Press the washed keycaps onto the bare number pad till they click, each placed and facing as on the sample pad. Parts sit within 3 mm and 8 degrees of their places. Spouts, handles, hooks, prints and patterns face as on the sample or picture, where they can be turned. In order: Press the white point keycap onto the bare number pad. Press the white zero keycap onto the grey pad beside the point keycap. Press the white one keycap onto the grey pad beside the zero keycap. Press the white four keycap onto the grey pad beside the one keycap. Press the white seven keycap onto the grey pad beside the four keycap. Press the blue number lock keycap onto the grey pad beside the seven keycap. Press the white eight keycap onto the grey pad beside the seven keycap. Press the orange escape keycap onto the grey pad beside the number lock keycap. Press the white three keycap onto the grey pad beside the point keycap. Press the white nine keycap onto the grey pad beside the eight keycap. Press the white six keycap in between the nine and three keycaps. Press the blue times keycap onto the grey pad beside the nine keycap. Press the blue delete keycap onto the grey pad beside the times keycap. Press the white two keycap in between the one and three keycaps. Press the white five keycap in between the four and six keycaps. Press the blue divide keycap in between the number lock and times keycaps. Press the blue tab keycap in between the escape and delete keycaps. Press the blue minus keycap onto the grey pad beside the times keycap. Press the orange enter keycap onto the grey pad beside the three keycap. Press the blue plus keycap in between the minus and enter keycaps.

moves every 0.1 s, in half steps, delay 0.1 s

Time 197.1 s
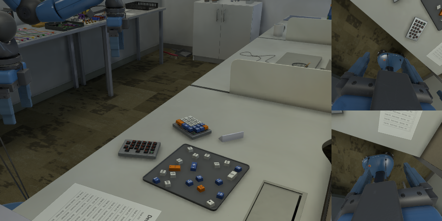C525 R401595452500600500498500400094e325561455 L454580553500600500498500400094e377543559

hold
B501500501
B503500502
L500500500 B507500504
B511501506
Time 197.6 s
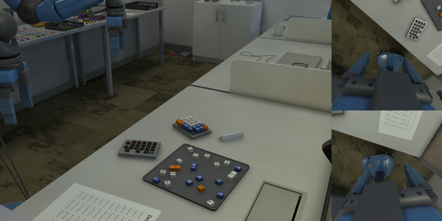C525 R402594453501600500498500400094e327561455 L455580554500600500498500400094e378543559

B514501508
B517501510
B520501512
B523502513
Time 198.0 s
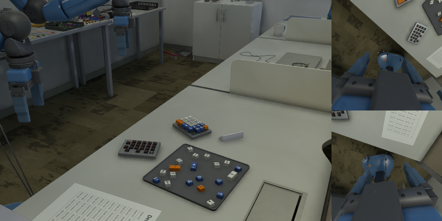C525 R412595456500600500501500400094e336561456 L461580559500600500501500400094e384543562

B525502514
B527502516
B529502518
B532503519
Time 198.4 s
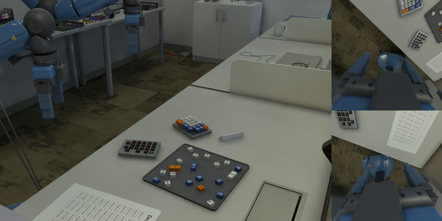C525 R426595463500600500506500400094e350561458 L470580567500600500506500400094e393543567

B533503519
B534503520
B535503521
B536503522
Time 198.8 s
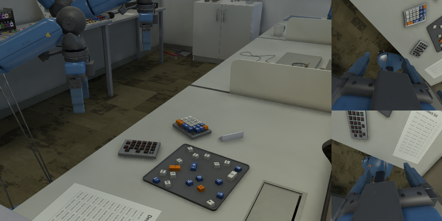C525 R444595472500600500513500401094e369561463 L482580579500600500513500401094e405543573

B536503522
B536503521
B536503521
B536503521
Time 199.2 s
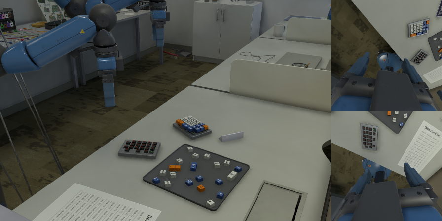C525 R462595483500600500519500402094e388561469 L493580592500600500519500402094e416543581

B535502520
B533502519
B531502519
R497498499 B529503518
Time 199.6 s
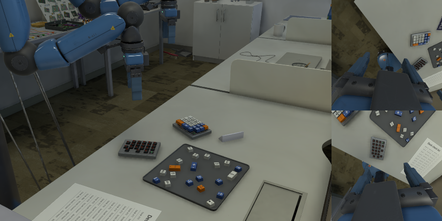C525 R479595493500600500525500403094e405561475 L502580605500600500525500403094e427543589

B527502516
B525502515
B523502514
B520502512
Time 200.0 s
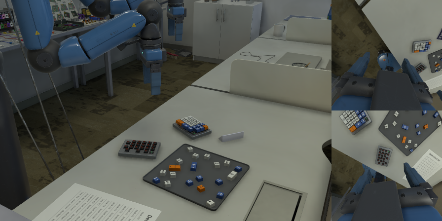C525 R490595503500600500530500404094e418561481 L509580615500600500530500405094e434543596

B517501509
B514500508
B510500506
B507501504
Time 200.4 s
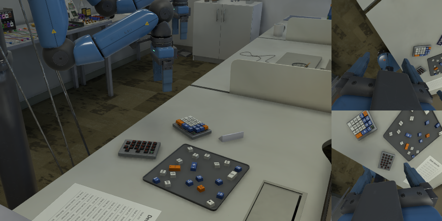C525 R497595508500600500532500405094e425561484 L513580621500600500532500405094e438543600

B504501502
hold
hold
hold
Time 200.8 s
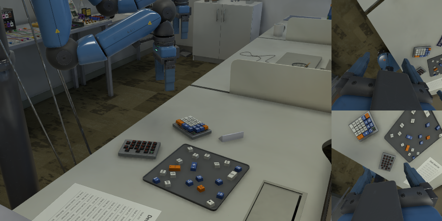C525 R498595509500600500532500405094e426561485 L513580622500600500532500405094e439543600

hold
hold
hold
hold
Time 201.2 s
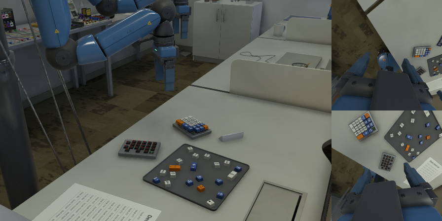C525 R498595509500600500532500405094e426561485 L513580621500600500532500405094e439543600

hold
hold
hold
R500506500e500506500 L500506500e500506500
R500516500e500518500 L500516500e500518500
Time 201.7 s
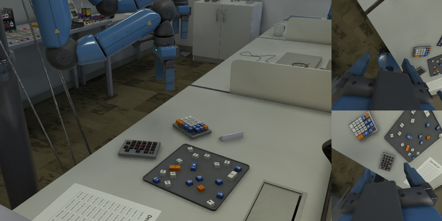C525 R498595509500600500532500405094e426562485 L513581622500600500532500405094e439543600

R500528500e500530500 L500528500e500530500
R500538500e500538500 L500538500e500538500
R500548500e497542499 L500548500e497542499
R500550500e497542499 L500550500e497544499
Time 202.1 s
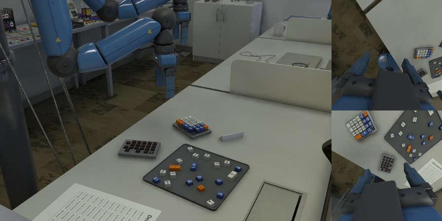C525 R498604509500600500532500405094e425570485 L513589622500600500532500405094e439551600

R500546500e497542499 L500546500e497542499
R500542500e500540500 L500542500e500540500
R500538500e500540500 L500538500e500540500
R500536500e500540500 L500536500e500540500
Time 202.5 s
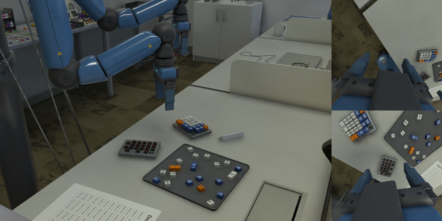C525 R498614509500600500532500405094e425579485 L513599622500600500532500405094e439560600

R500538500e500540500 L500538500e500540500
R500540500e500540500 L499540498e500540500
R499540498e500540500 L499540498e500540500
R497538499e500540500 L500538500e500540500
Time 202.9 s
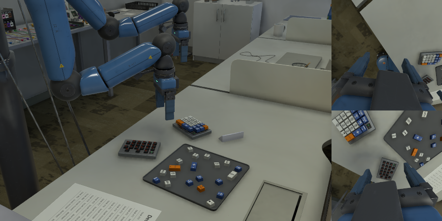C525 R498623509500600500532500405094e425588485 L513608621500600500532500405094e438569600

R498540501e500540500 L498538501e500540500
R500540500e500540500 L498538501e500540500
R500538500e500540500 L500538500e500540500
R500536500e500540500 L500538500e500540500
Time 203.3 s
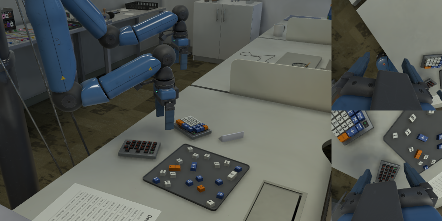C525 R498631509500600500532500405094e425596484 L513617622500600500532500405094e438578600

R500534500e503540501 L500534500e500540500
R500524500e505538502 L500524500e503536501
R500512500e503524501 L500512500e503522501
hold
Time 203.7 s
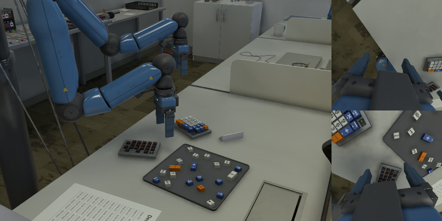C525 R498637509500600500532500405094e426604485 L513622622500600500532500405094e439585600

hold
R509504478503498492460
R521508452505496487460
R537512421503492492460
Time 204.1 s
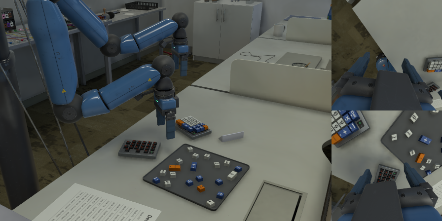C525 R500638504505600502534500406094e423604484 L513622622500600500532500405094e439585600

R550516397501490497500
R556518388500490500460
R556518388499488498460
R555516386497488499470
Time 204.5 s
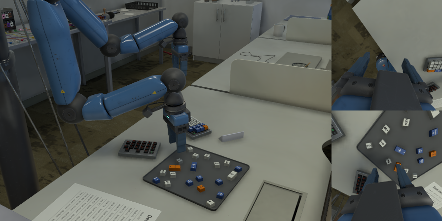C525 R512641480506600504542501409039e431603482 L513622622500600500532500405094e439585600

R554516384497490499500
R554512384498490501500
R556508383498488501500
R557510385497488499500
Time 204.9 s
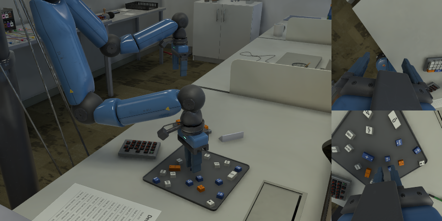C525 R524644455505600504549501413023e445600475 L513622622500600500532500405094e439585600

R555514390499490498500
R543516414499492498500
R525514443497494499500
R511508472
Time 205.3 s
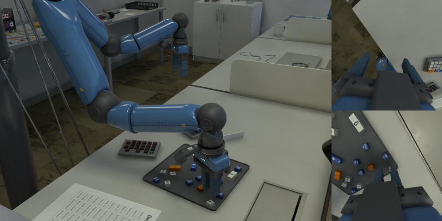C525 R532648436506600504555501416023e456595466 L513622621500600500532500405094e439585600

R505502493
R501500502500500500500
hold
R500500500
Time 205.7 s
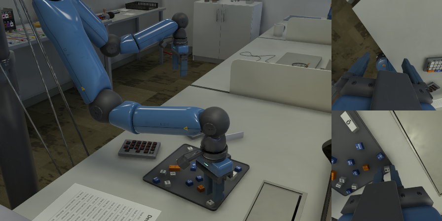C525 R533648435506600504555500416023e457595466 L513623622500600500532500405094e439585600

R501506502500496500500
R502512504500494500500
R502514504
R501516502
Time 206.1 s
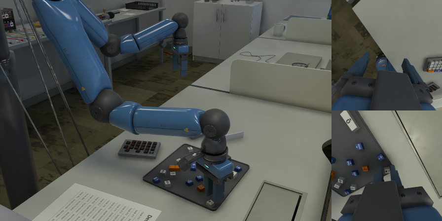C525 R533650435506600504557500418023e457595466 L513622622500600500532500405094e439585600

R498516501
R498514501
R500510500
hold
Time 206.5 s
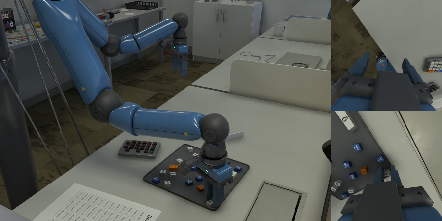C525 R533654436506600504557500418023e457595466 L513622622500600500532500405094e439585600

hold
R500498500500500500477
hold
hold
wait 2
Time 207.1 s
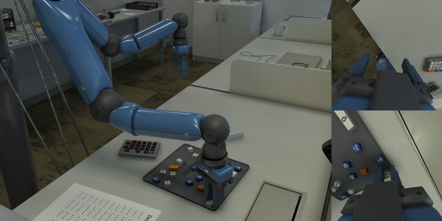C525 R533653435506600504557500418016e457595466 L513622622500600500532500405094e439585600

hold
hold
hold
R500488500
R497474504499502498500
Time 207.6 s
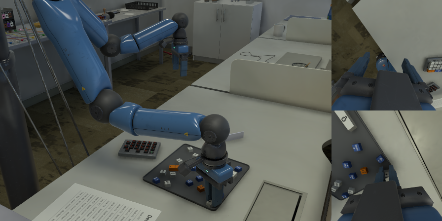C525 R533652435506600504557500418016e457595466 L513623622500600500532500405094e439585600

R484464517500516500500
R465462533500536500500
R441470556500560500500
R419480576501578502500
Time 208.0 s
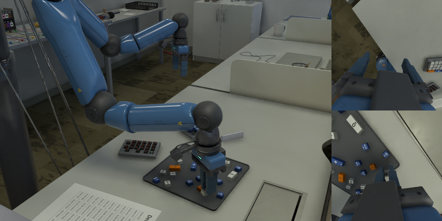C525 R526645443507600502533499406016e449599471 L513623621500600500532500405094e439585600

R410490584501586502500
R408496585500590500500
R407500586500590500500
R407502586503590501500
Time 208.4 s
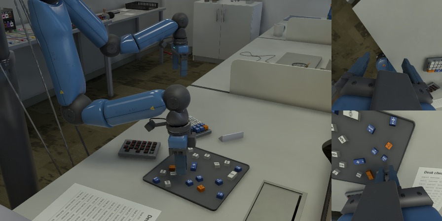C525 R506643462507600497468499405016e427604482 L513623622500600500532500405094e439585600

R406502584503588501500
R407502582503586501500
R410502580500584500500
R412502579500580500500
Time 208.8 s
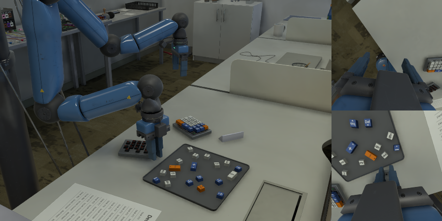C525 R486643480504600493417500445016e406603483 L513622622500600500532500405094e439585600

R415502577503576501500
R420502573503572501500
R424502568503568501500
R439508557501556502500
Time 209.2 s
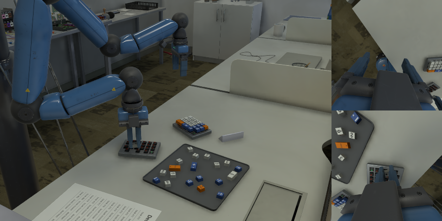C525 R469644496501600493400500496016e394600474 L513622622500600500532500405094e439585600

R456512542501540502500
R476510523500522500500
hold
R498500501
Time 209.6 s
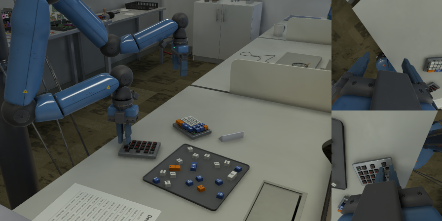C525 R463645502499600492401500515016e394599468 L513622622500600500532500405094e439585600

hold
R500502500
R500510500
R500516500502500499500
R500516500
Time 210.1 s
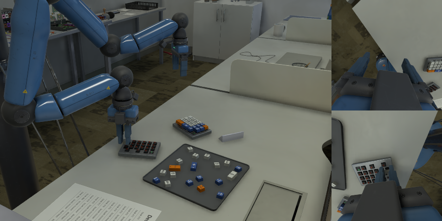C525 R463647502499600493401500515016e393599468 L513622622500600500532500405094e439585600

R500512500500500500510
R500506500500500500505
hold
hold
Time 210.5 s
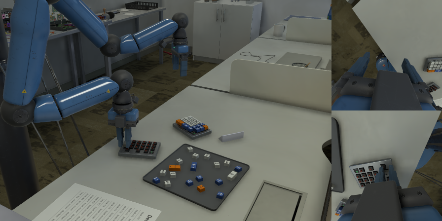C525 R463649502499600493401500515016e393599468 L513622622500600500532500405094e439585600

hold
hold
R500498500
R500490500
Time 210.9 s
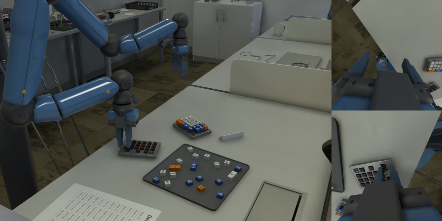C525 R463649502499600493401500515021e393599468 L513623622500600500532500405094e439585600

R500486500
R498490501
hold
hold
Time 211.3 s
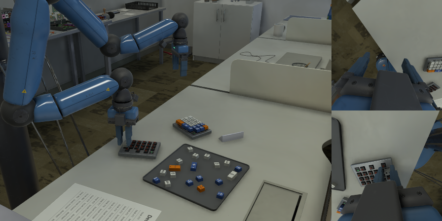C525 R463647502499600493401500515021e393599468 L513622622500600500532500405094e439585600

hold
R500500500500500500487
hold
hold
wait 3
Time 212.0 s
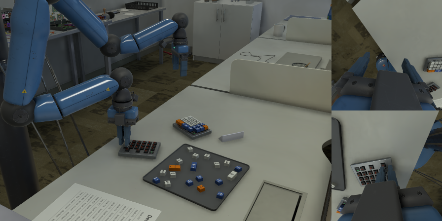C525 R463647502499600493401500515005e393599468 L513622622500600500532500405094e439585600

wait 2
R500502500
R500508500
R500514500
R500516500
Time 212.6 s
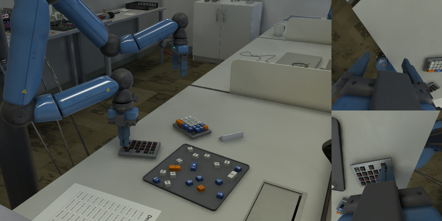C525 R463648502500600493401501515005e393599468 L513622622500600500532500405094e439585600

R499524498
R499528498
R499530498499500503500
hold
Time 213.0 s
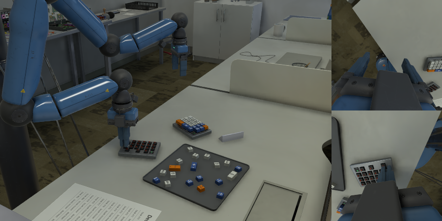C525 R463648502500600494401501515005e393598468 L512622621500600500532500405094e439585600

hold
R499510498
R503492496497500504517
R520482490498504501500
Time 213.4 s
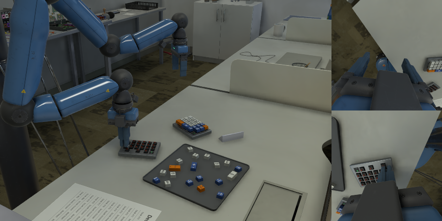C525 R463648502499600494401500515005e394599469 L513623622500600500532500405094e439585600

R544478481500508500500
R575480467500512500500
R602486454498516501500
R616494450498518501500
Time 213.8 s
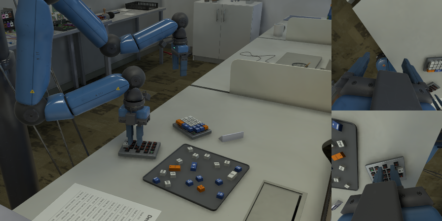C525 R479644495498600494403499524022e405603479 L512622622500600500532500405094e439585600

R617498449499518498500
R616500450499518498500
R614498451499518498500
R614498451499518498500
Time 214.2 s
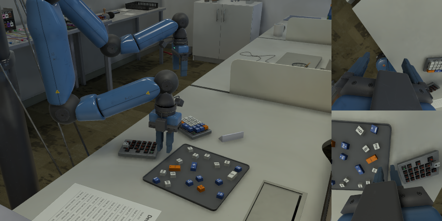C525 R504644484497600494407499537022e428604483 L513622622500600500532500405094e439585600

R614500451499518498500
R617502451499518498500
R617506451500518500500
R617514451500518500500
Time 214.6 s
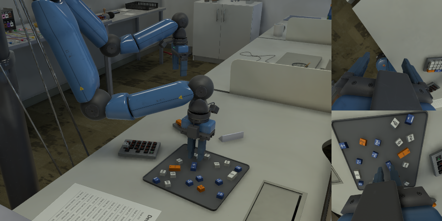C525 R529644472496600495413499550022e453598481 L513622622500600500532500405094e439585600

R611520454499518498500
R585520465499514498500
R556516477499510498500
R527510491
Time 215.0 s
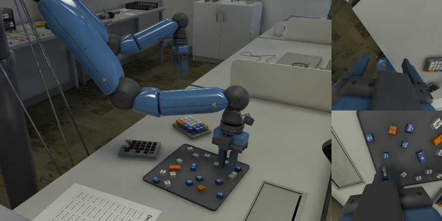C525 R548649464495600495419499559022e472588477 L513623621500600500532500405094e439585600

hold
hold
R501498502499500498500
R500502500
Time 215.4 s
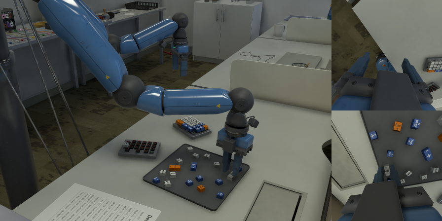C525 R549649464496600495419500559022e472587477 L513622622500600500532500405094e439585600

R500510500
R500518500500502500500
R500518500
R498516501
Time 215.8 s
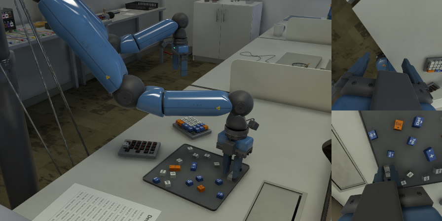C525 R549652464496600495420500560022e473587477 L513622622500600500532500405094e439585600

hold
R500502500
R500500500500500500478
hold
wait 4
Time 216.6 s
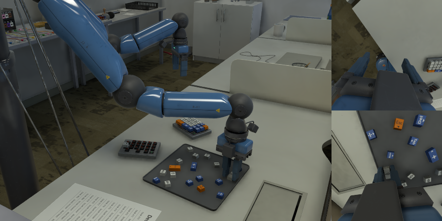C525 R549653464496600495420500560022e473587477 L513622622500600500532500405094e439585600

hold
hold
hold
hold
R500486500
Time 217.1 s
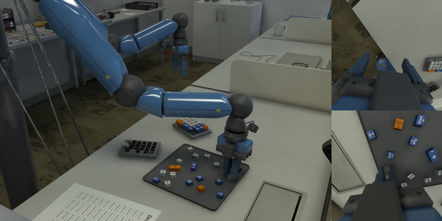C525 R549653464496600495420500560015e473587477 L513623622500600500532500405094e439585600

R498474501500496500500
R486466507500482500500
R471462514500462500500
R452468526500436500500
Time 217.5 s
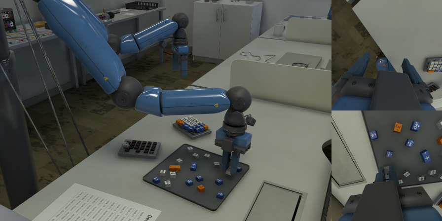C525 R546646465497600494412500548015e468590478 L513623622500600500532500405094e439585600

R435478536500416500500
R428490540498406501500
R429498542499404503500
R430502543501404502500
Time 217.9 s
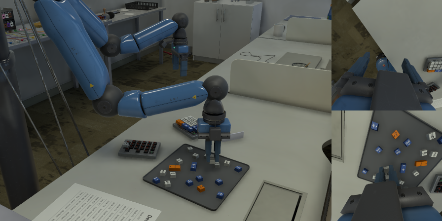C525 R532643474502600493402500481015e452598482 L513622622500600500532500405094e439585600

R429502546501404502500
R427500547500404500500
R427500547500404500500
R426500550501404502500
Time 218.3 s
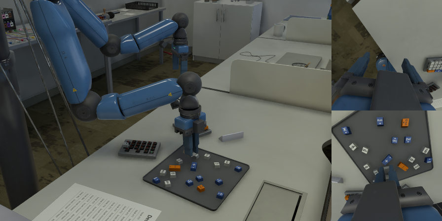C525 R516643484506600496440500420015e434603484 L513623622500600500532500405094e439585600

R425500551501404502500
R424500549500404500500
R422500550500404500500
R420500551501404502500
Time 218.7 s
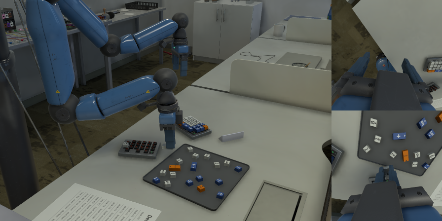C525 R499643496508600500509500400015e418604483 L513623622500600500532500405094e439585600

R418500551501404502500
R417502550500404500500
R415502549500404500500
R414500547501404502500
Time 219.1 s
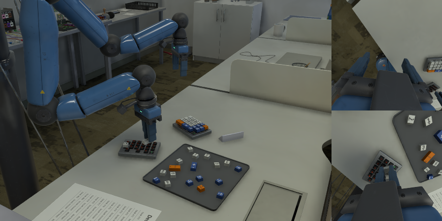C525 R481644507505600505574499433015e404602477 L513623622500600500532500405094e439585600

R417500543501408502500
R434506533501428502500
R457512521501452502500
R480508510500476500500
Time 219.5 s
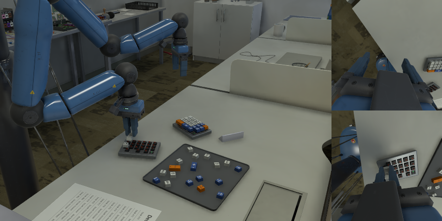C525 R466645514501600507598500481015e398600469 L513622622500600500532500405094e439585600

R495502503
hold
R500500500
R500502500
R498510501
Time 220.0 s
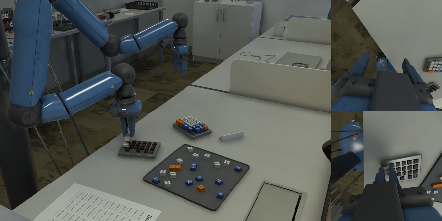C525 R465645515501600507599500484015e398600469 L513622622500600500532500405094e439585600

R498518501
R498516501
R498510501500500500510
R500506500500500500505
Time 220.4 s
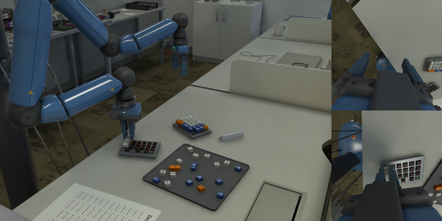C525 R465648515501600507599500484015e397600468 L513623622500600500532500405094e439585600

R500502500
hold
R500498500
R500492500
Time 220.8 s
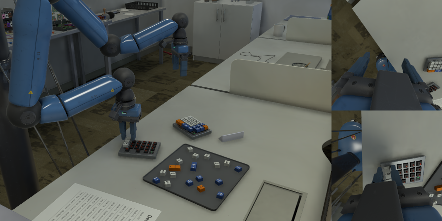C525 R465649515501600507599500484020e397600468 L513623622500600500532500405094e439585600

R500486500
R500490500
R500496500
hold
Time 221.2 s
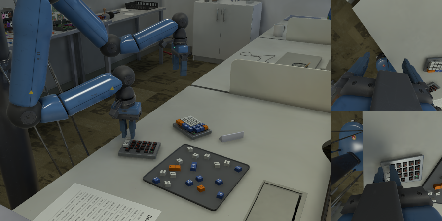C525 R465647515501600507599500484020e398600468 L513622622500600500532500405094e439585600

R500498500500500500487
hold
hold
hold
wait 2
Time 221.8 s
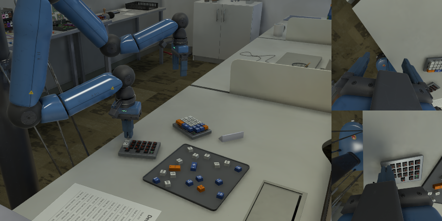C525 R465647515501600507599500484005e398600468 L513622622500600500532500405094e439585600

R500504500
R500510500
R499514498
R499516498
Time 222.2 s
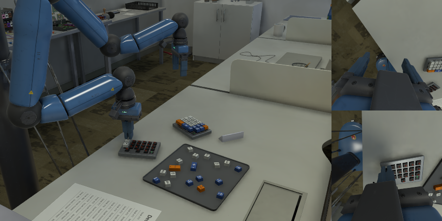C525 R465648515502600507599500484005e398600468 L513622622500600500532500405094e439585600

R499522498
R499528498
R499530498
hold
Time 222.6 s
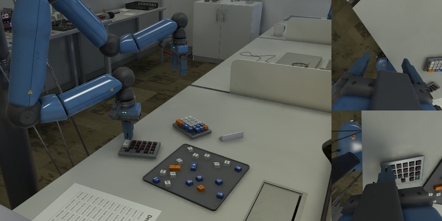C525 R465648515502600506599499484005e398600468 L512622622500600500532500405094e439585600

hold
R499510498
R504492498504500503518
R521482492503504501500
R545478487500510500500
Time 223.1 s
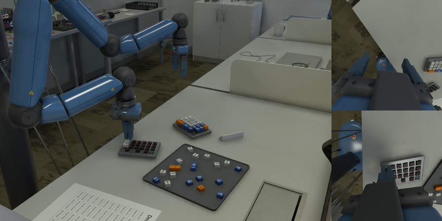C525 R466647514501600507599500484005e398601470 L513623622500600500532500405094e439585600

R574480479500516500500
R601486470500522500500
R613494467500526500500
R616498468500526500500
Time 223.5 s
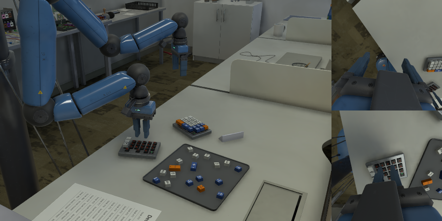C525 R484644509502600507596500470023e412604480 L513622622500600500532500405094e439585600

R615502466499524498500
R615506466499524498500
R615514466499526498500
R608520467499524498500
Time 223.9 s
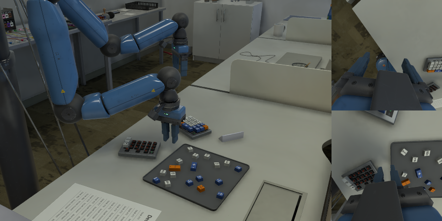C525 R509645501503600507588501453023e433603485 L513622622500600500532500405094e439585600

R585522474499520498500
R556518483499514498500
R526510494
R506502499
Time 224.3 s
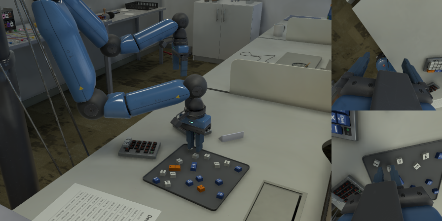C525 R526649496504600506581500442023e445601485 L513623622500600500532500405094e439585600

hold
hold
R500510500
R500518500500498500500
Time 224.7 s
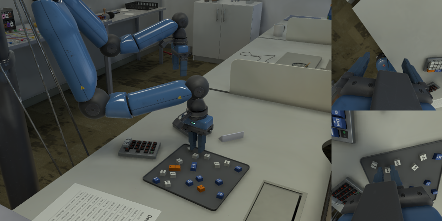C525 R526649496504600506581500442023e444601485 L513622622500600500532500405094e439585600

R500520500
R500516500
hold
hold
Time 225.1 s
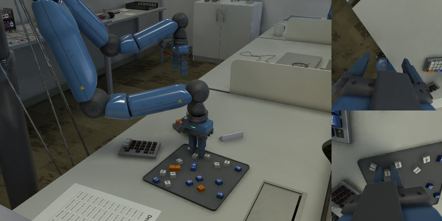C525 R526653496504600506582500443023e444601485 L513622622500600500532500405094e439585600

R498500501500500500478
hold
hold
hold
hold
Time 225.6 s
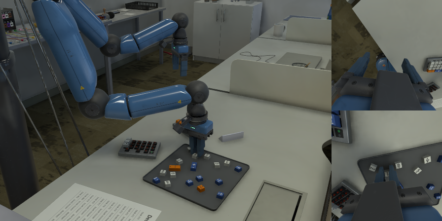C525 R526653496504600506582500443015e444601485 L513622622500600500532500405094e439585600

hold
R500486500
R497474499500502500500
R483464506500512500500
R460462513500524500500
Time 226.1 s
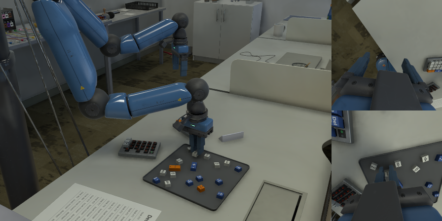C525 R525650496504600506581500441015e443601485 L513623622500600500532500405094e439585600

R433470522500538500500
R411480528501552502500
R401488531501560502500
R400496532501560502500
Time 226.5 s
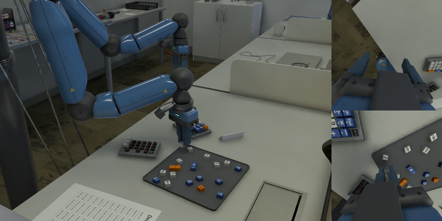C525 R510644501506600504557500418015e427604484 L513623622500600500532500405094e439585600

R401502531500560500500
R401502531500560500500
R400500532501560502500
R403502530501556502500
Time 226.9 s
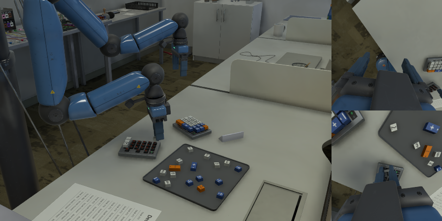C525 R487643509508600500515499401015e409603478 L513623622500600500532500405094e439585600

R424506522501544502500
R450510516503530501500
R475508508503516501500
hold
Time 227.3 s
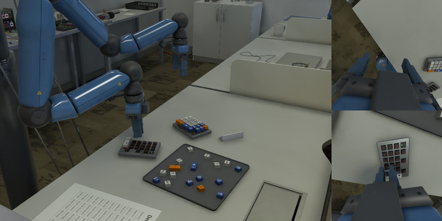C525 R473645513507600499485500401015e402601471 L513622622500600500532500405094e439585600

hold
R501512502
R501520502
R500518500
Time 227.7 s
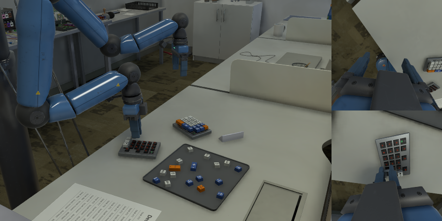C525 R473647513507600499484500401015e402601471 L513623622500600500532500405094e439585600

R500512500500500500510
R500506500500500500505
hold
hold
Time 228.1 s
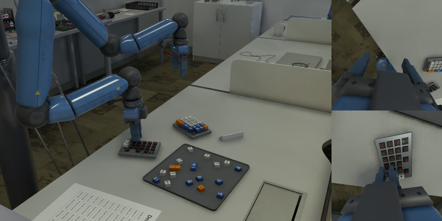C525 R473649513507600499484500401016e402601471 L513622622500600500532500405094e439585600

hold
R499492498
R497484499500500500487
hold
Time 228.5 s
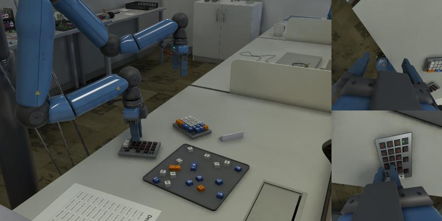C525 R473648513507600499484500401014e402601471 L513623622500600500532500405094e439585600

hold
hold
hold
R500506500
R500512500
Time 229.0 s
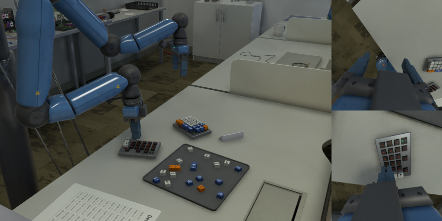C525 R473647513507600499484500401005e402601471 L513623622500600500532500405094e439585600

R500516500
R500520500
R500526500
R502530499
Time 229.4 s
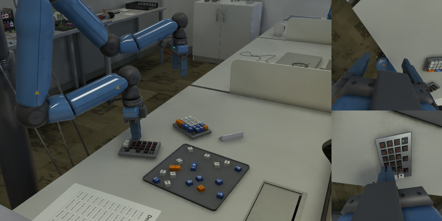C525 R472648513507600499484501401005e402601471 L512622622500600500532500405094e439585600

hold
hold
hold
hold
R502510499
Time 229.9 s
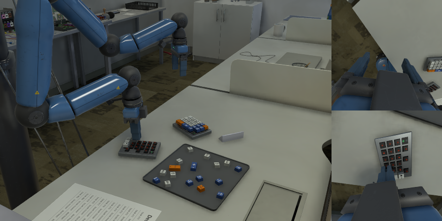C525 R472648513506600499485500401005e402601472 L512622622500600500532500405094e439585600

R504492498499500498518
R521482492499502498500
R541478484499504498500
R569482473499506498500
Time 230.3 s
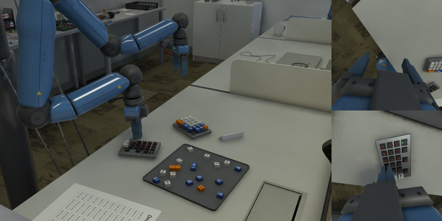C525 R476646512506600499484500401005e405602474 L513623622500600500532500405094e439585600

R593486463500508500500
R607492459500508500500
R609498459500508500500
R608500460500508500500
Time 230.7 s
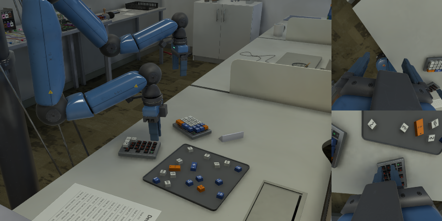C525 R496644504506600499478500402023e421604483 L513622622500600500532500405094e439585600

R605498459499508498500
R605498459499510498500
R605498459499510498500
R607500459499508498500
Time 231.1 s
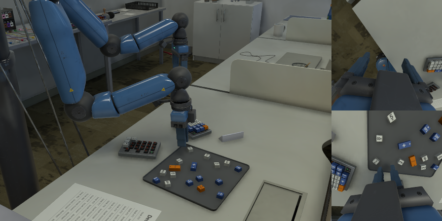C525 R520644495506600498471500404023e441602485 L513622622500600500532500405094e439585600

R607506459499508498500
R606514461499510498500
R600520464499508498500
R579520470500506500500
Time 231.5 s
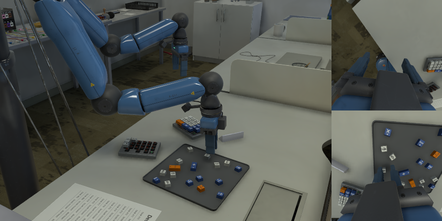C525 R543646486506600498465500406023e462594484 L513622622500600500532500405094e439585600

R552516479500504500500
R525510492499502498500
R506502499
hold
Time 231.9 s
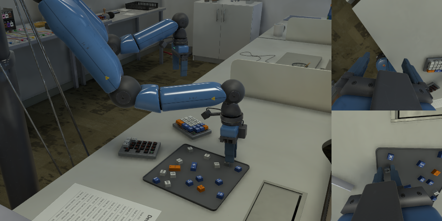C525 R552649482506600497462500407023e469590483 L513623622500600500532500405094e439585600

hold
R500510500
R500520500500502500500
R500520500
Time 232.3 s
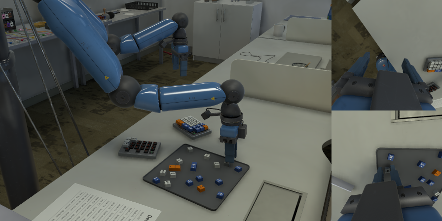C525 R552651482506600497462500407023e469590483 L513622622500600500532500405094e439585600

R500514500
R500506500
hold
hold
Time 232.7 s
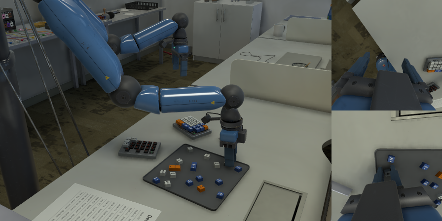C525 R552653482506600497461500408023e469590483 L513622622500600500532500405094e439585600

R500500500500500500477
hold
hold
hold
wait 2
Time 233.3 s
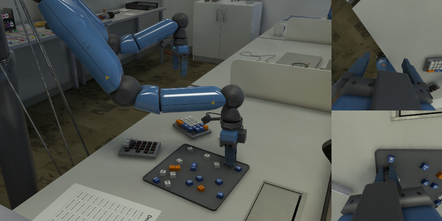C525 R553653482506600497461500408015e469590483 L513622622500600500532500405094e439585600

hold
hold
R500486500
R496474502500498500500
R478466511500484500500
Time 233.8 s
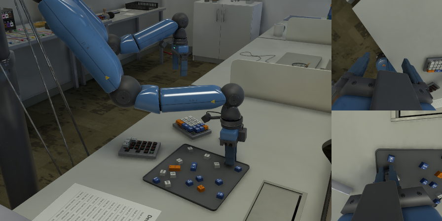C525 R552650482506600497462500407015e469590483 L513623622500600500532500405094e439585600

R452462521500468500500
R420470537500446500500
R395480550500428500500
R382490554501420502500
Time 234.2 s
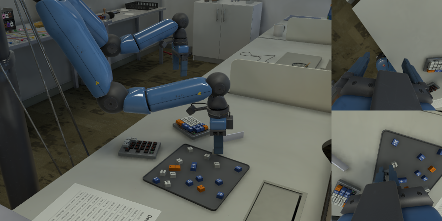C525 R537644490508600500500500400015e453598485 L513623622500600500532500405094e439585600

R379498553501418502500
R379502553501418502500
R377502554501418502500
R376502552500418500500
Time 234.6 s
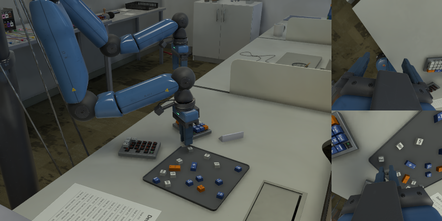C525 R510643501506600504558500418015e430604485 L513623622500600500532500405094e439585600

R376500552500418500500
R374500551499418503500
R379502549499422503500
R406508535501440502500
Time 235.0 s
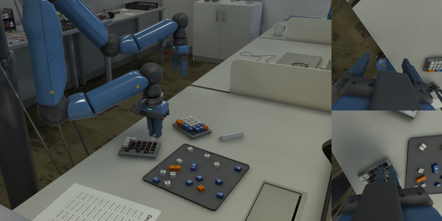C525 R483643513503600506594499466015e410603479 L513622622500600500532500405094e439585600

R437512522501460502500
R468510511501478502500
hold
hold
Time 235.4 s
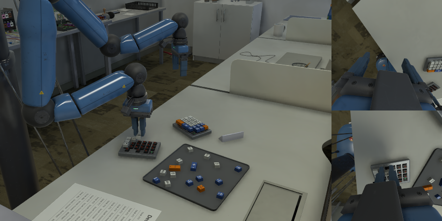C525 R475645516501600507599500485015e405602475 L513622622500600500532500405094e439585600

hold
R501506502
R501512502500502500507
R500514500
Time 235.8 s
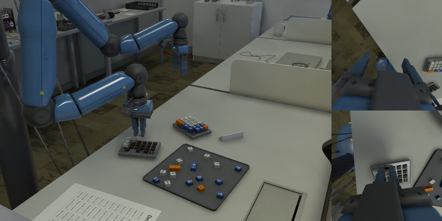C525 R475646516501600507599500484015e405602475 L513622622500600500532500405094e439585600

R500510500500500500510
R500506500500500500505
hold
hold
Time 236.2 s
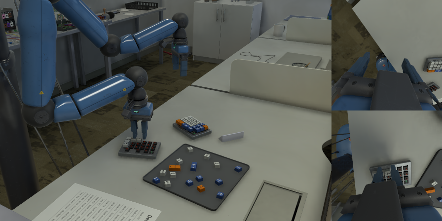C525 R475648516501600507599500484025e405602475 L513622622500600500532500405094e439585600

hold
hold
R500498500
R500494500
R500492500
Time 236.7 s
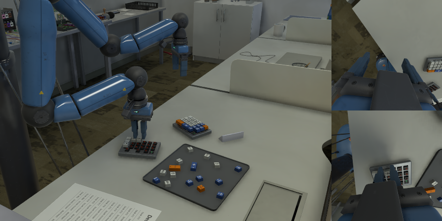C525 R475648516501600507599500484020e405602475 L513623622500600500532500405094e439585600

R500494500
hold
hold
R500500500500500500487
hold
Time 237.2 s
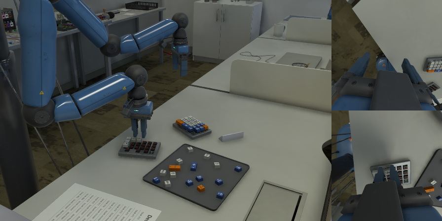C525 R475647516501600507599500484020e405602475 L513622622500600500532500405094e439585600

hold
hold
hold
R500506500
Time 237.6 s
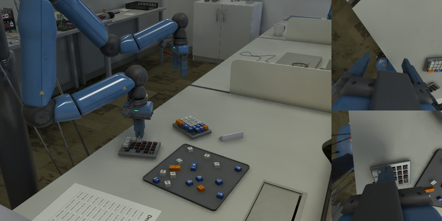C525 R475647516501600507599500484005e405602475 L513622622500600500532500405094e439585600

R499512498
R499516498
R499518498
R500524500
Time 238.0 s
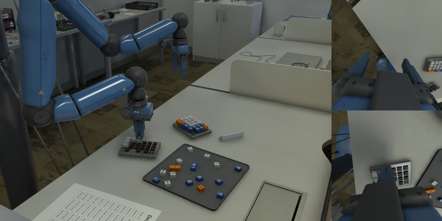C525 R475648516501600507599500484005e405602475 L512622622500600500532500405094e439585600

R500530500
hold
hold
hold
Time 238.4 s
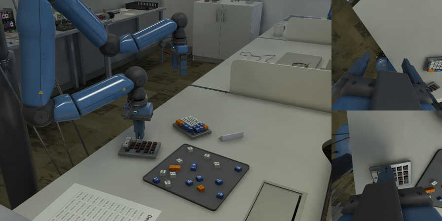C525 R475648516501600506599500484005e405602475 L512622622500600500532500405094e439585600

R499510498
R504492498503498501518
R520482495502492499500
R540476491502486499500
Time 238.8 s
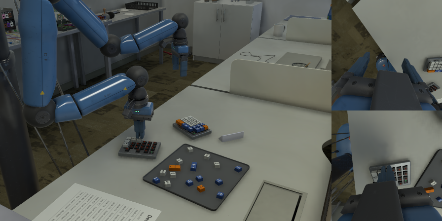C525 R477646515501600506599500487005e407603476 L513623622500600500532500405094e439585600

R567482487502478499500
R592488484502470499500
R603496483500466500500
R605504482498464501500
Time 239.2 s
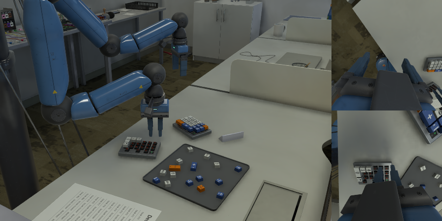C525 R495644512499600508600500508023e422604483 L513622622500600500532500405094e439585600

R604514480499464498500
R599520478499466498500
R576520483499474498500
R549516491499484498500
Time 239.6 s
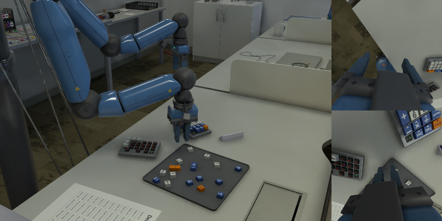C525 R516648508497600507595501532023e441602487 L513622622500600500532500405094e439585600

R522510496499492498500
R506502499
hold
hold
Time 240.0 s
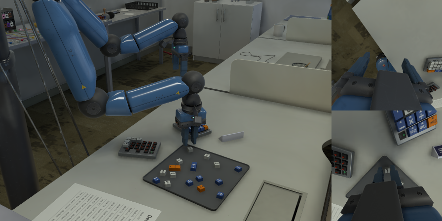C525 R519649507497600506594500535023e443601488 L513622622500600500532500405094e439585600

hold
hold
R500510500
R499520498
R499520498
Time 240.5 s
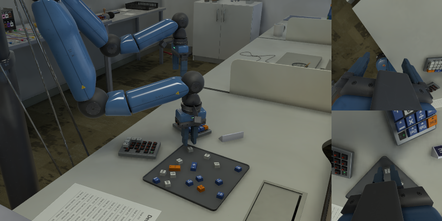C525 R519650507498600506594500535023e443601487 L513622622500600500532500405094e439585600

R500516500
R500508500
hold
R500500500500502500478
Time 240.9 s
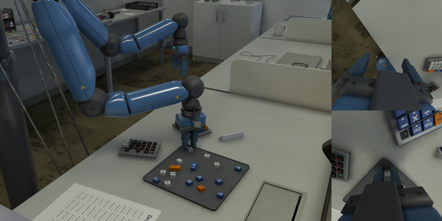C525 R519653507498600506594500535023e442601487 L513622622500600500532500405094e439585600

hold
R500498500500500500500
hold
hold
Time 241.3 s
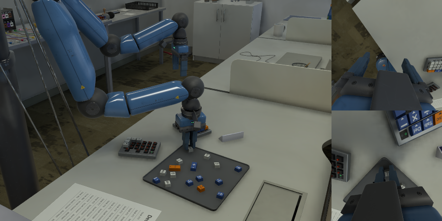C525 R519653507498600506594500535016e443601487 L513622622500600500532500405094e439585600

hold
R498488501
R498474501500502500500
R490466503500516500500
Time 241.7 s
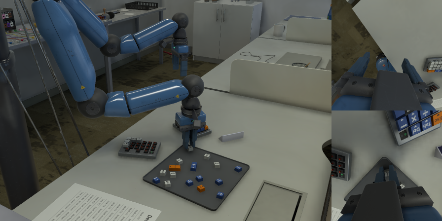C525 R519651507498600506594500534015e443601487 L513623622500600500532500405094e439585600

R478462504500536500500
R462468510500562500500
R450478511500584500500
R444490510500592500500
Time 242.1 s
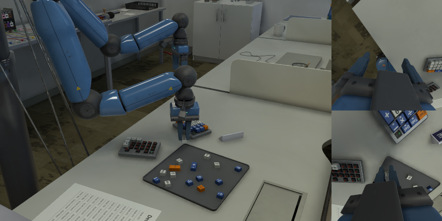C525 R512644509501600506599499490015e435603486 L513623622500600500532500405094e439585600

R444498510501592502500
R446500509501592502500
R445500507500594500500
R442500504500594500500
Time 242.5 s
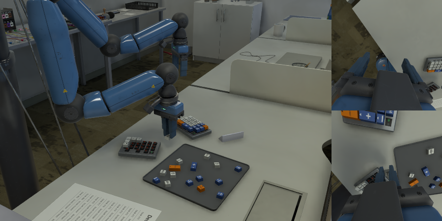C525 R499643511505600504569499428015e423604484 L513623622500600500532500405094e439585600

R441500502500594500500
R439500503500594500500
R442502504503590501500
R454506502503570501500
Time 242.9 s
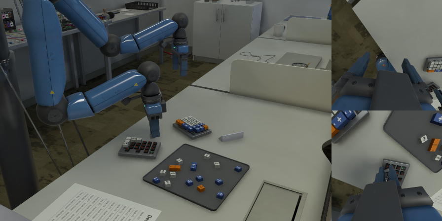C525 R486644512507600500506500400015e411603479 L513622622500600500532500405094e439585600

R470510502500546500500
R485508501500524500500
hold
hold
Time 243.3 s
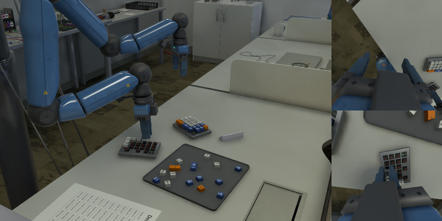C525 R482645512507600499484500401015e408603477 L513622622500600500532500405094e439585600

hold
R500508500
R499518498
R499518498
R500512500500500500510
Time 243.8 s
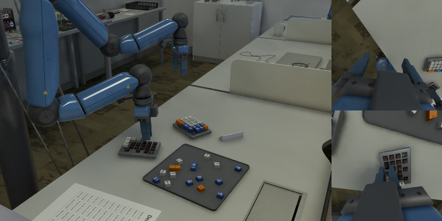C525 R482648512507600499484500401015e408603476 L513622622500600500532500405094e439585600

R500504500500500500505
R500500500
hold
R500498500
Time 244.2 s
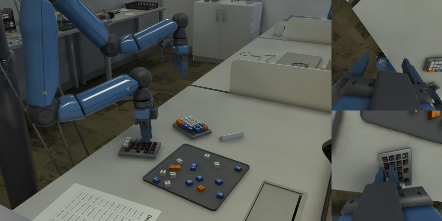C525 R482649512507600499484500401020e408603476 L513623622500600500532500405094e439585600

R502492499
R502486499
R500490500
hold
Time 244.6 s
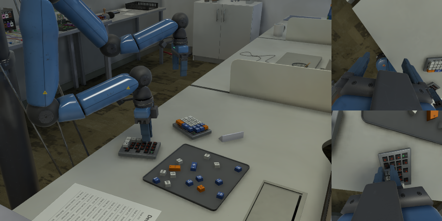C525 R482647511507600499484500401020e408603477 L513622622500600500532500405094e439585600

hold
R500500500500500500487
hold
hold
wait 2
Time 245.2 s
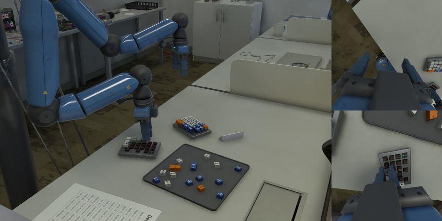C525 R482647512507600499484500401005e408603477 L513622622500600500532500405094e439585600

hold
R500502500
R500510500
R500514500
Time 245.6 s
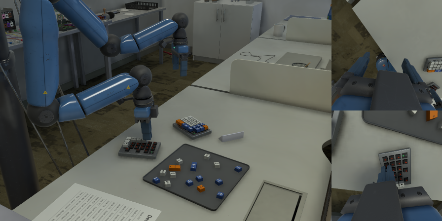C525 R482648512507600499484500401005e408603477 L513622622500600500532500405094e439585600

R500516500
R500520500
R499528498
R499530498
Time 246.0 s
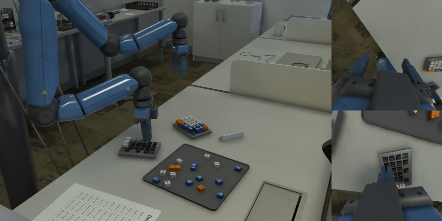C525 R482648512507600499484501401005e408603477 L512622621500600500532500405094e439585600

hold
hold
hold
hold
R499510498
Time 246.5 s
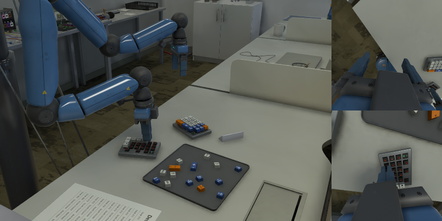C525 R482648512507600499484500401005e408603477 L512622622500600500532500405094e439585600

R503492496498500501518
R516482483500506500500
R537478466501514497500
R561482443499524498500
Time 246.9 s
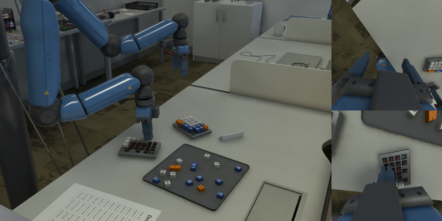C525 R485646509506600499480500402008e410603479 L513623622500600500532500405094e439585600

R583486424500532500500
R592492415500536500500
R595498413498536501500
R593500414497536499500
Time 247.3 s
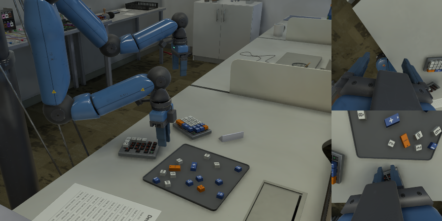C525 R503644492506600498457500409023e425604483 L513622622500600500532500405094e439585600

R592498415499536498500
R592500415499536498500
R593504414499536498500
R593514414497536499500
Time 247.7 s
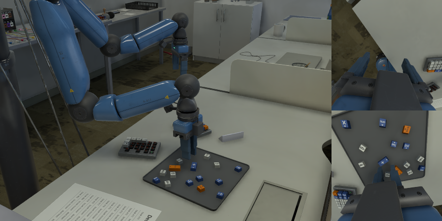C525 R523644473505600496435500424023e445601481 L513622622500600500532500405094e439585600

R589522418497534499500
R569522437499526498500
R547516459499518498500
R522508480
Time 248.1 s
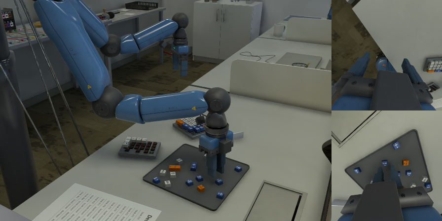C525 R540649457504600495419500441023e460595475 L513623621500600500532500405094e439585600

R506500495
hold
R501500502500500500500
hold
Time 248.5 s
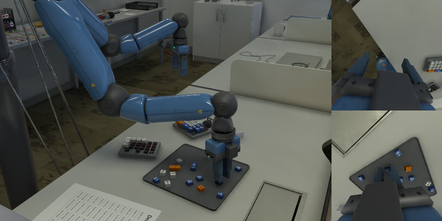C525 R542649456504600494418500443023e461594475 L513622622500600500532500405094e439585600

R500500500
hold
R497508499500502500500
R497518499
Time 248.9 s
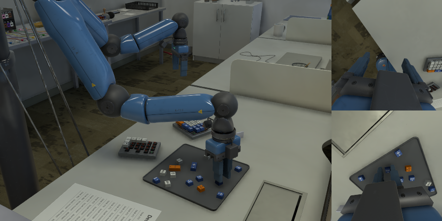C525 R542649456504600494418500443023e461594475 L513622622500600500532500405094e439585600

R499520498500502500500
R502516499
R500508500
hold
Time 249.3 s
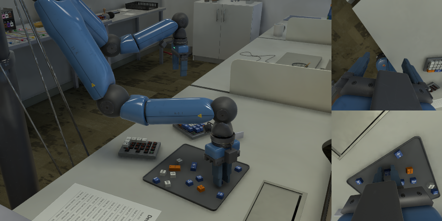C525 R542653456503600494417500444023e461594475 L513622622500600500532500405094e439585600

R500500500500500500477
R500498500
hold
hold
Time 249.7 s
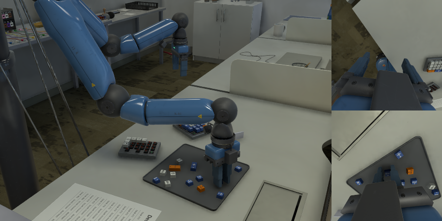C525 R541653456504600494417500444016e461594475 L513622622500600500532500405094e439585600

hold
hold
R500488500
R497474504
R484464517500494500500
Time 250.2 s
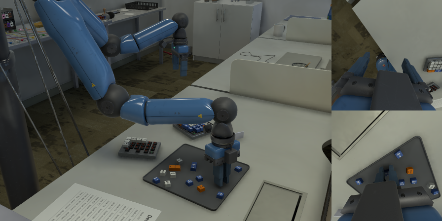C525 R542651456504600494417500444015e461594475 L513623622500600500532500405094e439585600

R465462533500484500500
R442470555500474500500
R425478575500468500500
R416488584500464500500
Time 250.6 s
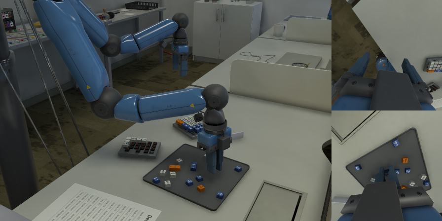C525 R532644465505600495426500433015e449600480 L513623622500600500532500405094e439585600

R414498587501464502500
R414502587501464502500
R415502584501464502500
R415502584501462502500
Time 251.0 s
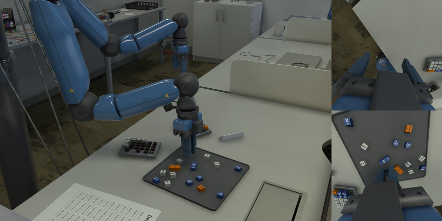C525 R514643484506600496447500415015e430604484 L513623622500600500532500405094e439585600

R414502587503462501500
R414500587503464501500
R416502584501466502500
R433508564500472500500
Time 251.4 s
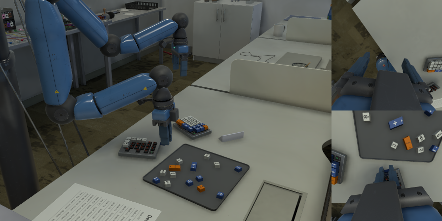C525 R495643503507600498472500404015e415604481 L513622622500600500532500405094e439585600

R456512542502482499500
R479508521503490501500
hold
hold
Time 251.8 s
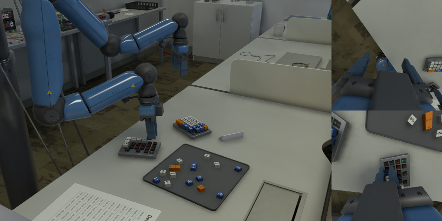C525 R487645511507600499484500401015e412604479 L513622622500600500532500405094e439585600

hold
R500510500
R500518500
R500518500
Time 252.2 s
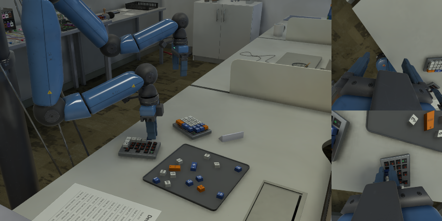C525 R487646511507600499484500401015e411604479 L513623622500600500532500405094e439585600

R500512500500500500510
R500504500500500500505
hold
R500500500
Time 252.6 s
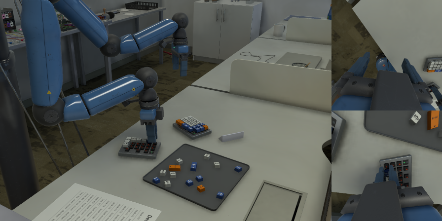C525 R487649511507600499484500401015e411603479 L513623622500600500532500405094e439585600

hold
hold
R500498500
R500492500
R500486500
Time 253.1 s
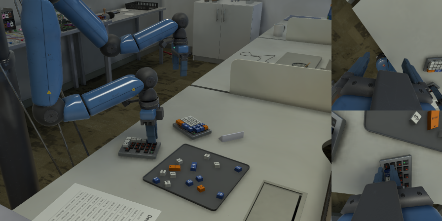C525 R487648511507600499484500401020e411603479 L513623622500600500532500405094e439585600

hold
hold
hold
R498500501500500500487
hold
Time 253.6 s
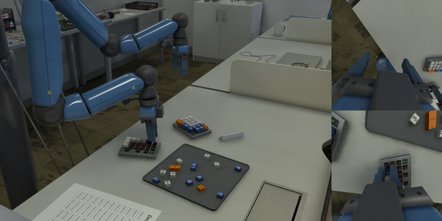C525 R487647511507600499484500401020e411604479 L513622622500600500532500405094e439585600

R500498500
hold
hold
hold
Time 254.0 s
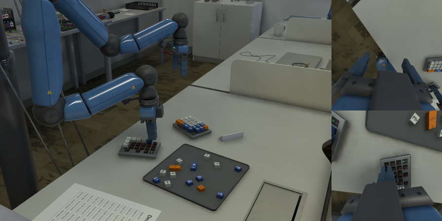C525 R487647511507600499484500401004e411604479 L513622622500600500532500405094e439585600

R500504500
R500510500
R499514498
R499516498
R499522498
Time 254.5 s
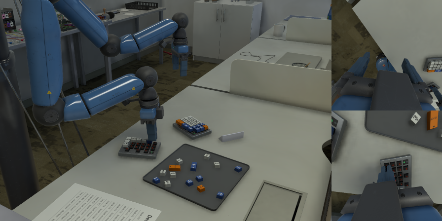C525 R487648511507600499484500401004e411603479 L513622622500600500532500405094e439585600

R499528498
R499530498
hold
hold
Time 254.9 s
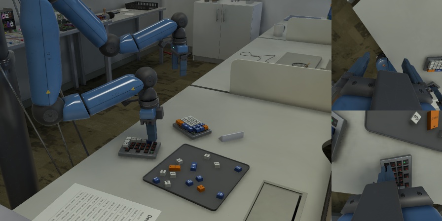C525 R487648511507600499484501401004e412603479 L512622622500600500532500405094e439585600

R499510498
R503492496498502501518
R521482492500504500500
R545476482499508498500
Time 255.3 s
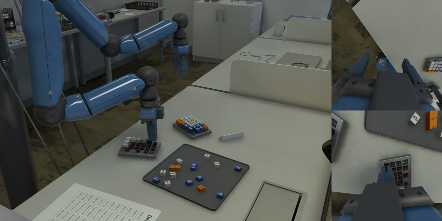C525 R489647510506600499483500401004e413604480 L513623622500600500532500405094e439585600

R576482469499516498500
R606488461500522500500
R619496457500524500500
R620504454500524500500
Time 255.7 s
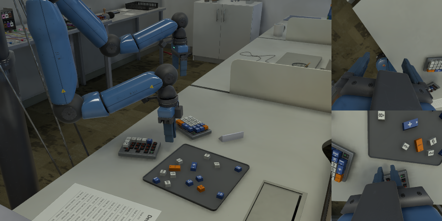C525 R510644502506600498469500405022e431603485 L513622622500600500532500405094e439585600

R617512453499524498500
R610520457499524498500
R586520466499518498500
R556516479499512498500
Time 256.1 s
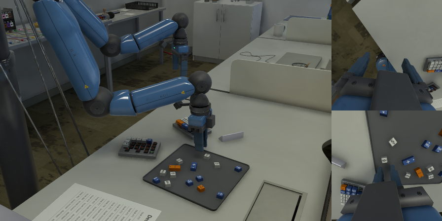C525 R533648493505600497453500412022e451599486 L513622622500600500532500405094e439585600

R529510490
hold
hold
hold
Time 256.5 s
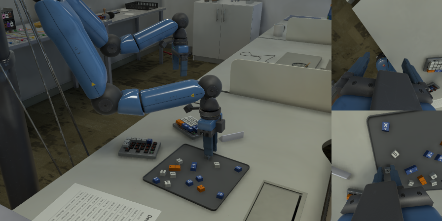C525 R537649492506600497451500413022e454598486 L513623622500600500532500405094e439585600

R500510500
R500518500500498500500
R500520500
R500516500
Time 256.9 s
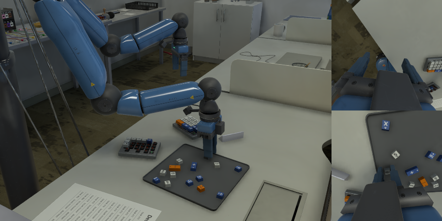C525 R537652492506600497452500412022e454598486 L513623622500600500532500405094e439585600

hold
hold
R500500500500500500478
hold
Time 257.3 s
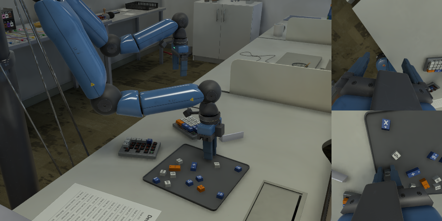C525 R537653492506600497452500412022e453598486 L513622622500600500532500405094e439585600

hold
hold
hold
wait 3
R500486500
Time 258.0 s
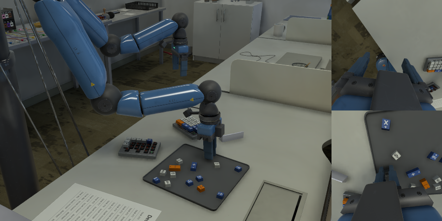C525 R537653492506600497452500412015e454598486 L513622622500600500532500405094e439585600

R496472500500502500500
R478466504500512500500
R457464508500526500500
R427468514500544500500
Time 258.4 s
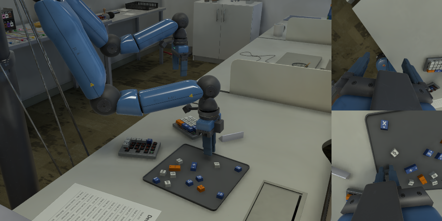C525 R534647492506600496446500416016e450599486 L513623622500600500532500405094e439585600

R402478519500558500500
R391490523500564500500
R389498524501566502500
R389500524501568502500
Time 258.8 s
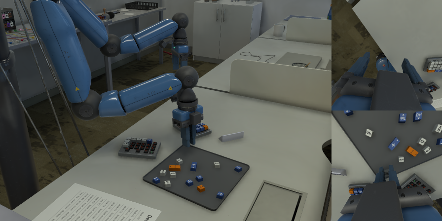C525 R512643497505600494415501447016e431603485 L513622622500600500532500405094e439585600

R389502524501566502500
R389502524501566502500
R393502524501564502500
R416506519501550502500
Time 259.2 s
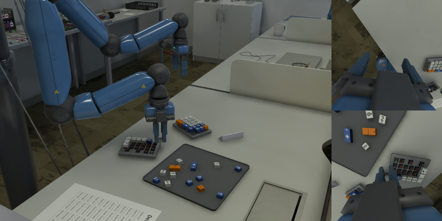C525 R488643502501600493400501495015e412604480 L513623622500600500532500405094e439585600

R444512514501532502500
R473510509501516502500
R492504502500506500500
hold
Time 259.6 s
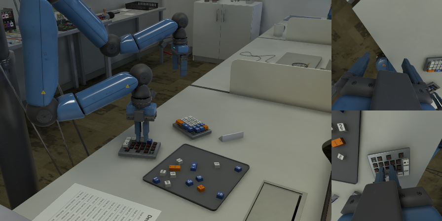C525 R478645505499600493401500516015e407603477 L513622622500600500532500405094e439585600

hold
R501510502
R501520502
R500518500
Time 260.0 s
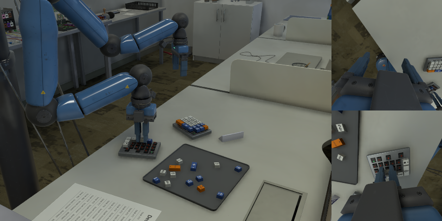C525 R478647505499600493401500516015e407603477 L513622622500600500532500405094e439585600

R500510500500500500510
R500506500500500500505
hold
hold
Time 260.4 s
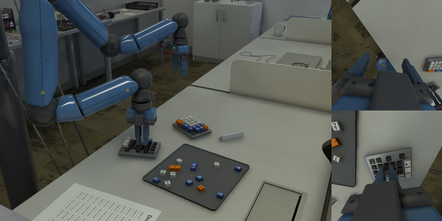C525 R478649505499600493401500516025e406603477 L513623622500600500532500405094e439585600

R500498500
hold
R500498500
R500492500
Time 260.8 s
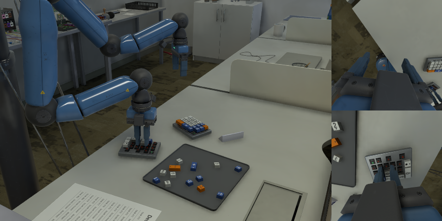C525 R478649505499600493401500516020e406603477 L513623622500600500532500405094e439585600

R500486500500500500487
R500488500
hold
hold
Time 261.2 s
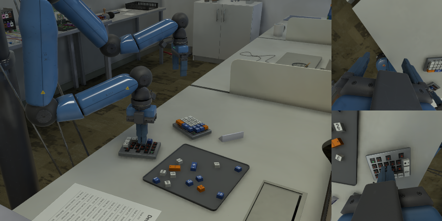C525 R478647505499600493401500516005e407603477 L513622622500600500532500405094e439585600

R499502498
R499506498
R500512500
R500516500
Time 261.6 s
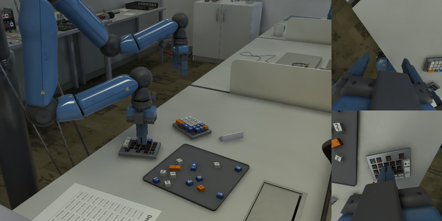C525 R478648504499600493401500516005e407603477 L513622622500600500532500405094e439585600

R500520500
R500526500
R500530500
hold
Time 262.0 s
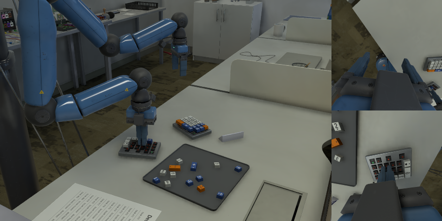C525 R478648504500600494401501516005e406603477 L512622621500600500532500405094e439585600

hold
R499510498
R501492497499500503518
R512482483499506503500
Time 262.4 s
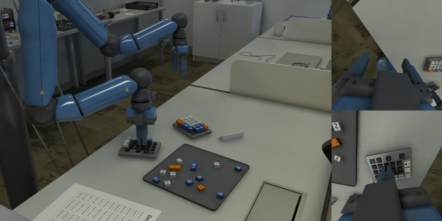C525 R478648504499600493401500516005e407603477 L513623622500600500532500405094e439585600

R527476464500516500500
R545480442499526498500
R560486423498532501500
R569494415498536501500
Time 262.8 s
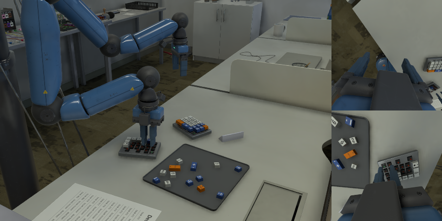C525 R488644492497600494406500533023e413604482 L513622622500600500532500405094e439585600

R573498413499538498500
R571500414499538498500
R568500413498538501500
R568502413498538501500
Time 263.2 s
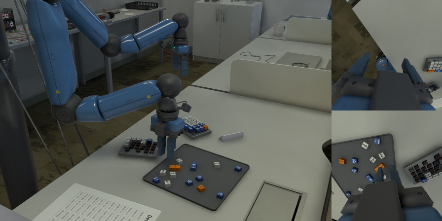C525 R503644473495600495419499559023e428604482 L513622622500600500532500405094e439585600

R571504414499538498500
R572514415499538498500
R569522419497536499500
R553522436497528499500
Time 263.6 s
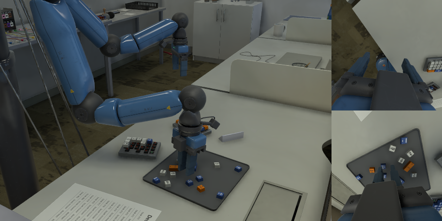C525 R518647454494600496439499579023e445600476 L513622622500600500532500405094e439585600

R535516458499518498500
R517508480499508498500
hold
hold
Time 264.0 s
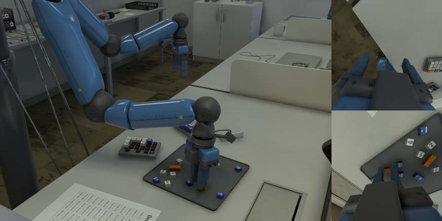C525 R523649449494600496446500584023e450599474 L513622622500600500532500405094e439585600

R501500502500500500500
hold
R500500500
R497502499
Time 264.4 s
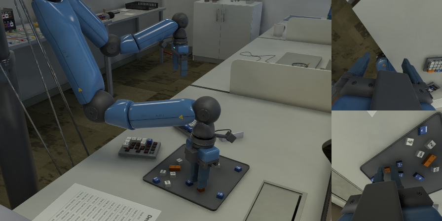C525 R523649449494600496446500584023e450598474 L513623622500600500532500405094e439585600

R497510499
R500518500
R500520500
R500516500
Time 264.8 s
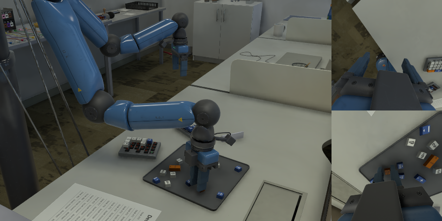C525 R523652449494600496446500584023e450599474 L513622622500600500532500405094e439585600

hold
hold
R500500500500500500477
hold
hold
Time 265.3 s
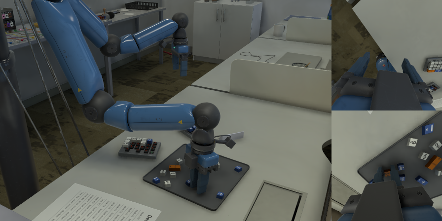C525 R523653449494600496446500584023e450599474 L513622622500600500532500405094e439585600

hold
hold
hold
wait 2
R500486500
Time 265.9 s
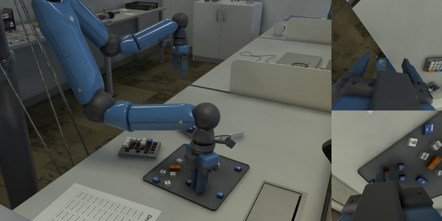C525 R523653449494600496446500584016e450599474 L513622622500600500532500405094e439585600

R498472501500498500500
R491464513500484500500
R481464529500464500500
R471470550500438500500
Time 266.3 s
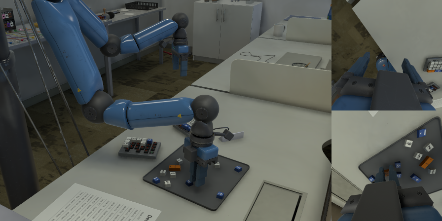C525 R521646452495600495435500576016e448600475 L513623621500600500532500405094e439585600

R462478568500418500500
R458488574500410500500
R459496576501410502500
R460500578501410502500
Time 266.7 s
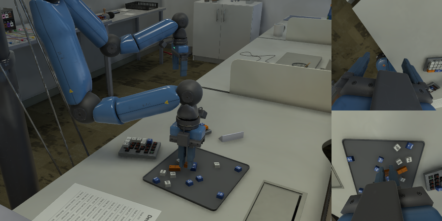C525 R513643468499600493402500520016e436603481 L513623622500600500532500405094e439585600

R460502578501408502500
R459502580500408500500
R460500582502408499500
R459500585503408501500
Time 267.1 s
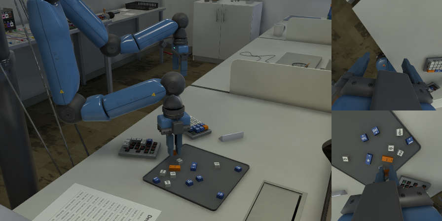C525 R504643485504600493412500452016e424604483 L513623622500600500532500405094e439585600

R459500585501410502500
R457500586500408500500
R458502583503412501500
R466506566503432501500
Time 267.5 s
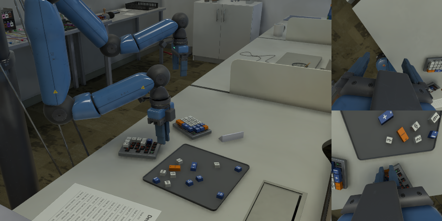C525 R495644504507600497463500407016e417604482 L513623622500600500532500405094e439585600

R477510545501454502500
R491508522500478500500
hold
hold
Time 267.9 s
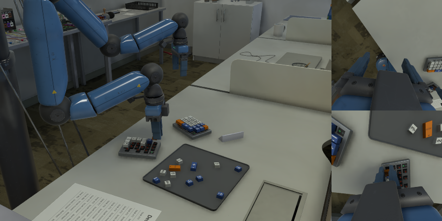C525 R492645510507600498484500401016e416604481 L513623622500600500532500405094e439585600

R499500498501500502500
hold
hold
R500510500
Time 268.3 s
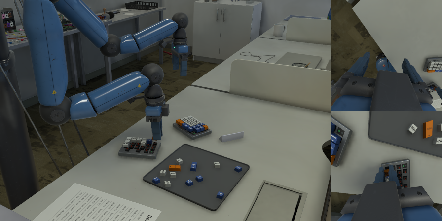C525 R492645510506600499484500401016e416604481 L513622622500600500532500405094e439585600

R500520500
R500518500
R500510500499500498510
R500504500500500500505
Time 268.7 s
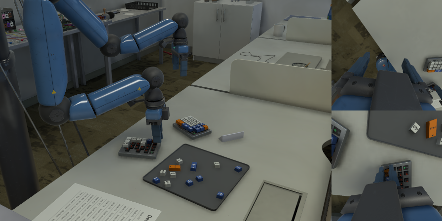C525 R492649510507600499484500401016e415604481 L513623622500600500532500405094e439585600

R500502500
hold
R500498500
R500490500
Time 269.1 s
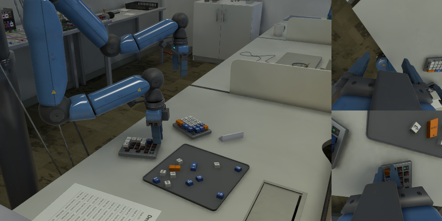C525 R492649510506600499484500401021e415604481 L513623622500600500532500405094e439585600

R500484500
hold
R500496500
R500498500500500500487
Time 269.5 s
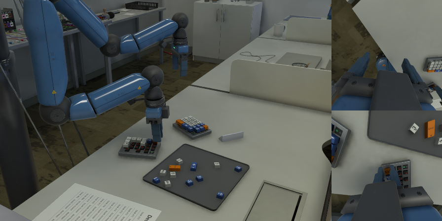C525 R492647510506600499484500401021e415604481 L513622622500600500532500405094e439585600

hold
hold
hold
hold
R500506500
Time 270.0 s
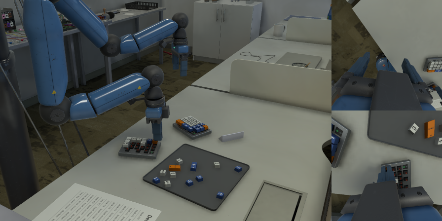C525 R492647510506600499484500401005e416604481 L513622622500600500532500405094e439585600

R500514500
R500516500
R499520498
R499526498
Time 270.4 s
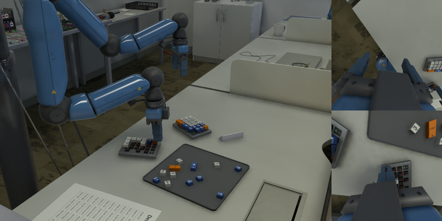C525 R492648510507600499484500401005e415604481 L513622622500600500532500405094e439585600

R499530498500500500500
R500530500
hold
hold
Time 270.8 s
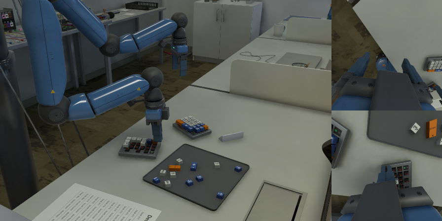C525 R492648510507600499484500401005e416604481 L512622622500600500532500405094e439585600

R499510498
R501492497500498500518
R513482485499486498500
R526478472499472498500
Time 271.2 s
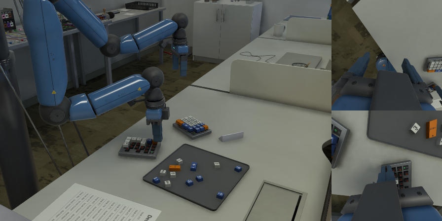C525 R493647510506600499486500401005e416604481 L513623622500600500532500405094e439585600

R543482452500452500500
R559492435500434500500
R567508429500428500500
R565520432500430500500
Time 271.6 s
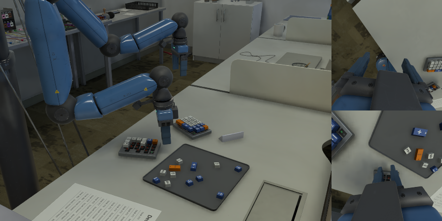C525 R503645498506600502526500403023e424604483 L513622622500600500532500405094e439585600

R549522445499446498500
R531518463499464498500
R515508481499480498500
hold
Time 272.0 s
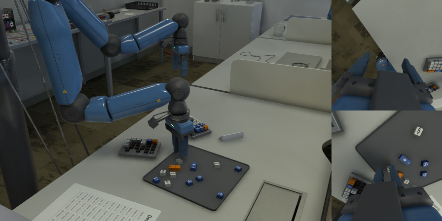C525 R513649487505600505559501419023e430604483 L513622622500600500532500405094e439585600

hold
hold
R500512500
R498520501
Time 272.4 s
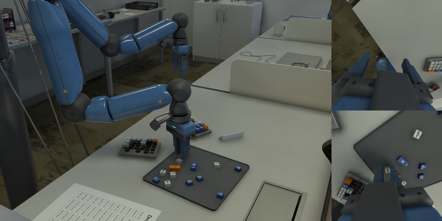C525 R513649487506600504560500420023e430604483 L513622622500600500532500405094e439585600

R497520499
R499514498
R500508500
hold
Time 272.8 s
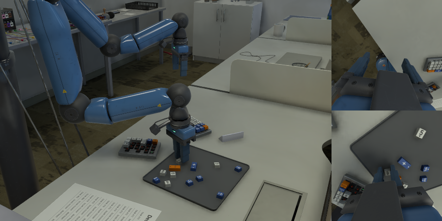C525 R513653487506600504560500420023e430604483 L513622622500600500532500405094e439585600

R500500500
R500500500500500500477
hold
hold
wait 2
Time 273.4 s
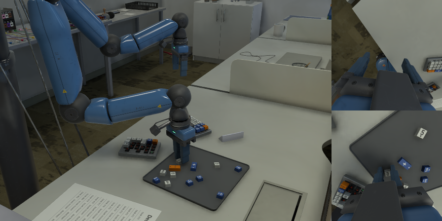C525 R513653487506600504560500420018e430604483 L513622622500600500532500405094e439585600

hold
hold
hold
R500486500
R496474502500502500500
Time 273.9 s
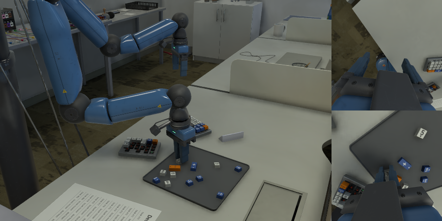C525 R513652487506600504560500420015e430604483 L513622622500600500532500405094e439585600

R481466507500510500500
R461462515500520500500
R435468526500536500500
R412478534501548502500
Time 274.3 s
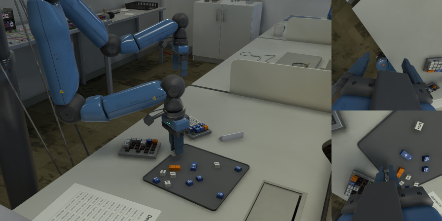C525 R504645491507600503546500411015e422604483 L513623622500600500532500405094e439585600

R403490539501554502500
R403498539500554500500
R402500537500554500500
R406502535501552502500
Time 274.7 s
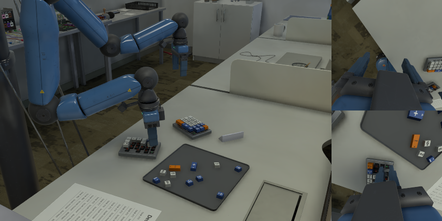C525 R483643499508600500506499400015e403602478 L513622622500600500532500405094e439585600

R427506527501540502500
R452510519503526501500
R476508510503514501500
hold
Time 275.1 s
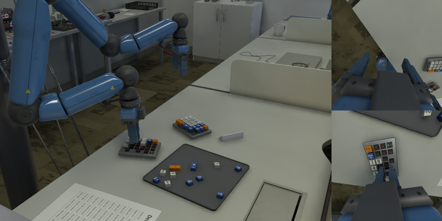C525 R471645503507600499484500401015e395600472 L513622622500600500532500405094e439585600

hold
hold
R500512500
R500520500
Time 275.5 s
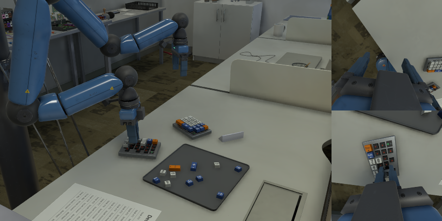C525 R471646504507600499484500401015e395600472 L513622622500600500532500405094e439585600

R498518501
R500512500500500500510
R500506500500500500505
hold
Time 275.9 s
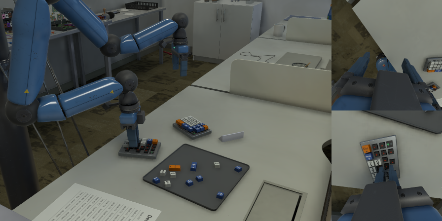C525 R471649504507600499484500401015e395600471 L513622622500600500532500405094e439585600

hold
R500500500
hold
R500498500
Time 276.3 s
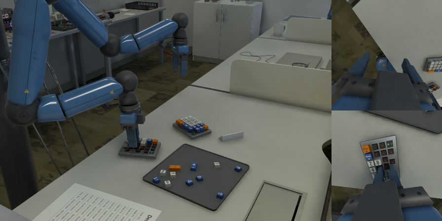C525 R471649504507600499484500401020e395600471 L513623622500600500532500405094e439585600

R500492500
R500486500
R500488500
hold
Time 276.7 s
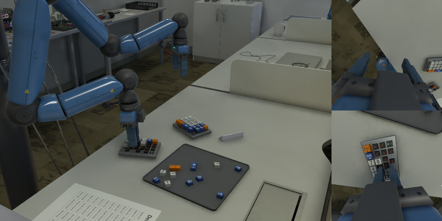C525 R471647504507600499484500401020e395600472 L513622622500600500532500405094e439585600

hold
R500500500500500500487
hold
hold
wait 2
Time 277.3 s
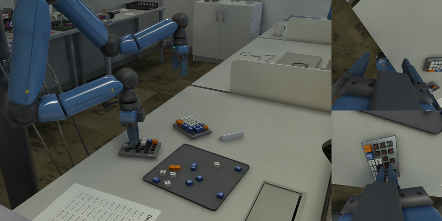C525 R471647504507600499484500401005e395600472 L513622622500600500532500405094e439585600

hold
hold
R500506500
R500514500
R500516500
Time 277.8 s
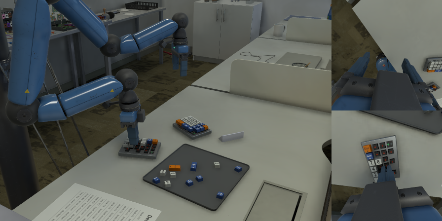C525 R471648504507600499484500401005e395600472 L513622622500600500532500405094e439585600

R500518500
R500524500
R500530500
hold
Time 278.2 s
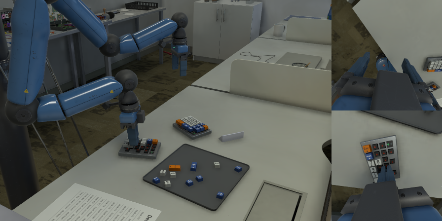C525 R471648504507600499484500401005e395600472 L512622622500600500532500405094e439585600

hold
R500510500
R501492497500500500518
R512482483499496498500
R523478464499492498500
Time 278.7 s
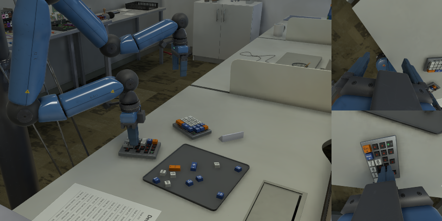C525 R472647503506600499485500401005e395600473 L513623622500600500532500405094e439585600

R538482441500486500500
R555486422500480500500
R562492414499478498500
R563498411499478498500
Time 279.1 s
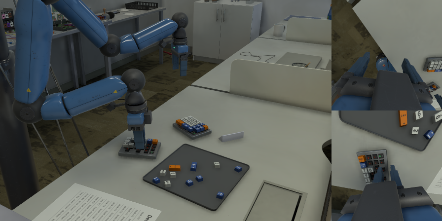C525 R481644489507600500497500400023e401602482 L513622622500600500532500405094e439585600

R563502411498478501500
R561504412498478501500
R560514410499478498500
R558522414499480498500
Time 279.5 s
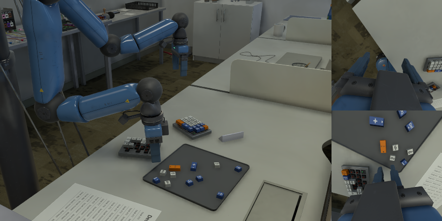C525 R495645470506600502514501401023e416604484 L513622622500600500532500405094e439585600

R545522433497484499500
R532516457497490499500
R516508479
R504502494
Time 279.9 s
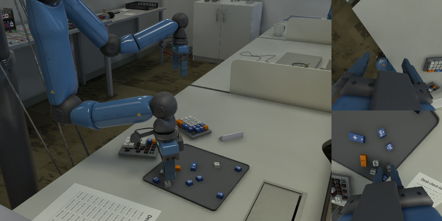C525 R503649457507600502524500403023e425604481 L513623621500600500532500405094e439585600

hold
R500500500500498500500
R500500500
hold
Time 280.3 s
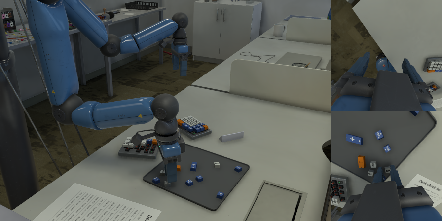C525 R503649456507600502525500403023e425604481 L513622622500600500532500405094e439585600

R500502500
R500508500500504500500
R499516498
R499518498500502500500
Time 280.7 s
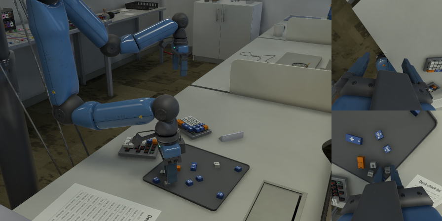C525 R504650456507600502523500403023e425604481 L513622622500600500532500405094e439585600

R500516500
R500510500
hold
hold
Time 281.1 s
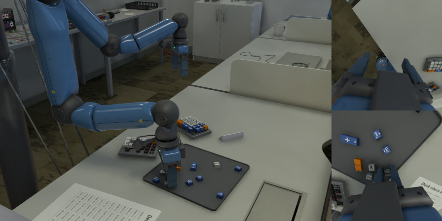C525 R504653456507600502522500403023e425604481 L513622622500600500532500405094e439585600

R500498500500500500477
hold
hold
hold
hold
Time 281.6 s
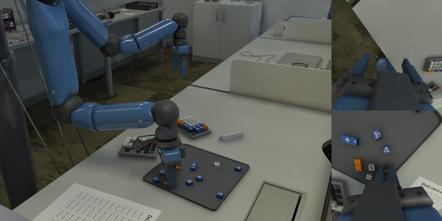C525 R504653456507600502522500403015e425604481 L513622622500600500532500405094e439585600

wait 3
R498488501
R499474503500502500500
R493466512500516500500
R486462525500534500500
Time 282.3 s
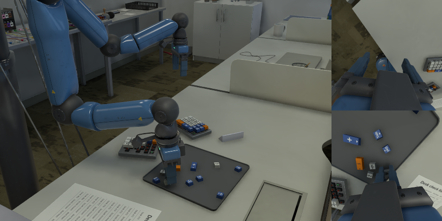C525 R503650457507600502520500402015e424604482 L513622622500600500532500405094e439585600

R477468543500558500500
R467478559500578500500
R462490563500586500500
R460498564500588500500
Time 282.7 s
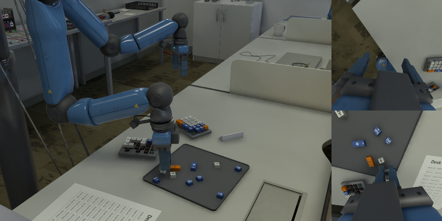C525 R497643467507600497472499404015e416604484 L513623622500600500532500405094e439585600

R460500564502588499500
R459500567502588499500
R458500568503588501500
R458500568503588501500
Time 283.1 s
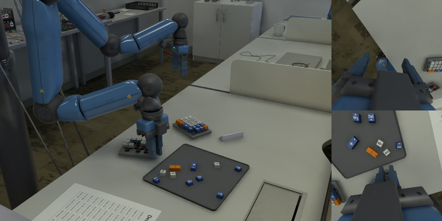C525 R489643482504600494419500442015e408603482 L513622622500600500532500405094e439585600

R458500568500586500500
R458502565500582500500
R466506553503566501500
R477510536503546501500
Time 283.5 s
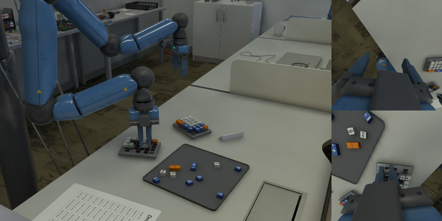C525 R480644496500600492400500500015e405603478 L513622622500600500532500405094e439585600

R489508519500524500500
R496504506500508500500
hold
hold
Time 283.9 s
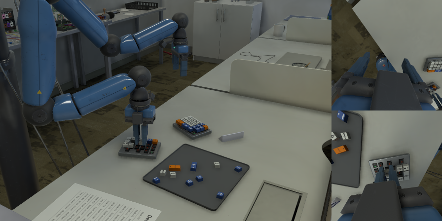C525 R477645500499600493401500516015e404602477 L513622622500600500532500405094e439585600

R500508500
R501518502
R501516502
R500510500502500499510
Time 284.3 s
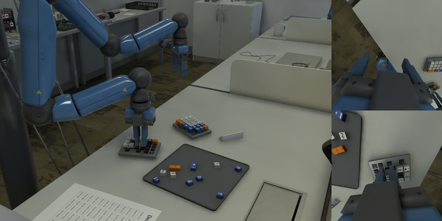C525 R477648500499600493401500516015e404602477 L513622622500600500532500405094e439585600

R500506500502500499505
hold
hold
hold
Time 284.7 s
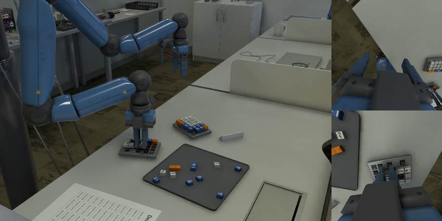C525 R477649500499600493401500516024e404602477 L513622622500600500532500405094e439585600

hold
R500498500
R499492498
R499486498500500500487
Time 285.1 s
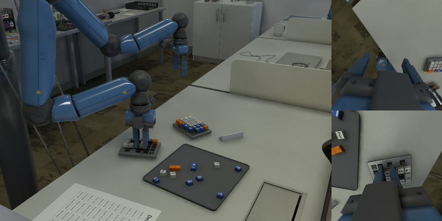C525 R477648500499600493401500516020e404602477 L513623622500600500532500405094e439585600

R500490500
hold
hold
hold
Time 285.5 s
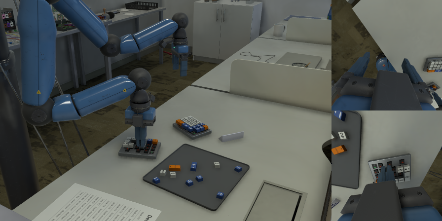C525 R478647500499600493401500516005e404602477 L513623622500600500532500405094e439585600

R500506500
R500512500
R499516498
R499520498
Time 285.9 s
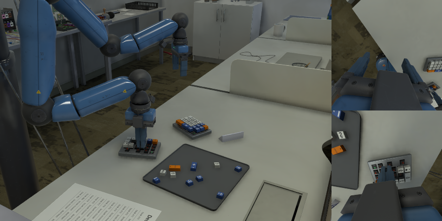C525 R478648500499600494401500516005e404602477 L513622622500600500532500405094e439585600

R499526498
R499528498
R499530498
hold
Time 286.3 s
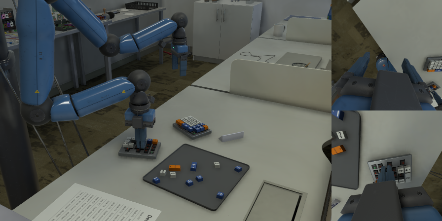C525 R478648500500600494401501516005e404602477 L512622622500600500532500405094e439585600

hold
R499510498
R500492496497500504518
R512482483498498501500
R526476467499494498500
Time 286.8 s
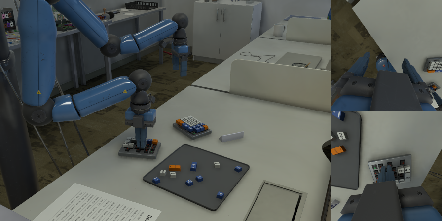C525 R479647498499600494401500515005e405603478 L513623622500600500532500405094e439585600

R541480444500488500500
R557486425498486501500
R566496416498484501500
R568504415500482500500
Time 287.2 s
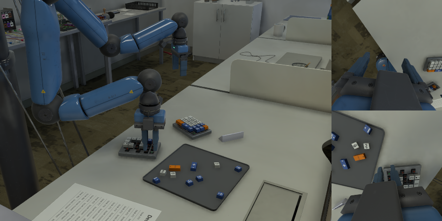C525 R490644483499600493400500505023e413604483 L513622622500600500532500405094e439585600

R568514415499484498500
R563522420497484499500
R547522437498486501500
R531518458499492498500
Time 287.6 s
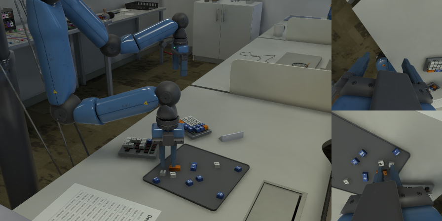C525 R503648467500600493400499494023e425604482 L513622622500600500532500405094e439585600

R517510480499496498500
hold
hold
hold
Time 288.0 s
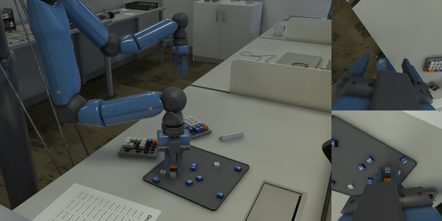C525 R505649464500600493400500492023e427604482 L513622622500600500532500405094e439585600

R497510499
R497518499
R499520498500502500500
R500516500
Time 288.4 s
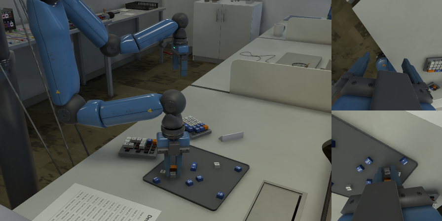C525 R505652464500600493400500492023e427604482 L513622622500600500532500405094e439585600

hold
hold
R500500500500500500478
hold
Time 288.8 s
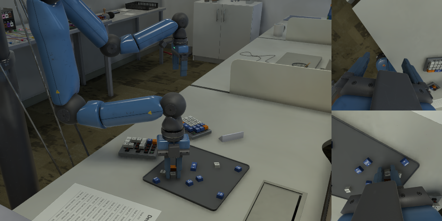C525 R505653464500600493400500493023e427604482 L513622622500600500532500405094e439585600

hold
hold
hold
hold
R500486500
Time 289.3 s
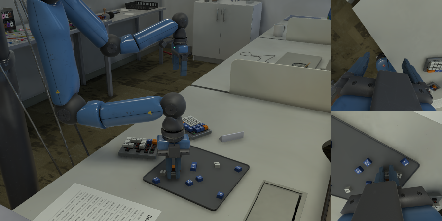C525 R505653464500600493400500493015e427604482 L513622622500600500532500405094e439585600

R496472502
R486466516500502500500
R470464535500506500500
R448470557500512500500
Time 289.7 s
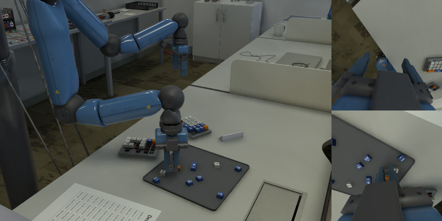C525 R502646468501600493400500495015e424604482 L513623622500600500532500405094e439585600

R431478577500514500500
R424488585500516500500
R422498585501516502500
R422502585503516501500
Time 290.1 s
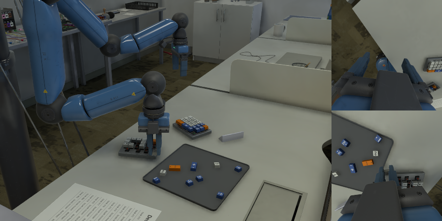C525 R486643486500600492400500506015e409603482 L513622622500600500532500405094e439585600

R425502584503516501500
R442506564501512502500
R463510543501508502500
R481510520
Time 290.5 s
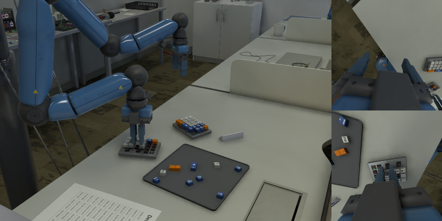C525 R473644500499600492401500515015e401602475 L513622622500600500532500405094e439585600

R495504507502502499500
hold
hold
R500508500
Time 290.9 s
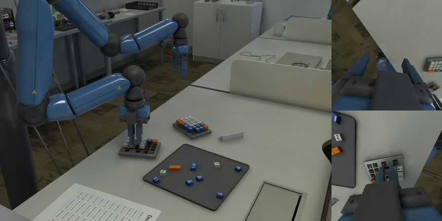C525 R473645501499600493401500516015e401601475 L513622622500600500532500405094e439585600

R500514500500500500507
R500514500
R500510500500500500510
R500506500500500500505
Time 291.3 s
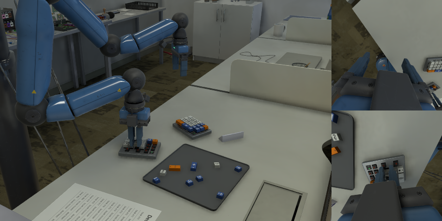C525 R473648501499600493401500516025e400601475 L513623622500600500532500405094e439585600

hold
R500494500
R499490498
hold
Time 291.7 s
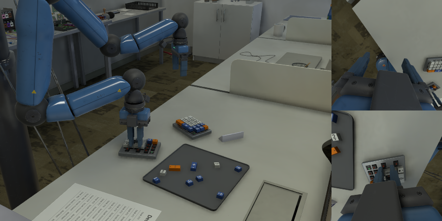C525 R473647500499600493401500516021e400601475 L513623622500600500532500405094e439585600

R500498500
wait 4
R500500500500500500487
hold
hold
hold
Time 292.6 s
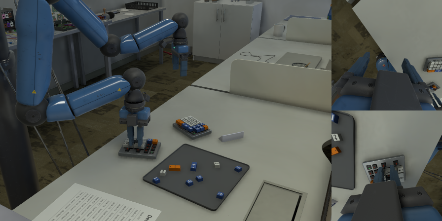C525 R473647500499600493401500516010e400601475 L513622622500600500532500405094e439585600

hold
hold
R500502500
R500508500
R498514501
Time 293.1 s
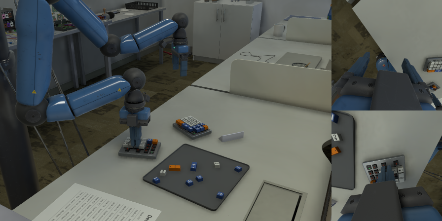C525 R473648501499600493401500516005e400601475 L513622622500600500532500405094e439585600

R497516499
R497522499
R499528498
R499530498
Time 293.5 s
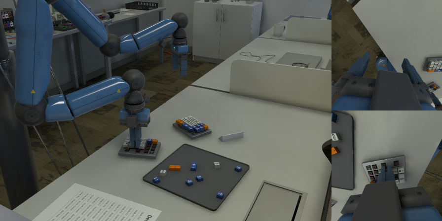C525 R473648501500600494401501516005e400601475 L512622622500600500532500405094e439585600

hold
hold
R497510499
R501492497497498504517
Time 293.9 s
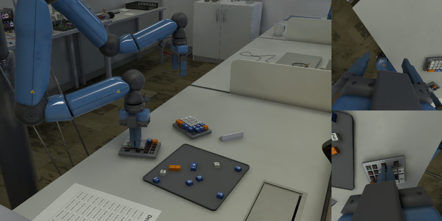C525 R473648501500600494401501516005e400601475 L512623622500600500532500405094e439585600

R521482492499494503500
R544476485500488500500
R575480476500478500500
R602488467498468501500
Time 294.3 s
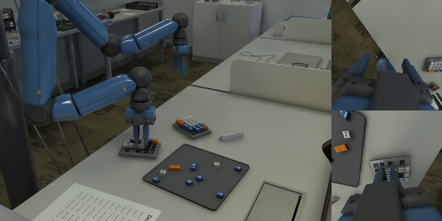C525 R483644497499600494400500506022e408603479 L513622622500600500532500405094e439585600

R616494463497466499500
R617498462499466498500
R616498463500466500500
R614498464500466500500
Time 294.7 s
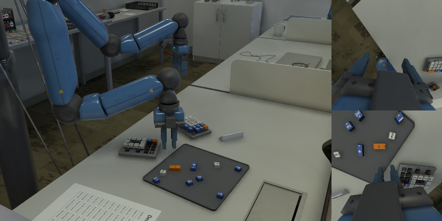C525 R508644489501600493402499480022e430604484 L513623622500600500532500405094e439585600

R612498465499466498500
R615500466499466498500
R616502465499464498500
R615506466499464498500
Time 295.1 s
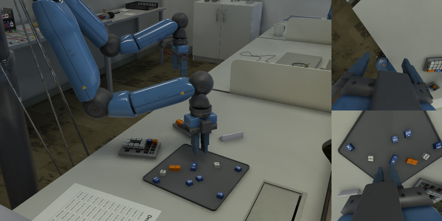C525 R533644481502600494411499455022e453598483 L513622622500600500532500405094e439585600

R615514466501466497500
R609520468501468497500
R584520476499474498500
R556518486499484498500
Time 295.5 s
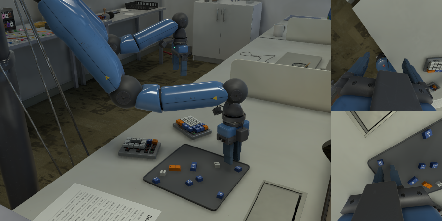C525 R556648474504600495424499435022e474587481 L513622622500600500532500405094e439585600

R528510493499492498500
hold
hold
hold
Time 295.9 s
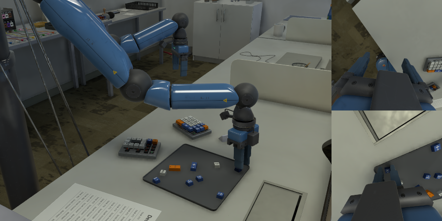C525 R559649473504600495426500433022e477584480 L513622622500600500532500405094e439585600

hold
hold
R500510500
R498520501
R498520501
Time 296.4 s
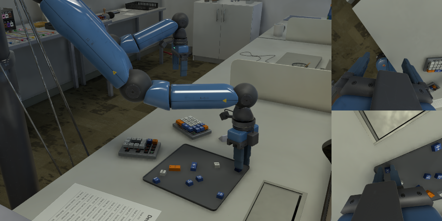C525 R559651473505600494426500433022e477584480 L513623622500600500532500405094e439585600

R500514500
R500508500
hold
hold
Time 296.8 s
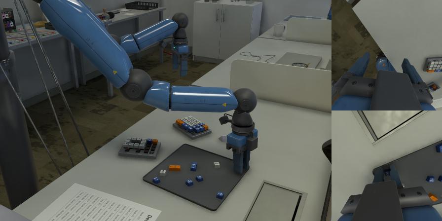C525 R559653473505600494426500433022e477584480 L513622622500600500532500405094e439585600

R500498500500500500478
hold
hold
hold
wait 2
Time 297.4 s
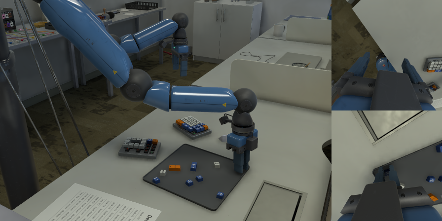C525 R559653473505600494426500433016e477584480 L513623622500600500532500405094e439585600

hold
hold
R500488500
R496474500
R477464507500496500500
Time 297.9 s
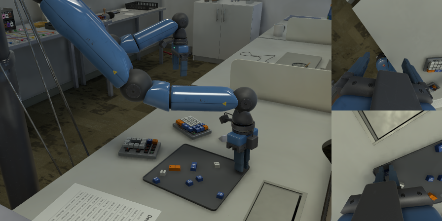C525 R559651473505600494426500433015e477585480 L513623622500600500532500405094e439585600

R453462517500488500500
R423470529500480500500
R397480540501474502500
R383490544501470502500
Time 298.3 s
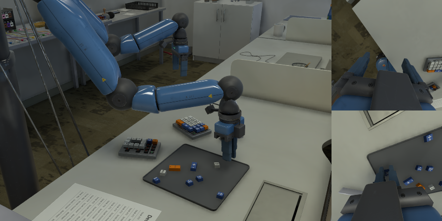C525 R544644479506600495436500423015e461595483 L513623622500600500532500405094e439585600

R383496544501470502500
R383500544501470502500
R383502544501468502500
R383502544500468500500
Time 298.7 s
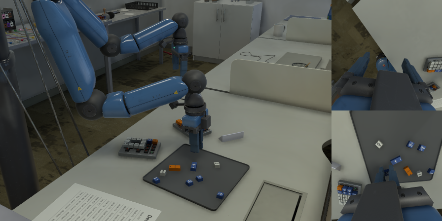C525 R518643489507600497456500410015e437603484 L513623622500600500532500405094e439585600

R382502545500470500500
R382502545501470502500
R387502542501470502500
R413506532501476502500
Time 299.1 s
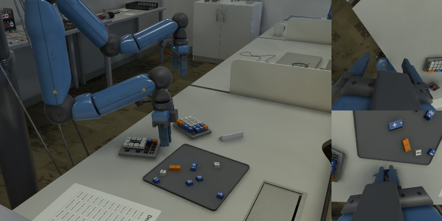C525 R493643499507600498477500403015e413604481 L513622622500600500532500405094e439585600

R444510521501486502500
R470510511501494502500
hold
hold
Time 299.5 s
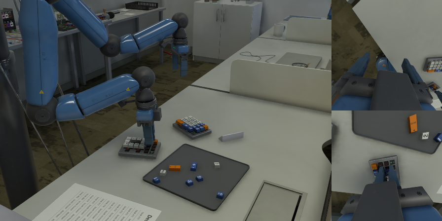C525 R485645501507600499484500401015e406603479 L513622622500600500532500405094e439585600

hold
R500510500
R500518500
R500518500
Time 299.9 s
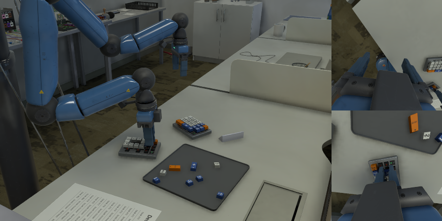C525 R485647501507600499483500401015e406603479 L513622622500600500532500405094e439585600

R500512500500498500510
R500506500500498500505
R500500500
hold
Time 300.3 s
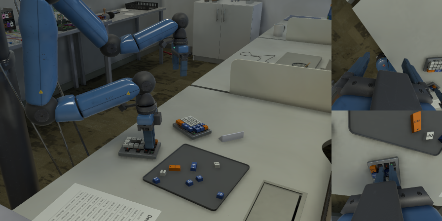C525 R485649501507600499484500401025e406603478 L513623622500600500532500405094e439585600

R500498500
R500492500
R500486500500500500487
R500488500
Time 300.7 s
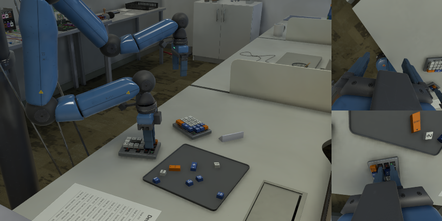C525 R485647501507600499484500401007e406603479 L513623622500600500532500405094e439585600

R500496500
hold
hold
R500506500
R500512500
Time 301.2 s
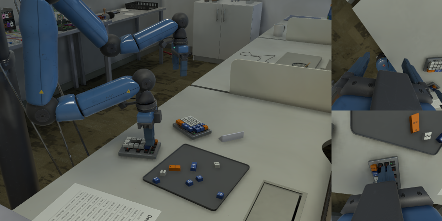C525 R486647501507600499484500401005e406603479 L513622622500600500532500405094e439585600

R500516500
R500520500
R500526500
R500530500
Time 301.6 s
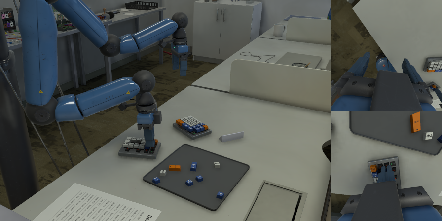C525 R485648501507600499484500401005e407603479 L512622622500600500532500405094e439585600

hold
hold
R500510500
R503492496500502500518
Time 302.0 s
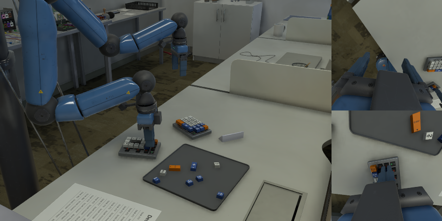C525 R485648501506600499484500401005e407603479 L512623622500600500532500405094e439585600

R512482483499510498500
R525476465499518498500
R541480442499528498500
R555486422500538500500
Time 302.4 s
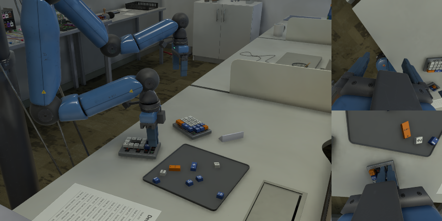C525 R491644494507600498471500404022e411604481 L513622622500600500532500405094e439585600

R564494413500544500500
R566500412500544500500
R564502413500544500500
R562504414497544499500
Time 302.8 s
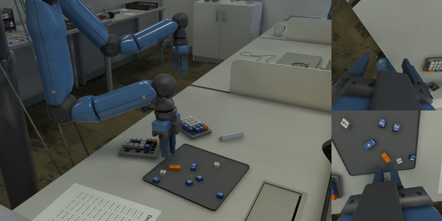C525 R505644474505600497441500419023e424604483 L513623622500600500532500405094e439585600

R560514414497544499500
R559522417499542498500
R548522434499534498500
R532516457498522501500
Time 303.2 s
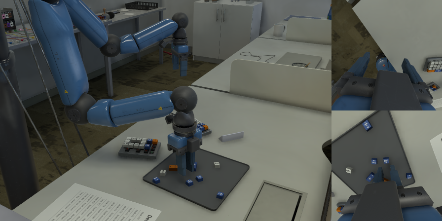C525 R517648457504600495420500440023e438602479 L513622622500600500532500405094e439585600

R514508480498510501500
R504502494499504498500
hold
hold
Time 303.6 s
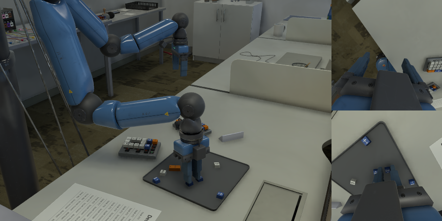C525 R519649455504600494417500444023e440602478 L513622622500600500532500405094e439585600

R500510500
R500518500
R498520501500502500500
R498516501
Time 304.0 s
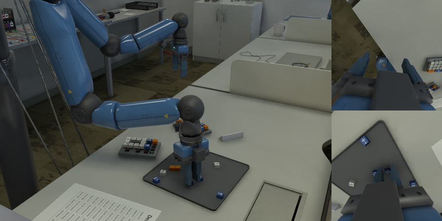C525 R519652455504600494417500445023e440602478 L513623622500600500532500405094e439585600

R500508500
hold
hold
R500500500500500500477
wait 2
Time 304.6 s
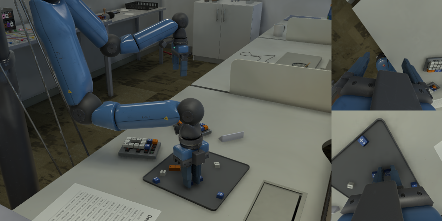C525 R519653455504600494416500445023e440602478 L513622622500600500532500405094e439585600

hold
hold
hold
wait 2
R500486500
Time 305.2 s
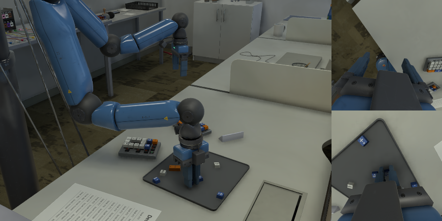C525 R519653455504600494416500445015e440602478 L513622622500600500532500405094e439585600

R497472504500498500500
R487464520500488500500
R472464543500478500500
R455470571500464500500
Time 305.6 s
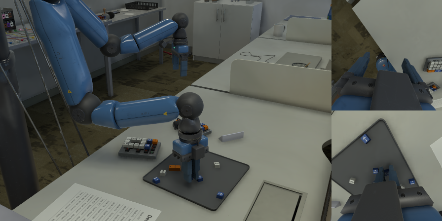C525 R517647458504600494420500440015e437603479 L513623621500600500532500405094e439585600

R439478597500450500500
R432488607500444500500
R431498608501444502500
R431502608501444502500
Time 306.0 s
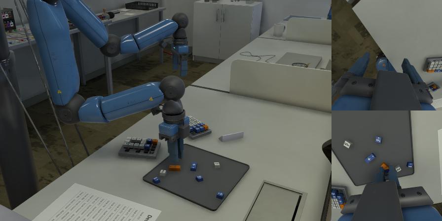C525 R504643479507600495448500415015e421604483 L513623622500600500532500405094e439585600

R433502604503446501500
R449506581503458501500
R467512554503472501500
R483510529501486502500
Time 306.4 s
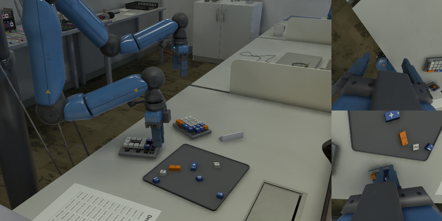C525 R491644498507600498480500402015e411604480 L513622622500600500532500405094e439585600

hold
hold
hold
R500508500
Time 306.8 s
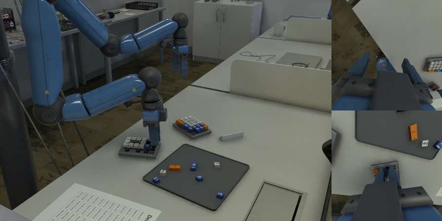C525 R490645501506600499484500401015e411604480 L513623622500600500532500405094e439585600

R500518500
R500518500
R500512500502500499510
R499506498502500499505
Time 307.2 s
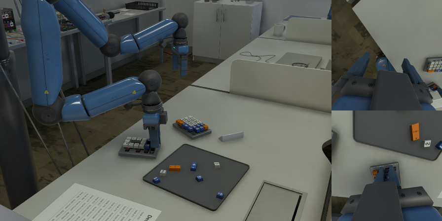C525 R490648501506600499484500401015e410603480 L513622622500600500532500405094e439585600

hold
hold
R500498500
R500492500
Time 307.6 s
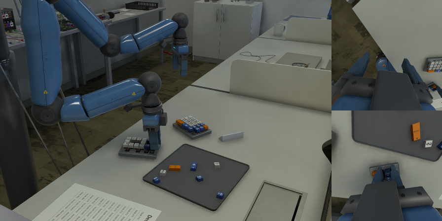C525 R490649500507600499484500401021e410603480 L513622622500600500532500405094e439585600

R500486500
R500488500
hold
hold
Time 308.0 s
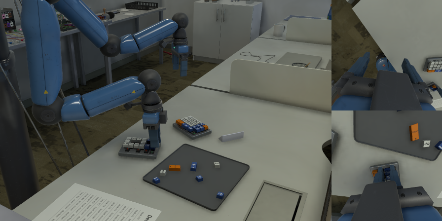C525 R490647500507600499484500401020e410603480 L513623622500600500532500405094e439585600

R500500500500500500487
hold
hold
hold
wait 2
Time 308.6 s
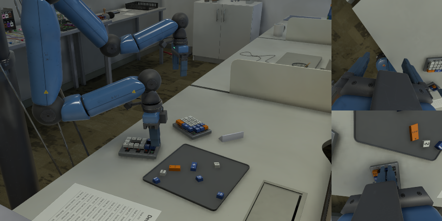C525 R490647501507600499484500401005e410603480 L513622622500600500532500405094e439585600

R500500500
R500506500
R500512500
R500516500
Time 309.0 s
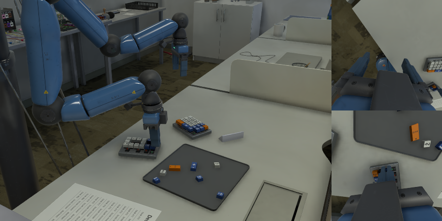C525 R490648501507600499484500401005e410603480 L513622622500600500532500405094e439585600

R500518500
R500524500
R500528500
R500530500
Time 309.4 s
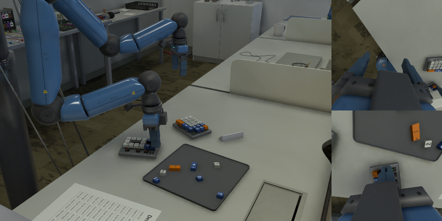C525 R490648501507600499484500401005e411603480 L512622622500600500532500405094e439585600

hold
hold
R500510500
R500492496500500500516
R506482481
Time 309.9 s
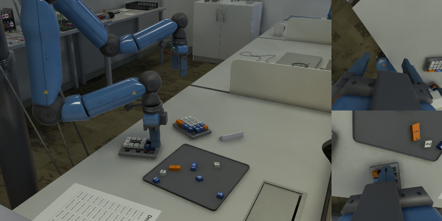C525 R490648500506600499484500401005e411604480 L513623622500600500532500405094e439585600

R512476461499502498500
R518482433499506498500
R526492409500508500500
R531508400500508500500
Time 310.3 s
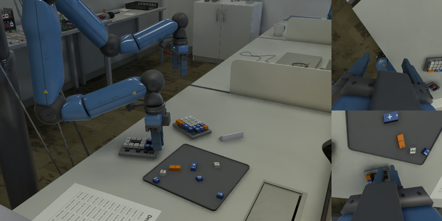C525 R494644486507600499480501402021e413604483 L513622622500600500532500405094e439585600

R530520403498508501500
R525522423497506499500
R515518450499504498500
R506510477
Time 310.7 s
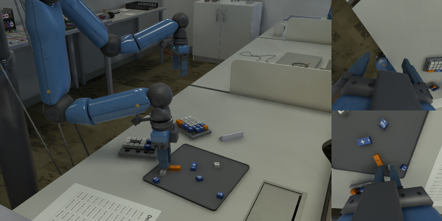C525 R500649470507600499476501403021e418604483 L513623622500600500532500405094e439585600

hold
R500500500
hold
hold
R500510500
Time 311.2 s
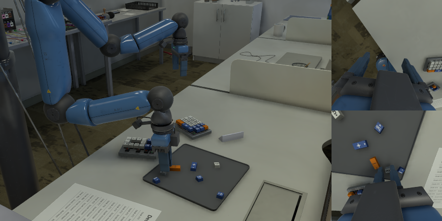C525 R500649469507600499476500403021e418604483 L513622622500600500532500405094e439585600

R499518498
R499518498
R500514500
R500508500
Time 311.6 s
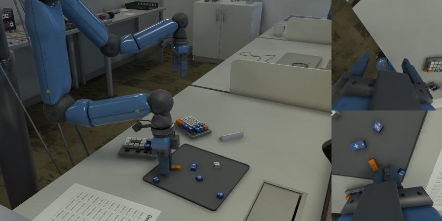C525 R500652469507600499476500403021e418604483 L513622622500600500532500405094e439585600

hold
hold
R500500500500502500479
hold
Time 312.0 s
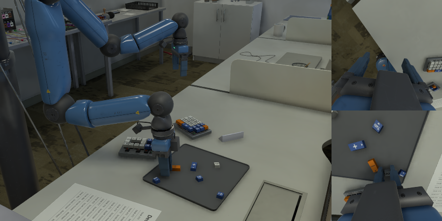C525 R500653469507600499475500403021e418604483 L513622622500600500532500405094e439585600

hold
hold
hold
hold
R500486500
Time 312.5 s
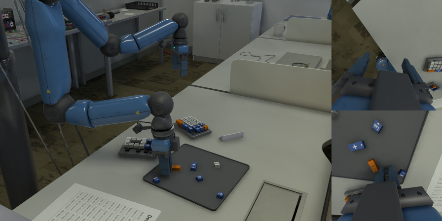C525 R500653469507600499475500403015e418604483 L513622622500600500532500405094e439585600

R497474504500496500500
R490466516500482500500
R478462533500464500500
R465468555500442500500
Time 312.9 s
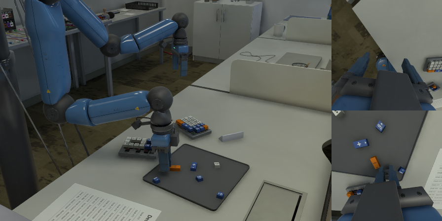C525 R498647471507600499485500401015e416604484 L513623622500600500532500405094e439585600

R451480573500422500500
R444490581500412500500
R442496582501410502500
R444500581501410502500
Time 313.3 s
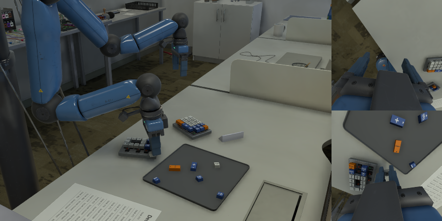C525 R488643487507600502543499410015e405603482 L513622622500600500532500405094e439585600

R443502579501410502500
R441502578503412501500
R441502576503416501500
R455506558502432499500
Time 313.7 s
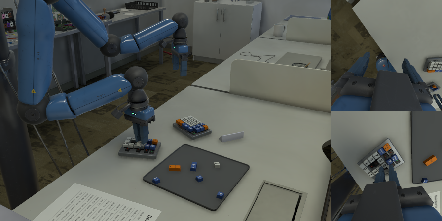C525 R475644505503600506590500456015e399601475 L513623622500600500532500405094e439585600

R469510537500456500500
R485508519501478502500
hold
hold
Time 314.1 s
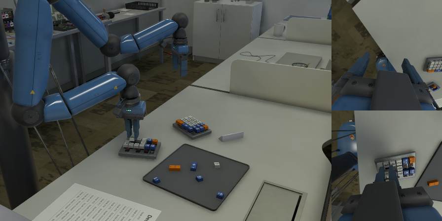C525 R469645512501600507599500484015e399601472 L513622622500600500532500405094e439585600

hold
R500506500
R502514499500500500507
R502514499
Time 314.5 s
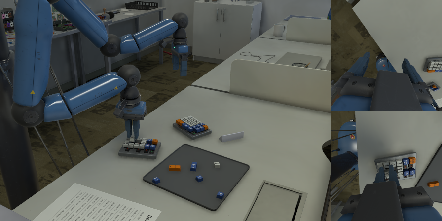C525 R470646512501600507599500484015e399601472 L513622622500600500532500405094e439585600

R500510500500500500510
R500506500500500500505
R500500500
R500494500
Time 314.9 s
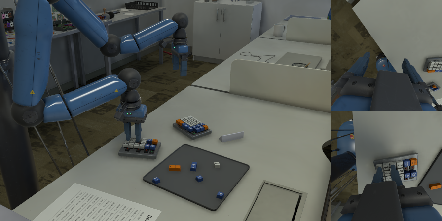C525 R470648512501600507599500484025e399601472 L513622622500600500532500405094e439585600

R500490500
hold
hold
hold
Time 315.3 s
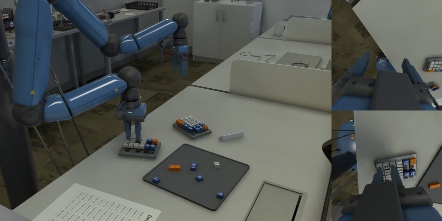C525 R470647512501600507599500484020e399601472 L513623622500600500532500405094e439585600

hold
hold
hold
R498500501500500500487
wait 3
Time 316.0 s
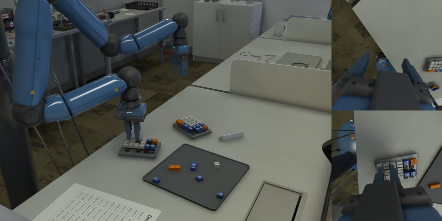C525 R470647512501600507599500484018e399601472 L513622622500600500532500405094e439585600

hold
hold
R500502500
R500508500
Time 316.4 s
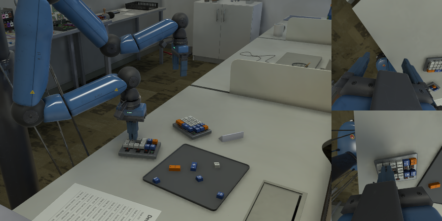C525 R470647512501600507599500484004e399601472 L513622622500600500532500405094e439585600

R500514500
R500516500
R500520500
R500526500
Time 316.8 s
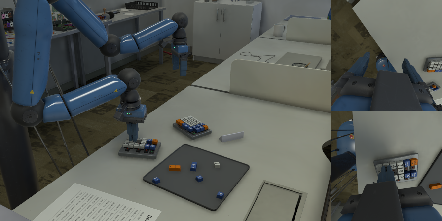C525 R470648512501600507599500484004e399601472 L512622622500600500532500405094e439585600

R500530500
hold
hold
R499510498
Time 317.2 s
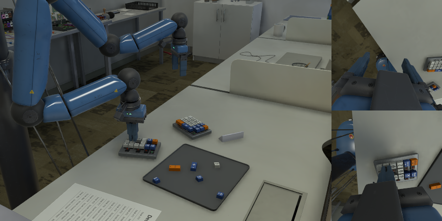C525 R470648512501600506599500484004e399601472 L512622622500600500532500405094e439585600

R504492498502500499518
R521480492502498499500
R543476483502496499500
R573482471502492499500
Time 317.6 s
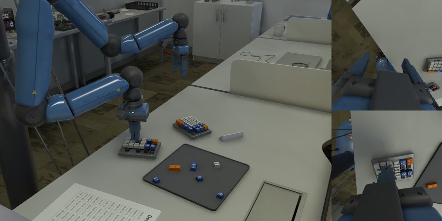C525 R475645510501600507599500486004e402602475 L513622622500600500532500405094e439585600

R597488461500490500500
R610492457500488500500
R613498458500488500500
R612500456497488499500
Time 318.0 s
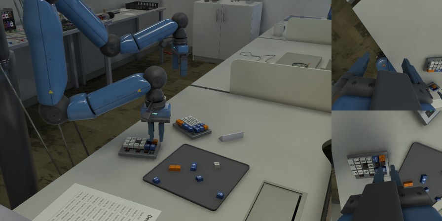C525 R497644501500600508600501494022e421604483 L513622622500600500532500405094e439585600

R610498457497488499500
R610500457499490498500
R610506457499490498500
R610514457499488498500
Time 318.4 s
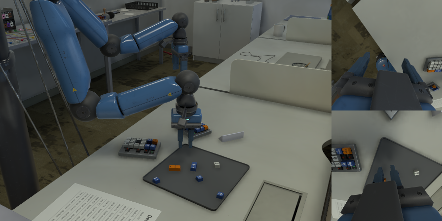C525 R521644491499600507600501503022e443601484 L513622622500600500532500405094e439585600

R607520459499488498500
R582520468499492498500
R555516480499496498500
R527510491499498498500
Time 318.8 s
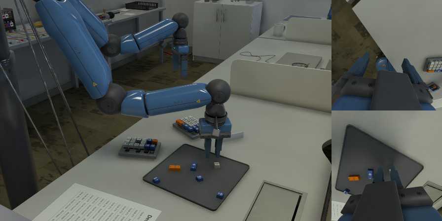C525 R540649484499600507600501509022e460595482 L513623621500600500532500405094e439585600

hold
hold
hold
R500510500
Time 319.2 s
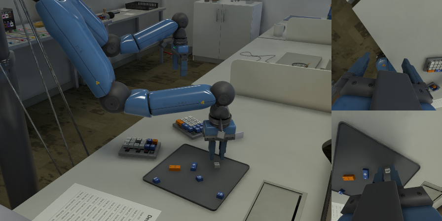C525 R541649483499600507600500509022e461594482 L513622622500600500532500405094e439585600

R499520498
R499520498
R500514500
hold
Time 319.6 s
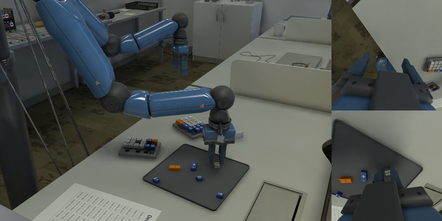C525 R541653483499600507600500509022e461595482 L513622622500600500532500405094e439585600

hold
R500500500500500500478
hold
hold
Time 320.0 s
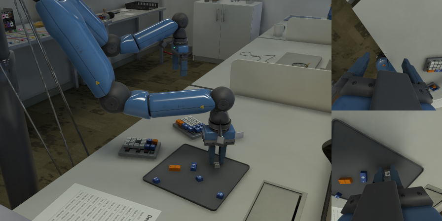C525 R541653483499600507600500509022e461595482 L513622622500600500532500405094e439585600

hold
hold
hold
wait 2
R500486500
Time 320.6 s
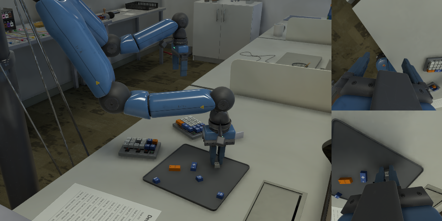C525 R541653483499600507600500509015e461595482 L513622622500600500532500405094e439585600

R496474502
R479466508500502500500
R457462517500504500500
R429468528500508500500
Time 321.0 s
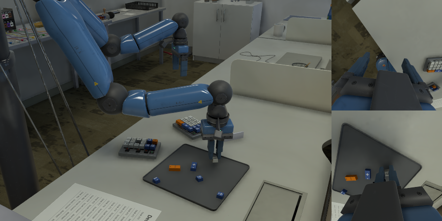C525 R536646485500600507600500508015e457597482 L513623622500600500532500405094e439585600

R408480539500510500500
R396490542501512502500
R394498543501512502500
R397502544501510502500
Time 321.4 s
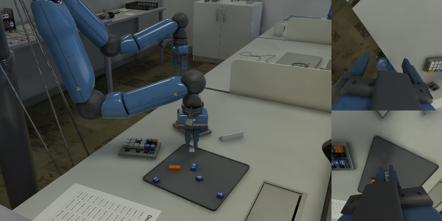C525 R515643494501600507600499499015e437603484 L513622622500600500532500405094e439585600

R397502544501510502500
R396502542501512502500
R396500542501512502500
R396500542501510502500
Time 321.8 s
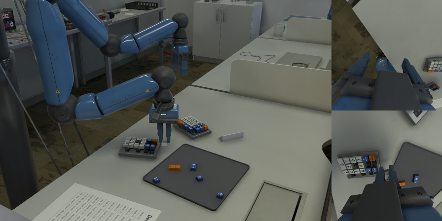C525 R492643504501600507600500491015e416604482 L513623622500600500532500405094e439585600

R400502541501510502500
R422508532501508502500
R450512520500506500500
R474508511
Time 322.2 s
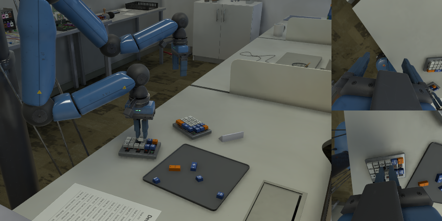C525 R475645510501600506599500485015e403602475 L513622622500600500532500405094e439585600

hold
hold
hold
R500508500
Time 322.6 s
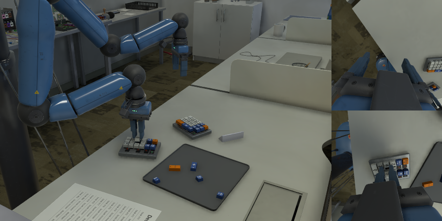C525 R474645511501600506599500484015e402602475 L513623622500600500532500405094e439585600

R500516500500500500507
R500514500
R502510499500500500510
R500506500500500500505
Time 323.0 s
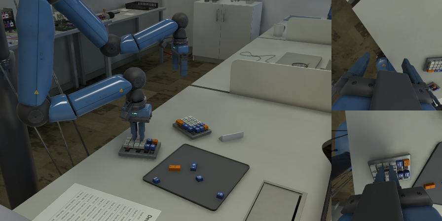C525 R474648511501600506599500484025e402602474 L513622622500600500532500405094e439585600

R500500500
R500494500
R500492500
R500494500
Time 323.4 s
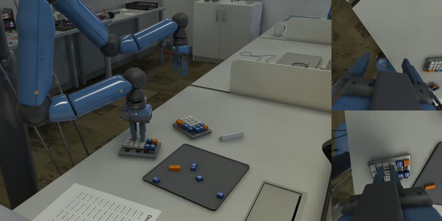C525 R474647511501600506599500484021e402602475 L513622622500600500532500405094e439585600

hold
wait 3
R498498501500500500487
hold
R500500500
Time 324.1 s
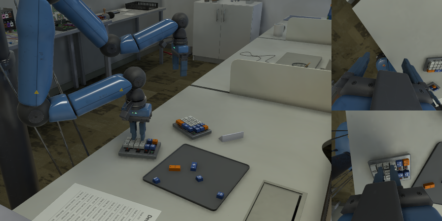C525 R474647511501600506599500484017e402602474 L513622622500600500532500405094e439585600

hold
hold
hold
R500502500
R500510500
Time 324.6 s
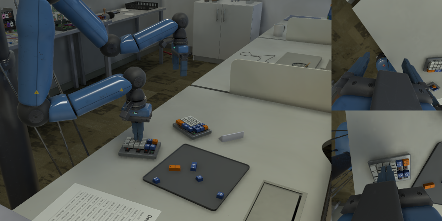C525 R474647511501600506599500484005e402602475 L513622622500600500532500405094e439585600

R500514500
R500516500
R500522500
R500528500
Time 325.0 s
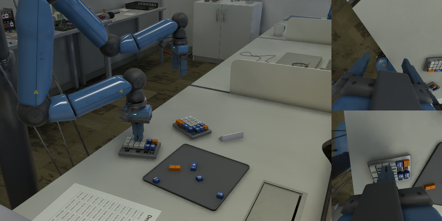C525 R475648511502600506599499484005e402602475 L512622622500600500532500405094e439585600

R500530500
hold
hold
R499510498
R501492497503500501517
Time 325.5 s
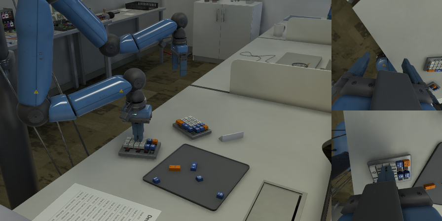C525 R475648511502600505599499484005e402602475 L512622622500600500532500405094e439585600

R514482484503502501500
R534476465502504499500
R557480443502508499500
R576488424500510500500
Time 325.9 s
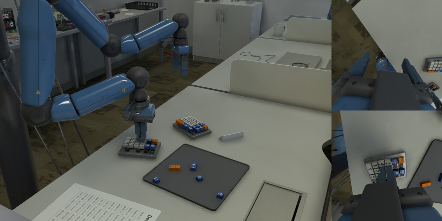C525 R480645505501600507598500482021e406603479 L513622622500600500532500405094e439585600

R587494415500510500500
R591498413500510500500
R588500412498510501500
R586500413497510499500
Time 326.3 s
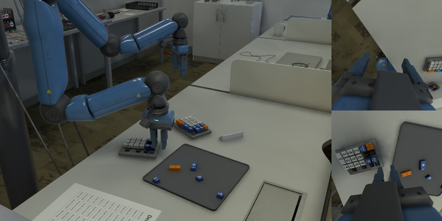C525 R499644487501600508597501474022e423604483 L513623622500600500532500405094e439585600

R586498413497512499500
R588498412497512499500
R589502414499510498500
R589506414499510498500
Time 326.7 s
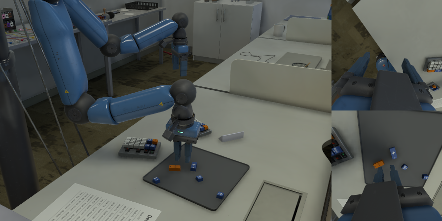C525 R518644468502600507594501466022e442601478 L513622622500600500532500405094e439585600

R589512414497512499500
R585520418497510499500
R567520436499508498500
R543516456499506498500
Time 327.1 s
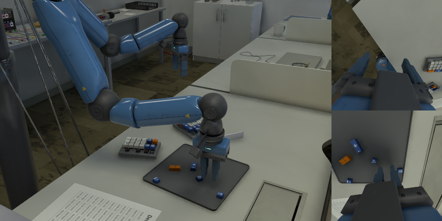C525 R536647449502600507591501459022e460594470 L513622622500600500532500405094e439585600

R521510479
R507502496
hold
hold
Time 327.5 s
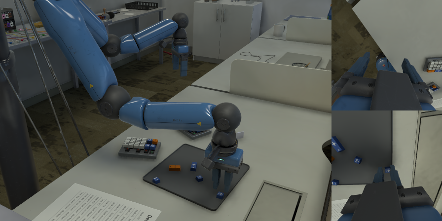C525 R540649445503600506591500458022e463592468 L513622622500600500532500405094e439585600

R500510500500504500500
R502520499500506500500
R500520500
R500514500
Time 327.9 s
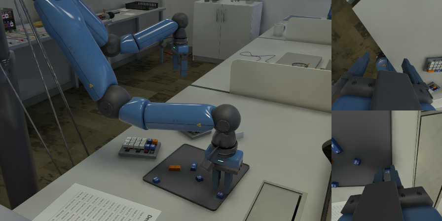C525 R540652445503600506589500455022e463592468 L513622622500600500532500405094e439585600

hold
hold
R498500501500500500478
hold
R500500500
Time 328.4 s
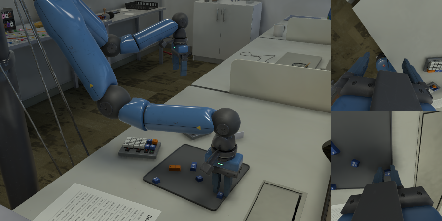C525 R540653445503600506589500455022e463592468 L513622622500600500532500405094e439585600

hold
hold
hold
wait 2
R500486500
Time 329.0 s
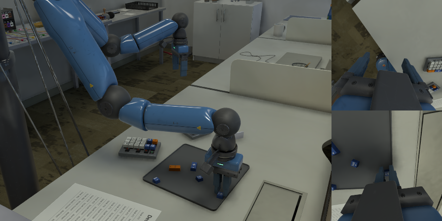C525 R540653445503600506589500455015e463592468 L513622622500600500532500405094e439585600

R497474504
R486466516500498500500
R469464533500496500500
R450468556500492500500
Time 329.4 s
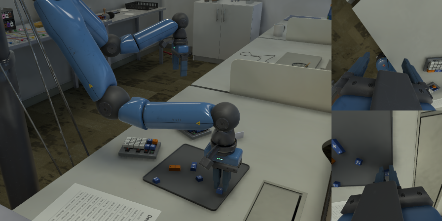C525 R538647448503600506590500456015e459594470 L513623621500600500532500405094e439585600

R432478576501490502500
R424490585501488502500
R424498586501488502500
R424500586501488502500
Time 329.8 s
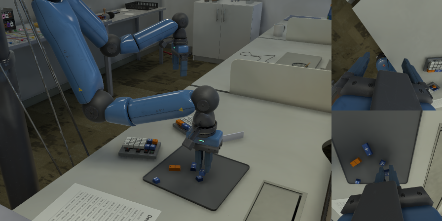C525 R524643464503600506593500463015e443601478 L513623622500600500532500405094e439585600

R424500585501488502500
R425502584502488499500
R426502585502488499500
R424500586501488502500
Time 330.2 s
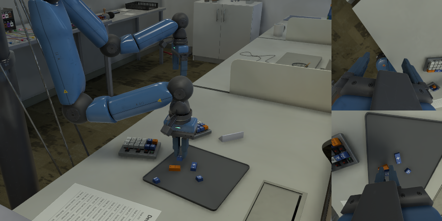C525 R507643483503600506596499472015e426604483 L513623622500600500532500405094e439585600

R424500585501488502500
R424502585503488501500
R429502582503490501500
R444506563501492502500
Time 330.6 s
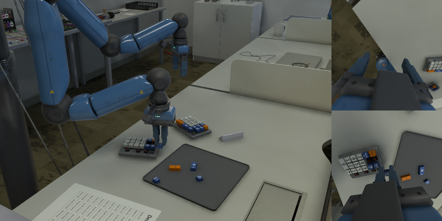C525 R491643502502600506598500481015e413604481 L513623622500600500532500405094e439585600

R463510543501494502500
R482510522
hold
hold
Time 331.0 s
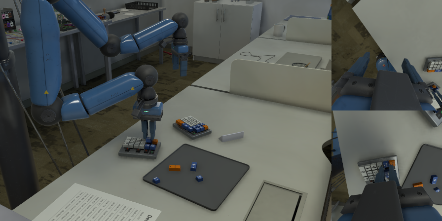C525 R484645509501600506599500484015e410603479 L513622622500600500532500405094e439585600

hold
R500506500
R500512500500500500507
R500514500
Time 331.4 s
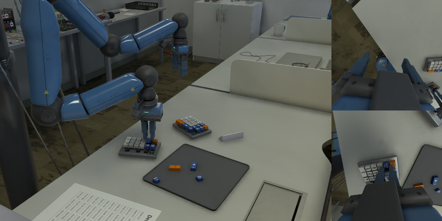C525 R484646509500600507599501484015e410603479 L513622622500600500532500405094e439585600

R502510499501500497510
R500506500501500497505
R500500500500500500500
R500494500
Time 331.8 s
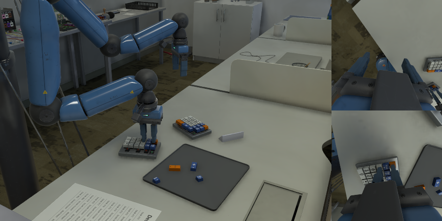C525 R484648509501600507599500484025e409603479 L513622622500600500532500405094e439585600

R500492500
R500494500
hold
hold
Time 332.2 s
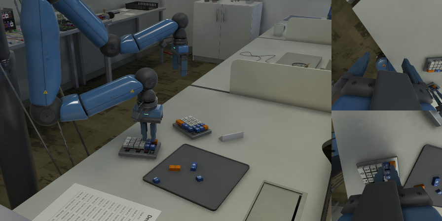C525 R484647509501600507599500484021e409603479 L513623622500600500532500405094e439585600

hold
hold
R500498500500500500487
hold
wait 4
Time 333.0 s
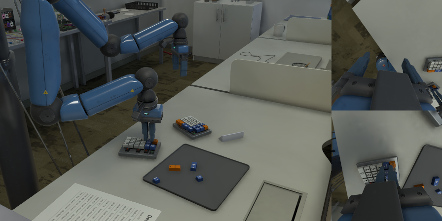C525 R484647509501600507599500484005e409603479 L513622622500600500532500405094e439585600

R498504501
R498510501
R500514500
R500516500
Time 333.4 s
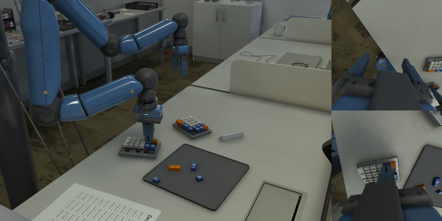C525 R484648509501600507599500484005e409603479 L513622622500600500532500405094e439585600

R500522500
R500528500
R500530500
hold
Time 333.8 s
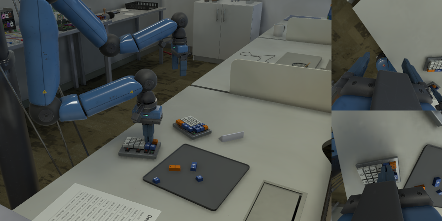C525 R484648509502600506599499484005e409603479 L512622622500600500532500405094e439585600

hold
R500510500
R503492496503498501517
R514482484503492501500
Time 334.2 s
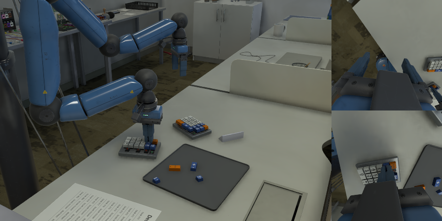C525 R484648509501600506599500484005e410604479 L513623622500600500532500405094e439585600

R529476468502486499500
R549480447502478499500
R567486427500470500500
R576494418497466499500
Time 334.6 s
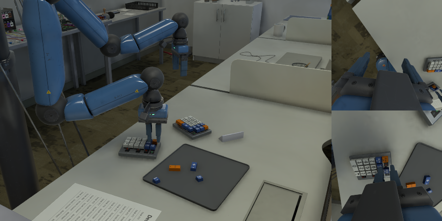C525 R492644500500600508600500498022e418604483 L513622622500600500532500405094e439585600

R577500417499466498500
R576502415500466500500
R575504416498464501500
R575514416497464499500
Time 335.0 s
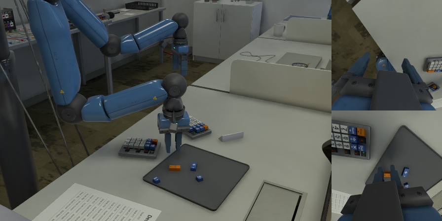C525 R509644482498600508597500524022e435603482 L513622622500600500532500405094e439585600

R572522420499468498500
R556522437499474498500
R538518459497482499500
R519510480
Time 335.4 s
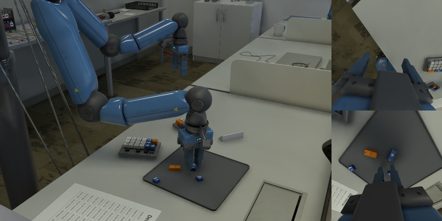C525 R523648466496600507589500545022e448600477 L513623621500600500532500405094e439585600

R506502495499498498500
hold
R498498501
R498500501
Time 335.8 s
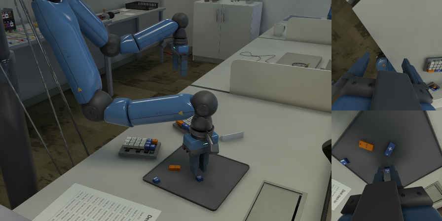C525 R524649465497600506589500547022e448600477 L513622622500600500532500405094e439585600

R500510500
R500518500
R498518501
R500514500
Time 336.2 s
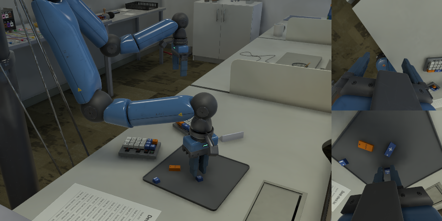C525 R524652465497600506589500546022e448600477 L513622622500600500532500405094e439585600

R500508500
hold
hold
R500500500500500500478
hold
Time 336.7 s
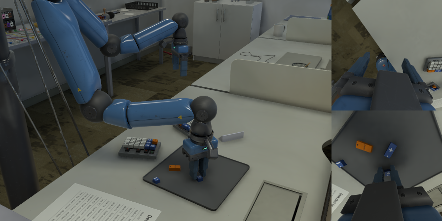C525 R524653465497600506589500546022e448600477 L513622622500600500532500405094e439585600

hold
hold
hold
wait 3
R499486498
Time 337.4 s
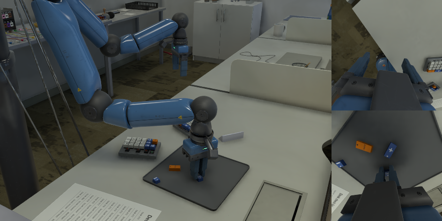C525 R524653465497600506589500546015e448600477 L513622622500600500532500405094e439585600

R498472501500502500500
R489464514500518500500
R479464530500538500500
R468470547500566500500
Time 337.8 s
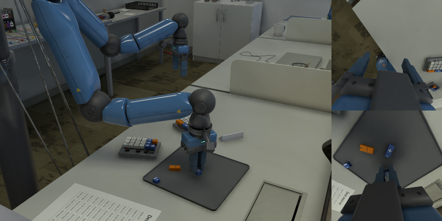C525 R522646468498600506594500533015e445601478 L513623622500600500532500405094e439585600

R457480561501588502500
R452490566501596502500
R451498564500598500500
R450500562500600500500
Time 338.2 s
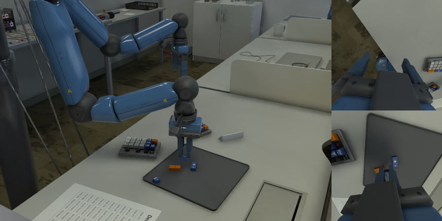C525 R512643482503600506593499464015e433603482 L513623622500600500532500405094e439585600

R450500561503600501500
R450500558502598499500
R450500556500596500500
R449500554503592501500
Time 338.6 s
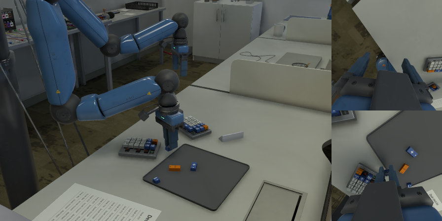C525 R501643495507600502544499410015e420604483 L513622622500600500532500405094e439585600

R450500552503590501500
R459504543500576500500
R470510530500556500500
R482510518503532501500
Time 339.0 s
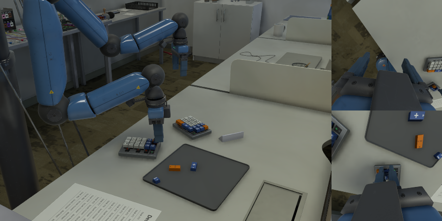C525 R492644505507600498490499401015e414604481 L513622622500600500532500405094e439585600

hold
hold
R500508500500500500500
R500514500500500500507
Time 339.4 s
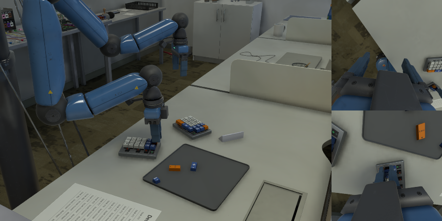C525 R491646505507600499485500401015e413604480 L513622622500600500532500405094e439585600

R500514500
R500510500500500500510
R500504500500500500505
hold
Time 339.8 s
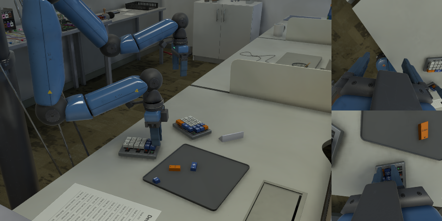C525 R491648505507600499485500401025e413604480 L513623622500600500532500405094e439585600

R500494500
R499492498
R499494498
hold
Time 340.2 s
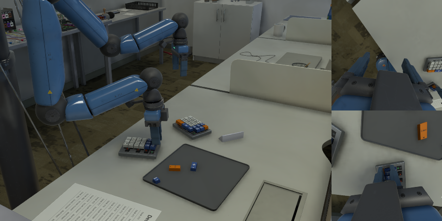C525 R491647505507600499485500401020e413604480 L513623622500600500532500405094e439585600

hold
hold
hold
R500498500500500500487
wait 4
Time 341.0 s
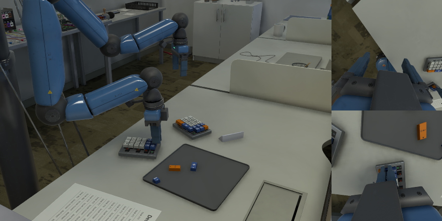C525 R491647505507600499485500401005e413604480 L513622622500600500532500405094e439585600

R498500501
R498504501
R500510500
R500514500
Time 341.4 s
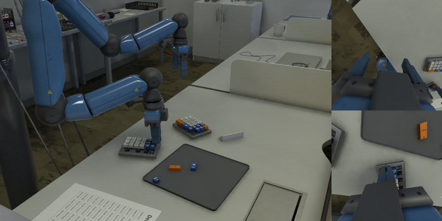C525 R491648505507600499485500401005e413604480 L513622622500600500532500405094e439585600

R500516500
R500522500
R500526500
R500530500
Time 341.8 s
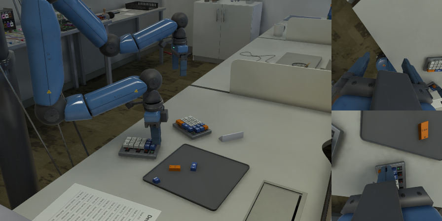C525 R491648505507600499485500401005e413604480 L512622622500600500532500405094e439585600

hold
hold
R500510500
R500492496500498500518
R502482481499490498500
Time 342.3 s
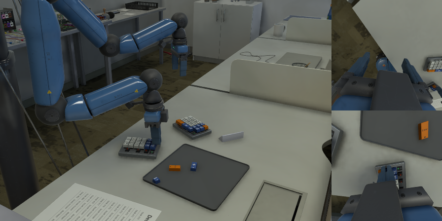C525 R491648505506600499485500401005e413604480 L513623622500600500532500405094e439585600

R503476461499480498500
R504480431500464500500
R508486407500452500500
R511496396500446500500
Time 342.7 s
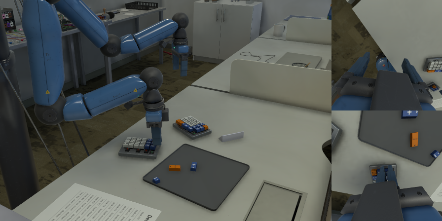C525 R492644494507600500506500400023e411604482 L513622622500600500532500405094e439585600

R510504395500446500500
R509514395499446498500
R509522400497448499500
R506522421497458499500
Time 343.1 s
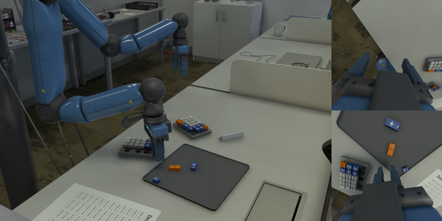C525 R494646471506600504545501411023e414604484 L513623622500600500532500405094e439585600

R503518447498472501500
R501510475498486501500
R501502493
hold
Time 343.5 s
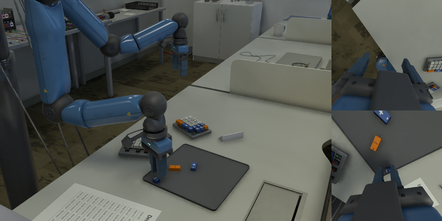C525 R494649461505600505561501420023e417604484 L513622621500600500532500405094e439585600

hold
R500510500
R501520497500502500500
R499520498
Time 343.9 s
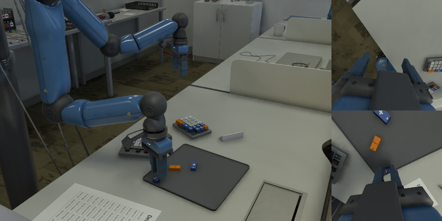C525 R494650461505600504560500420023e416604484 L513622622500600500532500405094e439585600

R500514500
R500508500
hold
R500500500
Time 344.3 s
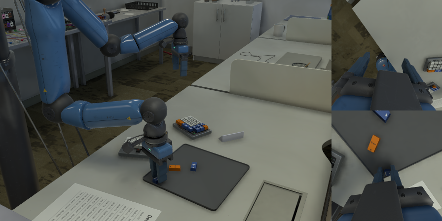C525 R494653461505600504560500420023e416604484 L513622622500600500532500405094e439585600

R500500500499500498477
hold
R500498500500500500500
hold
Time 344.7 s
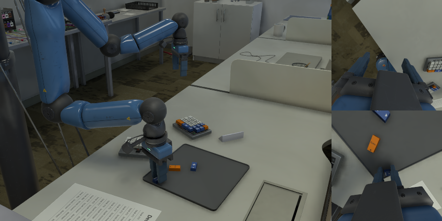C525 R495653461506600504560500420016e416604484 L513622622500600500532500405094e439585600

R500500500
hold
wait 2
R500486500
R498474501500502500500
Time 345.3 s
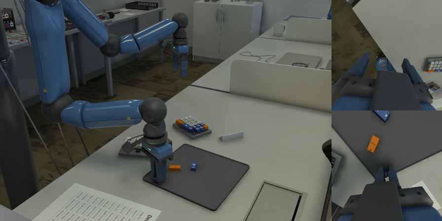C525 R495652461506600504560500420015e416604484 L513622622500600500532500405094e439585600

R497466508500516500500
R497462517500536500500
R492468529500560500500
R489480537500580500500
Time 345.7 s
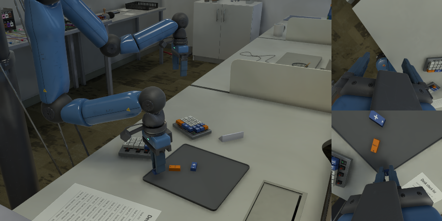C525 R494645465507600502536499407015e415604485 L513622622500600500532500405094e439585600

R486490540502588499500
R486496540502590499500
R485500541501592502500
R485500541503592501500
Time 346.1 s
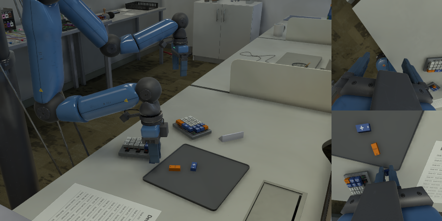C525 R491643474506600497469499405015e410603484 L513622622500600500532500405094e439585600

R483500542502590499500
R481500543500590500500
R478500542500590500500
R477500545502590499500
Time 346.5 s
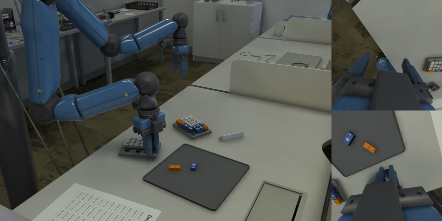C525 R487643483504600494416500446015e407603482 L513622622500600500532500405094e439585600

R478500546502592499500
R479500544500588500500
R482506536500568500500
R490510525502546499500
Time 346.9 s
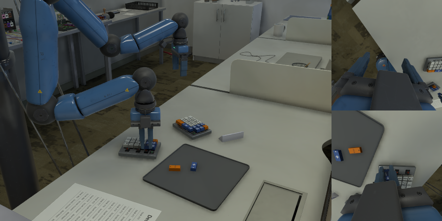C525 R482644493500600492400500505015e406603480 L513622622500600500532500405094e439585600

R495506512502524499500
hold
R500500500
hold
R500502500
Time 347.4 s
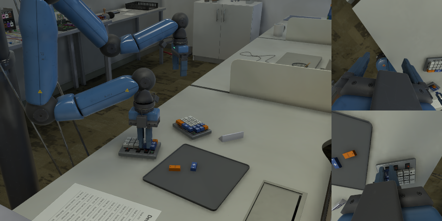C525 R481645494499600493401500516015e406603479 L513622622500600500532500405094e439585600

R500510500
R500518500
R500516500
R500510500500500500510
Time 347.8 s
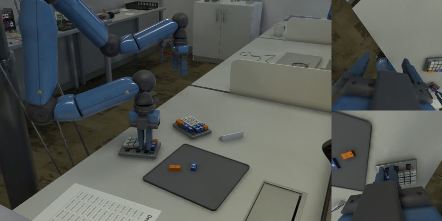C525 R482648494499600493401500516015e405603479 L513623622500600500532500405094e439585600

R500506500500500500505
hold
hold
hold
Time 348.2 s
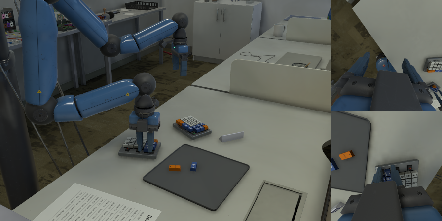C525 R482649494499600493401500516025e405603479 L513623622500600500532500405094e439585600

hold
hold
hold
R499498498
R499492498
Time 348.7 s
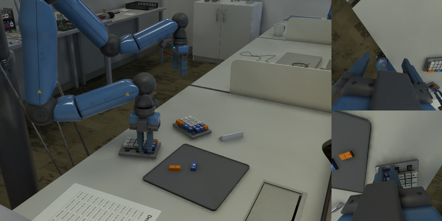C525 R482649494499600493401500516020e405603479 L513622622500600500532500405094e439585600

R498486501
R498490501
R500496500
hold
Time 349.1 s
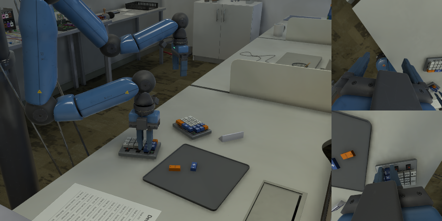C525 R481647494499600493401500516020e405603479 L513622622500600500532500405094e439585600

R500498500500500500487
hold
R500500500
hold
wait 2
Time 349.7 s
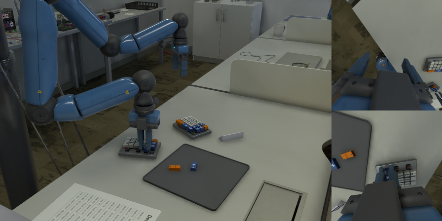C525 R481647494499600493401500516004e406603479 L513622622500600500532500405094e439585600

R500502500
R500510500
R500514500
R500516500
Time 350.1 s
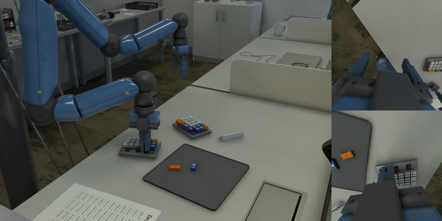C525 R482648494499600493401501516004e405603479 L513622622500600500532500405094e439585600

R500522500
R499528498
R499530498499500503500
hold
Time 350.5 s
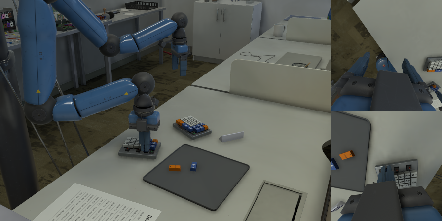C525 R481648494500600494401501516004e405603479 L512622622500600500532500405094e439585600

hold
hold
hold
R499510498
R503492496499500503537
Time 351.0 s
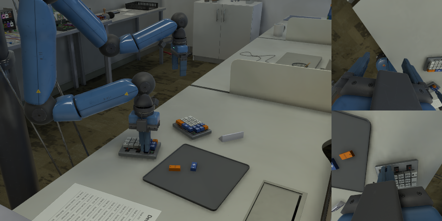C525 R481648494500600494401501516004e405603479 L512622622500600500532500405094e439585600

R515482486498498501500
R531478473498496501500
R550482457500494500500
R569492441500492500500
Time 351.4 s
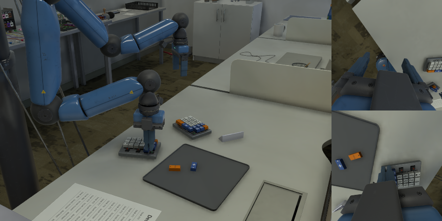C525 R488644489499600494401500513018e412604482 L513622622500600500532500405094e439585600

R578508432500490500500
R577520435499490498500
R560522450497494499500
R538518468497496499500
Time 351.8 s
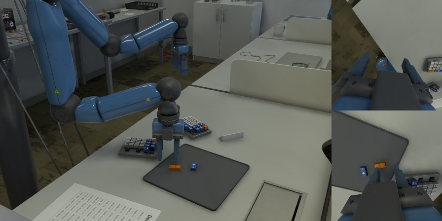C525 R504648475499600493400500507041e426604483 L513623622500600500532500405094e439585600

R517510485
R504502496
hold
R500500500500500500500
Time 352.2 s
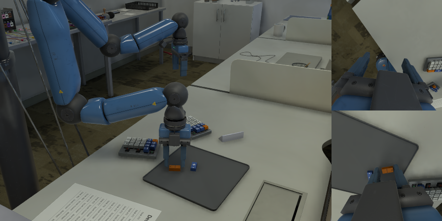C525 R506649473500600493400500505041e428604482 L513622622500600500532500405094e439585600

R500502500
R499510498
R499518498
R498518501
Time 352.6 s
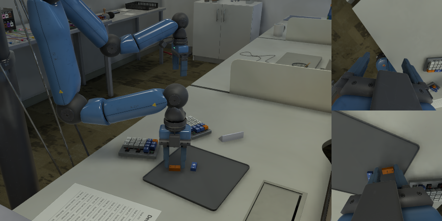C525 R506651473499600493400500505041e428604482 L513622622500600500532500405094e439585600

R500514500
R500510500
hold
hold
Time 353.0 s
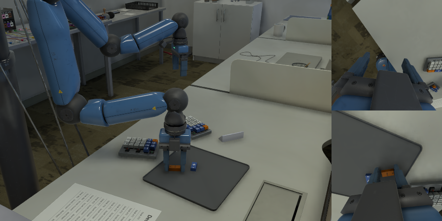C525 R506653473500600493400500505041e427604482 L513622622500600500532500405094e439585600

R498498501500500500460
hold
hold
hold
hold
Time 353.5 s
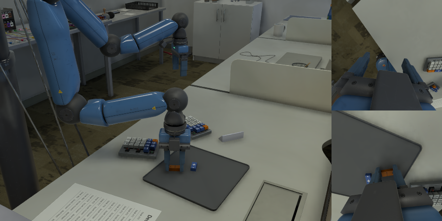C525 R506653473499600493400500505035e427604482 L513622622500600500532500405094e439585600

hold
R500488500
R498474501
R482464509
R461462521500502500500
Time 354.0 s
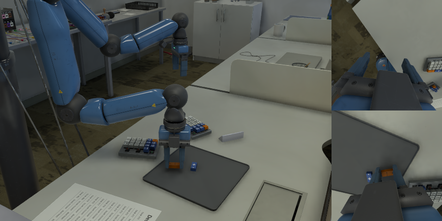C525 R505648474500600493400500505035e426604483 L513623622500600500532500405094e439585600

R432470538500504500500
R411478550500506500500
R402488555501508502500
R400498556501508502500
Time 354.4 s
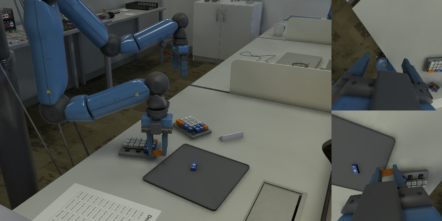C525 R487643484500600492400500510035e410603482 L513622622500600500532500405094e439585600

R401502558501508502500
R406502553502508499500
R426506541
R452512528501504502500
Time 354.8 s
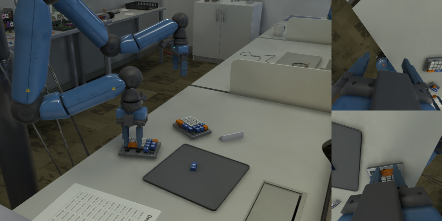C525 R468644495500600493401501515035e394599474 L513622622500600500532500405094e439585600

R476510514
hold
hold
R498500501
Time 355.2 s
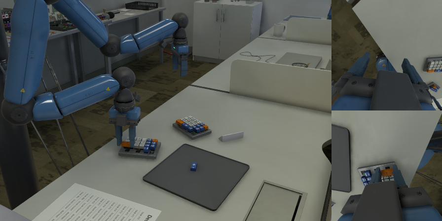C525 R465645497499600493401500516035e392599472 L513623622500600500532500405094e439585600

R498500501
hold
R500510500
R500518500
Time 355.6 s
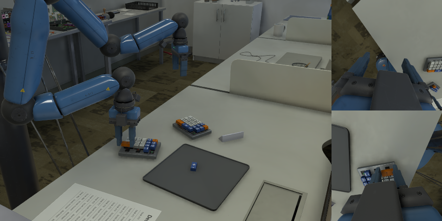C525 R465646497499600493401500516035e392599472 L513622622500600500532500405094e439585600

R498518501
R500512500502500499510
R500506500502500499505
hold
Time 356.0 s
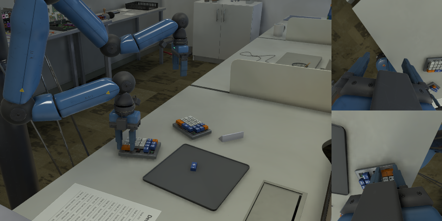C525 R465649497499600493401500516035e391599471 L513622622500600500532500405094e439585600

hold
R500498500
R500492500
R500486500
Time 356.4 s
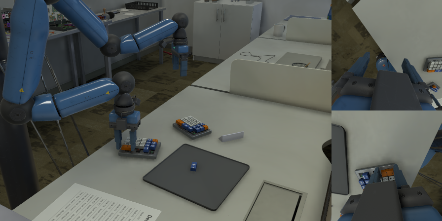C525 R465648497499600493401500516040e391599471 L513623622500600500532500405094e439585600

R500488500
hold
hold
R500500500500500500468
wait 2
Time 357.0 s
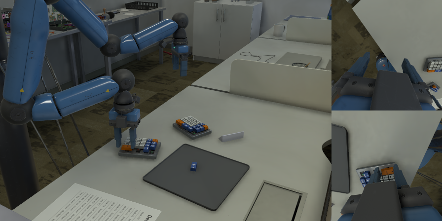C525 R465647497499600493401500516040e392599471 L513622622500600500532500405094e439585600

hold
hold
hold
hold
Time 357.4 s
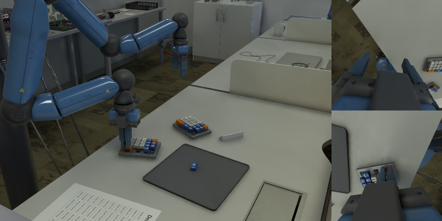C525 R465647497499600493401500516005e392599471 L513622622500600500532500405094e439585600

R500506500
R500514500
R499516498
R499518498
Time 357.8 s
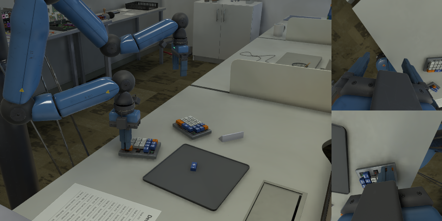C525 R465648497499600494401500516005e391598471 L513622622500600500532500405094e439585600

R499526498498500501500
R499530498
hold
hold
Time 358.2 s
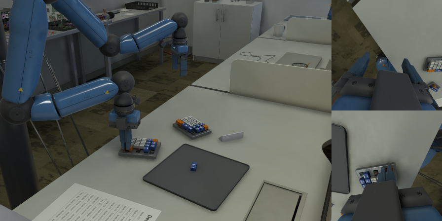C525 R465648497500600494401501516005e391598471 L512622622500600500532500405094e439585600

hold
R499510498
R503492496499496503537
R520482490498484501500
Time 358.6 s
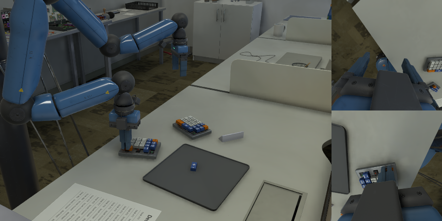C525 R465648497499600494401500515005e392599472 L513623622500600500532500405094e439585600

R543476483498468501500
R574480474500446500500
R602488467500426500500
R614494464499418498500
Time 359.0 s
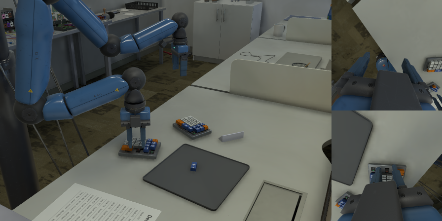C525 R480644492501600494403500476042e403602480 L513622622500600500532500405094e439585600

R616498463499418498500
R614502464498418501500
R612504465497416499500
R611512468499416498500
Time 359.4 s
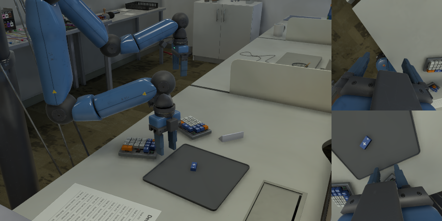C525 R506644483505600495436500423042e425604483 L513622622500600500532500405094e439585600

R606522470500420500500
R582522477500438500500
R553518485501460497500
R525510492499480498500
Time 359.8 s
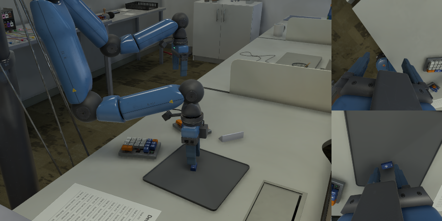C525 R524649478506600499477500403042e441602482 L513623622500600500532500405094e439585600

hold
hold
hold
R500510500
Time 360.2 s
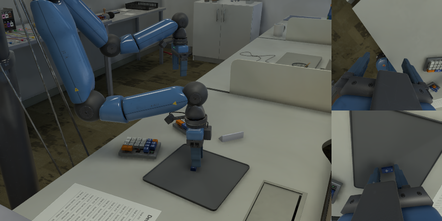C525 R525649478506600498480500402042e442601482 L513622622500600500532500405094e439585600

R500520500502498499500
R498520501
R500514500
R500508500
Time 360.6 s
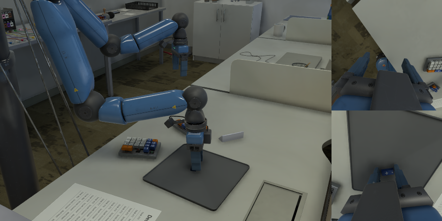C525 R525653478507600499481500402042e441602482 L513622622500600500532500405094e439585600

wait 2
R498500501500500500460
R498500501500500500460
R500500500500500500460
hold
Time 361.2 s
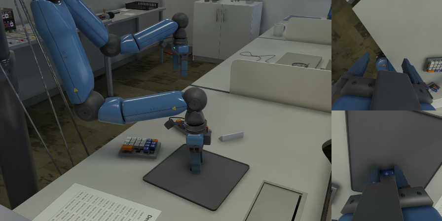C525 R525653478507600499481500402042e441602482 L513622622500600500532500405094e439585600

hold
R500498500500500500490
R500500500500500500490
R500500500500500500490
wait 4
R500488500
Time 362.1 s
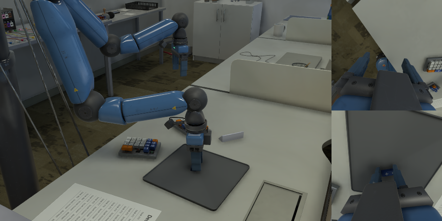C525 R525653478507600499481500402035e441602482 L513622622500600500532500405094e439585600

R496474500500504500500
R482464504500516500500
R463462511500532500500
R438468519500554500500
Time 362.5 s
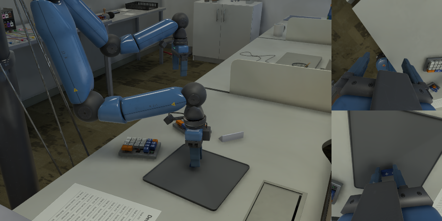C525 R522647478507600498472500404035e438602482 L513623622500600500532500405094e439585600

R418478527500574500500
R408490530500582500476
R427498523500562500500
R467500510501528502500
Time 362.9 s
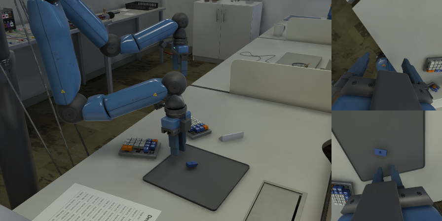C525 R505643484506600495427500431025e423604483 L513622622500600500532500405094e439585600

R495502503
hold
R502500499500500500500
R500498500
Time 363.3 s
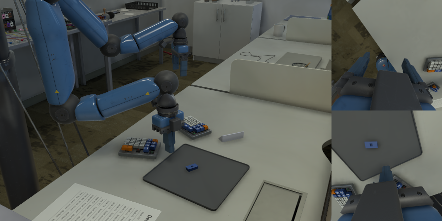C525 R503644485504600495423500436000e422604483 L513623622500600500532500405094e439585600

hold
R513500494500504500540
R545502478500512500540
R573504466500520500540
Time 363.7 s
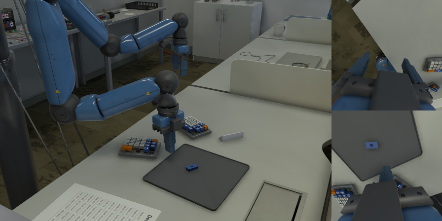C525 R505644484504600495421500438000e427604483 L513622622500600500532500405094e439585600

R582506462500522500540
R565504470500518500534
R532500484
R507498496499502498500
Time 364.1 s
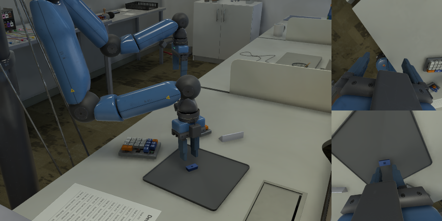C525 R520645477503600494413500450044e440602482 L513623622500600500532500405094e439585600

hold
hold
hold
R500502500482500491500
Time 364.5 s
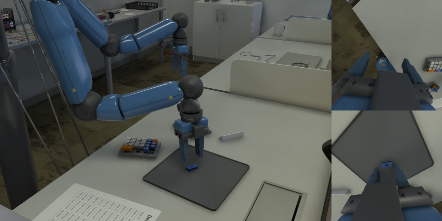C525 R520644477504600494413500450044e440602482 L513622622500600500532500405094e439585600

R499506498463502480500
R500514500457500477500
R500524500463500478500
R500530500478500486500
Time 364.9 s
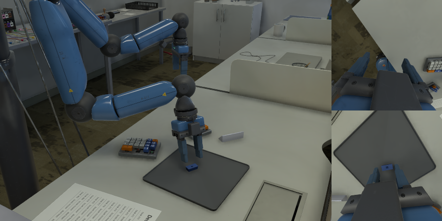C525 R520647477517594469413500451044e431603485 L513622622500600500532500405094e439585600

R500532500
R499526498
R500516500500500500460
R498506501500500500460
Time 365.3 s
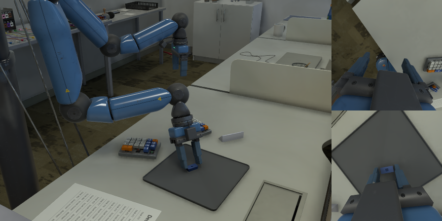C525 R520653476520591463413500451044e430604485 L513623621500600500532500405094e439585600

R498500501500500500460
R500500500500500500462
R500500500
hold
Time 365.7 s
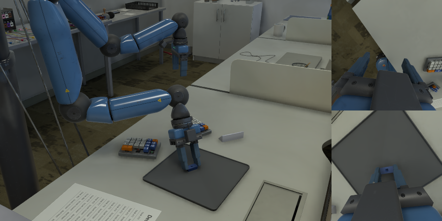C525 R520654477520591463413500451037e430604485 L513622622500600500532500405094e439585600

hold
hold
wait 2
R500488500
R500474500503500501500
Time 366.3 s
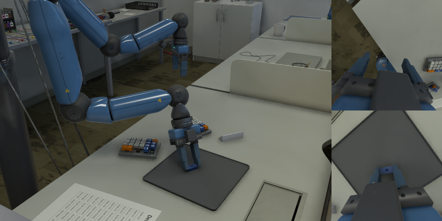C525 R520653477520591463413500451037e429604485 L513623622500600500532500405094e439585600

R500462500521500512500
R500458500540502523500
R501472497548516525500
R501494497549532523500
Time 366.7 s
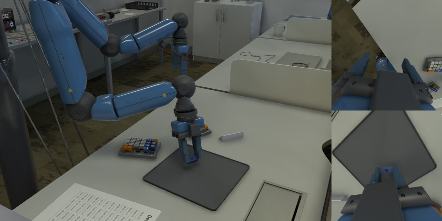C525 R520645477507599487411500455037e438602483 L513622622500600500532500405094e439585600

R501504497548538521500
R499504498548540516500
R499502498550540511500
R498504501553540507500
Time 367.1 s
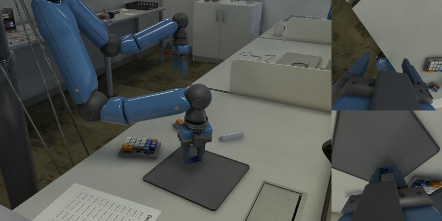C525 R520646476496597524401500484036e445601478 L513623622500600500532500405094e439585600

R498504501553538503500
R499504503551538499500
R502504504552538497500
R502504504548536494500
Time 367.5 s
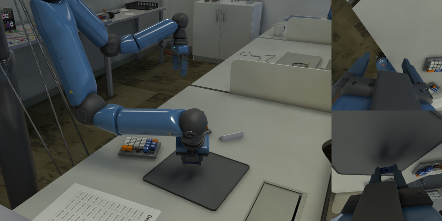C525 R520647476508580560401500514036e442601473 L513623622500600500532500405094e439585600

R499514503529522495500
R498524501510508497500
R500522500
R500516500500500500510
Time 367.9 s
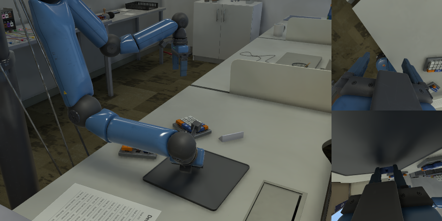C525 R520651477517570569403500524036e440601473 L513622622500600500532500405094e439585600

R500508500498500501508
hold
hold
hold
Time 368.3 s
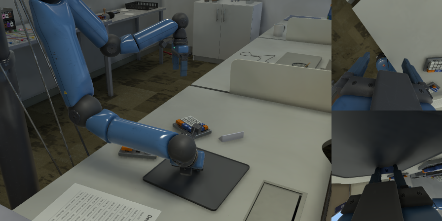C525 R520653477517571569403499524045e440601473 L513622622500600500532500405094e439585600

hold
R500498500
R500486500
R499476498496500500500
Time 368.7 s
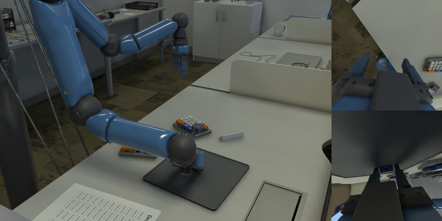C525 R520651477517571568403499524044e440601473 L513623622500600500532500405094e439585600

R498478496470498506500
R496484493443498515500
R496486493430500517500
R498486492427500516500
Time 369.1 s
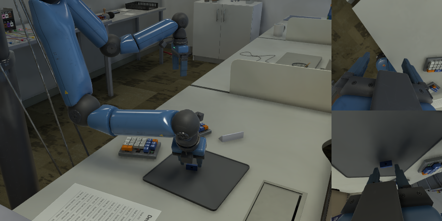C525 R520647475509592539403500523044e439602477 L513622622500600500532500405094e439585600

R500486491428500517500
R500486491432500516500
R499490494458500510500
hold
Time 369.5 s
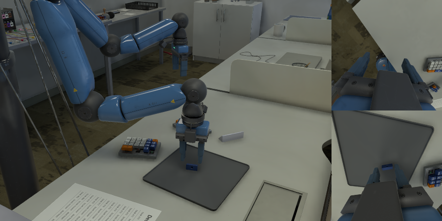C525 R520645474499600494403500523044e442601482 L513623622500600500532500405094e439585600

R499500498498500501500
R499500498
hold
R501500502496500502500
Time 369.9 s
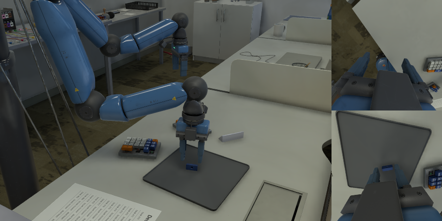C525 R520645474498600493403500524044e442601482 L513622621500600500532500405094e439585600

R503500510480498505500
R504504518461498508500
R503514514453498510500
R500524504458500510500
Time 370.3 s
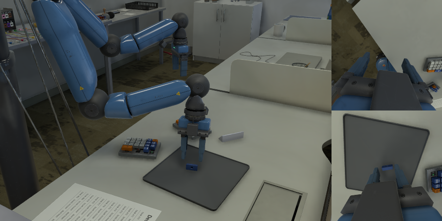C525 R520646476493595469403500522044e445601486 L513622622500600500532500405094e439585600

R500530500474500506500
R498530501
R499522498
R499514498502500499460
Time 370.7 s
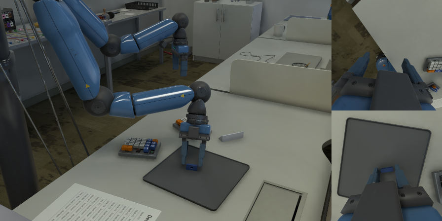C525 R520652476490590458403500522044e447600487 L513623622500600500532500405094e439585600

R498508501502500499460
R499502503500500500460
hold
hold
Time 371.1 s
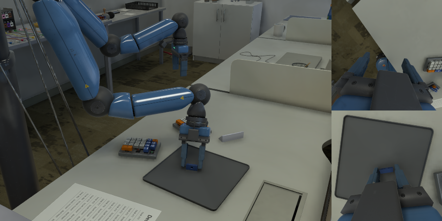C525 R520653477490591459403500522037e447600487 L513623622500600500532500405094e439585600

R499500498500500500490
R499500498500500500490
R500500500500500500490
R500500500
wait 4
R500488500
R500474500504500500500
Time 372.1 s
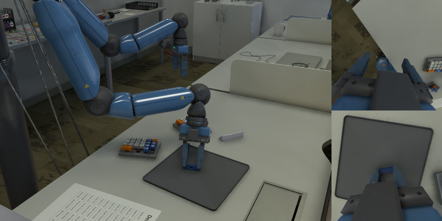C525 R520653476490591459403500522036e447600487 L513623622500600500532500405094e439585600

R500464500524500495500
R500460500546500489500
R498474496558502487500
R498494496563502487500
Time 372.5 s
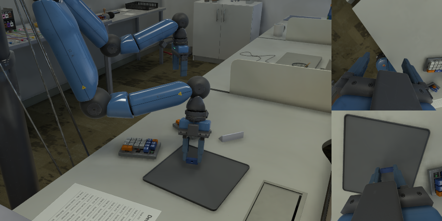C525 R520645477496598481403500522036e443601483 L513623622500600500532500405094e439585600

R499506498563500487500
R501506502564500484500
R501506502564502484500
R499506503564502484500
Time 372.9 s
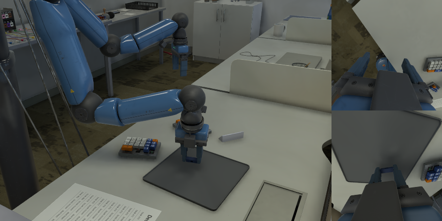C525 R520646476507595529403500523036e439602478 L513623622500600500532500405094e439585600

R499506503564500484500
R501506502558500487500
R503514501536502491500
R501524502
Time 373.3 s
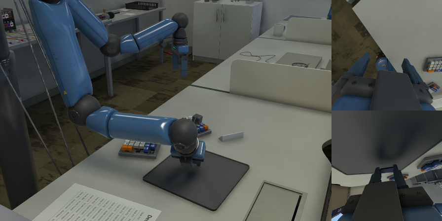C525 R520648476516572567403500524036e440601473 L513622622500600500532500405094e439585600

R499522503
R498514501500498500510
R498508501500498500508
hold
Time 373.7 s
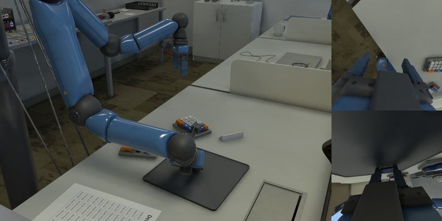C525 R520652477517571569403500523036e440601473 L513623622500600500532500405094e439585600

hold
R500496500
R500484500
R499474498495500503500
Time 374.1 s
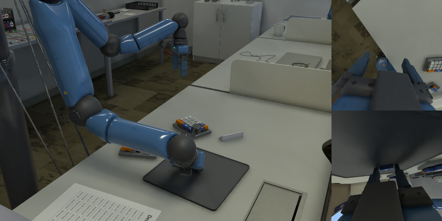C525 R520652477517571569403500523044e440601473 L513623622500600500532500405094e439585600

R497478495470500508500
R498484492442500513500
R498486492430500517500
R498486492428500517500
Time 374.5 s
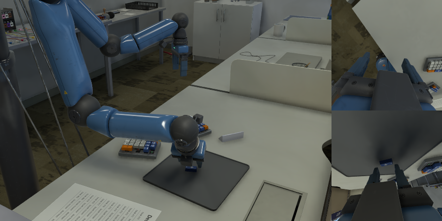C525 R520648475511589545403500523044e439602477 L513622621500600500532500405094e439585600

R498486492428500517500
R498486492432500516500
R499492494458500510500
R499498498486500503500
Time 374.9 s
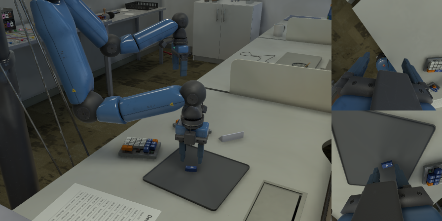C525 R520645474499600496403500523044e442601482 L513623622500600500532500405094e439585600

R499500498
R499500498500500500500
R499502498500498500497
R499516494500488500500
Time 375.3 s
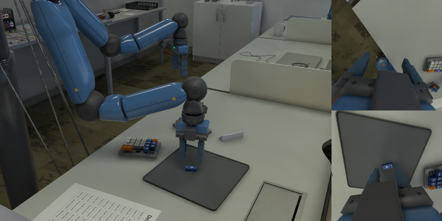C525 R519645474498600493403500524044e442601482 L513622621500600500532500405094e439585600

R497530490500478500500
R496522493500484500500
R498506496500494500500
hold
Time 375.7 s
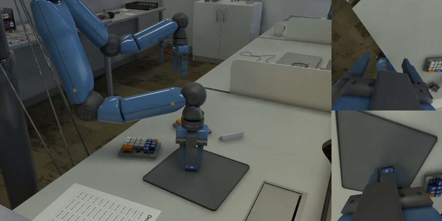C525 R519649472499600493401500513041e441602482 L513623622500600500532500405094e439585600

hold
hold
hold
R498510501
R498518501
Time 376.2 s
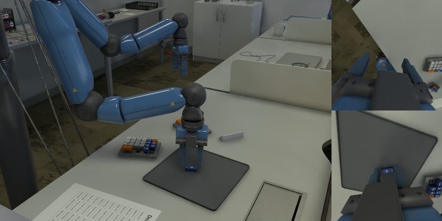C525 R519650472499600493401500512041e440602482 L513623622500600500532500405094e439585600

R500520500
R500516500
R500508500
hold
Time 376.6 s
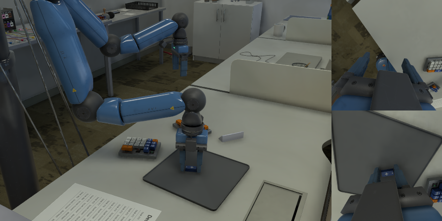C525 R519653472499600493401500512041e440602482 L513623622500600500532500405094e439585600

hold
R500500500500500500460
hold
hold
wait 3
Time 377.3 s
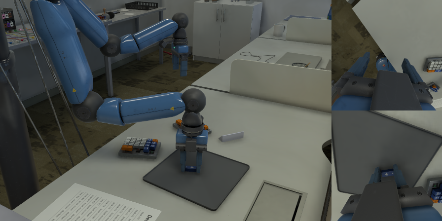C525 R519653472499600493401500512035e440602482 L513623622500600500532500405094e439585600

hold
hold
R499486498
R496472500
R480464510500502500500
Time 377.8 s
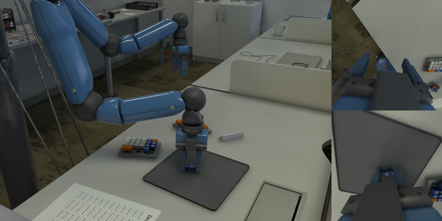C525 R519650472499600493401500512035e440602482 L513623622500600500532500405094e439585600

R458464523
R429468537
R404478550501502502500
R392488553
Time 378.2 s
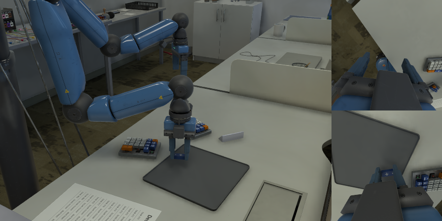C525 R504644480499600493401500514035e427604483 L513623622500600500532500405094e439585600

R392496553
R393500555500502500500
R399502552
R419508540501502502500
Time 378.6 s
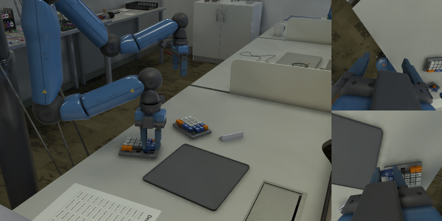C525 R481643492500600492401501515035e406603480 L513622622500600500532500405094e439585600

R446512527
R476508514
R493504504
hold
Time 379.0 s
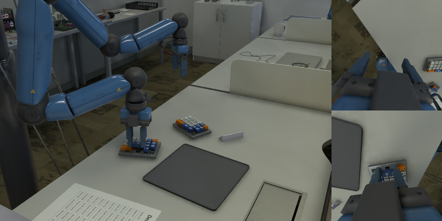C525 R474645495499600493401500516035e400601477 L513622622500600500532500405094e439585600

R500500500
R500500500
R500508500
R500514500500500500507
R500514500
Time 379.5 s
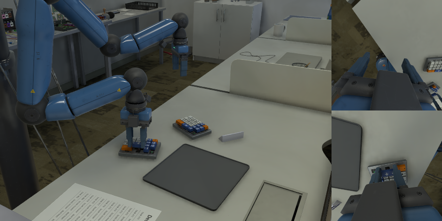C525 R474646495498600493401500516035e400601477 L513622622500600500532500405094e439585600

R500510500502500499510
R500504500502500499505
hold
R500500500
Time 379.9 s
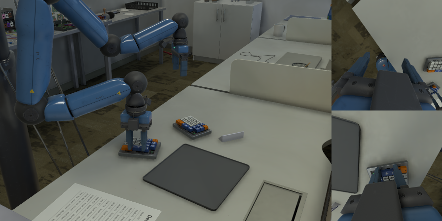C525 R474648495499600494401500516045e399601477 L513623622500600500532500405094e439585600

hold
hold
hold
R498494501
R498490501
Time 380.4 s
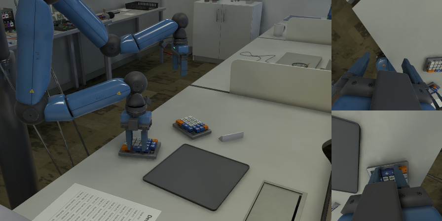C525 R474648495499600494401500516040e399601477 L513623622500600500532500405094e439585600

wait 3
R500498500500500500467
hold
hold
R500500500
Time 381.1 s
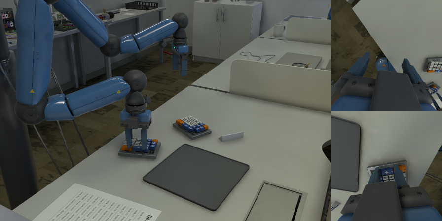C525 R474647495499600494401500516040e399601477 L513622622500600500532500405094e439585600

hold
hold
hold
hold
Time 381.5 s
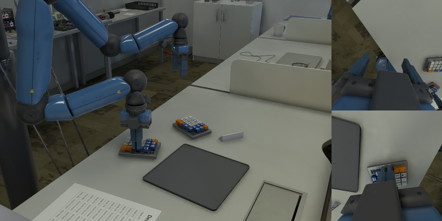C525 R474647495499600494401500516004e399601477 L513622622500600500532500405094e439585600

R500504500
R500510500
R500514500
R500516500
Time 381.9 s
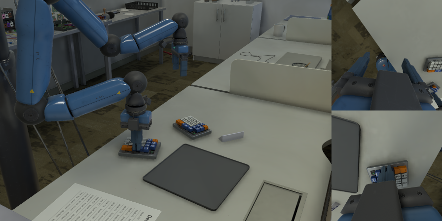C525 R474648496499600494401500516004e399601477 L513622622500600500532500405094e439585600

R499522498
R499526498
R499530498
hold
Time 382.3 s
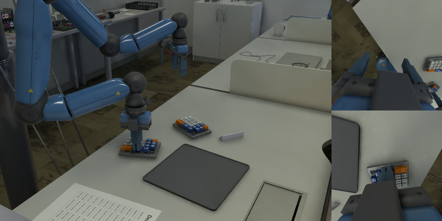C525 R474648496500600494401501516004e399601477 L512622622500600500532500405094e439585600

hold
R499510498
R492488497496500502540
R458460487496500502540
R420438477498500501540
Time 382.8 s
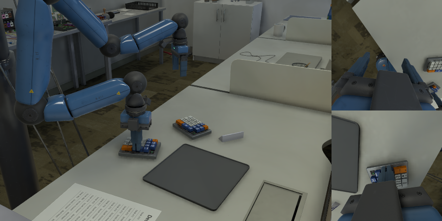C525 R473646495499600493401500516004e396601475 L513623622500600500532500405094e439585600

R400436474500500500540
R404442474500500500540
R443464484500500500540
R484488495500500500540
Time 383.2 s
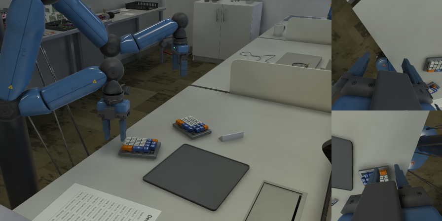C525 R453633490499600493401500516046e379593470 L512622622500600500532500405094e439585600

R502500499501500502540
R502500499501500502527
hold
hold
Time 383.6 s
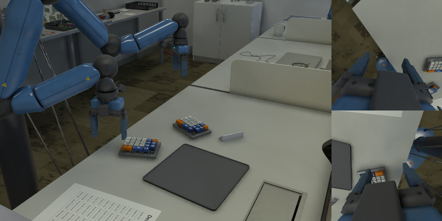C525 R453633489499600494401500516094e379593470 L513623622500600500532500405094e439585600

R498500501
hold
hold
hold
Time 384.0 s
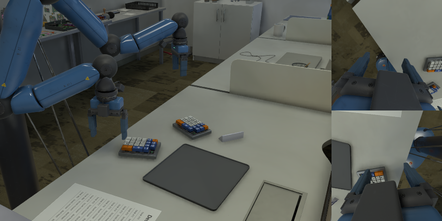C525 R453633489499600494401500516094e379593470 L513622622500600500532500405094e439585600

hold
hold
hold
hold
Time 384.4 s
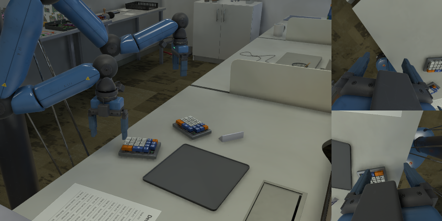C525 R453633490499600494401500516094e379593470 L513622622500600500532500405094e439585600

hold
hold
hold
hold
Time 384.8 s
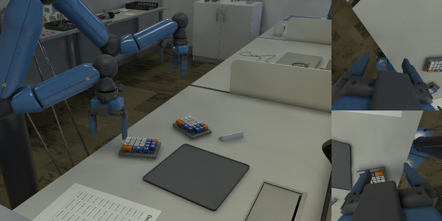C525 R453633490499600494401500516094e379593470 L513622622500600500532500405094e439585600

done
